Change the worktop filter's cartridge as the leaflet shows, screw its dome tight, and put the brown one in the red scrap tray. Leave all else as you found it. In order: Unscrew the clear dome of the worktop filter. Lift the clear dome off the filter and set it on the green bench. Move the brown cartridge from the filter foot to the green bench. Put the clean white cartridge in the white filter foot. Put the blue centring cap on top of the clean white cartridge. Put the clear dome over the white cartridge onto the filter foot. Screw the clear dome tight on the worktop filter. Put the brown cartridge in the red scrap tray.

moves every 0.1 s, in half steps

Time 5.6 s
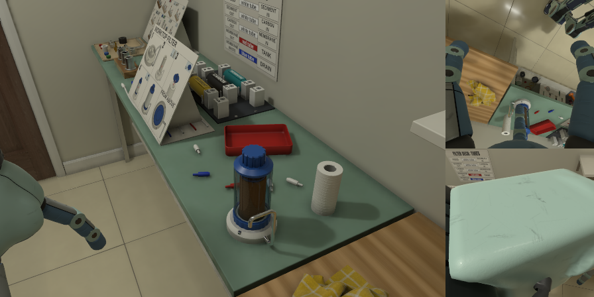C534 R449578302499600500462499592142t500418647i571541647m429541647e379484343

hold
B503500500
B512501500
B523503500
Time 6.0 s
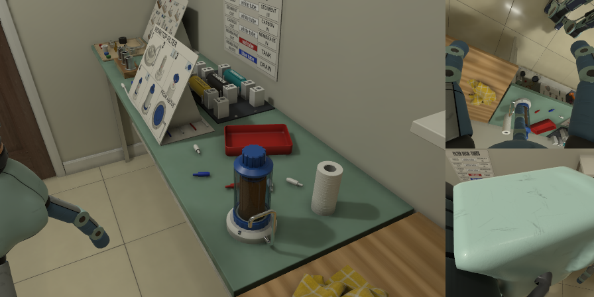C534 R451578303500600501462499592142t500418647i571541647m429541647e381484344

B534505499
B544506499
B553507499
B559507499
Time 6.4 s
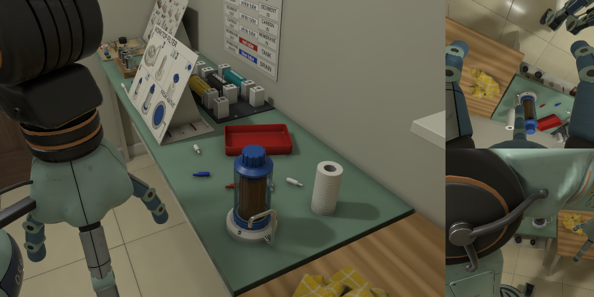C534 R469578314500600501462499593142t500418647i571541647m429541647e396484353

B564508499
B564508499
B563508499
B562508499
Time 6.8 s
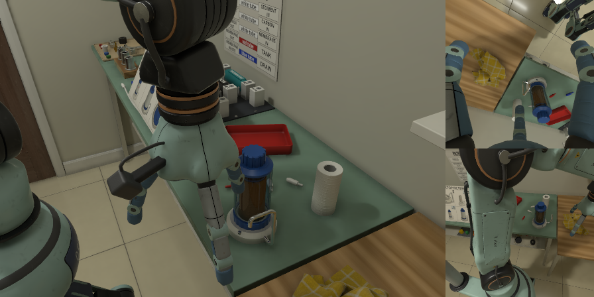C534 R494578327499600500462499593142t500418647i571541647m429541647e421484367

B557508500
B552507500
B543505499
B533504499
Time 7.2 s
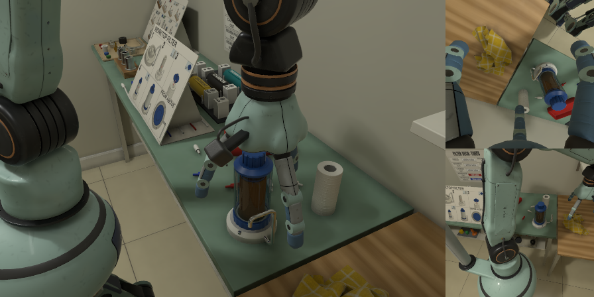C534 R513578338499600500463499593142t500418647i571541647m429541647e441484378

B521503500
B510501500
hold
hold
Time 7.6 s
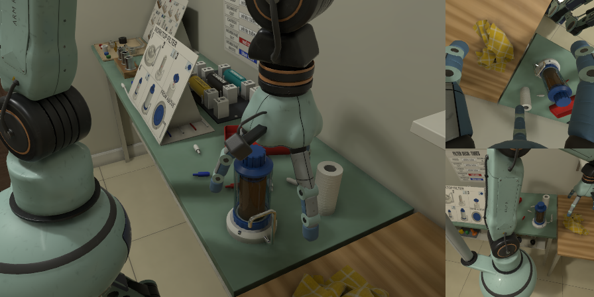C534 R516578340499600500463499593142t500418647i571541647m429541647e446484381

hold
hold
hold
hold
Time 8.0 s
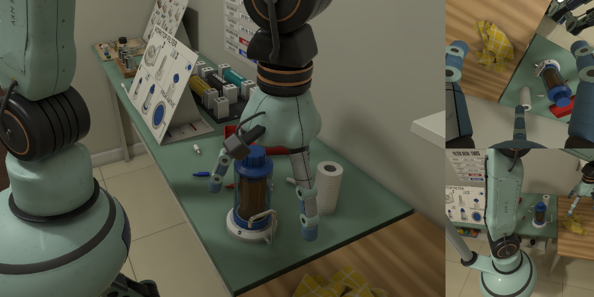C534 R516578340499600500463499593142t500418647i571541647m429541647e446484381

hold
R499500506500518500500t500508500i493496500m507496500
R501500514500540500500t500512500i490494500m510494500
R500502520500568500500t500511500i490495500m510495500
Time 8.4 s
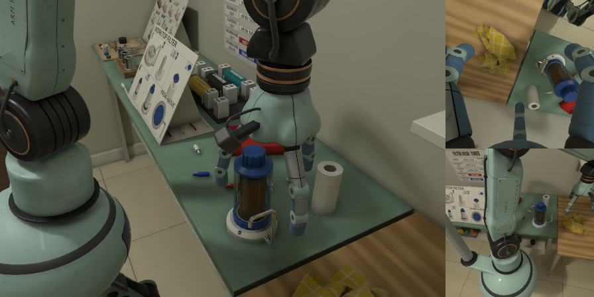C534 R516578341499600500476500597133t500426647i564537647m436537647e446484381

R500502524500592498500t500508499i491495499m509495499
R499502530500606498500t500506500i491495500m509495500
R499504536502608500500t500505500i491494500m509494500
R500504540502608500500t500506500i490494500m510494500
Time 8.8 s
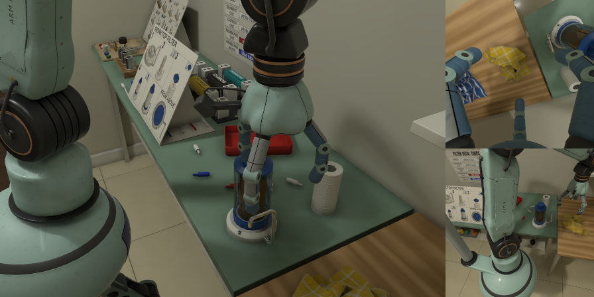C534 R516578347500600500548500588109t500435647i553531647m447531647e443483384

R500504544500610500500t500507500i490494500m510494500
R499504548500608500500t500508500i496498500m504498500
R499502548502606498500t500508500i496498500m504498500
R499504550502610498500t500508500
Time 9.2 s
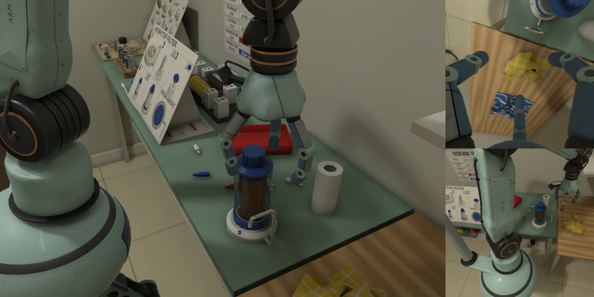C534 R516579359500600499599500514089t500445647i545526647m455526647e440483386

R499504548502610500500t500499500i494497499m506497499
R501504548502608500500t500511499i480488496m520488496
R499504550502610500500t500502500i497498500m503498500
R499506550502610498500t500503500i505503501m495503501
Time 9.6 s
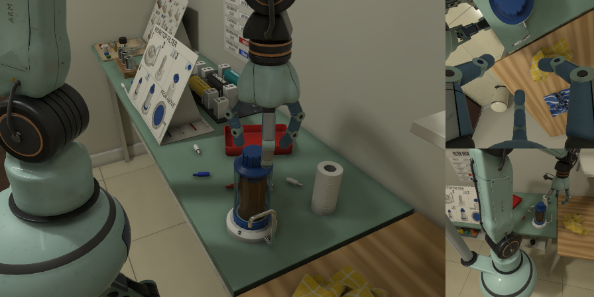C534 R515580370500600499577500437069t500452647i534520646m466520646e439482388

R499506548502610498500t500498500
R499506548502608500500
R499508548502608500500
R499508548502608498500
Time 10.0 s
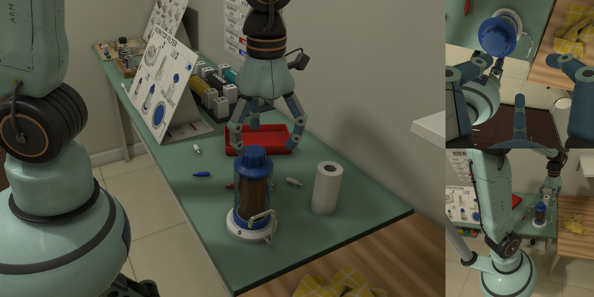C534 R515582380499600499507499400082t500451646i542525647m458525647e438482389

R500510546502610498500
R500510542502610500500
R501512536502610500500
R499512528502606500500
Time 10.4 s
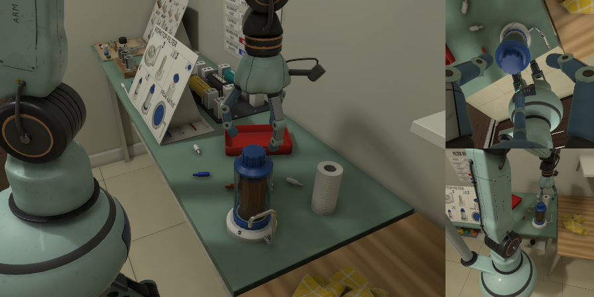C534 R515584388500600500439500421083t500451646i542525647m458525647e438482390

R498514524502602500500
R498514516500580500500
R501512508500554500500
R502506502500528498500
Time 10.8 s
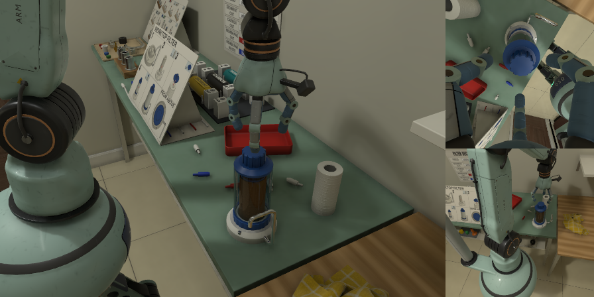C534 R515587392500600500404500472083t500451646i542525647m458525647e439482390

R500502500
hold
hold
R498508500t500505500i496497500m504497500
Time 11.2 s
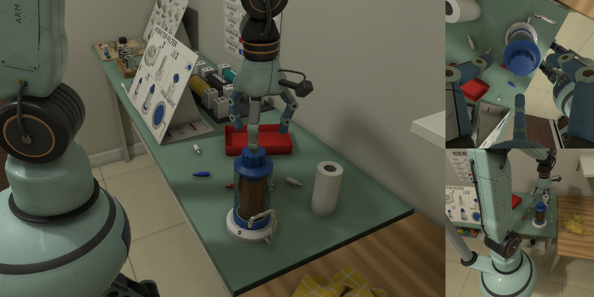C534 R515587392500600500404500473082t500451646i542525647m458525647e439482390

R496518502
R494528501t500505500i496497500m504497500
R492536501t500505500i495498500m504498500
R494540501t500505500i495498500m505498500
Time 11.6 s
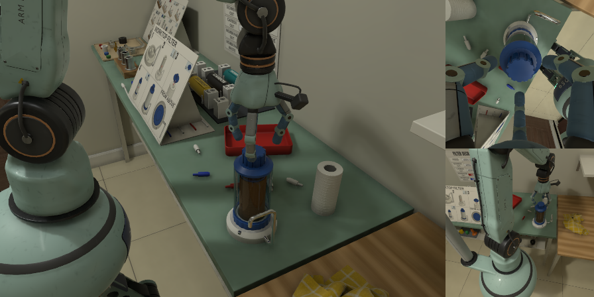C534 R514594392500600500404500473070t500457647i537521647m463521647e441483390

R498540500t500505500i495498500m505498500
R500532500502500502500t500505500i496497500m505497500
R500522500t500505500i496497500m504497500
R500512500500500500500t500505500i495497500m505497500
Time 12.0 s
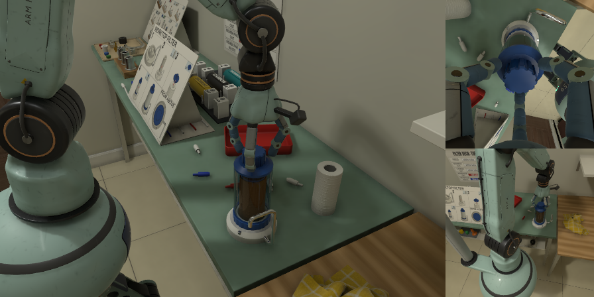C534 R514600392499600500404499473058t500464647i532518647m468518647e445484390

Rt500505500i495497500m505497500
Rt500505500i495497500m505497500
Rt500505500i495497500m505497500
Rt500505500i495497500m505497500
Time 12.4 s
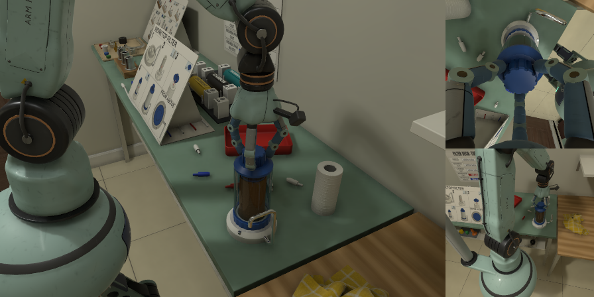C534 R514600392499600500404500472046t500470647i527515647m472516647e445484390

Rt500505500i495497500m500500499
Rt500505498i492496497m508495497
Rt500517493i477487489m524486489
Rt500528486i465480477m537479477
Rt500531484i462478473m539477473
Rt500530484
R502498500500498500500m538478474
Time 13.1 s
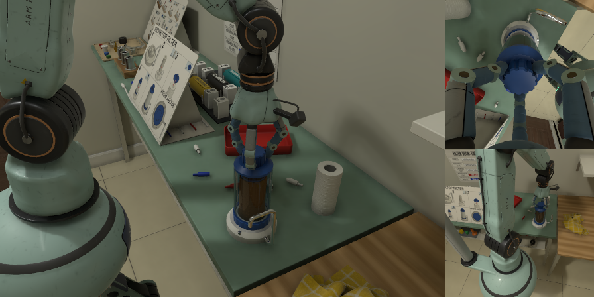C534 R514600392499600500404500472041t500473646i524514646m474515646e445484390

R502498500500494500500i463478474
R500498500500486500500
R500498500500474500500
R500498500500454500500
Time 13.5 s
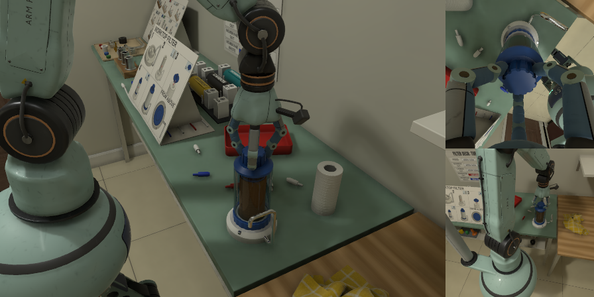C534 R514600392499600500409499458041t500473646i521517646m472512646e446484390

R500498502500436498500i466475474m541481474
R500498504500418498500i468474475m542483474
R498496504498404500500
R498496502498396500500
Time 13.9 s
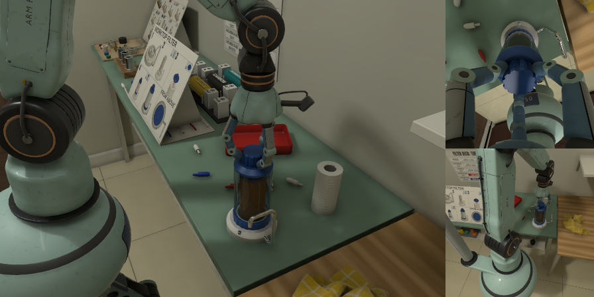C534 R514600392499600500452499413041t500473646i523515646m473514646e445484390

R500498500500394500500
R500498500500396500500
R500498498500396500500
R500498498500398500500
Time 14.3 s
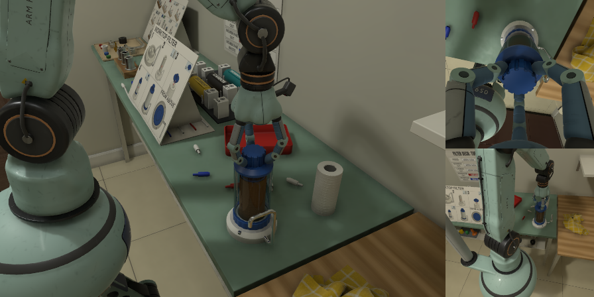C534 R514600393499600500518500402041t500472646i523514646m474514646e445484391

R500498498498398500500
R500498498498398498500
R500498498500396500500
R502498496500396500500
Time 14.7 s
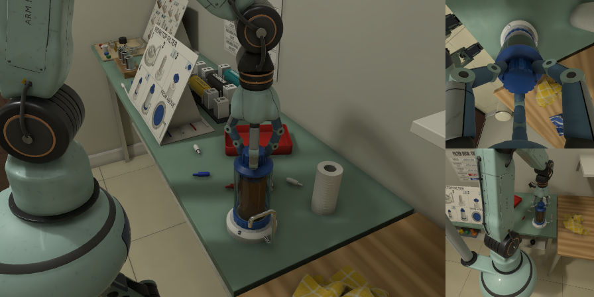C534 R513600393500600500581500442041t500472646i524514646m474514646e445484391

R502498496500396500500
R502498498498398498500
R502498498498398498500
R502498498498398500500
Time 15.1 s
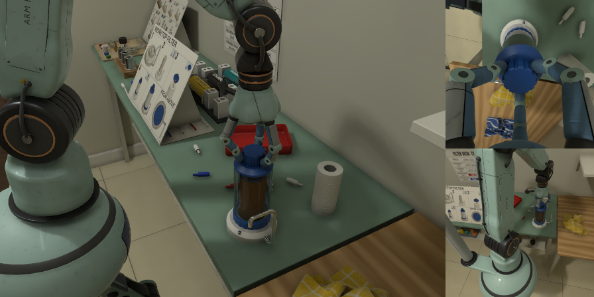C534 R513600392500600500597500524041t500472646i525513646m476515646e445484390

R502498498500400500500
R504498498500396500500i463479473m537480475
R504498498498396498500
R502498498498398498500
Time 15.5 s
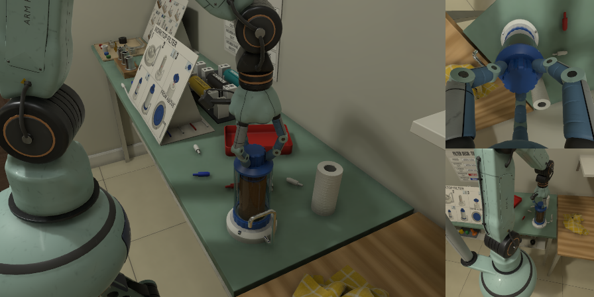C534 R513600392500600500552500585041t500472646i526512646m477516646e445484390

R502498500500398500500i462480473m535478475
R502498500500398500500
R502498500498398498500
R502498500498398498500
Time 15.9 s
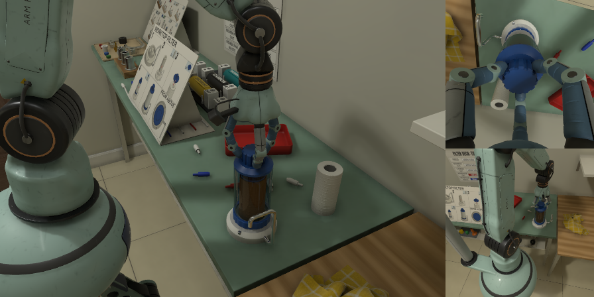C534 R513600392500600500478500598041t500472646i525513646m476515646e445484390

R504498498500398500500
R504498498500396500500
R502498500500396498500
R502496500500398498500
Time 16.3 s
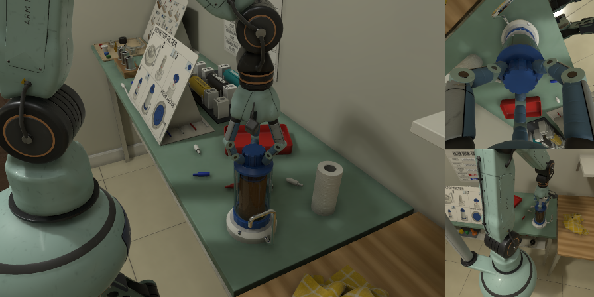C534 R513600392500600501416499555041t500472645i525513646m476515646e445484390

R502498500498406500500
R502498500498440500500
R502498500500476498500
hold
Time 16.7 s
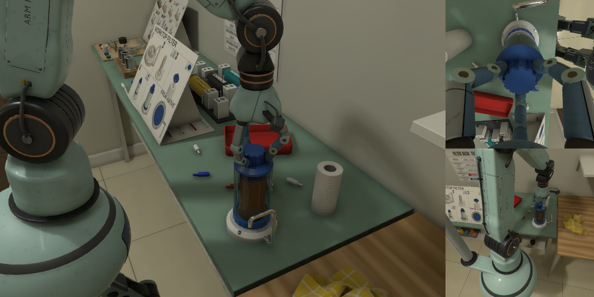C534 R513600392500600500402500520041t500472645i525513646m476515646e445484390

hold
R502498500500506500500t500523489i469484482m528482483
R502498500500510500500t500508497i489494496m511493496
R502498498500512500500t500499500i501501500m499500500
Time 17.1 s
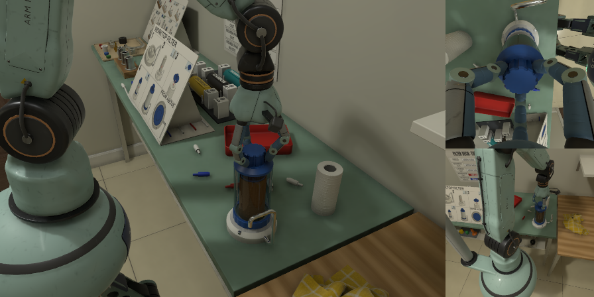C534 R513600392500600500403500523042t500472646i526514646m475516646e445484390

R502498500500520500500t500497500i502501500m498501500
R500498500500554500500t500495500i503502500m496501500
R500500500500590500500t500492501i505504500m494502500
R500500500502604500500t500495501m495501500
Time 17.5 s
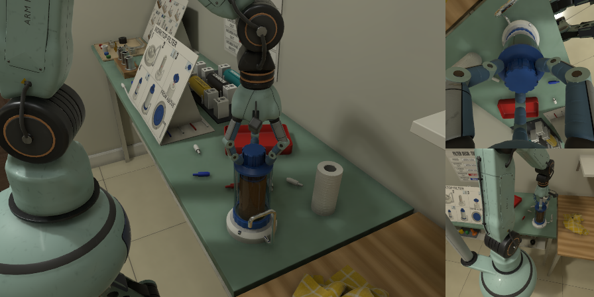C534 R514599392500600500426500567054t500465646i531517647m470518647e445484390

R500500500502608500500i503502500
R500500500500608500500t500499500i501501500
R500500500500608500500
R500500500500606500500
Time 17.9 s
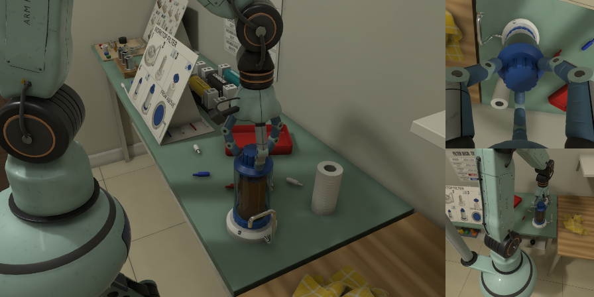C534 R514599392500600500498500600058t500463646i532519647m468518647e444484390

R500500500500608500500
R500500500502606500500
R500500500502606500500
R500500500500608500500
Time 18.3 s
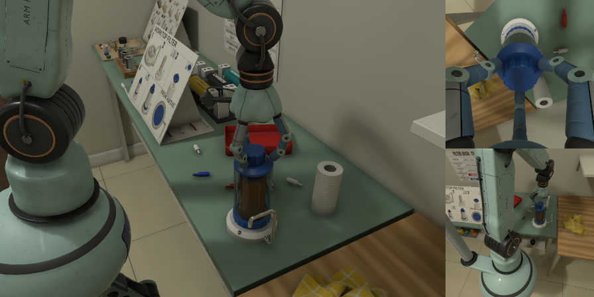C534 R514599392501600500563500578058t500463646i532519647m468518647e444484390

R500500500500608500500
R500500500502608500500
R500500500502608500500
R500500500500608500500
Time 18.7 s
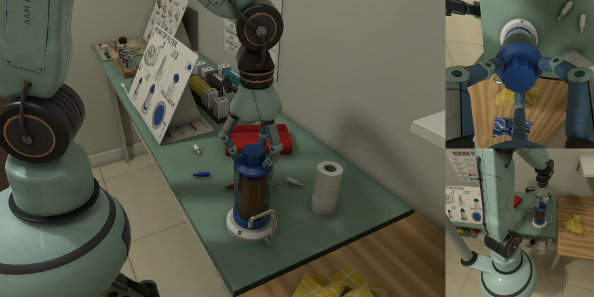C534 R514599392500600500600500508058t500463646i532519647m468518647e444484390

R500500500500608500500
R500500500502608500500
R500500500502608500500
R500500500500606500500
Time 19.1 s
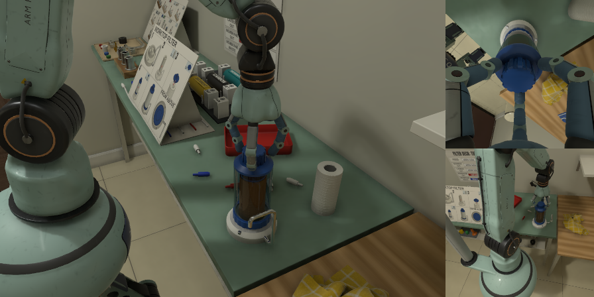C534 R514599392500600500567500426058t500463646i532519647m468518647e445484390

R500500500500608500500
R500500500500610500500
R500500500500602500500
R500500500500562500500
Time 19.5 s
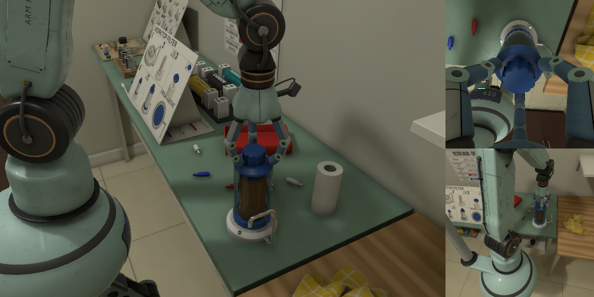C534 R514599392499600500498499400058t500463646i532519647m468518647e445484390

hold
R500500500500504498500
hold
hold
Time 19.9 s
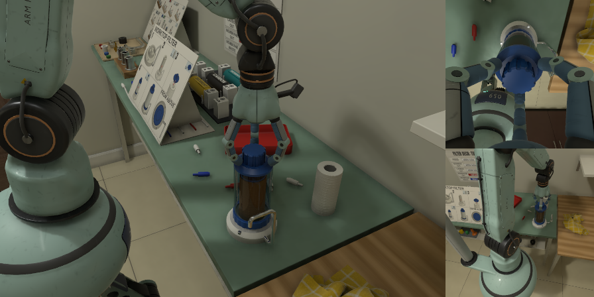C534 R514599392500600500494500400058t500463646i532519647m468518647e445484390

Rt500505500i495497500m504497500
R500500500
Rt500505500i495497500m504498500
Rt500505500i495497500m505498500
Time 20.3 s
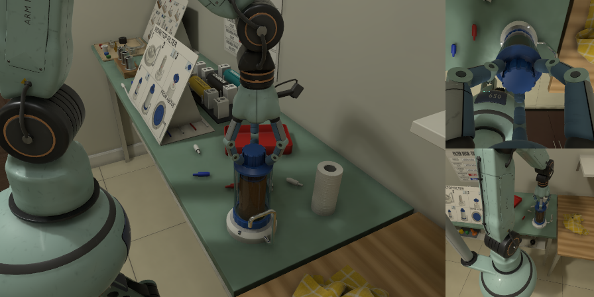C534 R514599392500600500494500400049t500468646i528516647m471516647e445484390

Ri495497500m505498500
Rt500499500i495497500m501500500
Rt500501499i499499499m502499499
Rt500507498i492496497m509495497
Rt500513496i486492494m516491494
Rt500516495i482490492m520489492
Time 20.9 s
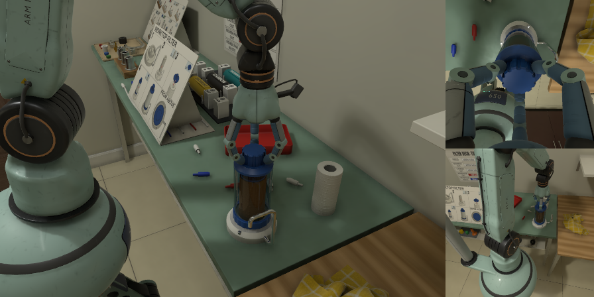C534 R514599392500600500494500400043t500470646i524514646m473515647e445484390

R500500500500494500500m519489492
R500500500500472500500
R500500500500446500500
R500500500500422500500
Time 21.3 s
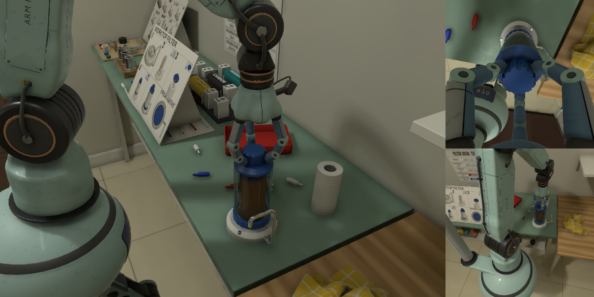C534 R514599392500600500522500403042t500471646i523514646m473515647e445484390

R500500500498404500500
R500500498498396500500
R500500498500394500500
R500500498500396500500
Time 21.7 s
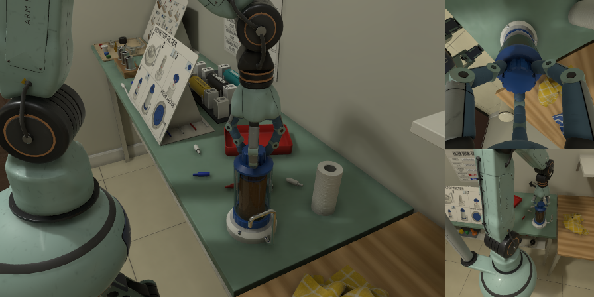C534 R514599393500600500584500446042t500471646i524513646m474515647e444484390

R500500498498398500500
R500500498498394500500
R500500496498394500500
R502500496498396500500
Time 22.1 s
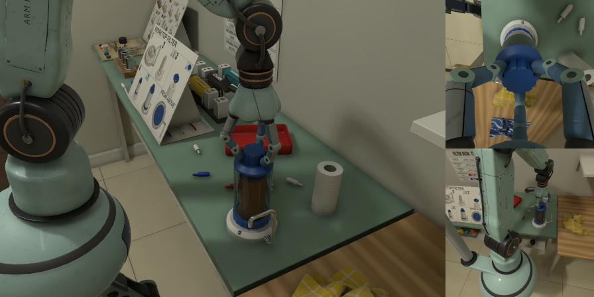C534 R513599393500600500599500511042t500471646i524513646m474515647e444484390

R502500496498394500500
R502500496500394500500
R504500496500396500500
R504500496498394498500i481491492m517488492
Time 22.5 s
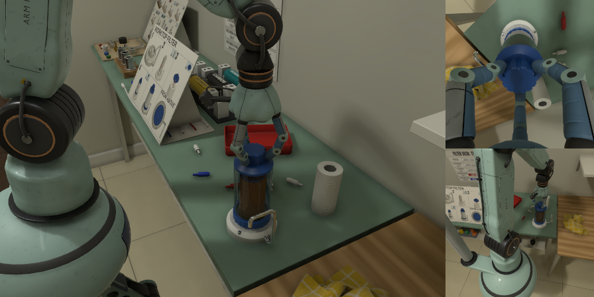C534 R513599393500600500554500584042t500471646i525513646m475516647e444484390

R504500498498396498500
R504500498500396500500
R504500498500398500500
R504500498498396498500
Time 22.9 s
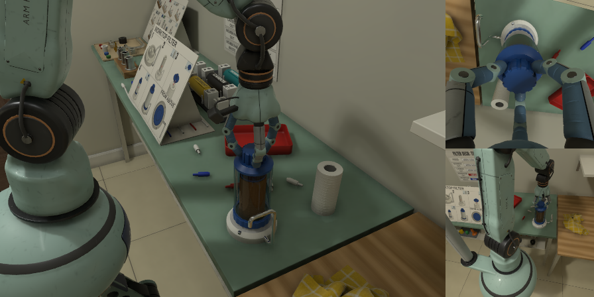C534 R513599392500600500478500598042t500471646i524514646m475516647e444484390

R504500498498396498500
R506500499500398500500
R506500501500396500500m517487492
R504500500500396498500
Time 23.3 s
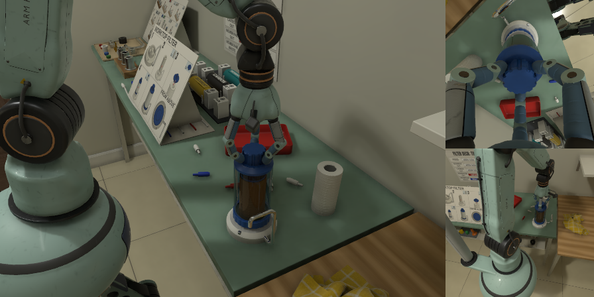C534 R513599392499600500415499553042t500471646i524514646m474516647e444484390

R504500500500402498500
R504500502500440500500
hold
R502500502500498498500
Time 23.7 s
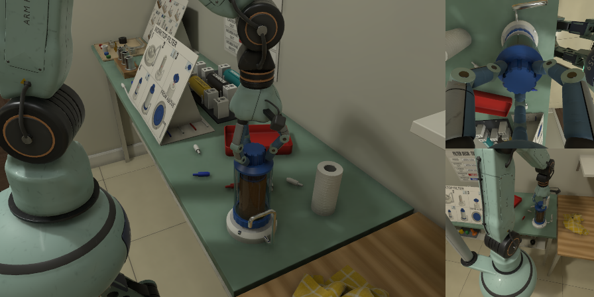C534 R513599392499600500402499519042t500471646i524514646m474516647e445484390

R502500502500500498500
hold
Rt500510496i486492494m513490494
R504500502500506500500t500503499i495497499m505496499
R504500502500510500500t500499500i501500500m499500500
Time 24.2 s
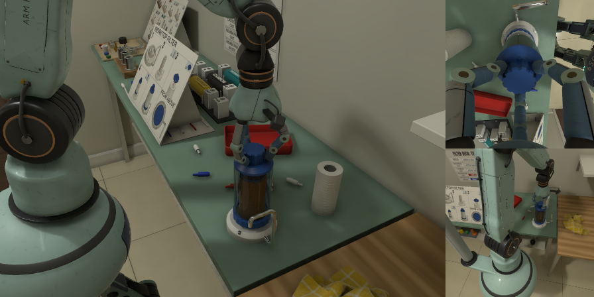C534 R513599392500600500402500520043t500471646i524514647m474516647e444484390

R502500502502512500500t500497500i502502500m497501500
R502500500502520500500t500495500i503503500m495502500
R502500500500554500500t500493500i506504500m494503500
R500500500500588500500t500495500i506504499m497502500
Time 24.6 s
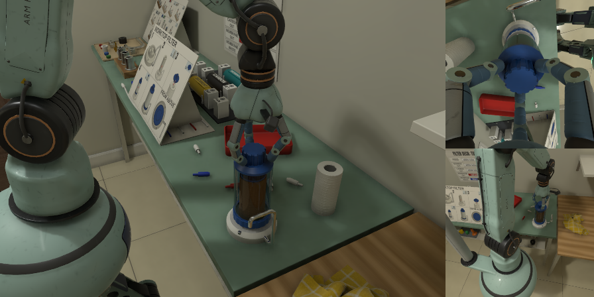C534 R514599392500600501409499541053t500466646i529517647m469518647e444484390

R498500500500606500500i504502499
R500500500500606500500i501500500m500499500
R500500500500606500500
R500500500502610500500
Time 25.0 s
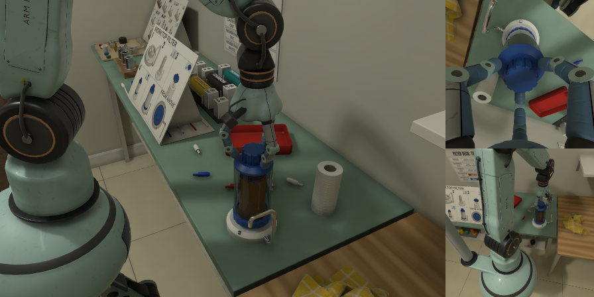C534 R514599392500600500466500594058t500463646i533519647m468518647e444484390

R500500500502606500500
R500500500500606500500
R500500500500610500500
R500500502500606500500
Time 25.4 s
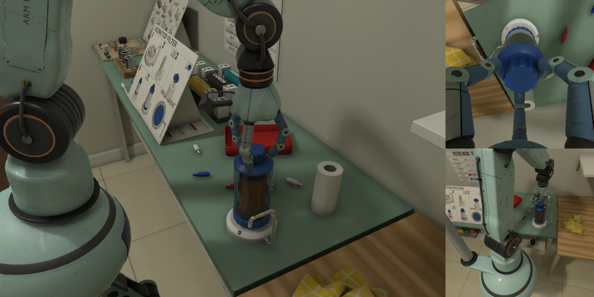C534 R514599392500600500545500589058t500463646i532518647m468518647e444484390

R500500500500606500500
R500500500502606500500
R500500500502606500500
R500500500500606500500
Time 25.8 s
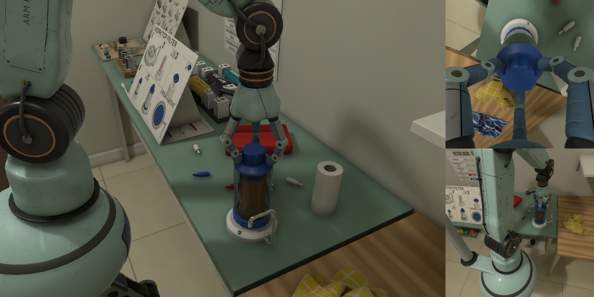C534 R514599392500600500596500529058t500463646i532518647m468518647e444484390

R500500500500606500500
R500500500502608500500
R500500500502608500500
R500500500500608500500
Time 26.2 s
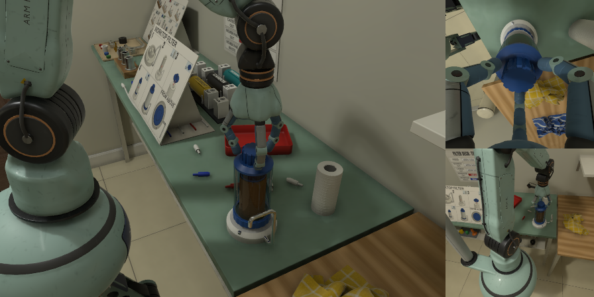C534 R514599392500600500587500451058t500463646i532518647m468518647e444484390

R498500500500608500500
R498500500500606500500
R500500500500608500500
R502500500500600500500
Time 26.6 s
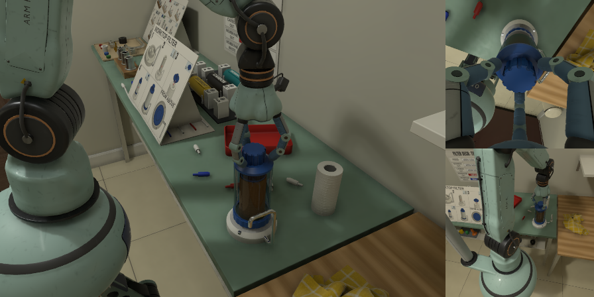C534 R513599392499600499524500403058t500463646i532518647m468518647e444484390

R500500500500562498500
hold
hold
hold
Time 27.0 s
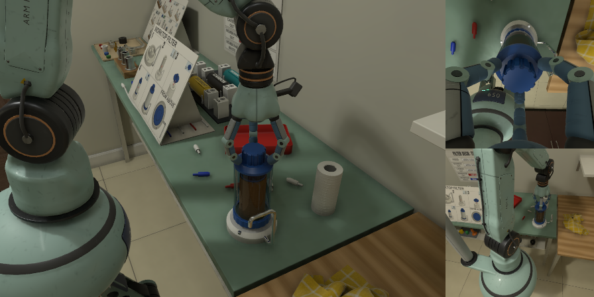C534 R513599392500600499497499400058t500463646i532518647m468518647e444484390

Rt500505500i495498500m505497500
hold
Rt500505500i495497500m505497500
Rt500505500i496497500m505497500
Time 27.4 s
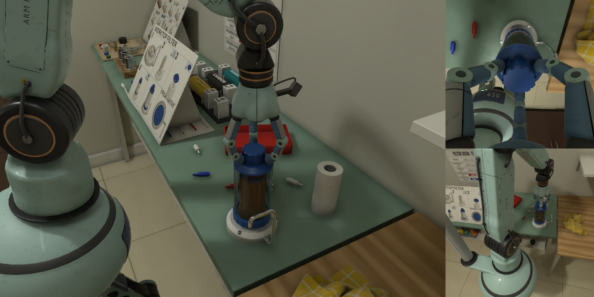C534 R513599392500600499497499400047t500468646i527516647m473515647e444484390

Rt500505500i496497500m505497500
Rt500499500i495497500m501500500
Rt500503499i496498499m505497498
Rt500509497i490494496m512493495
Rt500515495i484491492m519489492
Rt500516494i482490491m520489491
R500500500500496500500t500515495i483490492
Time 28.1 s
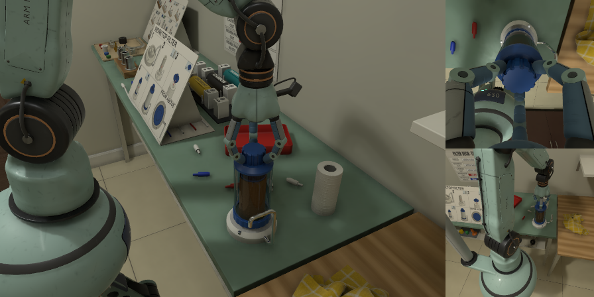C534 R513599392500600499497499400042t500470646i524514646m475514647e444484390

R500500500500474500500
R500500500500446500500
R500500500500422500500
R500500500500404500500
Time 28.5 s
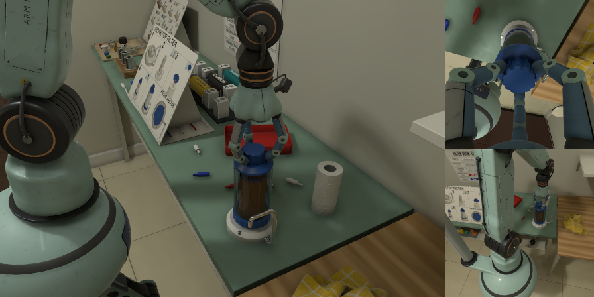C534 R513599392500600500534500406042t500470646i524514646m475514647e444484390

R500500500498398500500
R500500500498396500500
R500500500500396500500
R500500500500398500500
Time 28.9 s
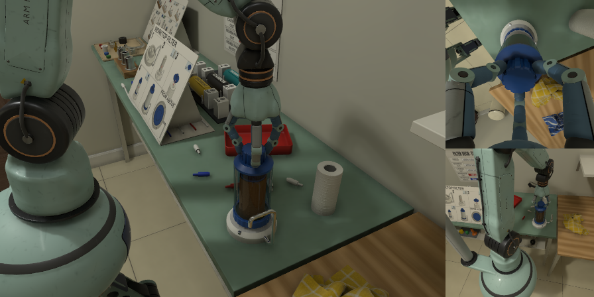C534 R513599392500600500586500448042t500470646i524514646m475514647e444484390

R500500500498398500500
R500500498498396500500
R500500498498396500500
R500500498498398500500i483489492m518488492
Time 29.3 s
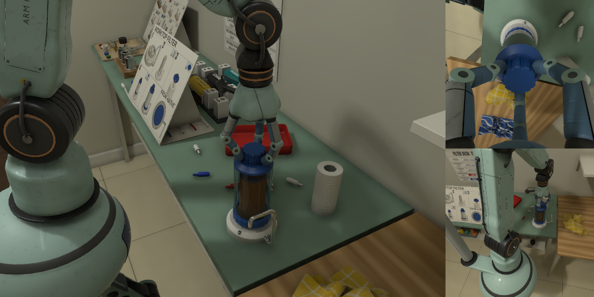C534 R513599392500600500595500532042t500471646i525514646m475515647e444483390

R500500498500396500500
R500500498500396500500
R500500498498396500500
R502500498498396500500
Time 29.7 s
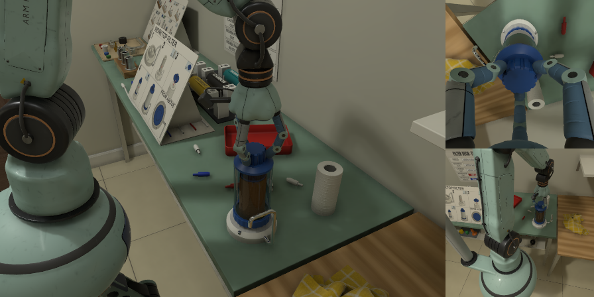C534 R513599392500600500544500590042t500471646i525515646m475515647e444483390

R502500498500398500500
R502500498500394500500
R502500498498398498500
R502500498498396498500
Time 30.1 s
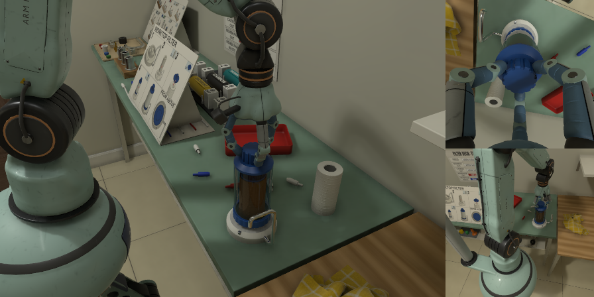C534 R513599392500600500477500597042t500471646i525515646m475515647e444483390

R502500498500398500500
R502500498500398500500
R502500500500398500500
R502500500500404498500
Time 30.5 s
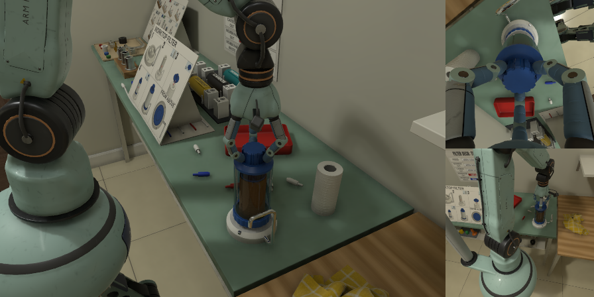C534 R513598392499600501411499546042t500471646i524515646m475514647e444484390

R502500500500438498500
hold
R502500500500496500500
hold
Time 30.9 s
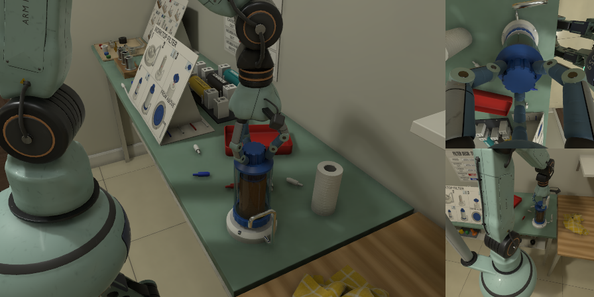C534 R513598392500600501402500519042t500471646i524515646m475514647e444484390

hold
R502500500500504500500t500511496i488491495m514490494
R502500500500508500500t500504499i496497499m505497499
R502500500500512500500t500499500i501501500m499500500
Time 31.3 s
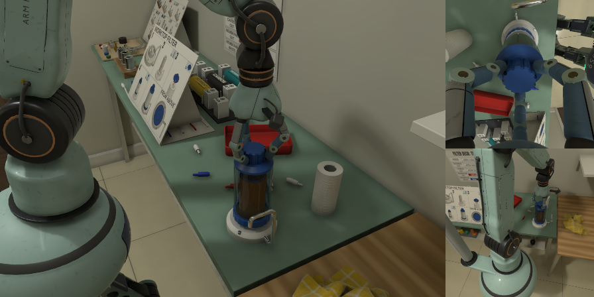C534 R513598392499600501403499523044t500470646i526515647m475516647e444484390

R502500500500520500500t500497500i502502500m497501500
R502500500500554500500t500495500i503503500m495501500
R500500500500590500500t500493500i506504500m493503499
R500500500500606500500t500496500i505503500m495502499
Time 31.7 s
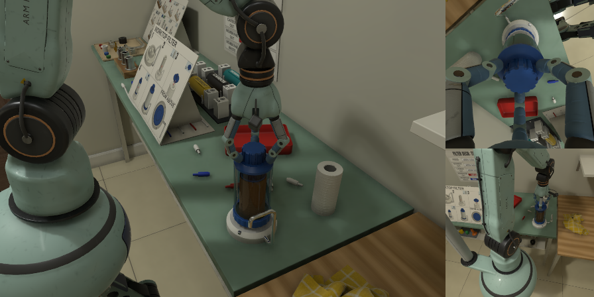C534 R514598392500600500425500566056t500464647i530518647m469518647e444484390

R500500500500606500500t500498500i503501500m498501500
R500500500500606500500
R498500500502608500500
R498500500502606500500
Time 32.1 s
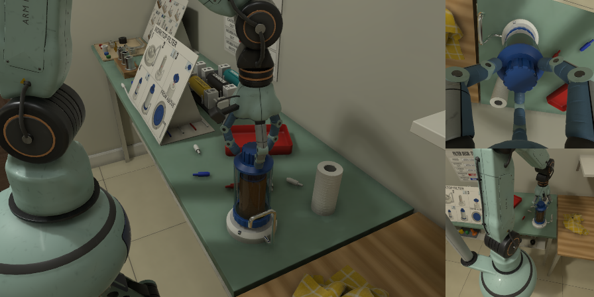C534 R513598392500600501495499600058t500463647i532519647m468518647e443483390

R500500500500608500500
R500500500500608500500
R500500502500608500500
R500500500502608500500
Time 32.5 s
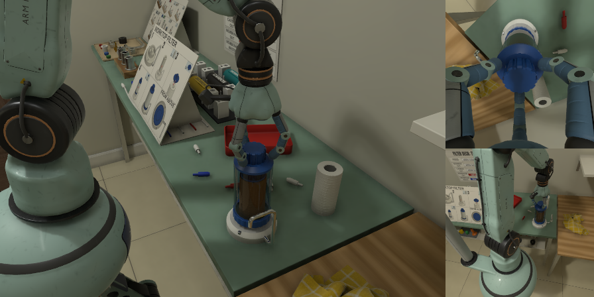C534 R513598392500600500569500572058t500463647i532519647m468518647e443483390

R500500500502606500500
R500500500500608500500
R500500500500606500500
R500500500502610500500
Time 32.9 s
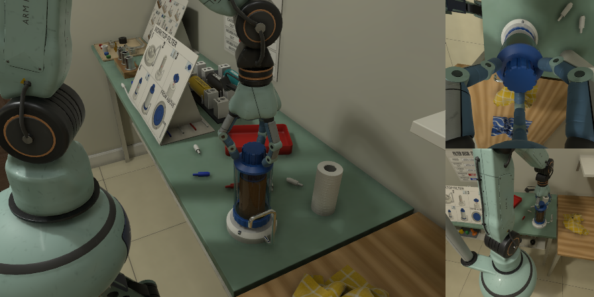C534 R513598392500600499600500500058t500463647i532519647m468518647e443483390

R500500500502608500500
R500500500500608500500
R500500500500608500500
R500500500500608500500
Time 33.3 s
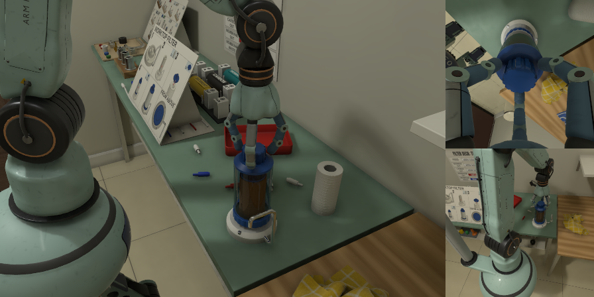C534 R513598392500600499568500426058t500463647i532519647m468518647e444483390

R500500500500606500500
R500500500502606500500
R500500500502600498500
R500500500500562500500
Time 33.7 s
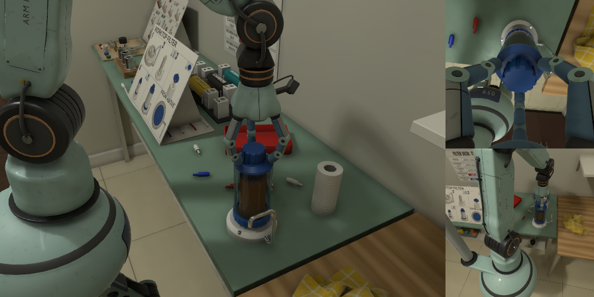C534 R513598392500600500506500400058t500463647i532519647m468518647e444484390

R500500500500522500500
hold
hold
Rt500505500i495497500m505497500
hold
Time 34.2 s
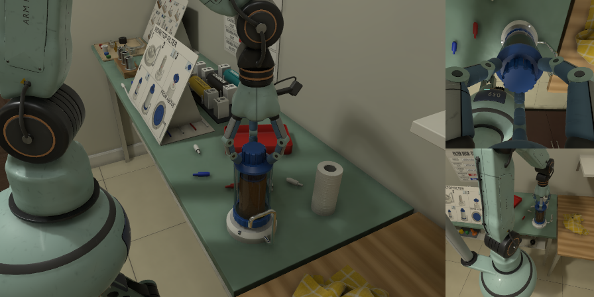C534 R513598392500600500496500400056t500464647i531518647m469518647e444484390

Rt500505500m505497500
Rt500505500i495497500m505497500
Rt500505500i495497500m505497500
Rt500499500m501500500
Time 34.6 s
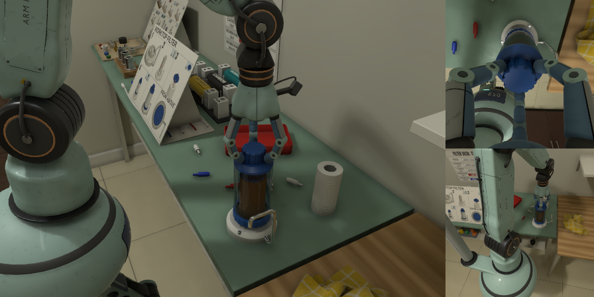C534 R513598392500600500497500400045t500469647i526515647m473515648e444484390

Rt500506498i493496497m509495497
Rt500517493i480489490m521488489
Rt500526488i470483482m532482481
Rt500528487i468482480m534481479
R500500500500496500500t500527488m533481480
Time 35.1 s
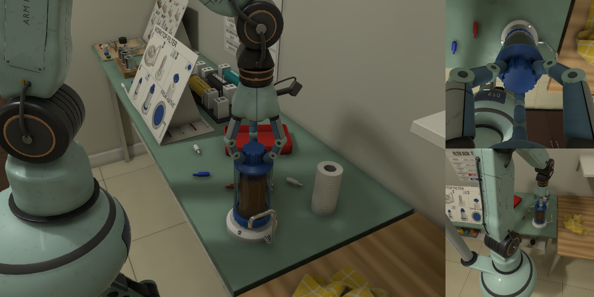C534 R513598392500600500497500400041t500471646i524514646m475514646e444484390

R500498500500472500500t500526488
R500498500498446500500i469481481
R500498500498420500500
R500498500500404500500
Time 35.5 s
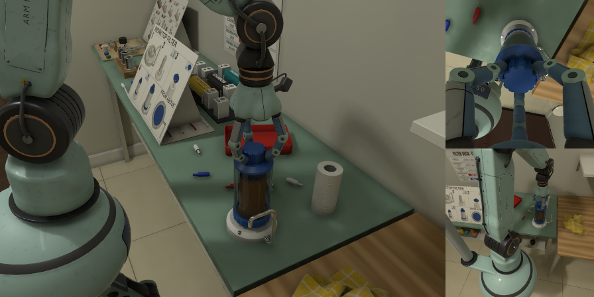C534 R513598392500600499533499406041t500471646i524515646m475514646e444484390

R500498500500398500500
R500498500498398500500
R500498500498396500500
R500498500500396500500
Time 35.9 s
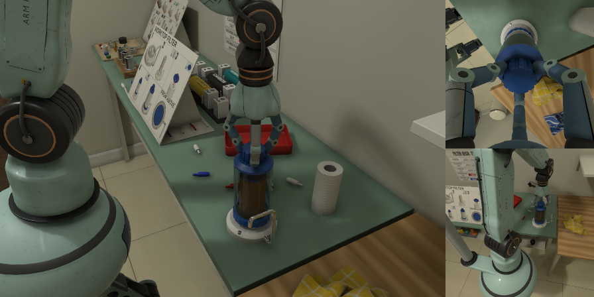C534 R513598392500600499589500455041t500471646i524515646m475514646e444483390

R500498500500394500500
R500498500498398500500
R500498500498396500500
R500498500500398500500
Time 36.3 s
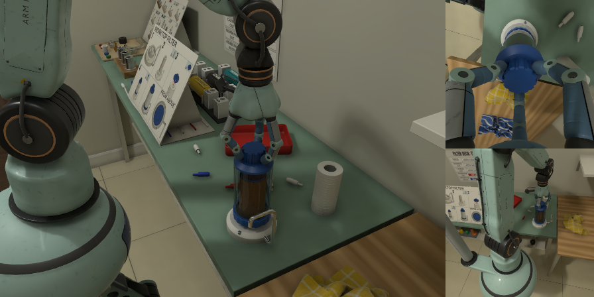C534 R513598392500600500597500523041t500471646i524515646m475514646e443483390

R500498500500398500500
R500498500498398500500
R500498500498394498500
R500498500500396500500
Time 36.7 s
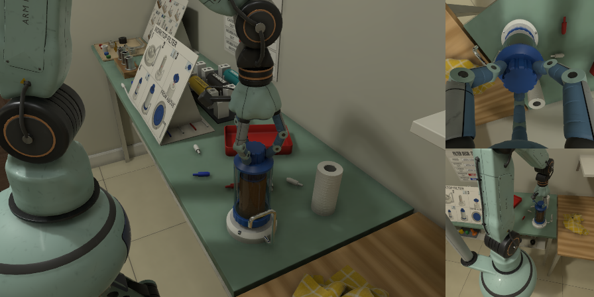C534 R513598392500600500545500590041t500471646i524515646m475514646e443483390

R500496500500396500500
R500496500500398500500
R500496500498396498500
R500494500498396498500i470480480m534483479
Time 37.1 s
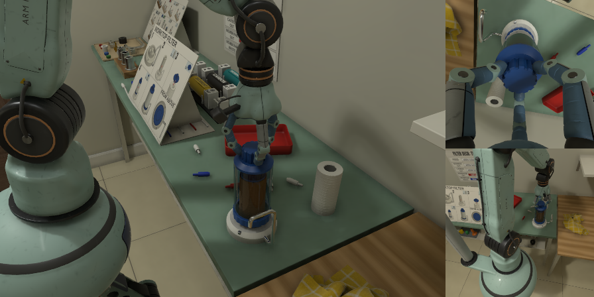C534 R513598392500600500469500595041t500471646i524515646m475514646e443483390

R500494500500396500500
R500494500500398500500
R500492500500410498500
R500494500500424500500i469481480m532481480
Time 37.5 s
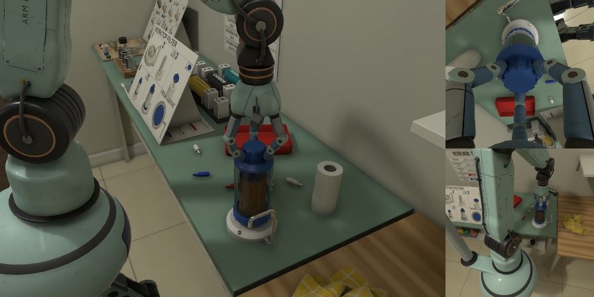C534 R513597392500600501413500548041t500471646i525514646m476514646e443483390

R500496500500446500500
R500494500500462500500
R498494500500480500500
hold
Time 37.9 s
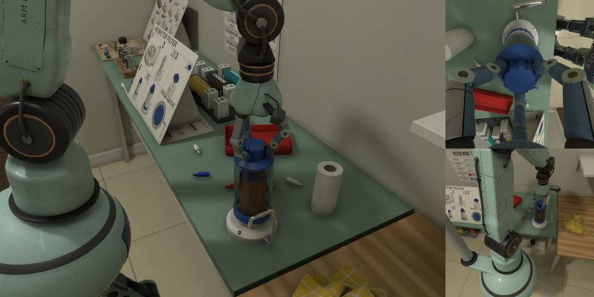C534 R513596392500600501402499520041t500471646i525514646m475514646e443483390

hold
hold
R500480500
R500458500
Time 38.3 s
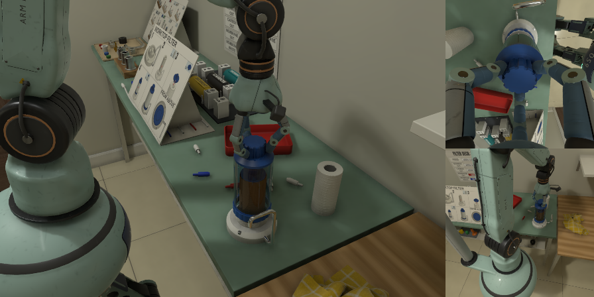C534 R513593392500600501402499520041t500471646i525514646m475514646e442483390

R500436500
R500420500
R500406500
R500400500498500500500
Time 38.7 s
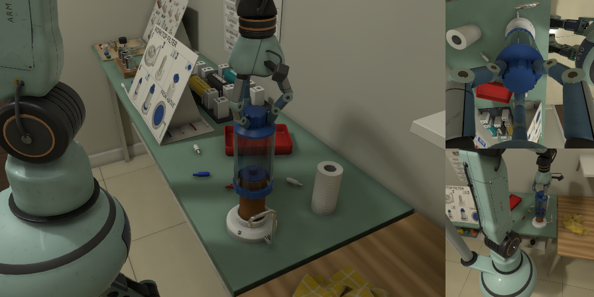C534 R513575392500600500402500520041t500471646i525514646m475514646e433481390

R500406502
R499418508500500500500
R497442528
R495464552
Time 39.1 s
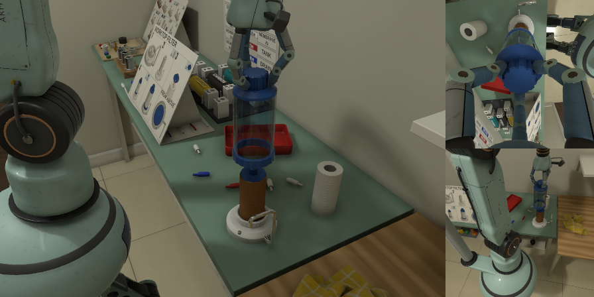C534 R513559397500600500402500520041t500471646i525514646m475514646e427481389

R495492576
R493510592
R493524598
R493536598
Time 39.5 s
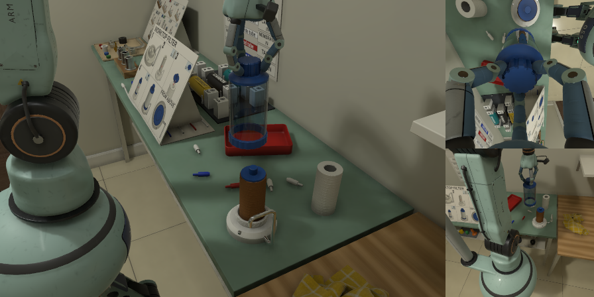C534 R511562416500600499402501520041t500471646i525514646m475514646e430481389

R491546592
R492554588
R494564582
R495572576
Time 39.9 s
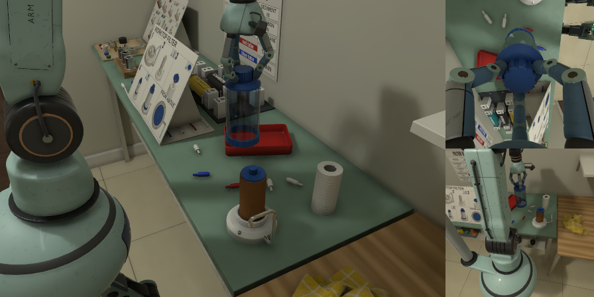C534 R510573433500600499402500520041t500471646i525514646m475514646e438482393

R496580562
R495586550
R497588532
R498586516
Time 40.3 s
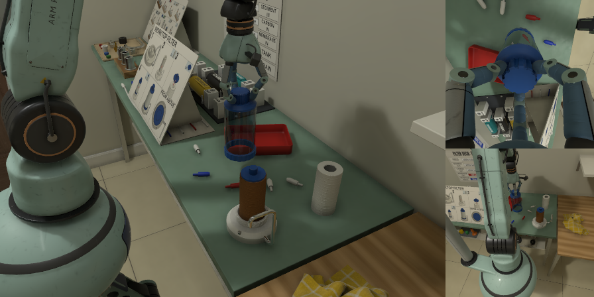C534 R509591444500600499402500520041t500471646i525514646m475514646e447486401

R500568504
R500548500
R500524498
hold
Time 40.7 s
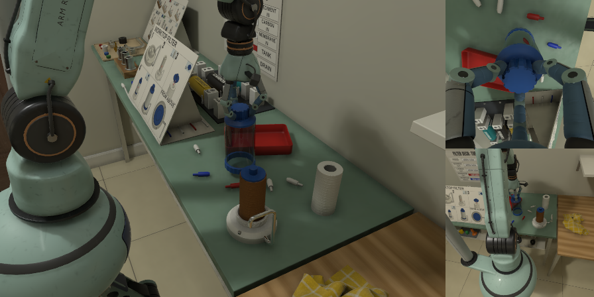C534 R509603444500600500402500520041t500471646i525514646m475514646e452488404

R500500500
hold
R500500500
R500510500
R500520498
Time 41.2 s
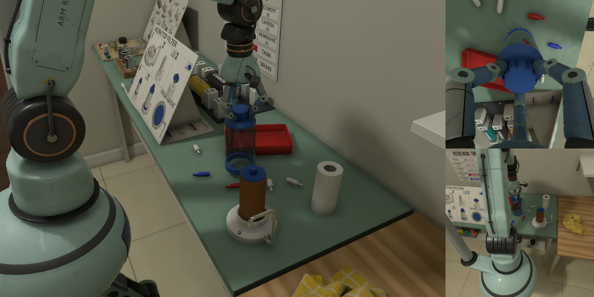C534 R509604444500600500402500520041t500471646i525514646m475514646e452488404

R500522498
R500516500502500500500
R500510500
hold
hold
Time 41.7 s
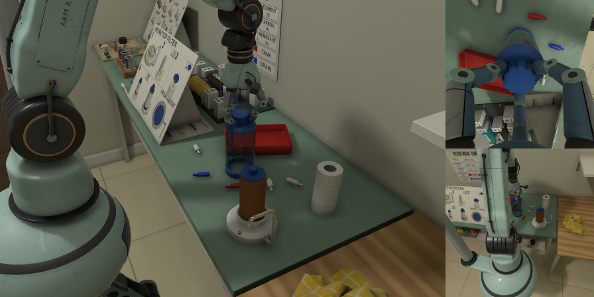C534 R509607444500600501402500520041t500471646i524514646m475514646e454489405

R500502500500502500500t500514495i483490492m518490492
Rt500500499i499500500m501500500
R500500500500504500500t500498500i502501500m498501500
Rt500496500i503502500m497502500
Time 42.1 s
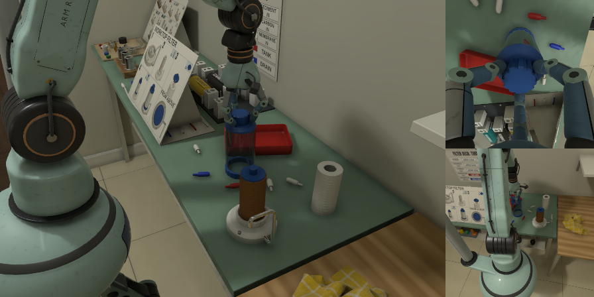C534 R509607444500600500402500521044t500470646i526515646m474515647e454489405

R500502500500504500500t500490500i509505500m491505500
R500498500t500479500i518510500m482511499
R500484500t500485501i514508501m486509500
R500466498i509505500m492505500
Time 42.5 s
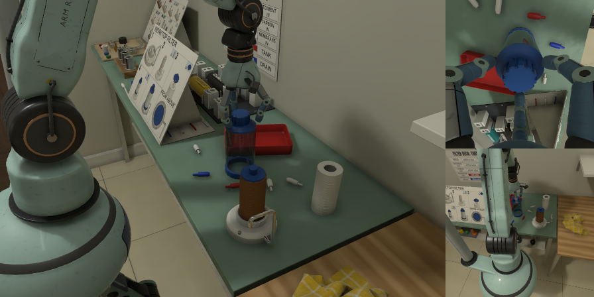C534 R509606444500600500403500523078t500452646i540523647m460523646e453489405

R498452496t500499500
R501444488500502500500
R503454466498504502500
R506468442498508502500
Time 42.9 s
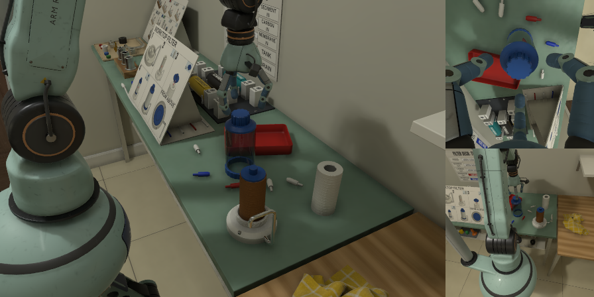C534 R509595441500600500403500525083t500451646i543525646m458525647e448486400

R507484422500510500500
R509494408500510500500
R507502402498508500500
R509506404498508500500
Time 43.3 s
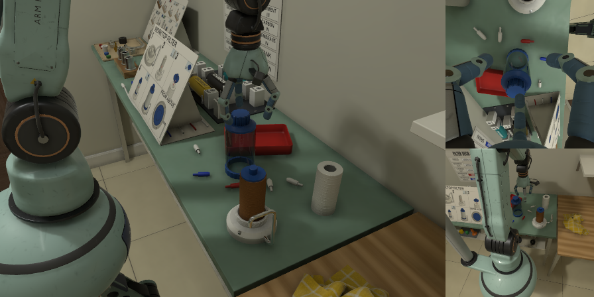C534 R511593425500600501405500531083t500451646i543525646m458525647e443484394

R509510402498510500500
R509514402498510500500
R508518412498510500500
R507522422498508500500
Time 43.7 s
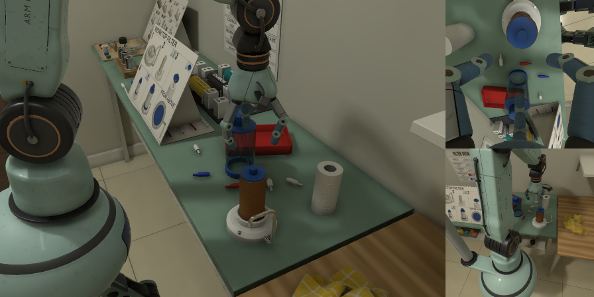C534 R513596401500600501408499539083t500451646i543525646m458525647e442483391

R506522442498508500500
R504522462498506500500
R502514482
hold
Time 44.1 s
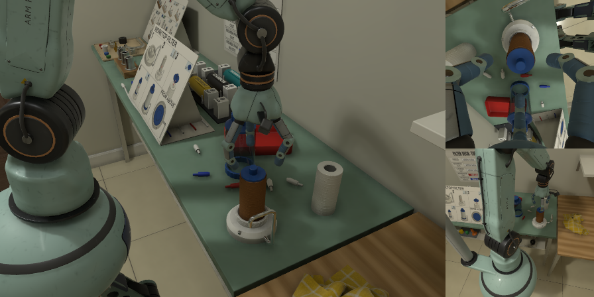C534 R514600392500600501409499542083t500451646i543525646m458525647e445484390

hold
hold
R500510500t500505500i496498500m504497500
R500522500
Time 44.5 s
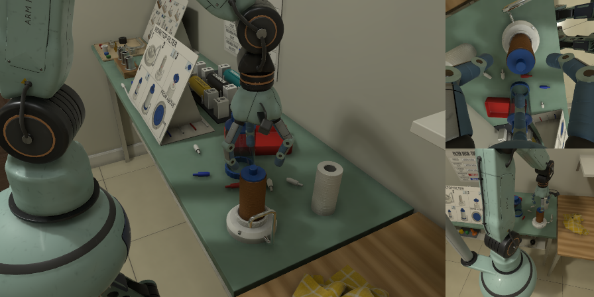C534 R514601392500600500409500542081t500452646i542524646m458524647e446484390

R500536500t500505500i496498500m504497500
R498548500t500505500i496498500m505498500
R498552500t500505500i496498500m505498500
R500550500t500505500i496498500m505498500
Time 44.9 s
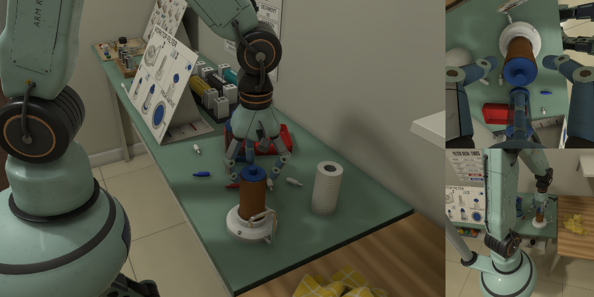C534 R514610392500600500409500542069t500458646i537522646m464521647e452486391

R500540500t500505500i496498500m504497500
R498528500498502498500t500505500i496497500m504497500
R500514500t500505500i496497500m505497500
Rt500505500i496497500m505497500
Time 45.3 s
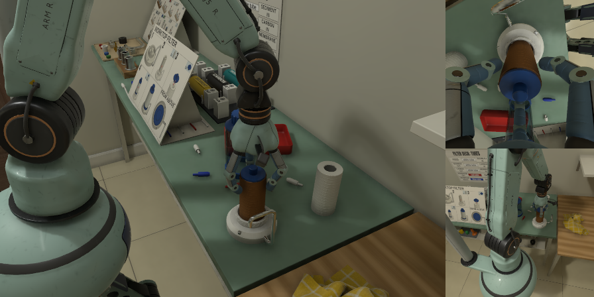C534 R513617392500600499410501543057t500465646i533519647m468518647e457488391

Rt500505500i496498500m501500500
Rt500505500i496498500
Rt500501500i499500500m503498499
Rt500506498i491495498m512493497
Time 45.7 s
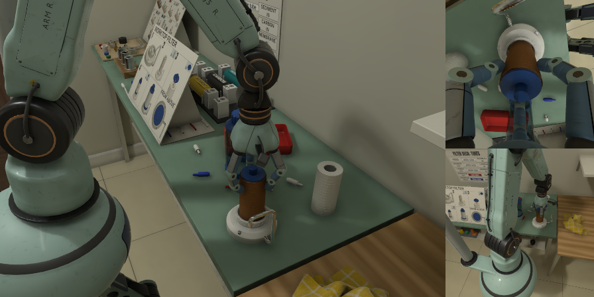C534 R514617392501600499410501543053t500468647i531518647m469518647e456488391

R500496500t500512496i484490494m519488493
R500482500t500517494i479487491m523487491
R500464500m521487491
R503448506i479489492m521488491
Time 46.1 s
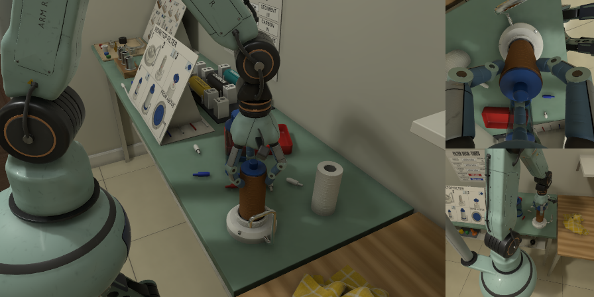C534 R514611392501600499410501543050t500469646i530516646m472516647e454487391

R510436519502500502500i479490492
R524440540
R536448562
R543458576
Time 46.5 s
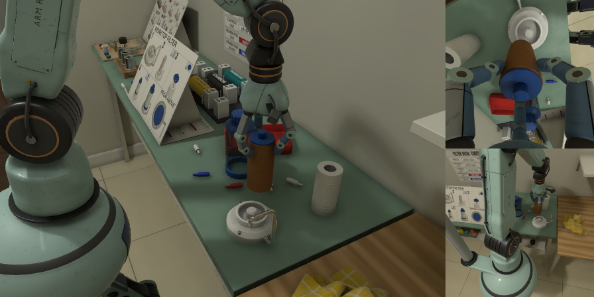C534 R520599403500600500410500543050t500469646i530516646m472517647e449485392

R544466583
R546474585
R548480585
R550490585
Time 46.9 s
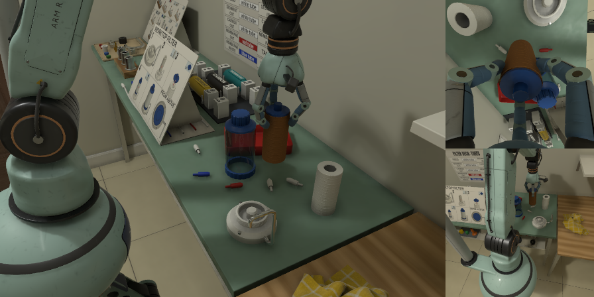C534 R530594421499600499410500543050t500469646i530516646m472517647e456489397

R550500589
R548514587
R546528583
R541548572
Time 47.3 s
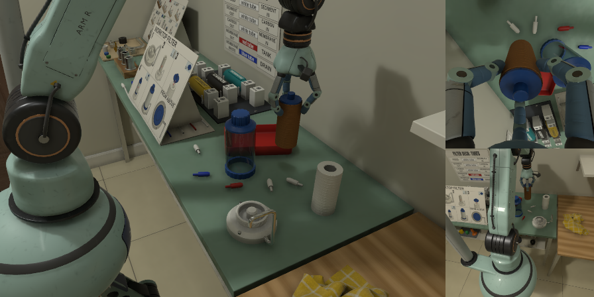C534 R540598439499600499410500543050t500469646i530516646m472517647e468496406

R534566560
R522578538
R510580517502500498500
R504568504
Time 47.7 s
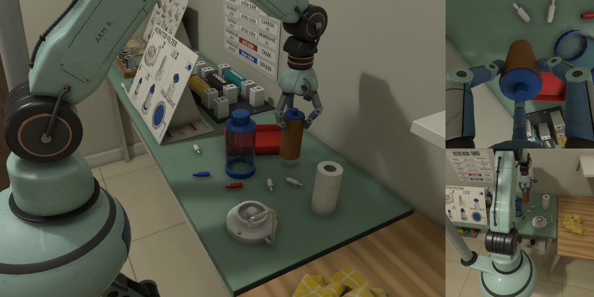C534 R544613447499600499410500543050t500469646i530516646m472517647e477506413

R500548500
R500522498
R500506498
hold
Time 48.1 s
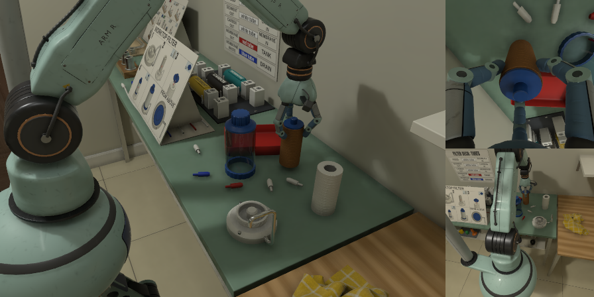C534 R544619447500600500410500543050t500469646i530516646m472517647e480508414

hold
R500510500
R500520500
R500522500
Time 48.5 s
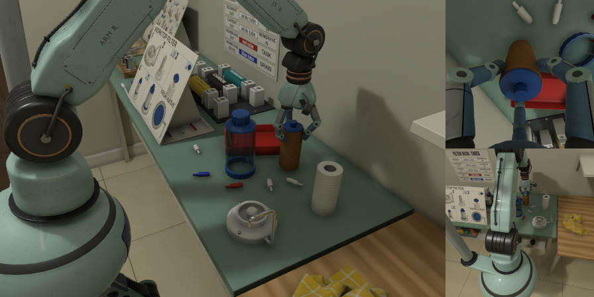C534 R544622447500600500410500543050t500469646i530516646m472517647e480509414

R500518500
hold
R500502500
hold
Ri478490491m520487491
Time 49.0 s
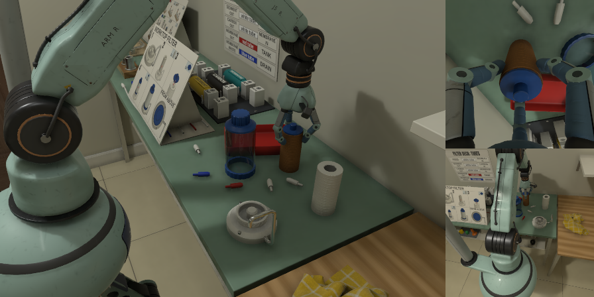C534 R544624447500600500410500543050t500469646i530517646m472517647e481510415

R500502500t500512496i483492494m516490494
Rt500504499i494497499m506497499
R500500500500502500500t500499500i501500500m500501500
R500500500500504500500t500497500i503501500m498502500
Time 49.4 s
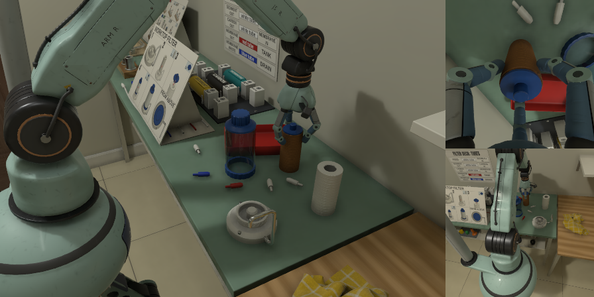C534 R544624447500600500410500544053t500467646i531518647m470518647e481510415

R500498500t500495500i504502500m496502500
R500484500t500482500i515508500m486508499
R500466500t500485500i512507500
R500444500i507505500m491505500
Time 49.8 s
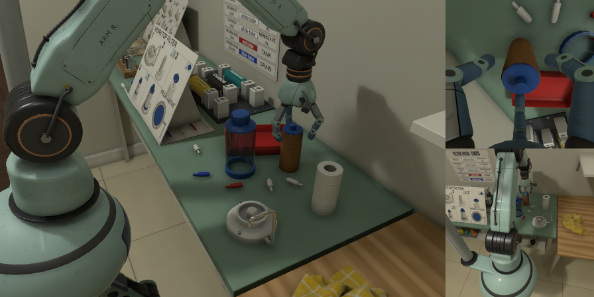C534 R544620447500600500410500545078t500453647i541523647m460523647e480509414

R500430498m497501500
R503434490
R508448479
R518464456500498500500
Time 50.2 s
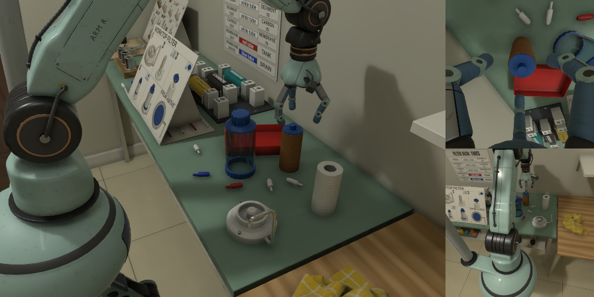C534 R546605443500600500410500544083t500451646i543525647m457525647e475503411

R524480434
R530492418
R533500411
R533506409
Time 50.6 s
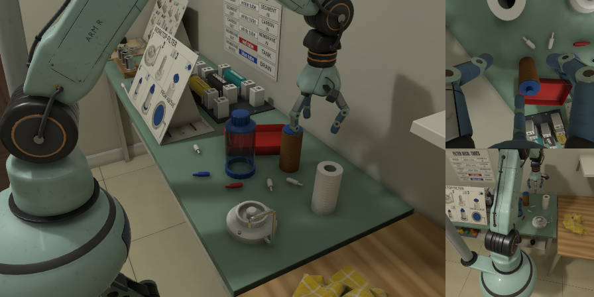C534 R552604425500600501410500544083t500451646i543525647m457525647e477502404

R533512411498498500500
R530516416
R527518426
R519520444
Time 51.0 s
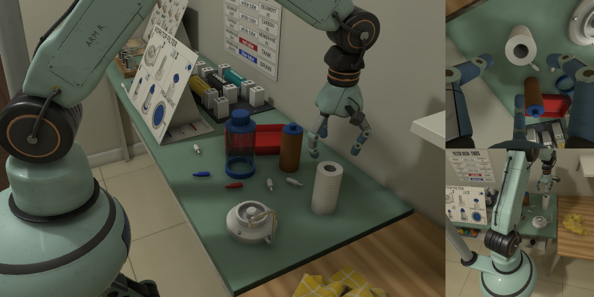C534 R558608408500600500410500543083t500451646i543525647m457525647e481505398

R513520465500498500500
R506512482
hold
R500500500
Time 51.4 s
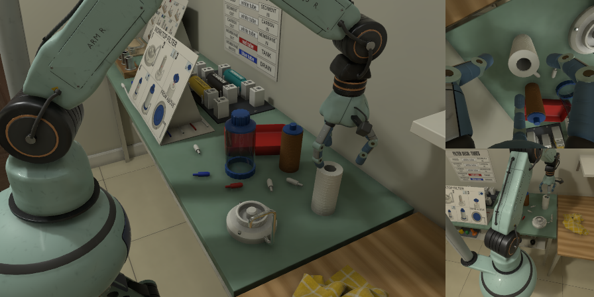C534 R559610405500600501409500542083t500451646i543525647m457525647e483506396

hold
R500502502t500505500i496497500m504498500
R496512500
R492528499t500505500i496497500m504498500
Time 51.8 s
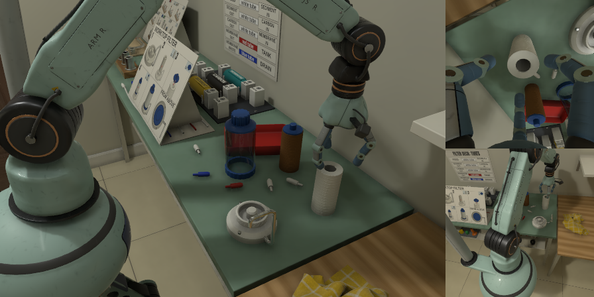C534 R559612405500600500409500542076t500455646i540523647m460523647e483506396

R492546499t500505500i496498500m504498500
R496554500t500505500i496498500m504498500
R498548500498500500500t500505500i496498500m504498500
R498536500t500505500i496497500m504497500
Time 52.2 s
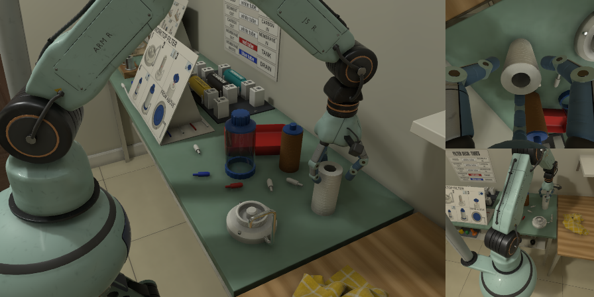C534 R558622405500600500409500542066t500461647i535520647m464521647e486510397

R498520500t500505500i495497500m504497500
Rt500505500i495497500m505497500
Rt500505500i495498500m505498500
Rt500505500i495498500m505498500
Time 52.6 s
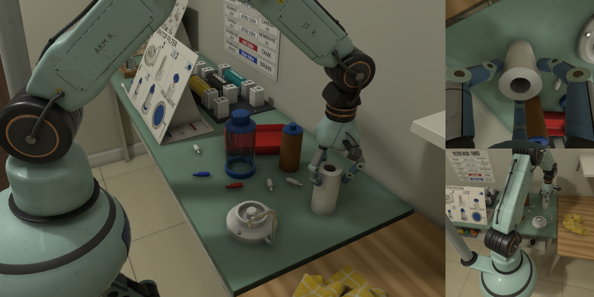C534 R558624405500600500409500542054t500467647i530518647m469518647e487511397

Rt500505500i495497500m505497500
Rt500503499i495497499m504497499
Rt500509497i488492496m512493496
Rt500515494i480488491m520488491
R500498500t500517494i479487491m522488491
R496480500i479488491m521488491
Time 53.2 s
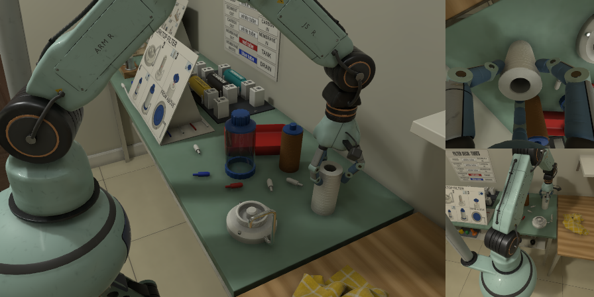C534 R558624405500600500409500542050t500468646i529516646m471517646e487510397

R488462497
R465452489
R437446482m520488492
R416450476
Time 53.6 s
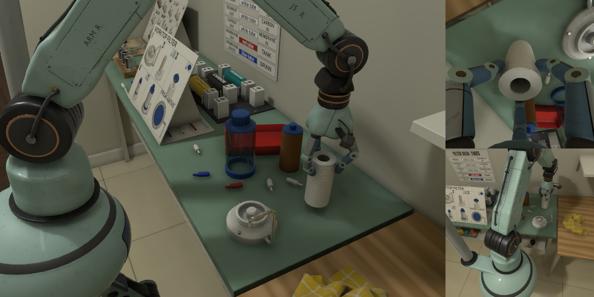C534 R550614403500600500409500542050t500468646i529516646m471517646e479502395

R404456473500500500500
R400464472
R400472472
R404484473
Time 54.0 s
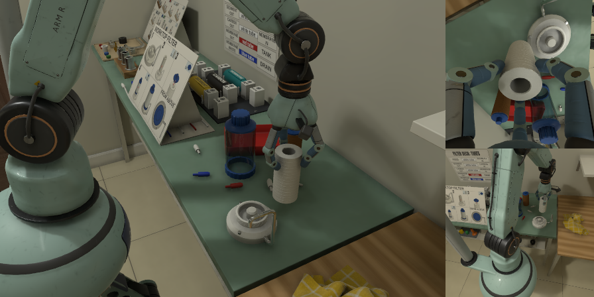C534 R532607397501600500409501542050t500468646i529516646m471517646e460490392

R408494473
R431508481
R457518488
R482514494
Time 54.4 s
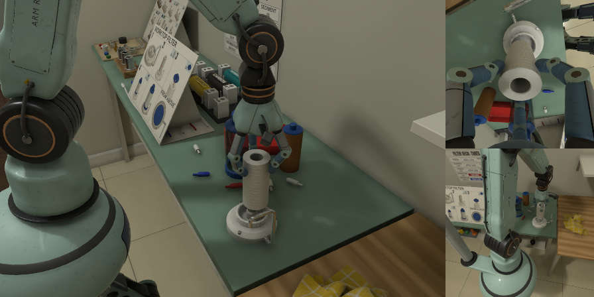C534 R514607392501600500409501542050t500468646i529516646m471517646e450485391

hold
Ri479489491m519487492
hold
R500502500
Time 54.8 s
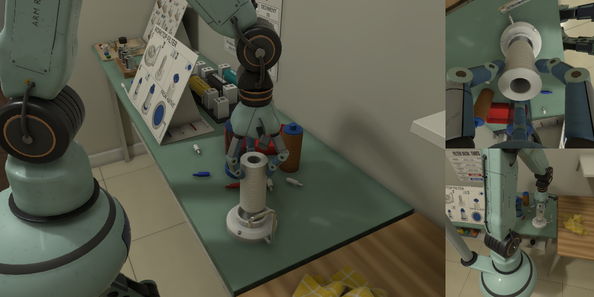C534 R514608392500600500409500542050t500468646i528516646m471517646e450485391

R498510500
R498518500
R498522500
R498524500
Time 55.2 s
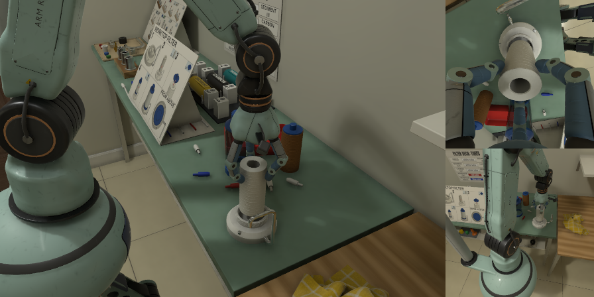C534 R513611392500600500409500542050t500468646i528516646m470517646e452486391

R500524500
R500522500
R500522500
R500518500
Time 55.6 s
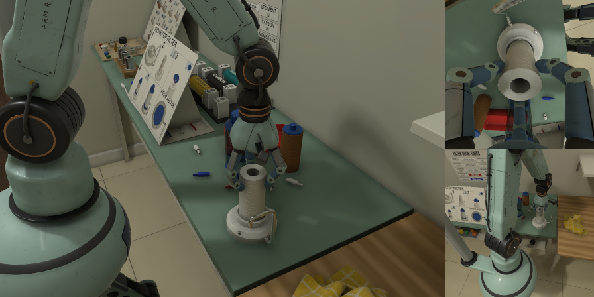C534 R513616392500600500409500542050t500468646i528516646m470517646e456488391

R500510500
hold
hold
R500502500502502500500t500508498i490494497m511494497
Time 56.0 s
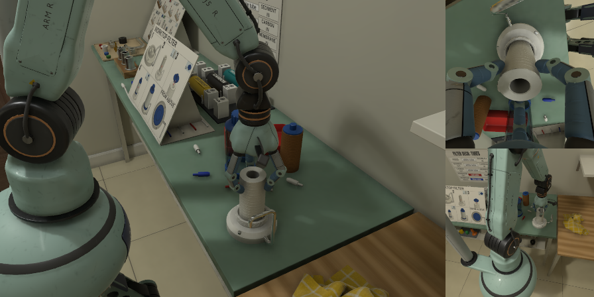C534 R513617392500600500409500542050t500468646i528516646m470517646e457488391

R500500500t500501500i500500501m501500500
R500500500500502500500t500498500i502501500m498501500
R500498500500504500500t500496500i503502500m497502500
R500484500t500490500i507504500m492504500
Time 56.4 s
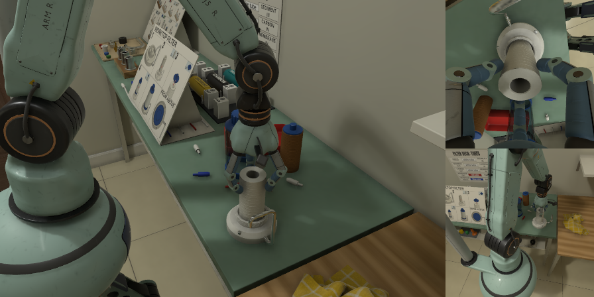C534 R513617392500600500410500545057t500465647i531518647m468519647e457488391

R500464500t500491500i507504500
R500446500t500494500m496502500
R504436504
R514444523500498502500
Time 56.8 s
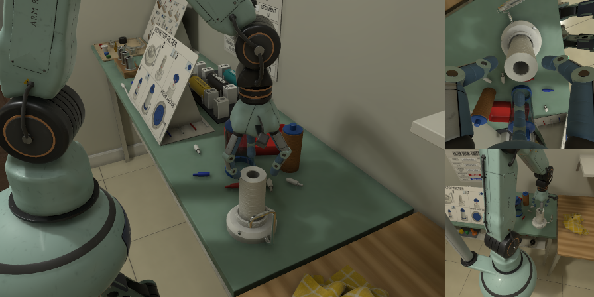C534 R514605393501600500411500545070t500457647i537522647m462521647e449485391

R526458547m501500500
R538474568
R547484581
R548492585
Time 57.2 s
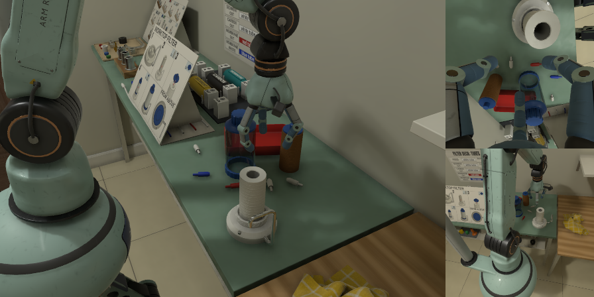C534 R523599408500600500410500544070t500457647i537522647m463521647e452486394

R548498587
R550504587502498498500
R550506585
R550510585
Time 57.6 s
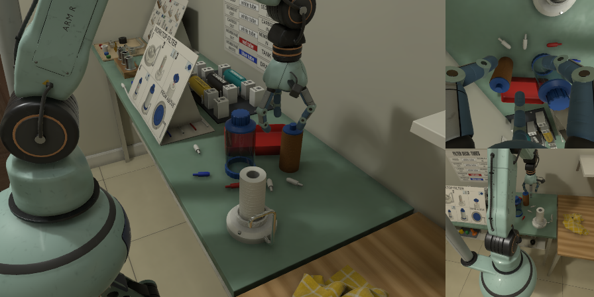C534 R533600427500600500410500543070t500457647i537522647m463521647e462492401

R546514583502500500500
R545518579
R541520572
R529522553502498498500
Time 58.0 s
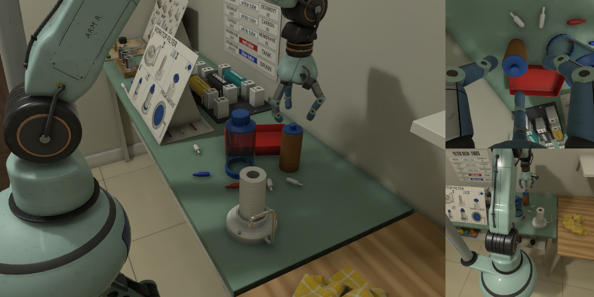C534 R542603442499600500410499543070t500457647i537522647m463521647e472500409

R519522532
R509514515
hold
hold
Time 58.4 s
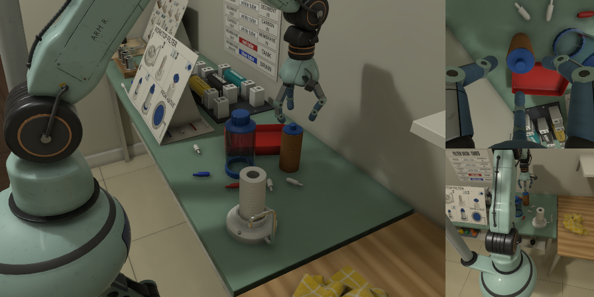C534 R544607447500600501409500542070t500457647i537522647m463521647e475504412

R500500498500500500500
R500502500t500505500i496497500m504497500
R500508500
R500516500t500505500i496497500m505497500
R498524498t500505500i495498500m505498500
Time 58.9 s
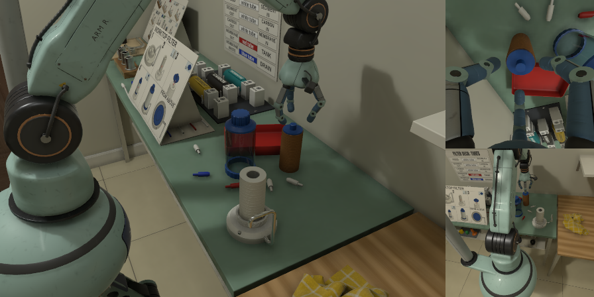C534 R544608447500600500409500542061t500462647i534519647m467519647e476504412

R498528498t500505500i495498500m505498500
R500524500t500505500i495498500m505497500
R500518500t500505500i495497500m505497500
R500510500t500505500i496497500m505497500
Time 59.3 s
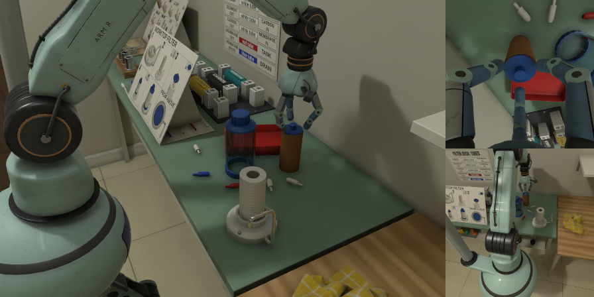C534 R544613446500600500409500542049t500468647i528517647m472516647e477506413

Rt500505500i496497500m505497500
Rt500505500i495497500m505497500
R500500500498500500500t500505500i495497500m505497500
Rt500505500i495497500m505497500
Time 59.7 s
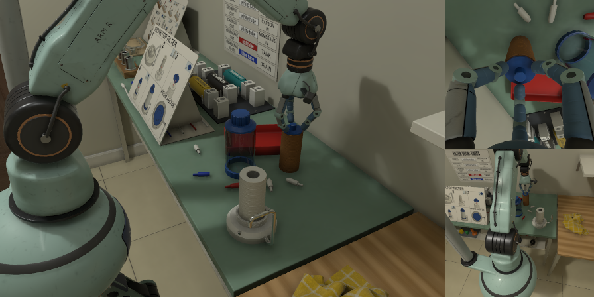C534 R544614446500600500409500542036t500474647i523513647m478513647e477506413

Rt500505500i495497500m505497500
Rt500505500i495497500m505497500
Rt500505500i495497500m505497500
Rt500505500i495497500m505497500
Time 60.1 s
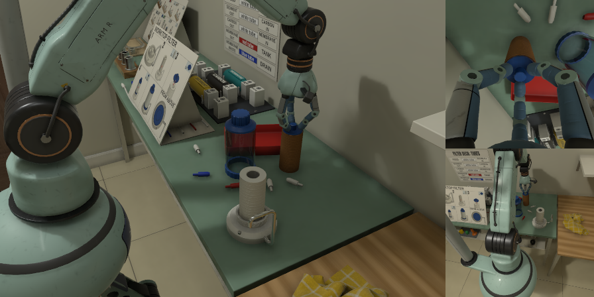C534 R544614446500600500409500542023t500481647i517510647m484509647e477506413

Rt500505500i495497500m505497500
Rt500505500i495497500m505497500
Rt500505500i497498500m501499500
Rt500503498i495497497m506497497
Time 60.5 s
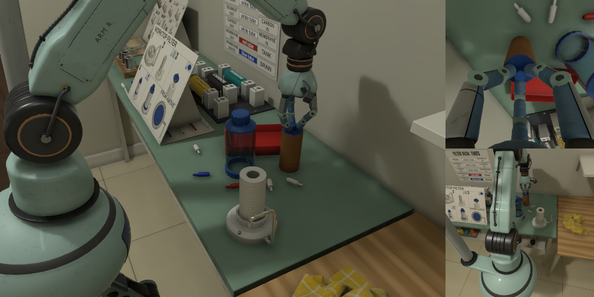C534 R544614446500600500409500542015t500485647i514508648m487508648e477506413

Rt500507496i489493493m512493493
Rt500512493i483490489m518490488
Rt500511495i485492492m515491491
Rt500508496i488494494m512494494
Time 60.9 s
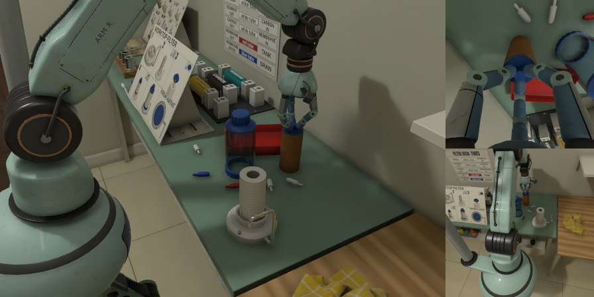C534 R544614446500600500409500542013t500486646i513507647m488507646e477506413

Rm512494494
R500496500
R500482500
R498464498
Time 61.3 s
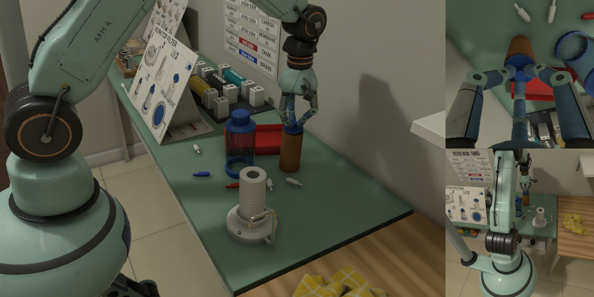C534 R544611446500600500409500542013t500486646i513507647m488507647e477505413

R491448485
R483440470
R471446447
R459456426
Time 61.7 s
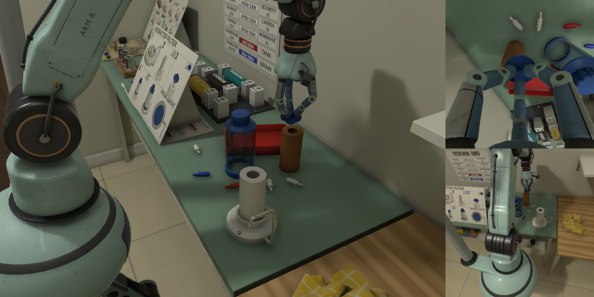C534 R539600438500600500409500542013t500486646i513507647m488507647e470498408

R452468415t500509496i487494493m513493493
R448476411t500510495i486493492m514492492
R448484411500500502500t500511494i484492490m516491490
R448490409t500512494i483491490m517491490
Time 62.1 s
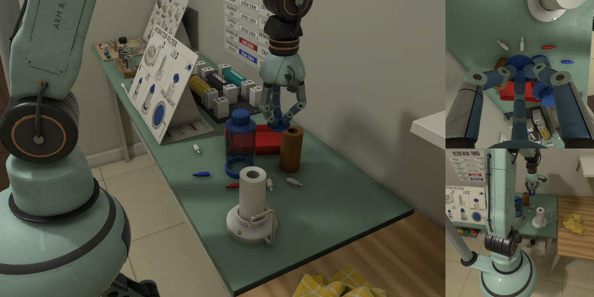C534 R528595418500600501409500542013t500486646i513507646m488507647e457489398

R447496407
R448502411
R450512413
R455522421
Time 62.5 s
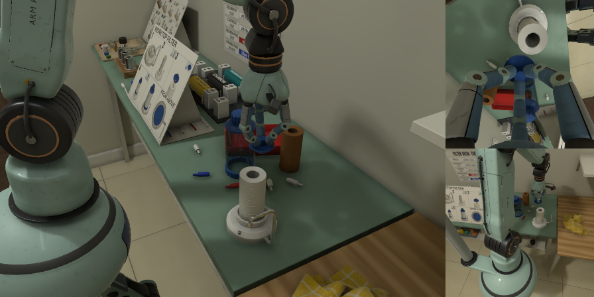C534 R518595401500600501409500542012t500486646i513507646m488507647e446484392

R467536443
R481544464
R493538485
R498528496
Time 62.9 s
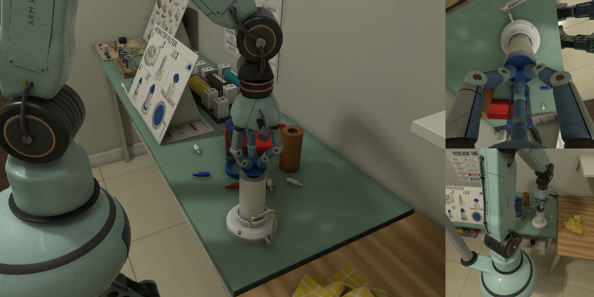C534 R514604392500600501409499542012t500486646i513507646m488507647e447485391

R498524500
R500522500
R502512500
hold
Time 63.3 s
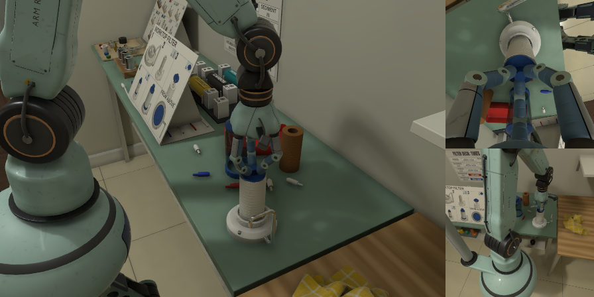C534 R513608392500600500409500542012t500486646i513507646m488507647e450485391

hold
Rt500509496i488493493m513493493
R500500500500498500500t500503499i496498498m505498498
R500500500500496500500t500499500i501501500m499501500
R500498500t500497500i502501500m497502500
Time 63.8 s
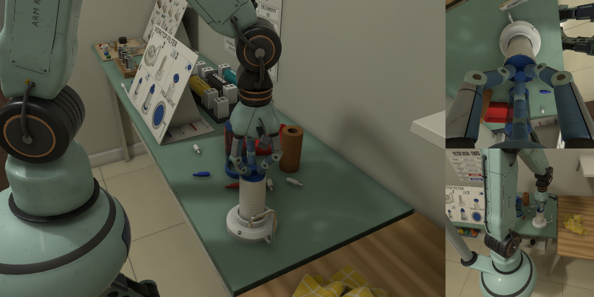C534 R513607392500600500409500541016t500485646i514508647m487508647e450485391

R500490500500498500500t500495500i504502500m496502500
R500478500t500482499i515508499m484509499
R500466502t500473500i523514500m476514500
R499460508t500473500i525514500m475515500
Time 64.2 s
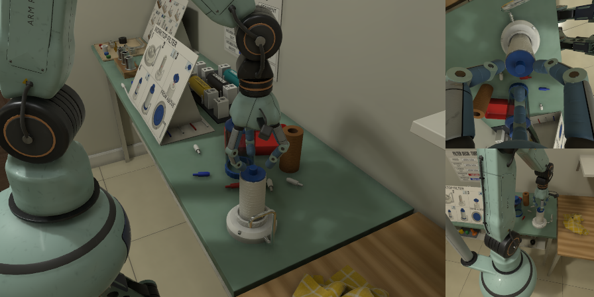C534 R513602393500600500408500540056t500463646i530518647m469518647e447484391

R498462522i517510500
R496468538498498500500
R497474554500494500500i503502500
R496478564500492500500
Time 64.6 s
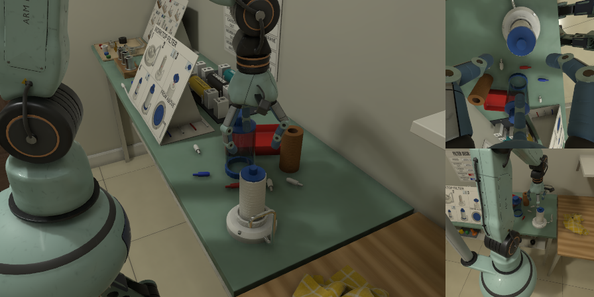C534 R513595402500600500407500537082t500451646i543524647m457525647e442483391

R493484570500494500500
R495488572502494500500
R495490572502492500500
R493492574502492500500
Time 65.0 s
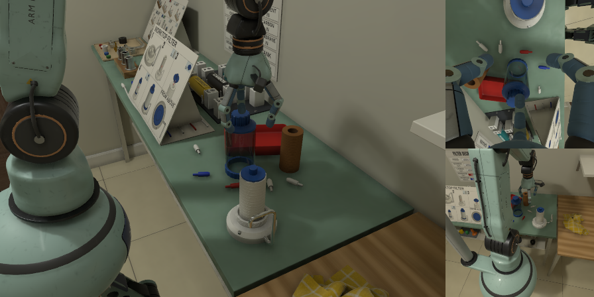C534 R511592418501600499405501532083t500451646i543525647m457525647e441483393

R493496574502494500500
R493498572502494500500
R495500572502492500500
R495502570502492500500
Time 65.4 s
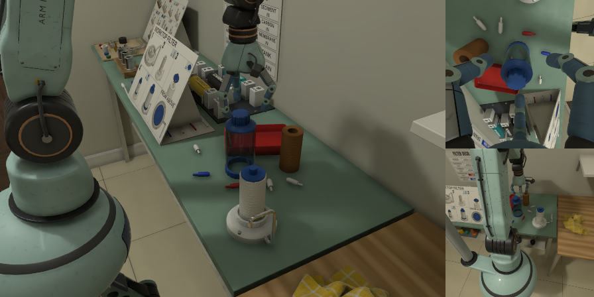C534 R510592434501600499404501527083t500451646i543525647m457525647e444484397

R496506562502494500500
R495508550500494500500
R496510538500494500500
R498512524502496500500
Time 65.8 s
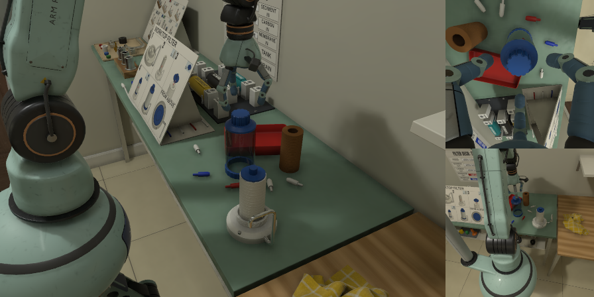C534 R509594443501600499403501523083t500451646i543525647m457525647e447486401

R499510512
hold
hold
hold
R502512498t500505500i496498500m504497500
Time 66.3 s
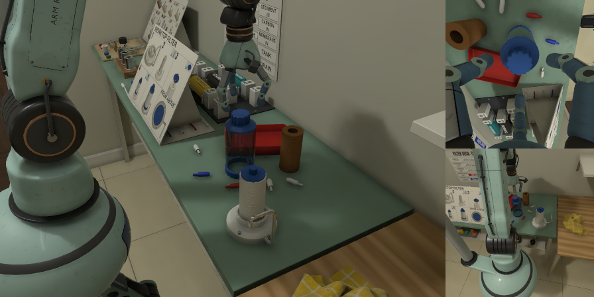C534 R509595444501600500403501523083t500451646i543525647m457525647e448486402

R502526498
R502538498t500505500i496498500m504497500
R502546500t500505500i496497500m504498500
R502542500500500502500t500505500i496497500m505498500
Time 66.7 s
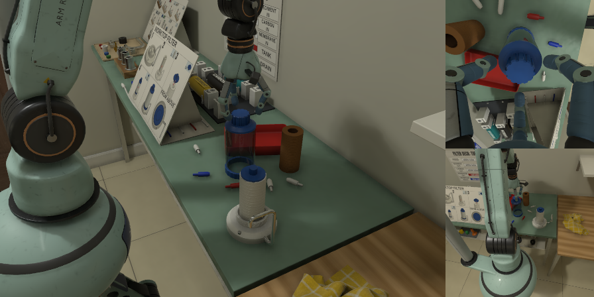C534 R509602444500600500403500523072t500457646i539522647m461522647e452488404

R500530500t500505500i496497500m505498500
R500516500t500505500i495498500m505497500
Rt500505500i495498500m505497500
Rt500505500i495498500m505497500
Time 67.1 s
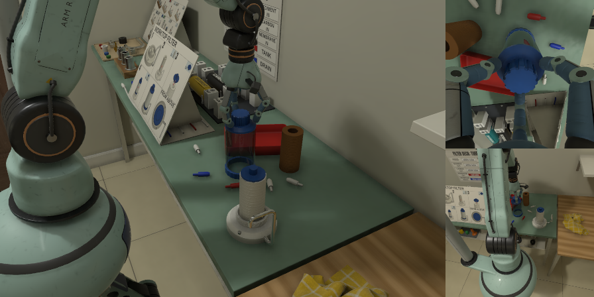C534 R510607444500600500403500523060t500463646i533519647m467519647e454489406

Rt500505500i495497500m505497500
Rt500504500i496497500m505497500
Rt500504500i496497500m505497500
Rt500504500i495497500m505497500
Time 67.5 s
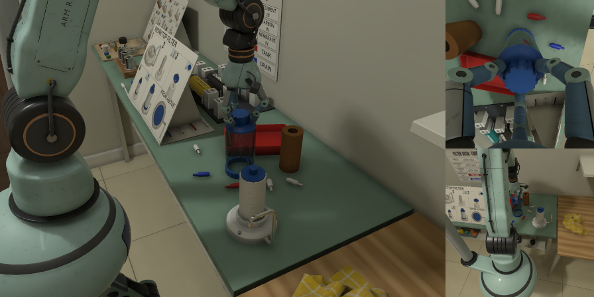C534 R510607444500600500403500523048t500469646i528516647m473516647e454489405

Rt500504500i495497500m501500500
Rt500501500i498499499m502499499
Rt500512495i484491493m517490492
Rt500523489i471483483m532482482
Rt500531484i462478474m539477473
R500496500m538478474
R500482500t500529485i463479475
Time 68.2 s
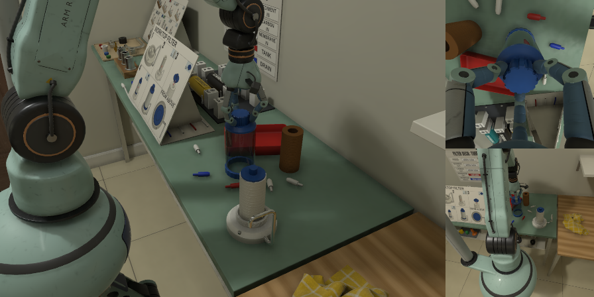C534 R510607444500600500403500523041t500472646i525514646m475514646e454489405

R500462500m537479475
R500438500
R500418496
R500408484
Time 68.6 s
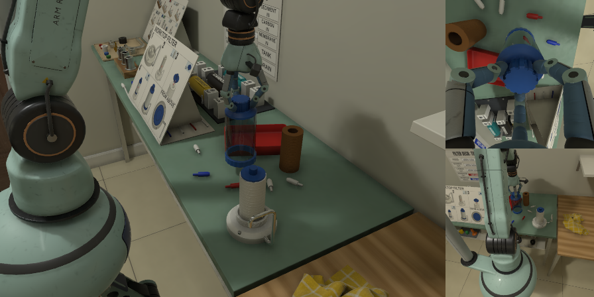C534 R510594444500600500403500523041t500473645i525514646m476514646e448486402

R501406470
R504410454
R506418440500498500500
R507428428
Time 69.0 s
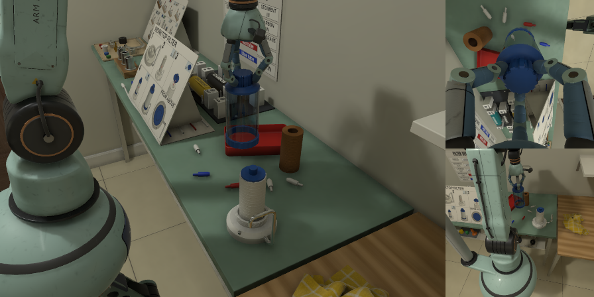C534 R510575435500600501403500522041t500473645i525514646m476514646e439483394

R506436420
R506446416
R509454410
R509462404
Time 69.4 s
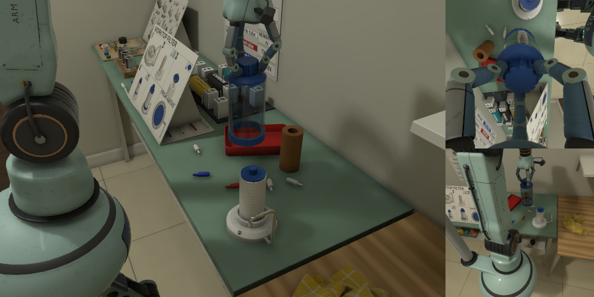C534 R511563419500600501402500522041t500473645i525514646m476514646e431481390

R509472402
R507488408
R508502416
R506518440
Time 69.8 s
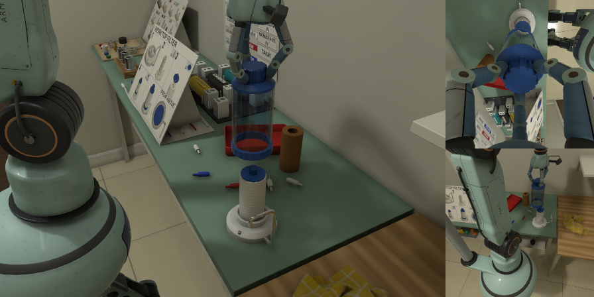C534 R513559397500600502402500522041t500473645i525514646m476514646e428481389

R503526466
R501520486
hold
hold
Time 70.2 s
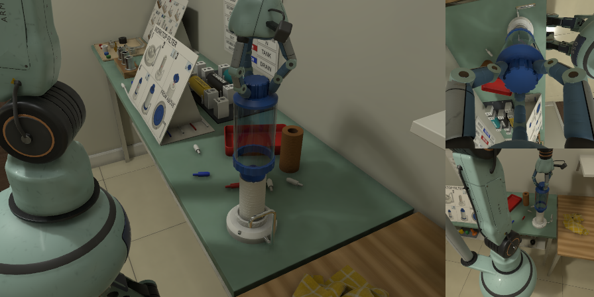C534 R514563392500600501402500522041t500473645i525514646m476514646e429481390

hold
R500518498498500500500
R500540498
R500558500
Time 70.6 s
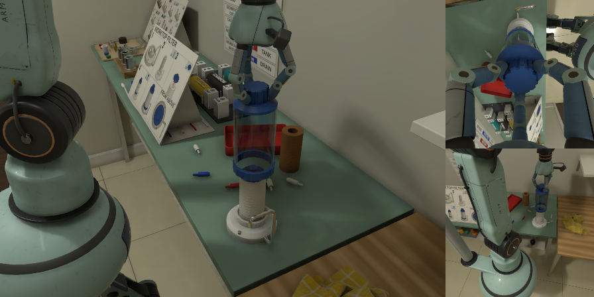C534 R514567392500600500402500522041t500473645i525514646m476514646e430481390

R498570500
R498578500
R500578500
R500574500
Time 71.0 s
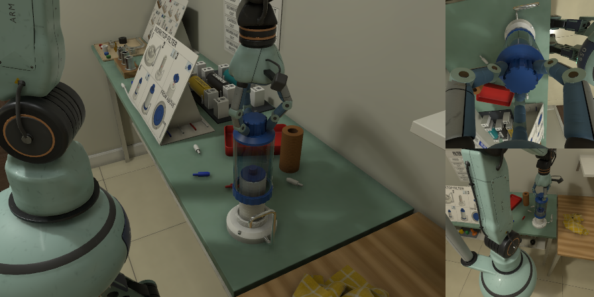C534 R513584392500600500402500522041t500473645i525514646m476514646e436482390

R500568500
R500552500
R500538500498500498500
R500526500
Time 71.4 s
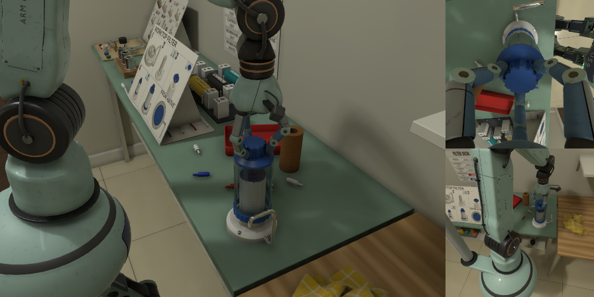C534 R514596392500600499402500522041t500473645i525514646m476514646e442483390

R498520500
R496516500
hold
hold
R496508502
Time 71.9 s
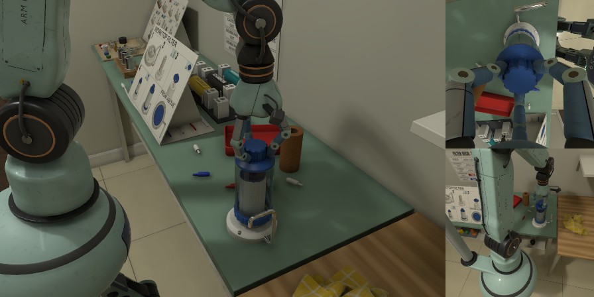C534 R514597392501600499402501522041t500472645i525513645m476513645e443483390

R496502502
R496498502
R496494502
R498494502
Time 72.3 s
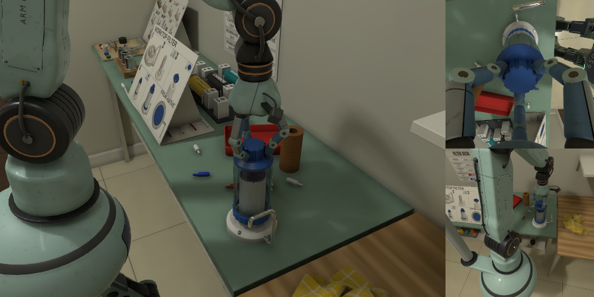C534 R513596392501600499402501522041t500472645i525514646m476514646e442483390

R498496502
R498500502
R498504502
R500508500
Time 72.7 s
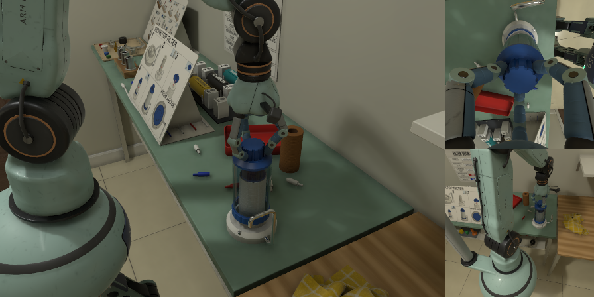C534 R513596393501600499402501522041t500472645i525514646m476514646e442483390

R500510500
R500510500
R500508500
hold
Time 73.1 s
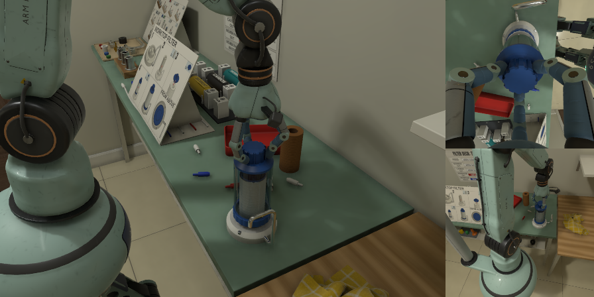C534 R513598392501600499402501522041t500472646i525513645m476513645e443483390

hold
R496502500500512502500
R496502500502526502500
R496502500502542500500
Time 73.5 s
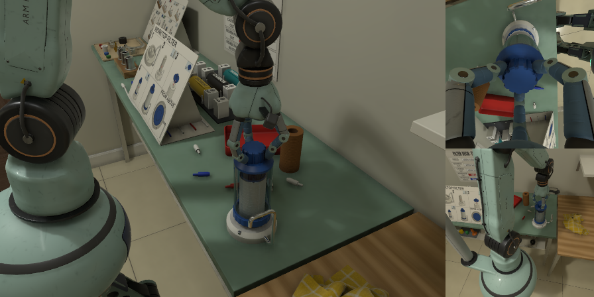C534 R513598392500600500406500534041t500472646i525513645m476513645e443483390

R496502500500560500500
R496504500500582502500
R496504500502596502500
R496502500502602500500
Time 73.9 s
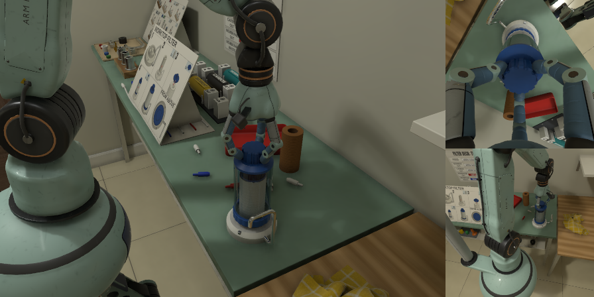C534 R513598392500600500445500583041t500472646i525513645m475513646e443483390

R496502502500602500500
R496504502500602502500
R496504502502604502500
R496502502502606500500
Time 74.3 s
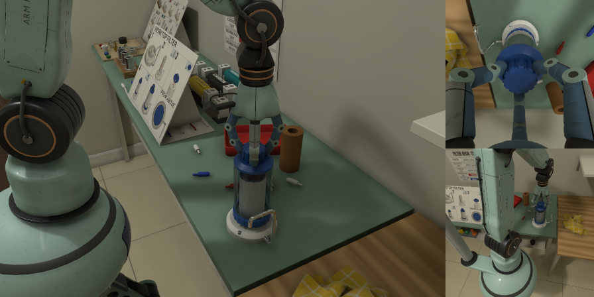C534 R513598392499600499518501598041t500472646i525514645m475513646e444484390

R496502502502606500500
R496504502502604500500
R498504502502604500500
R498502502502606500500
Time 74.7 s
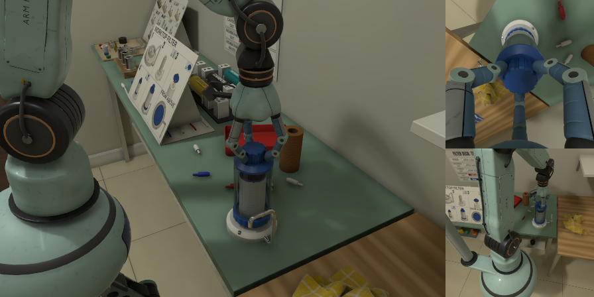C534 R513598392500600500582500557041t500472645i525514646m475514646e444484390

R498502502502604500500
R498504502502604500500
R498504502502606500500
R498502502502606500500
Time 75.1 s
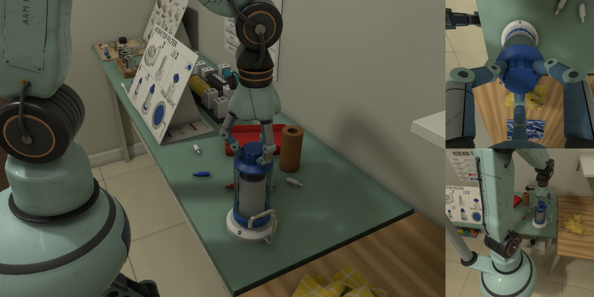C534 R513599392500600500600500492041t500472645i525514646m475514646e444484390

R498502502500604500500
R498502502500606500500
R498502502502606500500
R498502500502606500500
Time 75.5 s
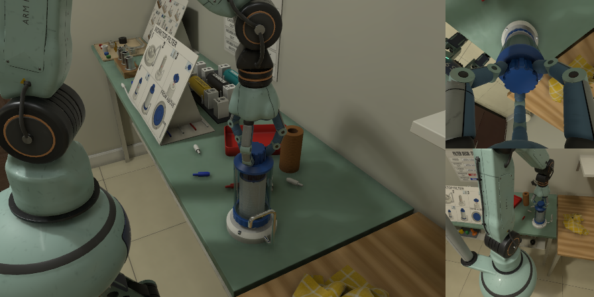C534 R513599392500600501565501424041t500473645i526514646m476514646e444483390

R498502500500602500500
R498502500500604500500
R498502500500604498500
R498502500500604498500
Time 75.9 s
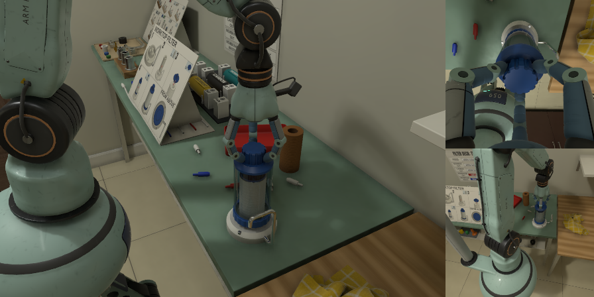C534 R513599393501600500485500401041t500472645i526514646m476514646e443483390

R498502500502606500500
R498504500502606500500
R498504500500606500500
R498502500500604500500
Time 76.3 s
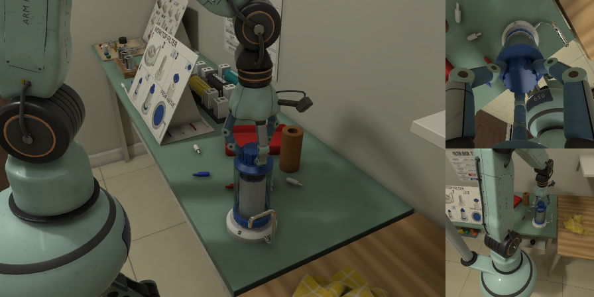C534 R513599393501600500426500432041t500472645i526513646m476514645e443483390

R498502500500600500500
R496502500500562500500
R496502500500522500500
R496502500500504500500
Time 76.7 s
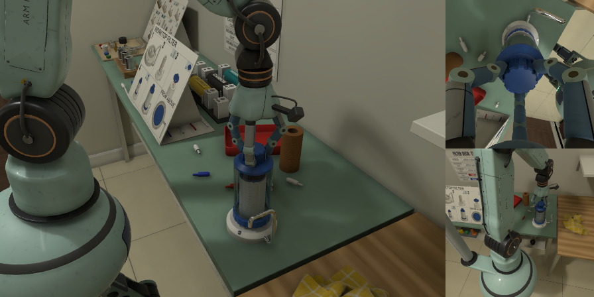C534 R513599393501600500404500474041t500472645i526513646m476514646e443483390

hold
R500498500
hold
Ri462481475m536478475
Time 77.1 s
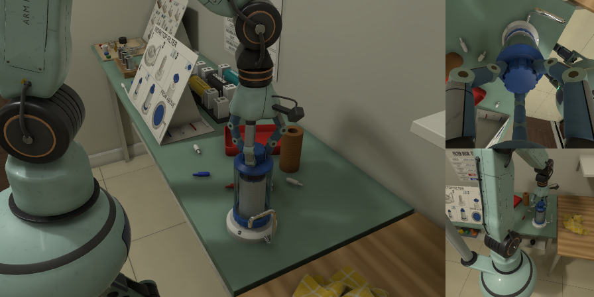C534 R513599393500600500404500474041t500472645i526513646m476514646e444484390

hold
R498500500t500525489i466483480m532481480
R498502500500496500500t500511496i485492494m515491494
R496504500500494500500t500499500i501500500m500501500
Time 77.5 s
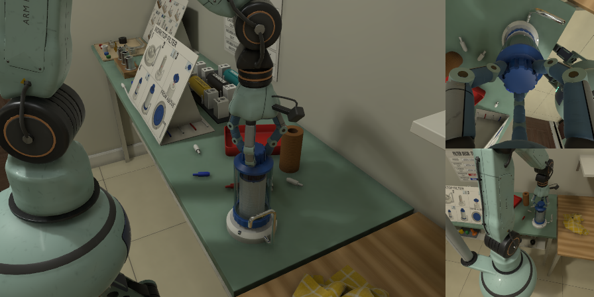C534 R513599392500600500404500472042t500471646i526514646m475513646e444483390

R496504500500490500500t500498500i503501500m498502500
R498502500500484500500t500496500i504502500m497503500
R498500500500454500500t500495500i505504500m495505500
R498500500500416500500t500494500m495504500
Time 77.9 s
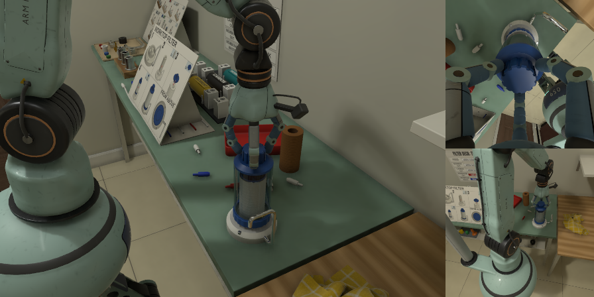C534 R513599392501600500415500448053t500465646i531517646m471517646e443483390

R500498500498396500500t500497501m496502501
R502498500498390500500i501501501
R502498500500392500500
R500498500500390500500
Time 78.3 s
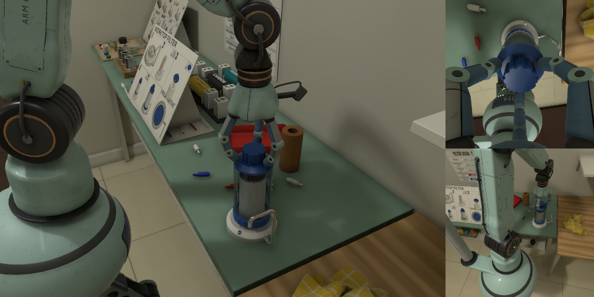C534 R513599393501600500480500402058t500463647i532518647m468518647e443483390

R500500500500390500500
R500500500500392500500
R502500498500390500500
R502500498498392500500
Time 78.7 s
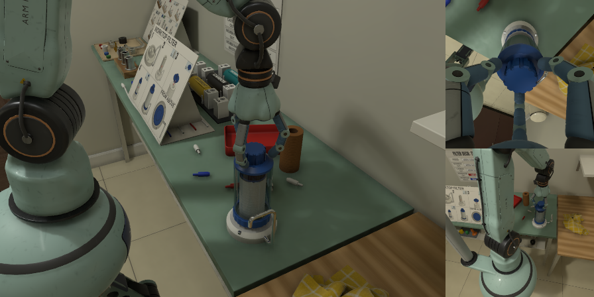C534 R513599392500600501558501419058t500463647i532518647m468518647e443483390

R500500500498390500500
R500500500500388500500
R502500500500390500500
R502500500498390500500
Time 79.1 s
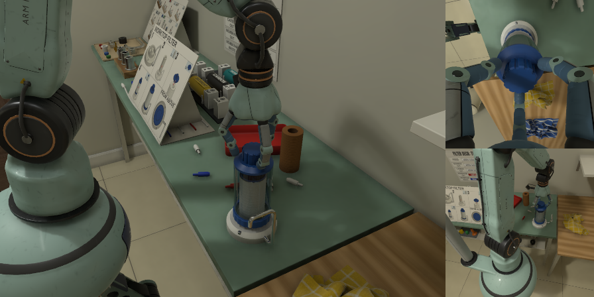C534 R513599392500600501599500488058t500463647i532518647m468518647e444483390

R500500500498390500500
R500500500500390500500
R500500500500392500500
R500500500498388500500
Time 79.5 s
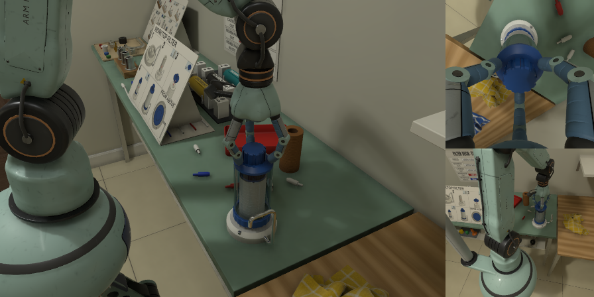C534 R513599392500600501575500566058t500463647i532518647m468518647e444484390

R500500500498390500500
R500500500498392500500
R500500500498390500500
R500500500498394500500
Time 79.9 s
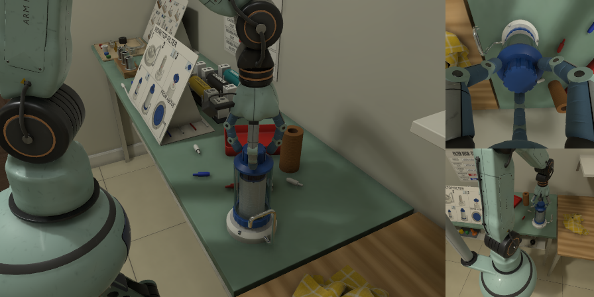C534 R513598392500600500503500600058t500463647i532518647m468518647e444484390

R500500500500428500500
R500500500500470500500
hold
hold
Rt500505500i495497500m505498500
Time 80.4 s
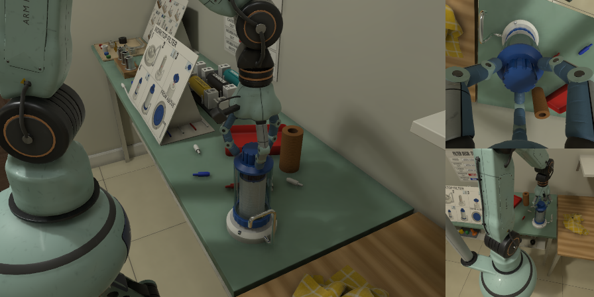C534 R513599392500600500480500598058t500463647i532518647m468518647e444484390

hold
Rt500506500i495497500m505497500
Rt500505500i495497500m505497500
Rt500505500i495497500m505497500
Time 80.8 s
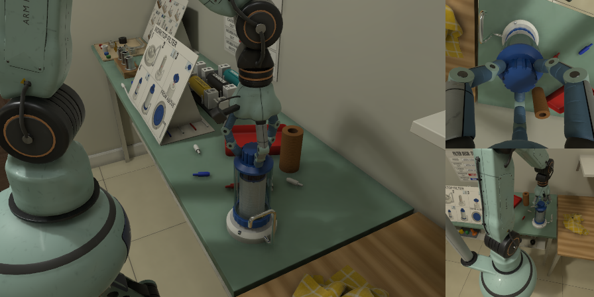C534 R513598392500600500481500598046t500469647i527515647m473516647e444483390

Rt500501500i498499500m501499500
Rt500506498i492496497m507496497
Rt500511496i486492494m514492494
Rt500516494i481489491m519489491
hold
R500500500500510500500
R500500500500536500500
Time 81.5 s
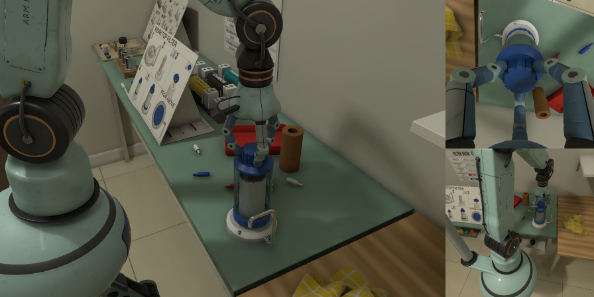C534 R513599392500600499484501599042t500471647i526514647m475515646e444484390

R500500500500562500500
R500500500502586500500
R500500500502600500500
R500500500502606500500
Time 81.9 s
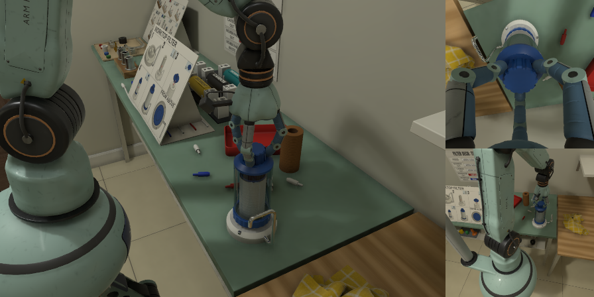C534 R513599392500600500533500595042t500471646i526514647m475515646e444484390

R500500500502608500500
R500500500502604500500
R500500500500606500500
R500500500500608500500
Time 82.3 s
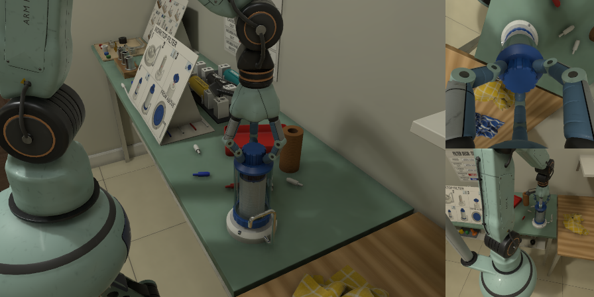C534 R513599392500600500594500533042t500471646i526514647m475515646e444484390

R500500500502608500500i481491492m517488493
R500500500502606500500
R500500500502606500500
R500500500500608500500
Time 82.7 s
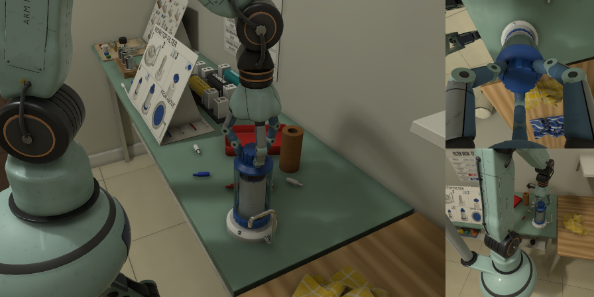C534 R513599392499600501589501454042t500471646i526514647m475515646e444484390

R500500500500604500500
R500500500500606498500
R500500498500606498500
R500500500502606500500
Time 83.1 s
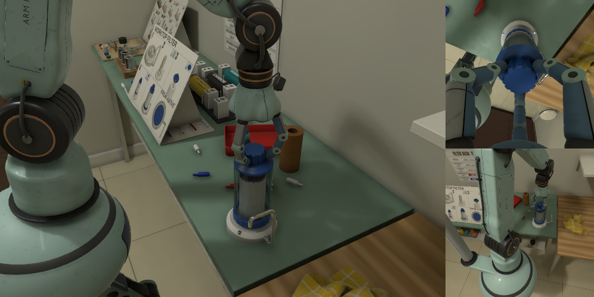C534 R513599392500600500530500405042t500471647i526514647m475514646e444484390

R500500500502608500500
R500500500500606498500
R500500500500606498500
R500500500500604500500
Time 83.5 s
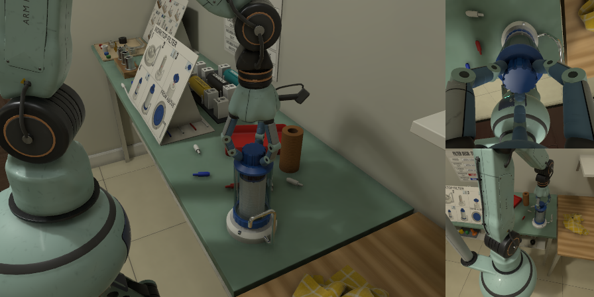C534 R513599392501600500461500408042t500471646i526514647m475515646e444483390

R500500500500608500500
R500500500500608500500
R500500500500590500500
R500500500500550500500
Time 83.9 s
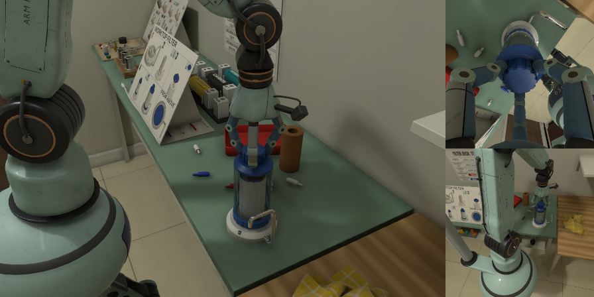C534 R513599392500600500405500469042t500471646i526514647m475515646e444484390

hold
hold
R500500500500496500500t500512495i484492493m515490493
R500500500500492500500t500505499i493497498m506496498
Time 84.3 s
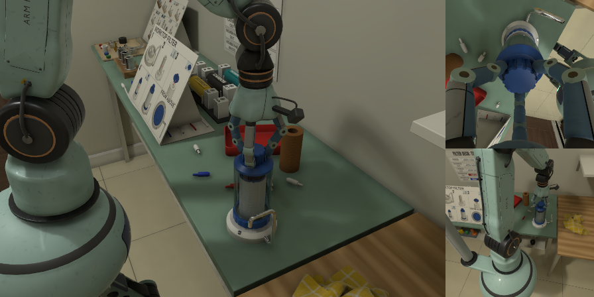C534 R513599392500600500403500474042t500471646i525514647m475514646e444484390

R500500500500490500500t500499500i501500500m500501500
R500500500500482498500t500497500i503501500m498502500
R500500500500450498500t500496500i504502500m497503500
R500500500498416500500t500493500i506503500m495504500
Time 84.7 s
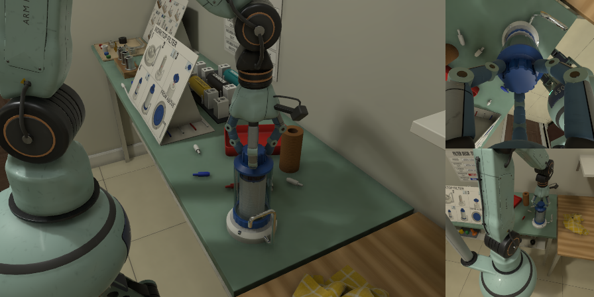C534 R513599392501600500411501455048t500468647i528516647m472516647e444484390

R500500500498402500500t500495500
R500500500500398500500i503502500m497501500
R500500500500398500500
R500500500498400500500
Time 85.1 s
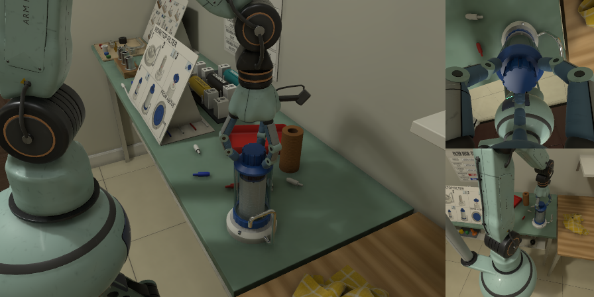C534 R513599392501600500465501406058t500463647i532519647m468518647e444484390

R500500500498398500500
R500500500500398500500
R500500500500400500500
R500500500500400500500
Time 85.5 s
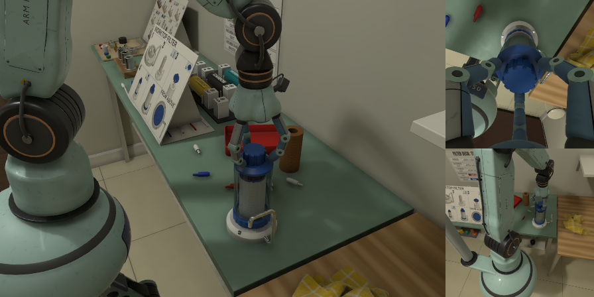C534 R513599392501600501539500408058t500463647i532519647m468518647e444484390

R500500500500398500500
R500500500498400500500
R500500498498400500500
R500500500500400500500
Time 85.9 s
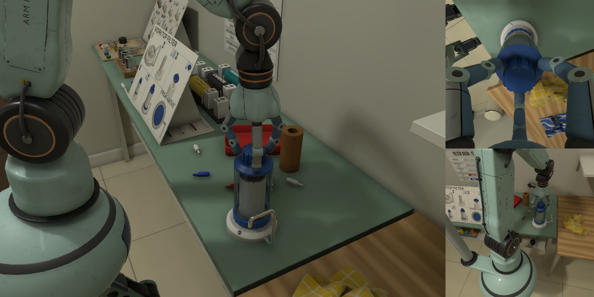C534 R513599392500600500592500460058t500463647i532519647m468518647e444484390

R500500500500398500500
R500500500498400500500
R500500500498398500500
R500500500498398502500
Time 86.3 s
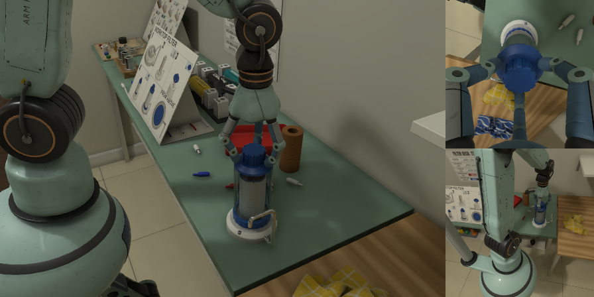C534 R513599392500600500593500536058t500463647i532519647m468518647e444484390

R500500500500400502500
R500500500500400500500
R500500500500400500500
R500500500498400500500
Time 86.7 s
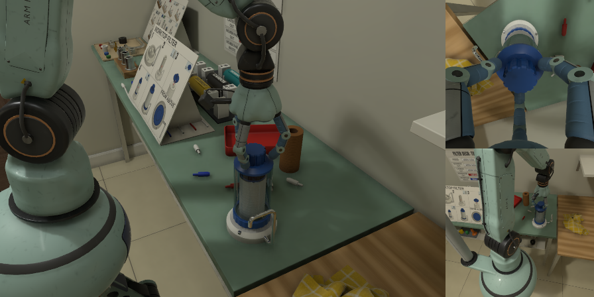C534 R513599392499600500551500586058t500463647i532519647m468518647e444484390

R500500500498400500500
R500500500500406500500
R500500500500442500500
R500500500500480500500
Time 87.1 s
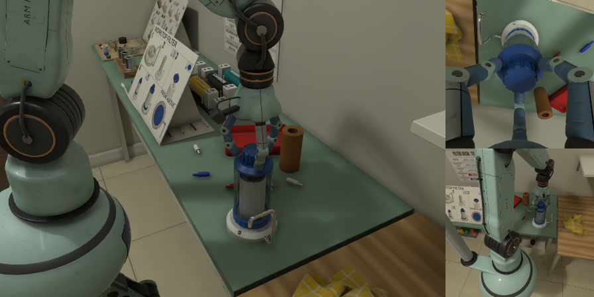C534 R513599392499600500482500598058t500463647i532519647m468518647e444484390

hold
hold
Rt500505500i495497500m505498500
hold
Rt500505500i495497500m505498500
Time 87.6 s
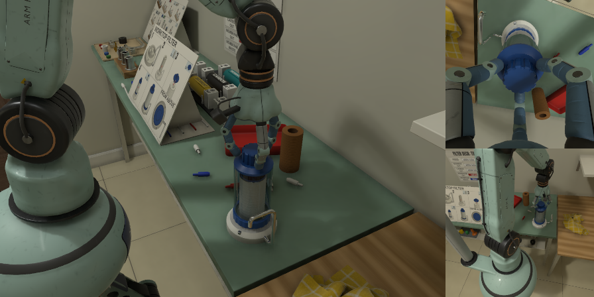C534 R513599392499600500481500598051t500467647i529517647m471517647e444484390

Rt500505500i495497500m505497500
Rt500505500i495497500m505497500
Rt500502500i499499500m501499500
Rt500505498i493496497m507496497
Rt500511496i486492494m514492494
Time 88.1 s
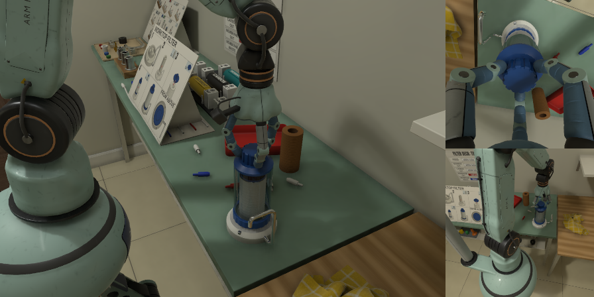C534 R513599392499600500481500598045t500470647i526515647m474515647e444484390

R500500500500504500500t500515494i481489491m519489491
R500500500500526500500
R500500500500554500500
R500500500500580500500m517489492
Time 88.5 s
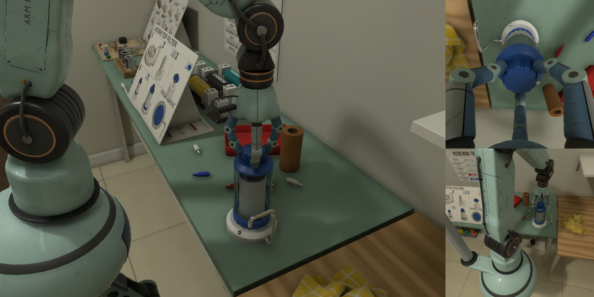C534 R513599392499600500510500600042t500471646i526514646m475515646e445484390

R500500500500596500500
R500500500500604500500
R500500500502606500500
R500500500502606500500
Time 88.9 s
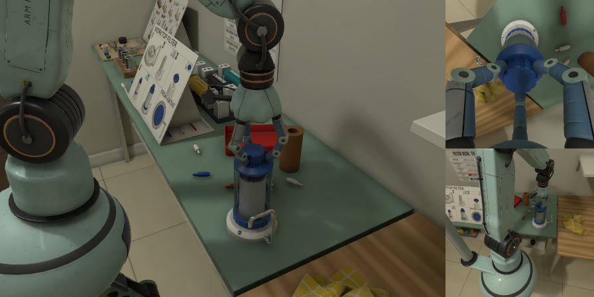C534 R513599392499600500570501571042t500471646i526514646m475515646e445484390

R500500500500606500500
R500500500500604500500
R500500500500606498500
R500500500502608498500
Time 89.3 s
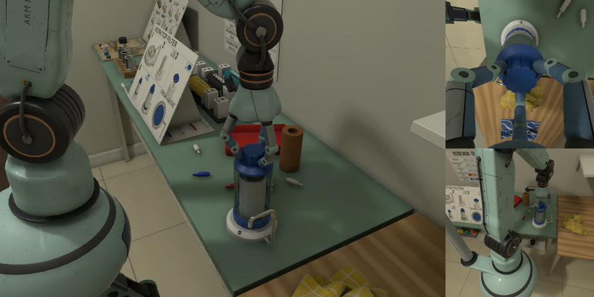C534 R513599392500600500599500490042t500471646i526514646m475515646e445484390

R500500500502606500500
R500500500500608500500
R500500500500606500500
R500500500502608498500i481491492m516488493
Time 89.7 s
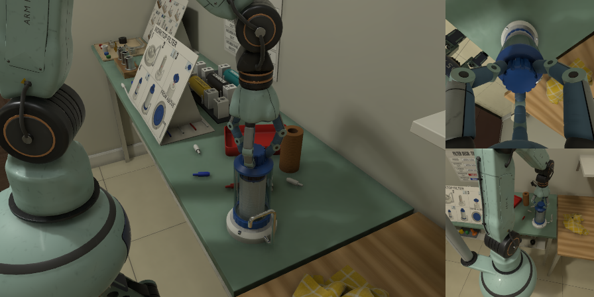C534 R513600392500600500569500427042t500471646i526514646m475515646e444484390

R500500500500606500500
R500500500500608500500
R500500500500606500500
R500500500500606498500
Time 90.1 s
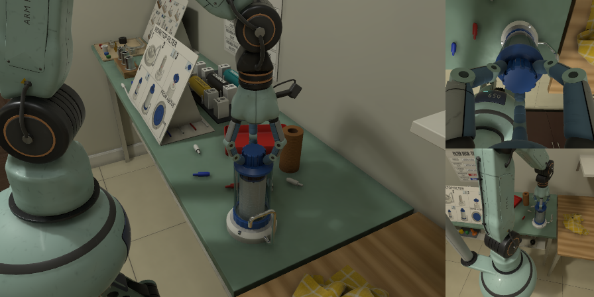C534 R513600392500600500496500400042t500471646i525515646m475515646e444484390

R500500500500606500500
R500500500502604500500
R500500500502606500500
R500500500500606500500
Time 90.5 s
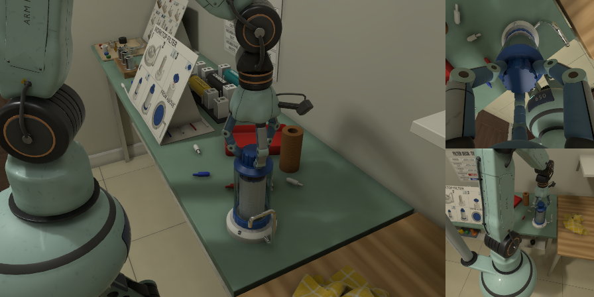C534 R513600392500600500419500442042t500471646i525515646m475515646e444484390

R500500500500598500500
R500498500500562500500
R500498500500522500500
hold
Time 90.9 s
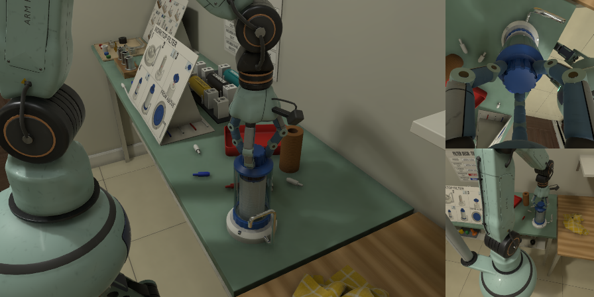C534 R513600392500600500403500476042t500471646i525515646m475515646e444484390

hold
hold
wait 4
R500498500500496500500t500507498i491495497m509494497
R500498500500492500500t500499500i499500500m501500500
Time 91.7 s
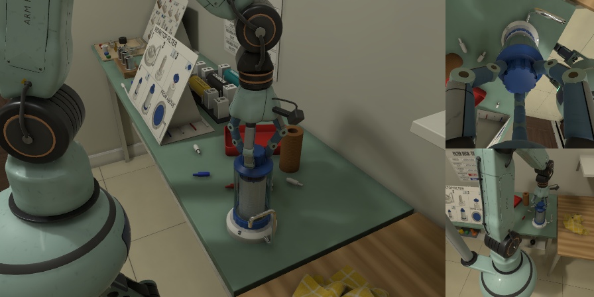C534 R513600392500600500404500474043t500471646i525515646m474514647e444484390

R500498500500488500500t500498500i502501500m498501500
R500498500500480498500t500496500i504502500m497502500
R500498500498450498500t500494500i506502500m495504500
R498500500498418500500
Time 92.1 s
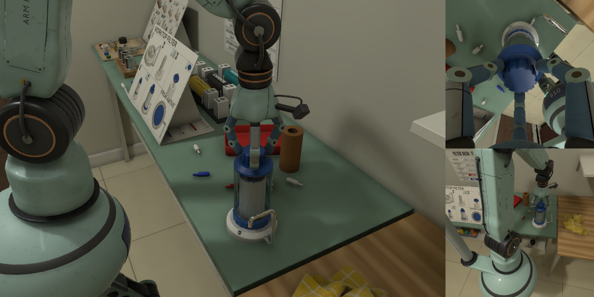C534 R513599392501600500415501447054t500465647i530518647m470517647e444484390

R500502500500402502500m497502500
R500500500500400500500
R500500500500398500500
R500500500498398500500
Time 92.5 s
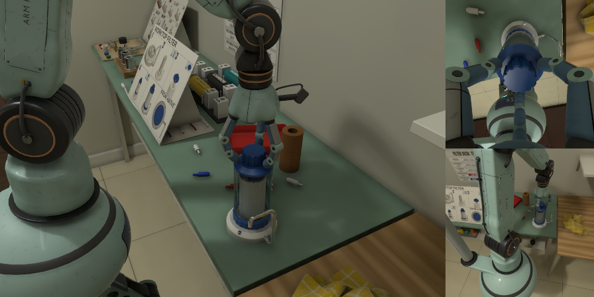C534 R513599392500600500474500403058t500463647i532518647m468519647e444484390

R500500500500400500500
R500500500500398500500
R500500500500400500500
R500500500500400500500
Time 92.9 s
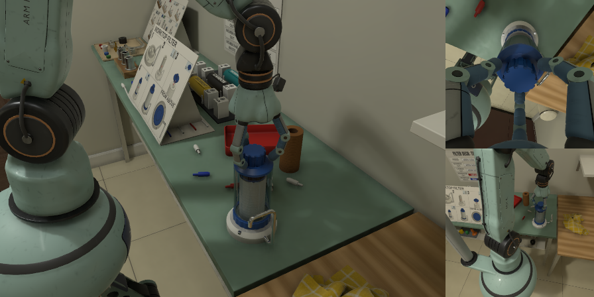C534 R513599392500600501539501408058t500463647i532518647m468519647e444484390

R500500500500398500500
R500500500498398500500
R500500500498398500500
R500500500500398500500
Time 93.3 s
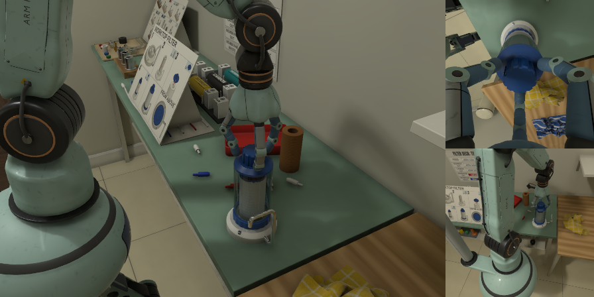C534 R513599392500600500595500470058t500463647i532518647m468519647e444484390

R500500500500398500500
R500500500500398500500
R500500500498400500500
R500500500498400500500
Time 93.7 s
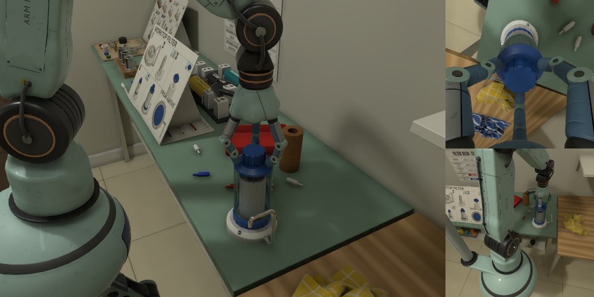C534 R513599392500600500590500544058t500463647i532518647m468519647e444484390

R500500500500400500500
R500500500500400500500
R500500500498402500500
R500500500498400500500
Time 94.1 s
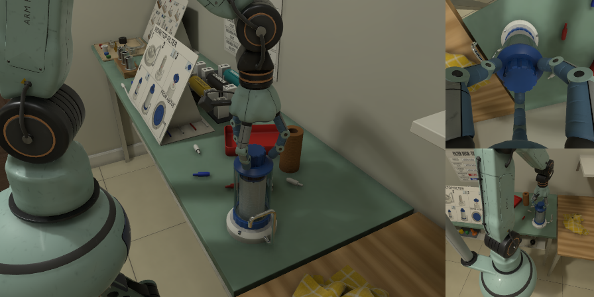C534 R513599392500600500534500594058t500463647i532518647m468519647e444484390

R500500500498398500500
R500500500500406500500
R500500500500442500500
hold
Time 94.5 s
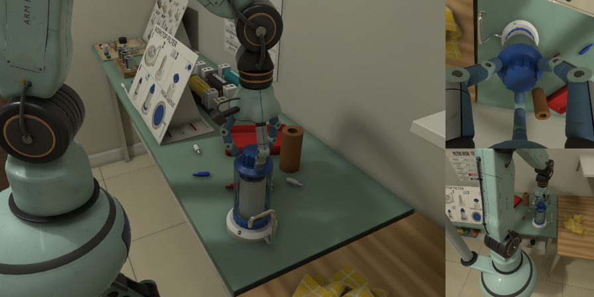C534 R513599392500600500480500598058t500463647i532518647m468519647e444484390

hold
R500500500500500500500
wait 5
R500502500
hold
hold
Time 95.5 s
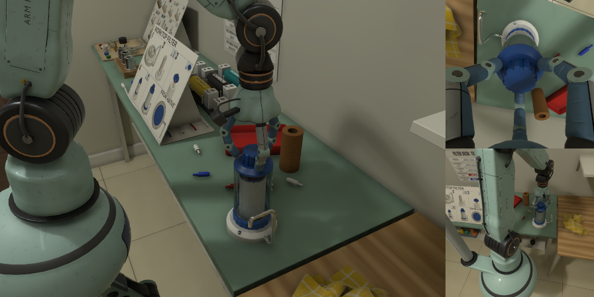C534 R513600392500600500480500598058t500463647i532518647m468519647e445484390

hold
Rt500505500i495497500m505497500
hold
Rt500505500i495497500
Rt500505500i495497500m505497500
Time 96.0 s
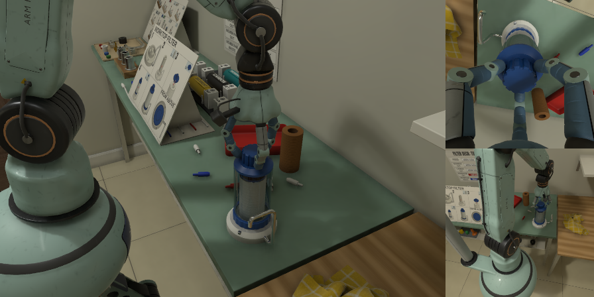C534 R513600392500600500480500598047t500469647i527516647m472516647e445484390

Rt500505500i495497500m505497500
Rt500501500i498499500m501499500
Rt500512495i484491493m516491493
Rt500524489i470483482m530483483
Rt500532483i462478472m538478473
Rt500530484i463478474
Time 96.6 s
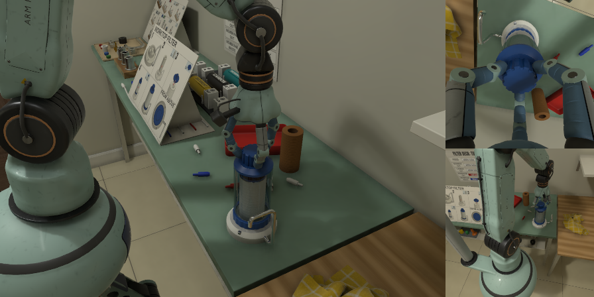C534 R513600392500600500480500598041t500472646i524514646m475515646e445484390

R500498500500514500500
R500498500500540500500m537479475
R500498500500568500500
R500498500500592500500
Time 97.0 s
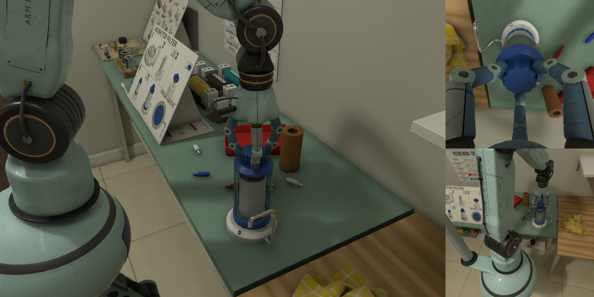C534 R513600392500600500508501600041t500472646i525514646m475515646e445484390

R500498500502606500500
R500498500502610500500
R500498500500610500500
R500498500500610500500
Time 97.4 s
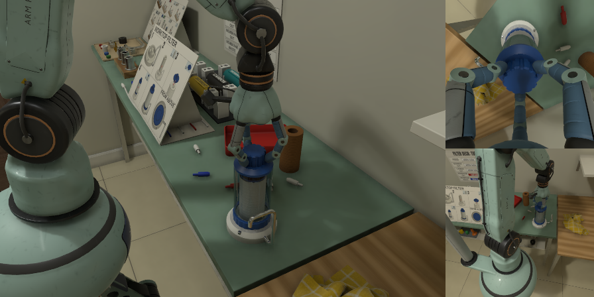C534 R513600392499600500577501564041t500472646i525514646m475515646e445484390

R500498500502610500500
R500498500502608500500
R500498500500608500500
R500498500500610500500
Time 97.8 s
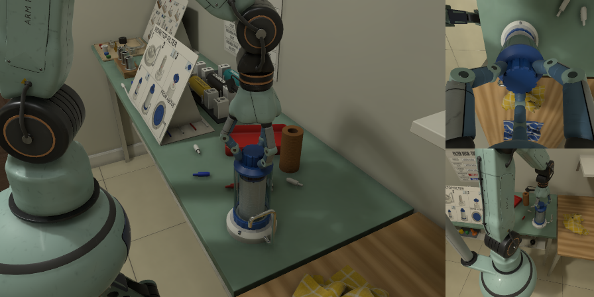C534 R513600392499600500599501486041t500472646i525514646m476515646e445484390

R500498500502608498500
R500498500502608498500
R500498500500610500500
R500498500500610500500
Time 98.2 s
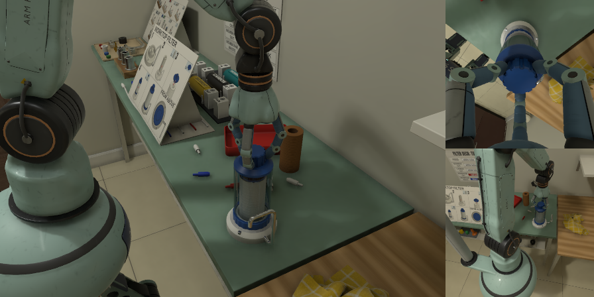C534 R513600392500600500557500418041t500472646i525514646m476515646e445484390

R500498500502608500500
R500498498502610500500t500529485i462480474m536478475
R500498498500596500500
R500498500500570498500
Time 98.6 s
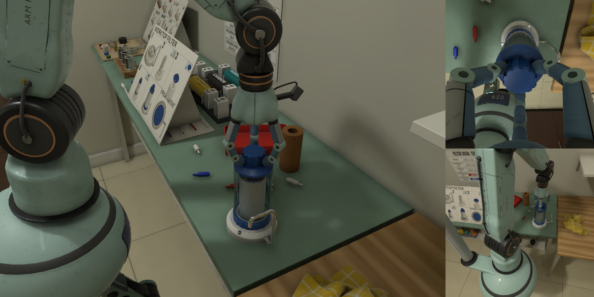C534 R513600392500600501490501400041t500472646i525514646m475515646e445484390

R500498500500556498500
R500498498500552500500
R500498498500550500500m534477476
R502498498500552500500
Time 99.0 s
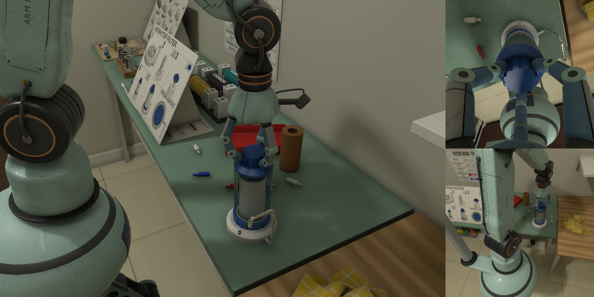C534 R513600393501600500446500416041t500472646i527512646m478516646e444484390

R502498498500544500500i459483474m532475476
R502498498500530500500
R500498498500522500500i456488473m528470476
R500498496500520500500
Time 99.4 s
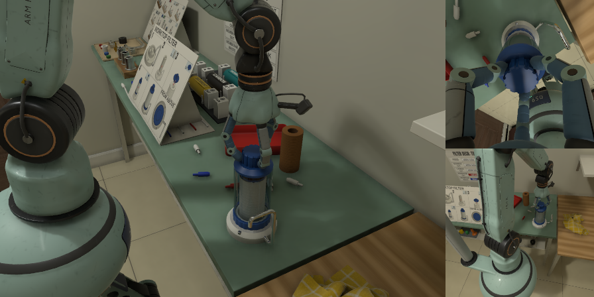C534 R513600393500600500428500431041t500473645i529508646m481520645e445484391

R500498496500520500500i454492473m526467477
R500500500500496500500m525465476
Rt501529485i454495473m524464476
hold
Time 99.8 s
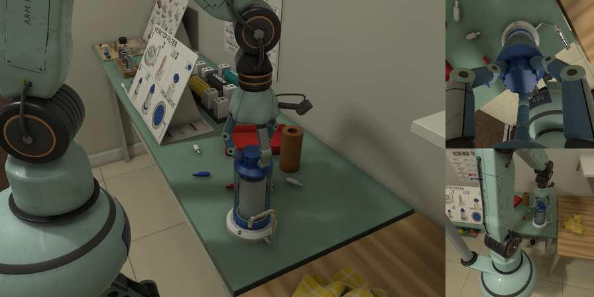C534 R513601393501600500428500430041t500473645i528508646m480520645e445484390

Rt501529485i454494473m525463475
hold
Rt501520492i466491483m523475484
R498500500500502500500t500505498i492499498m505493498
Rt500499500i501501500m499501500
R500500500500500500500t500497500i502502500m497502500
Rt500494500i505505500m493503500
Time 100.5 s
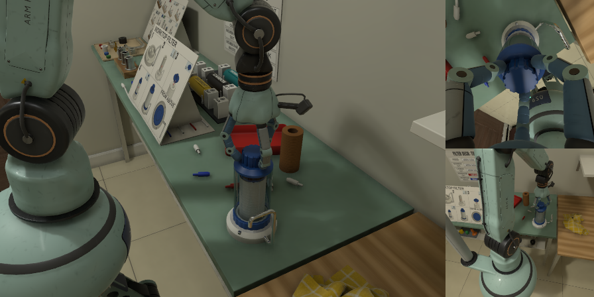C534 R513600393500600500429500430047t500469646i531509646m478522646e445484390

R500500500500498500500t500479500i515514500m479507500
R500494500t500482501i514515500m480504501
R500478500i509511500
R500462502t500497500i502505500m494499500
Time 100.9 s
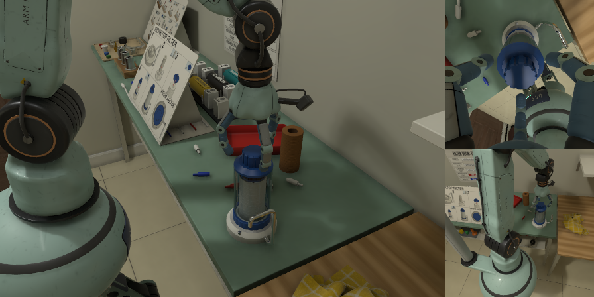C534 R513597393501600500429500429083t500451647i544523646m458526647e443483390

R503448506
R511444515500498502500
R522462538500492502500
R534482562500486500500
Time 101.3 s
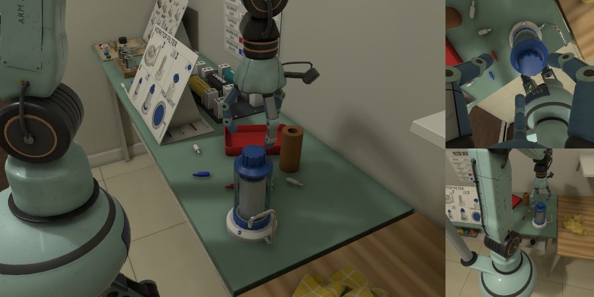C534 R516588399500600500432500426083t500451646i543524646m457525646e440483391

R545500577500482500500
R550510587500480500500
R550518587502480500500
R550524589502478500500
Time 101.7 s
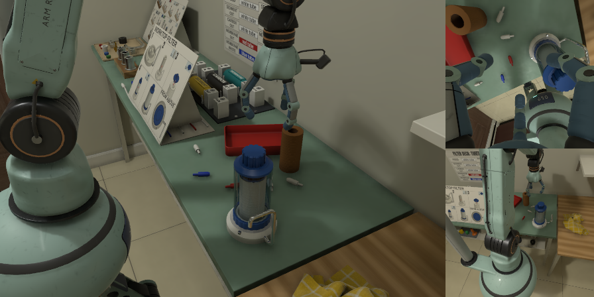C534 R527590417500600499444499417083t500451646i543524646m457525646e451486395

R550530585502480498500
R550536585502480498500
R549540581502480500500
R545544579502480500500
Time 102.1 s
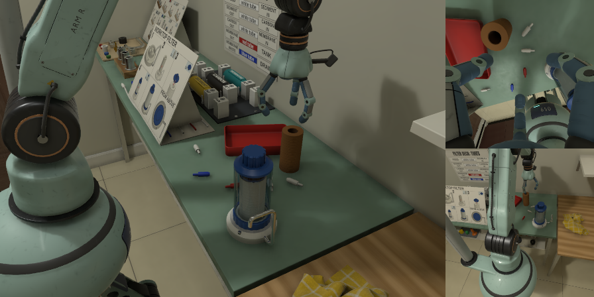C534 R538598435499600499458499409083t500451646i543524646m457525646e465494404

R540550570502480498500
R533554557502480498500
R521548536500484498500
R512536517500488498500
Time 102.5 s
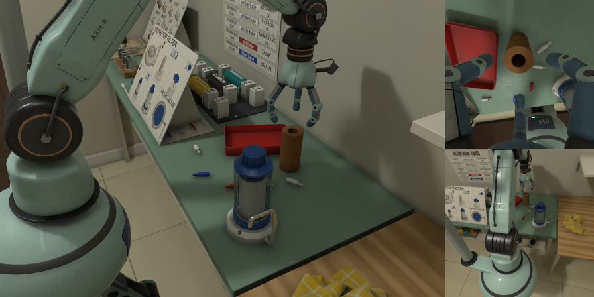C534 R544609446500600499470499405083t500451646i543524646m457525646e475504412

R506518505
hold
R498500500
hold
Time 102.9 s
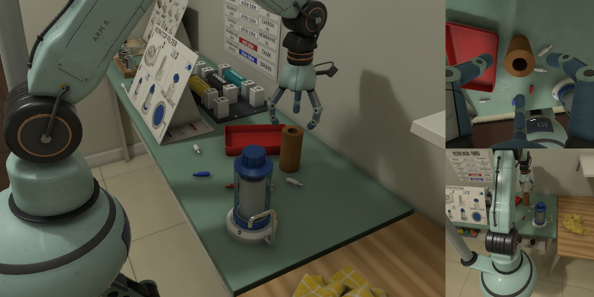C534 R544610446500600500471500404083t500451646i543524646m457525646e476505413

R500504500t500505500i495498500m504497500
R500516500
R500532500t500505500m504497500
R500548502t500505500i496498500m504497500
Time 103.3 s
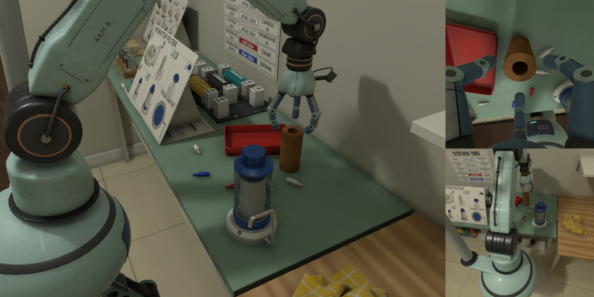C534 R544613447500600500471500404074t500455646i539523646m461523646e477506413

R500554502t500505500i496497500m504498500
R500544500t500505500i496497500m504498500
R500532498t500505500i496498500m504498500
R500516500t500505500i496498500m504498500
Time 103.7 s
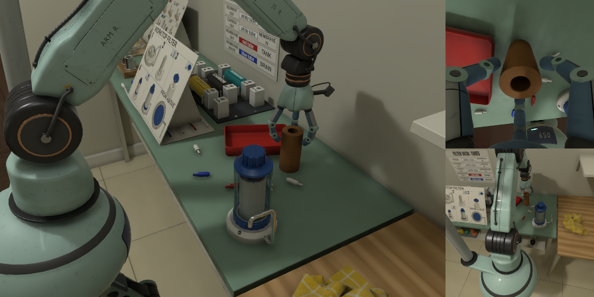C534 R544624447500600500471500404062t500462646i534520647m466520646e481510415

R500506500502500500500t500505500i496498500m504498500
R500500500t500505500i496498500m504498500
Rt500504500i496498500m504498500
Rt500505500i496498500m504498500
Rt500499500i500499500m501499500
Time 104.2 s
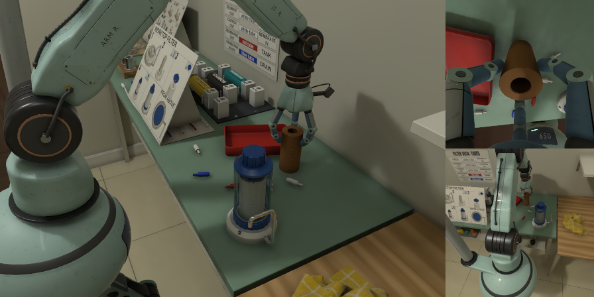C534 R544624447500600501471500404053t500467647i531518647m470518647e481510415

Rt500505498i493496498m506496498
Rt500511496i485491495m514492495
R500496500t500518494i478487491m521488492
R500480500
R498462500
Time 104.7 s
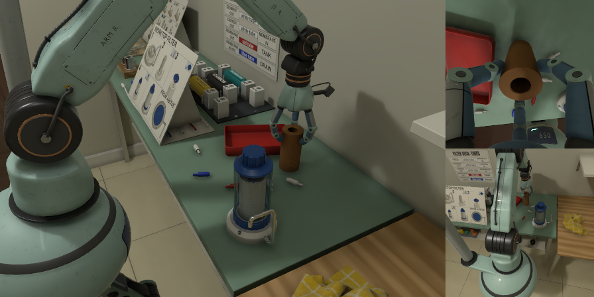C534 R544622447500600501471501404050t500469646i529517646m471517646e480509414

R498446500
R495440508
R484452523
R470466541
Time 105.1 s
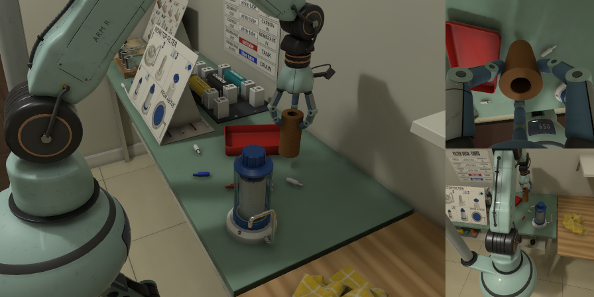C534 R542611449500600501471501404050t500469646i529517646m472517646e475504413

R458478560498500500500
R449486571
R447496575
R447502575
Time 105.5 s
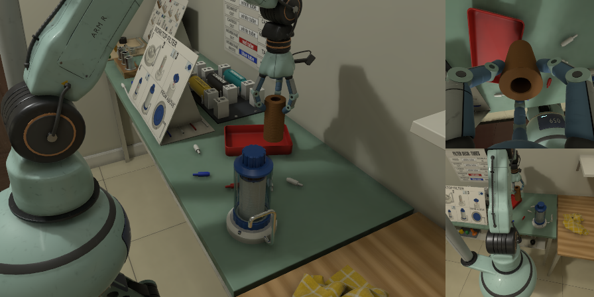C534 R534608461500600499471500404050t500469646i529517646m472517646e470503419

R451512572
R458518560
R470524539
R484522523
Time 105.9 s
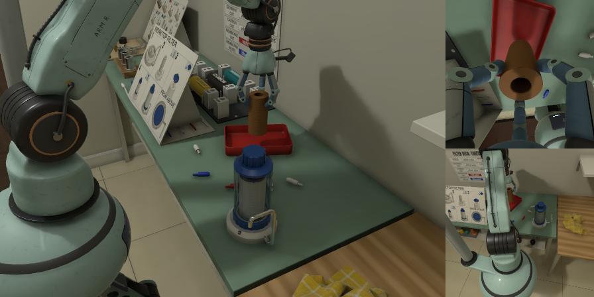C534 R523611476501600499471499404050t500469646i529517646m472517646e468504425

R493512509
hold
hold
R500514500
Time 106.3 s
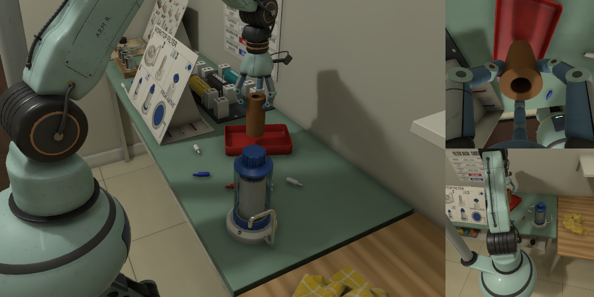C534 R522613477500600500471500404050t500469646i529517646m472517646e468505426

R500528500502500500500
R500536500
R500536500
R500530500
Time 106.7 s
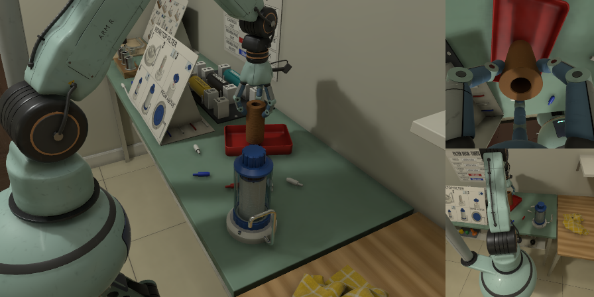C534 R522619477500600500471500404050t500469646i529517646m472517646e470508427

R500522500
R500512500
hold
hold
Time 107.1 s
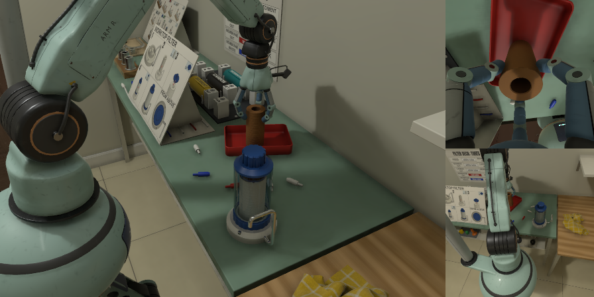C534 R522623477500600500471500404050t500469646i529517646m472517646e471509428

R500502500500498502500t500508498i490493497m510494497
R500500500t500501500i499500500m501500500
R500500500500498500500t500498500i502501500m498501500
R500498500500496500500t500496500i503502500m497502500
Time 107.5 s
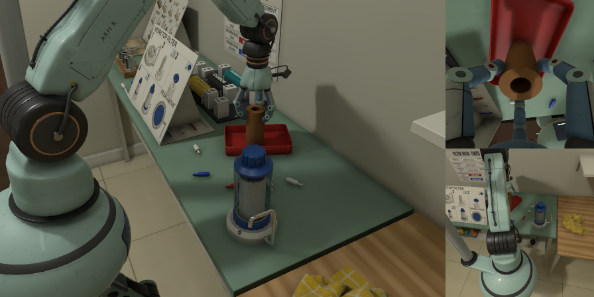C534 R522623477500600500473500404053t500467647i530518647m470517646e471509428

R500482500t500489500i509505500m491505500
R500460500t500477500i520511500m481511500
R498432500t500481500i516509500m484509500
R498412500500502500500i510505500
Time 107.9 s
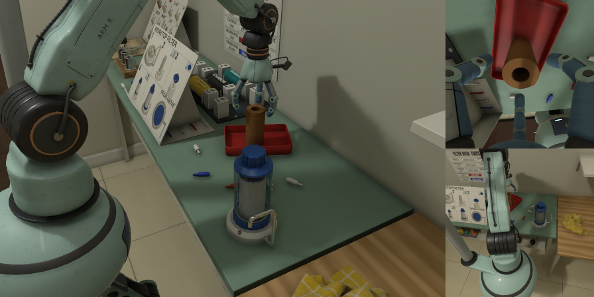C534 R522617477500600500474500403083t500450647i543525647m458524647e469506426

R494402495
R487398489
R478404482498502500500
R470414475
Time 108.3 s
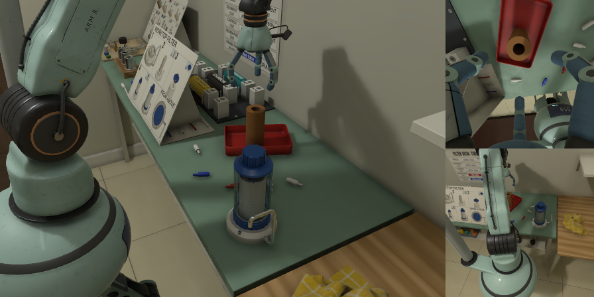C534 R519593475500600500472500404096t500444647i549528647m452528646e461497419

R472438475500502502500
R478458480
R489480489
R496494498
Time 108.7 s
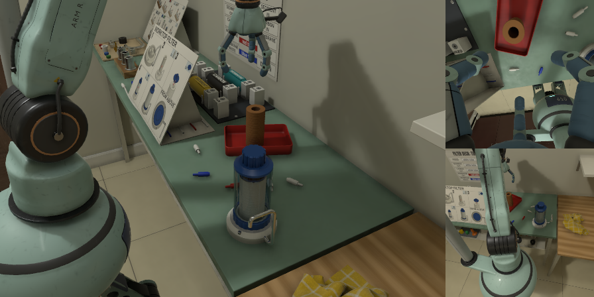C534 R514583471500600501472501404096t500444647i549528647m452528646e455492413

hold
hold
hold
hold
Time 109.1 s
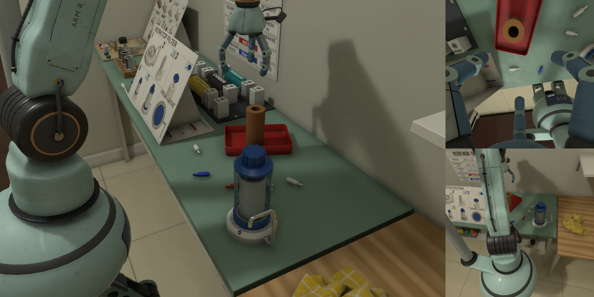C534 R514583471499600500472500404096t500444647i549528647m452528646e455492413

hold
hold
hold
hold
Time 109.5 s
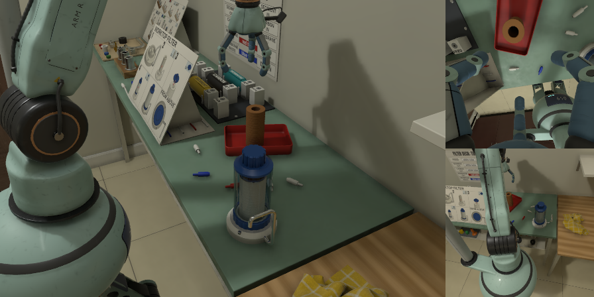C534 R514583471499600500472500404096t500444647i549528647m452528646e455492413

done
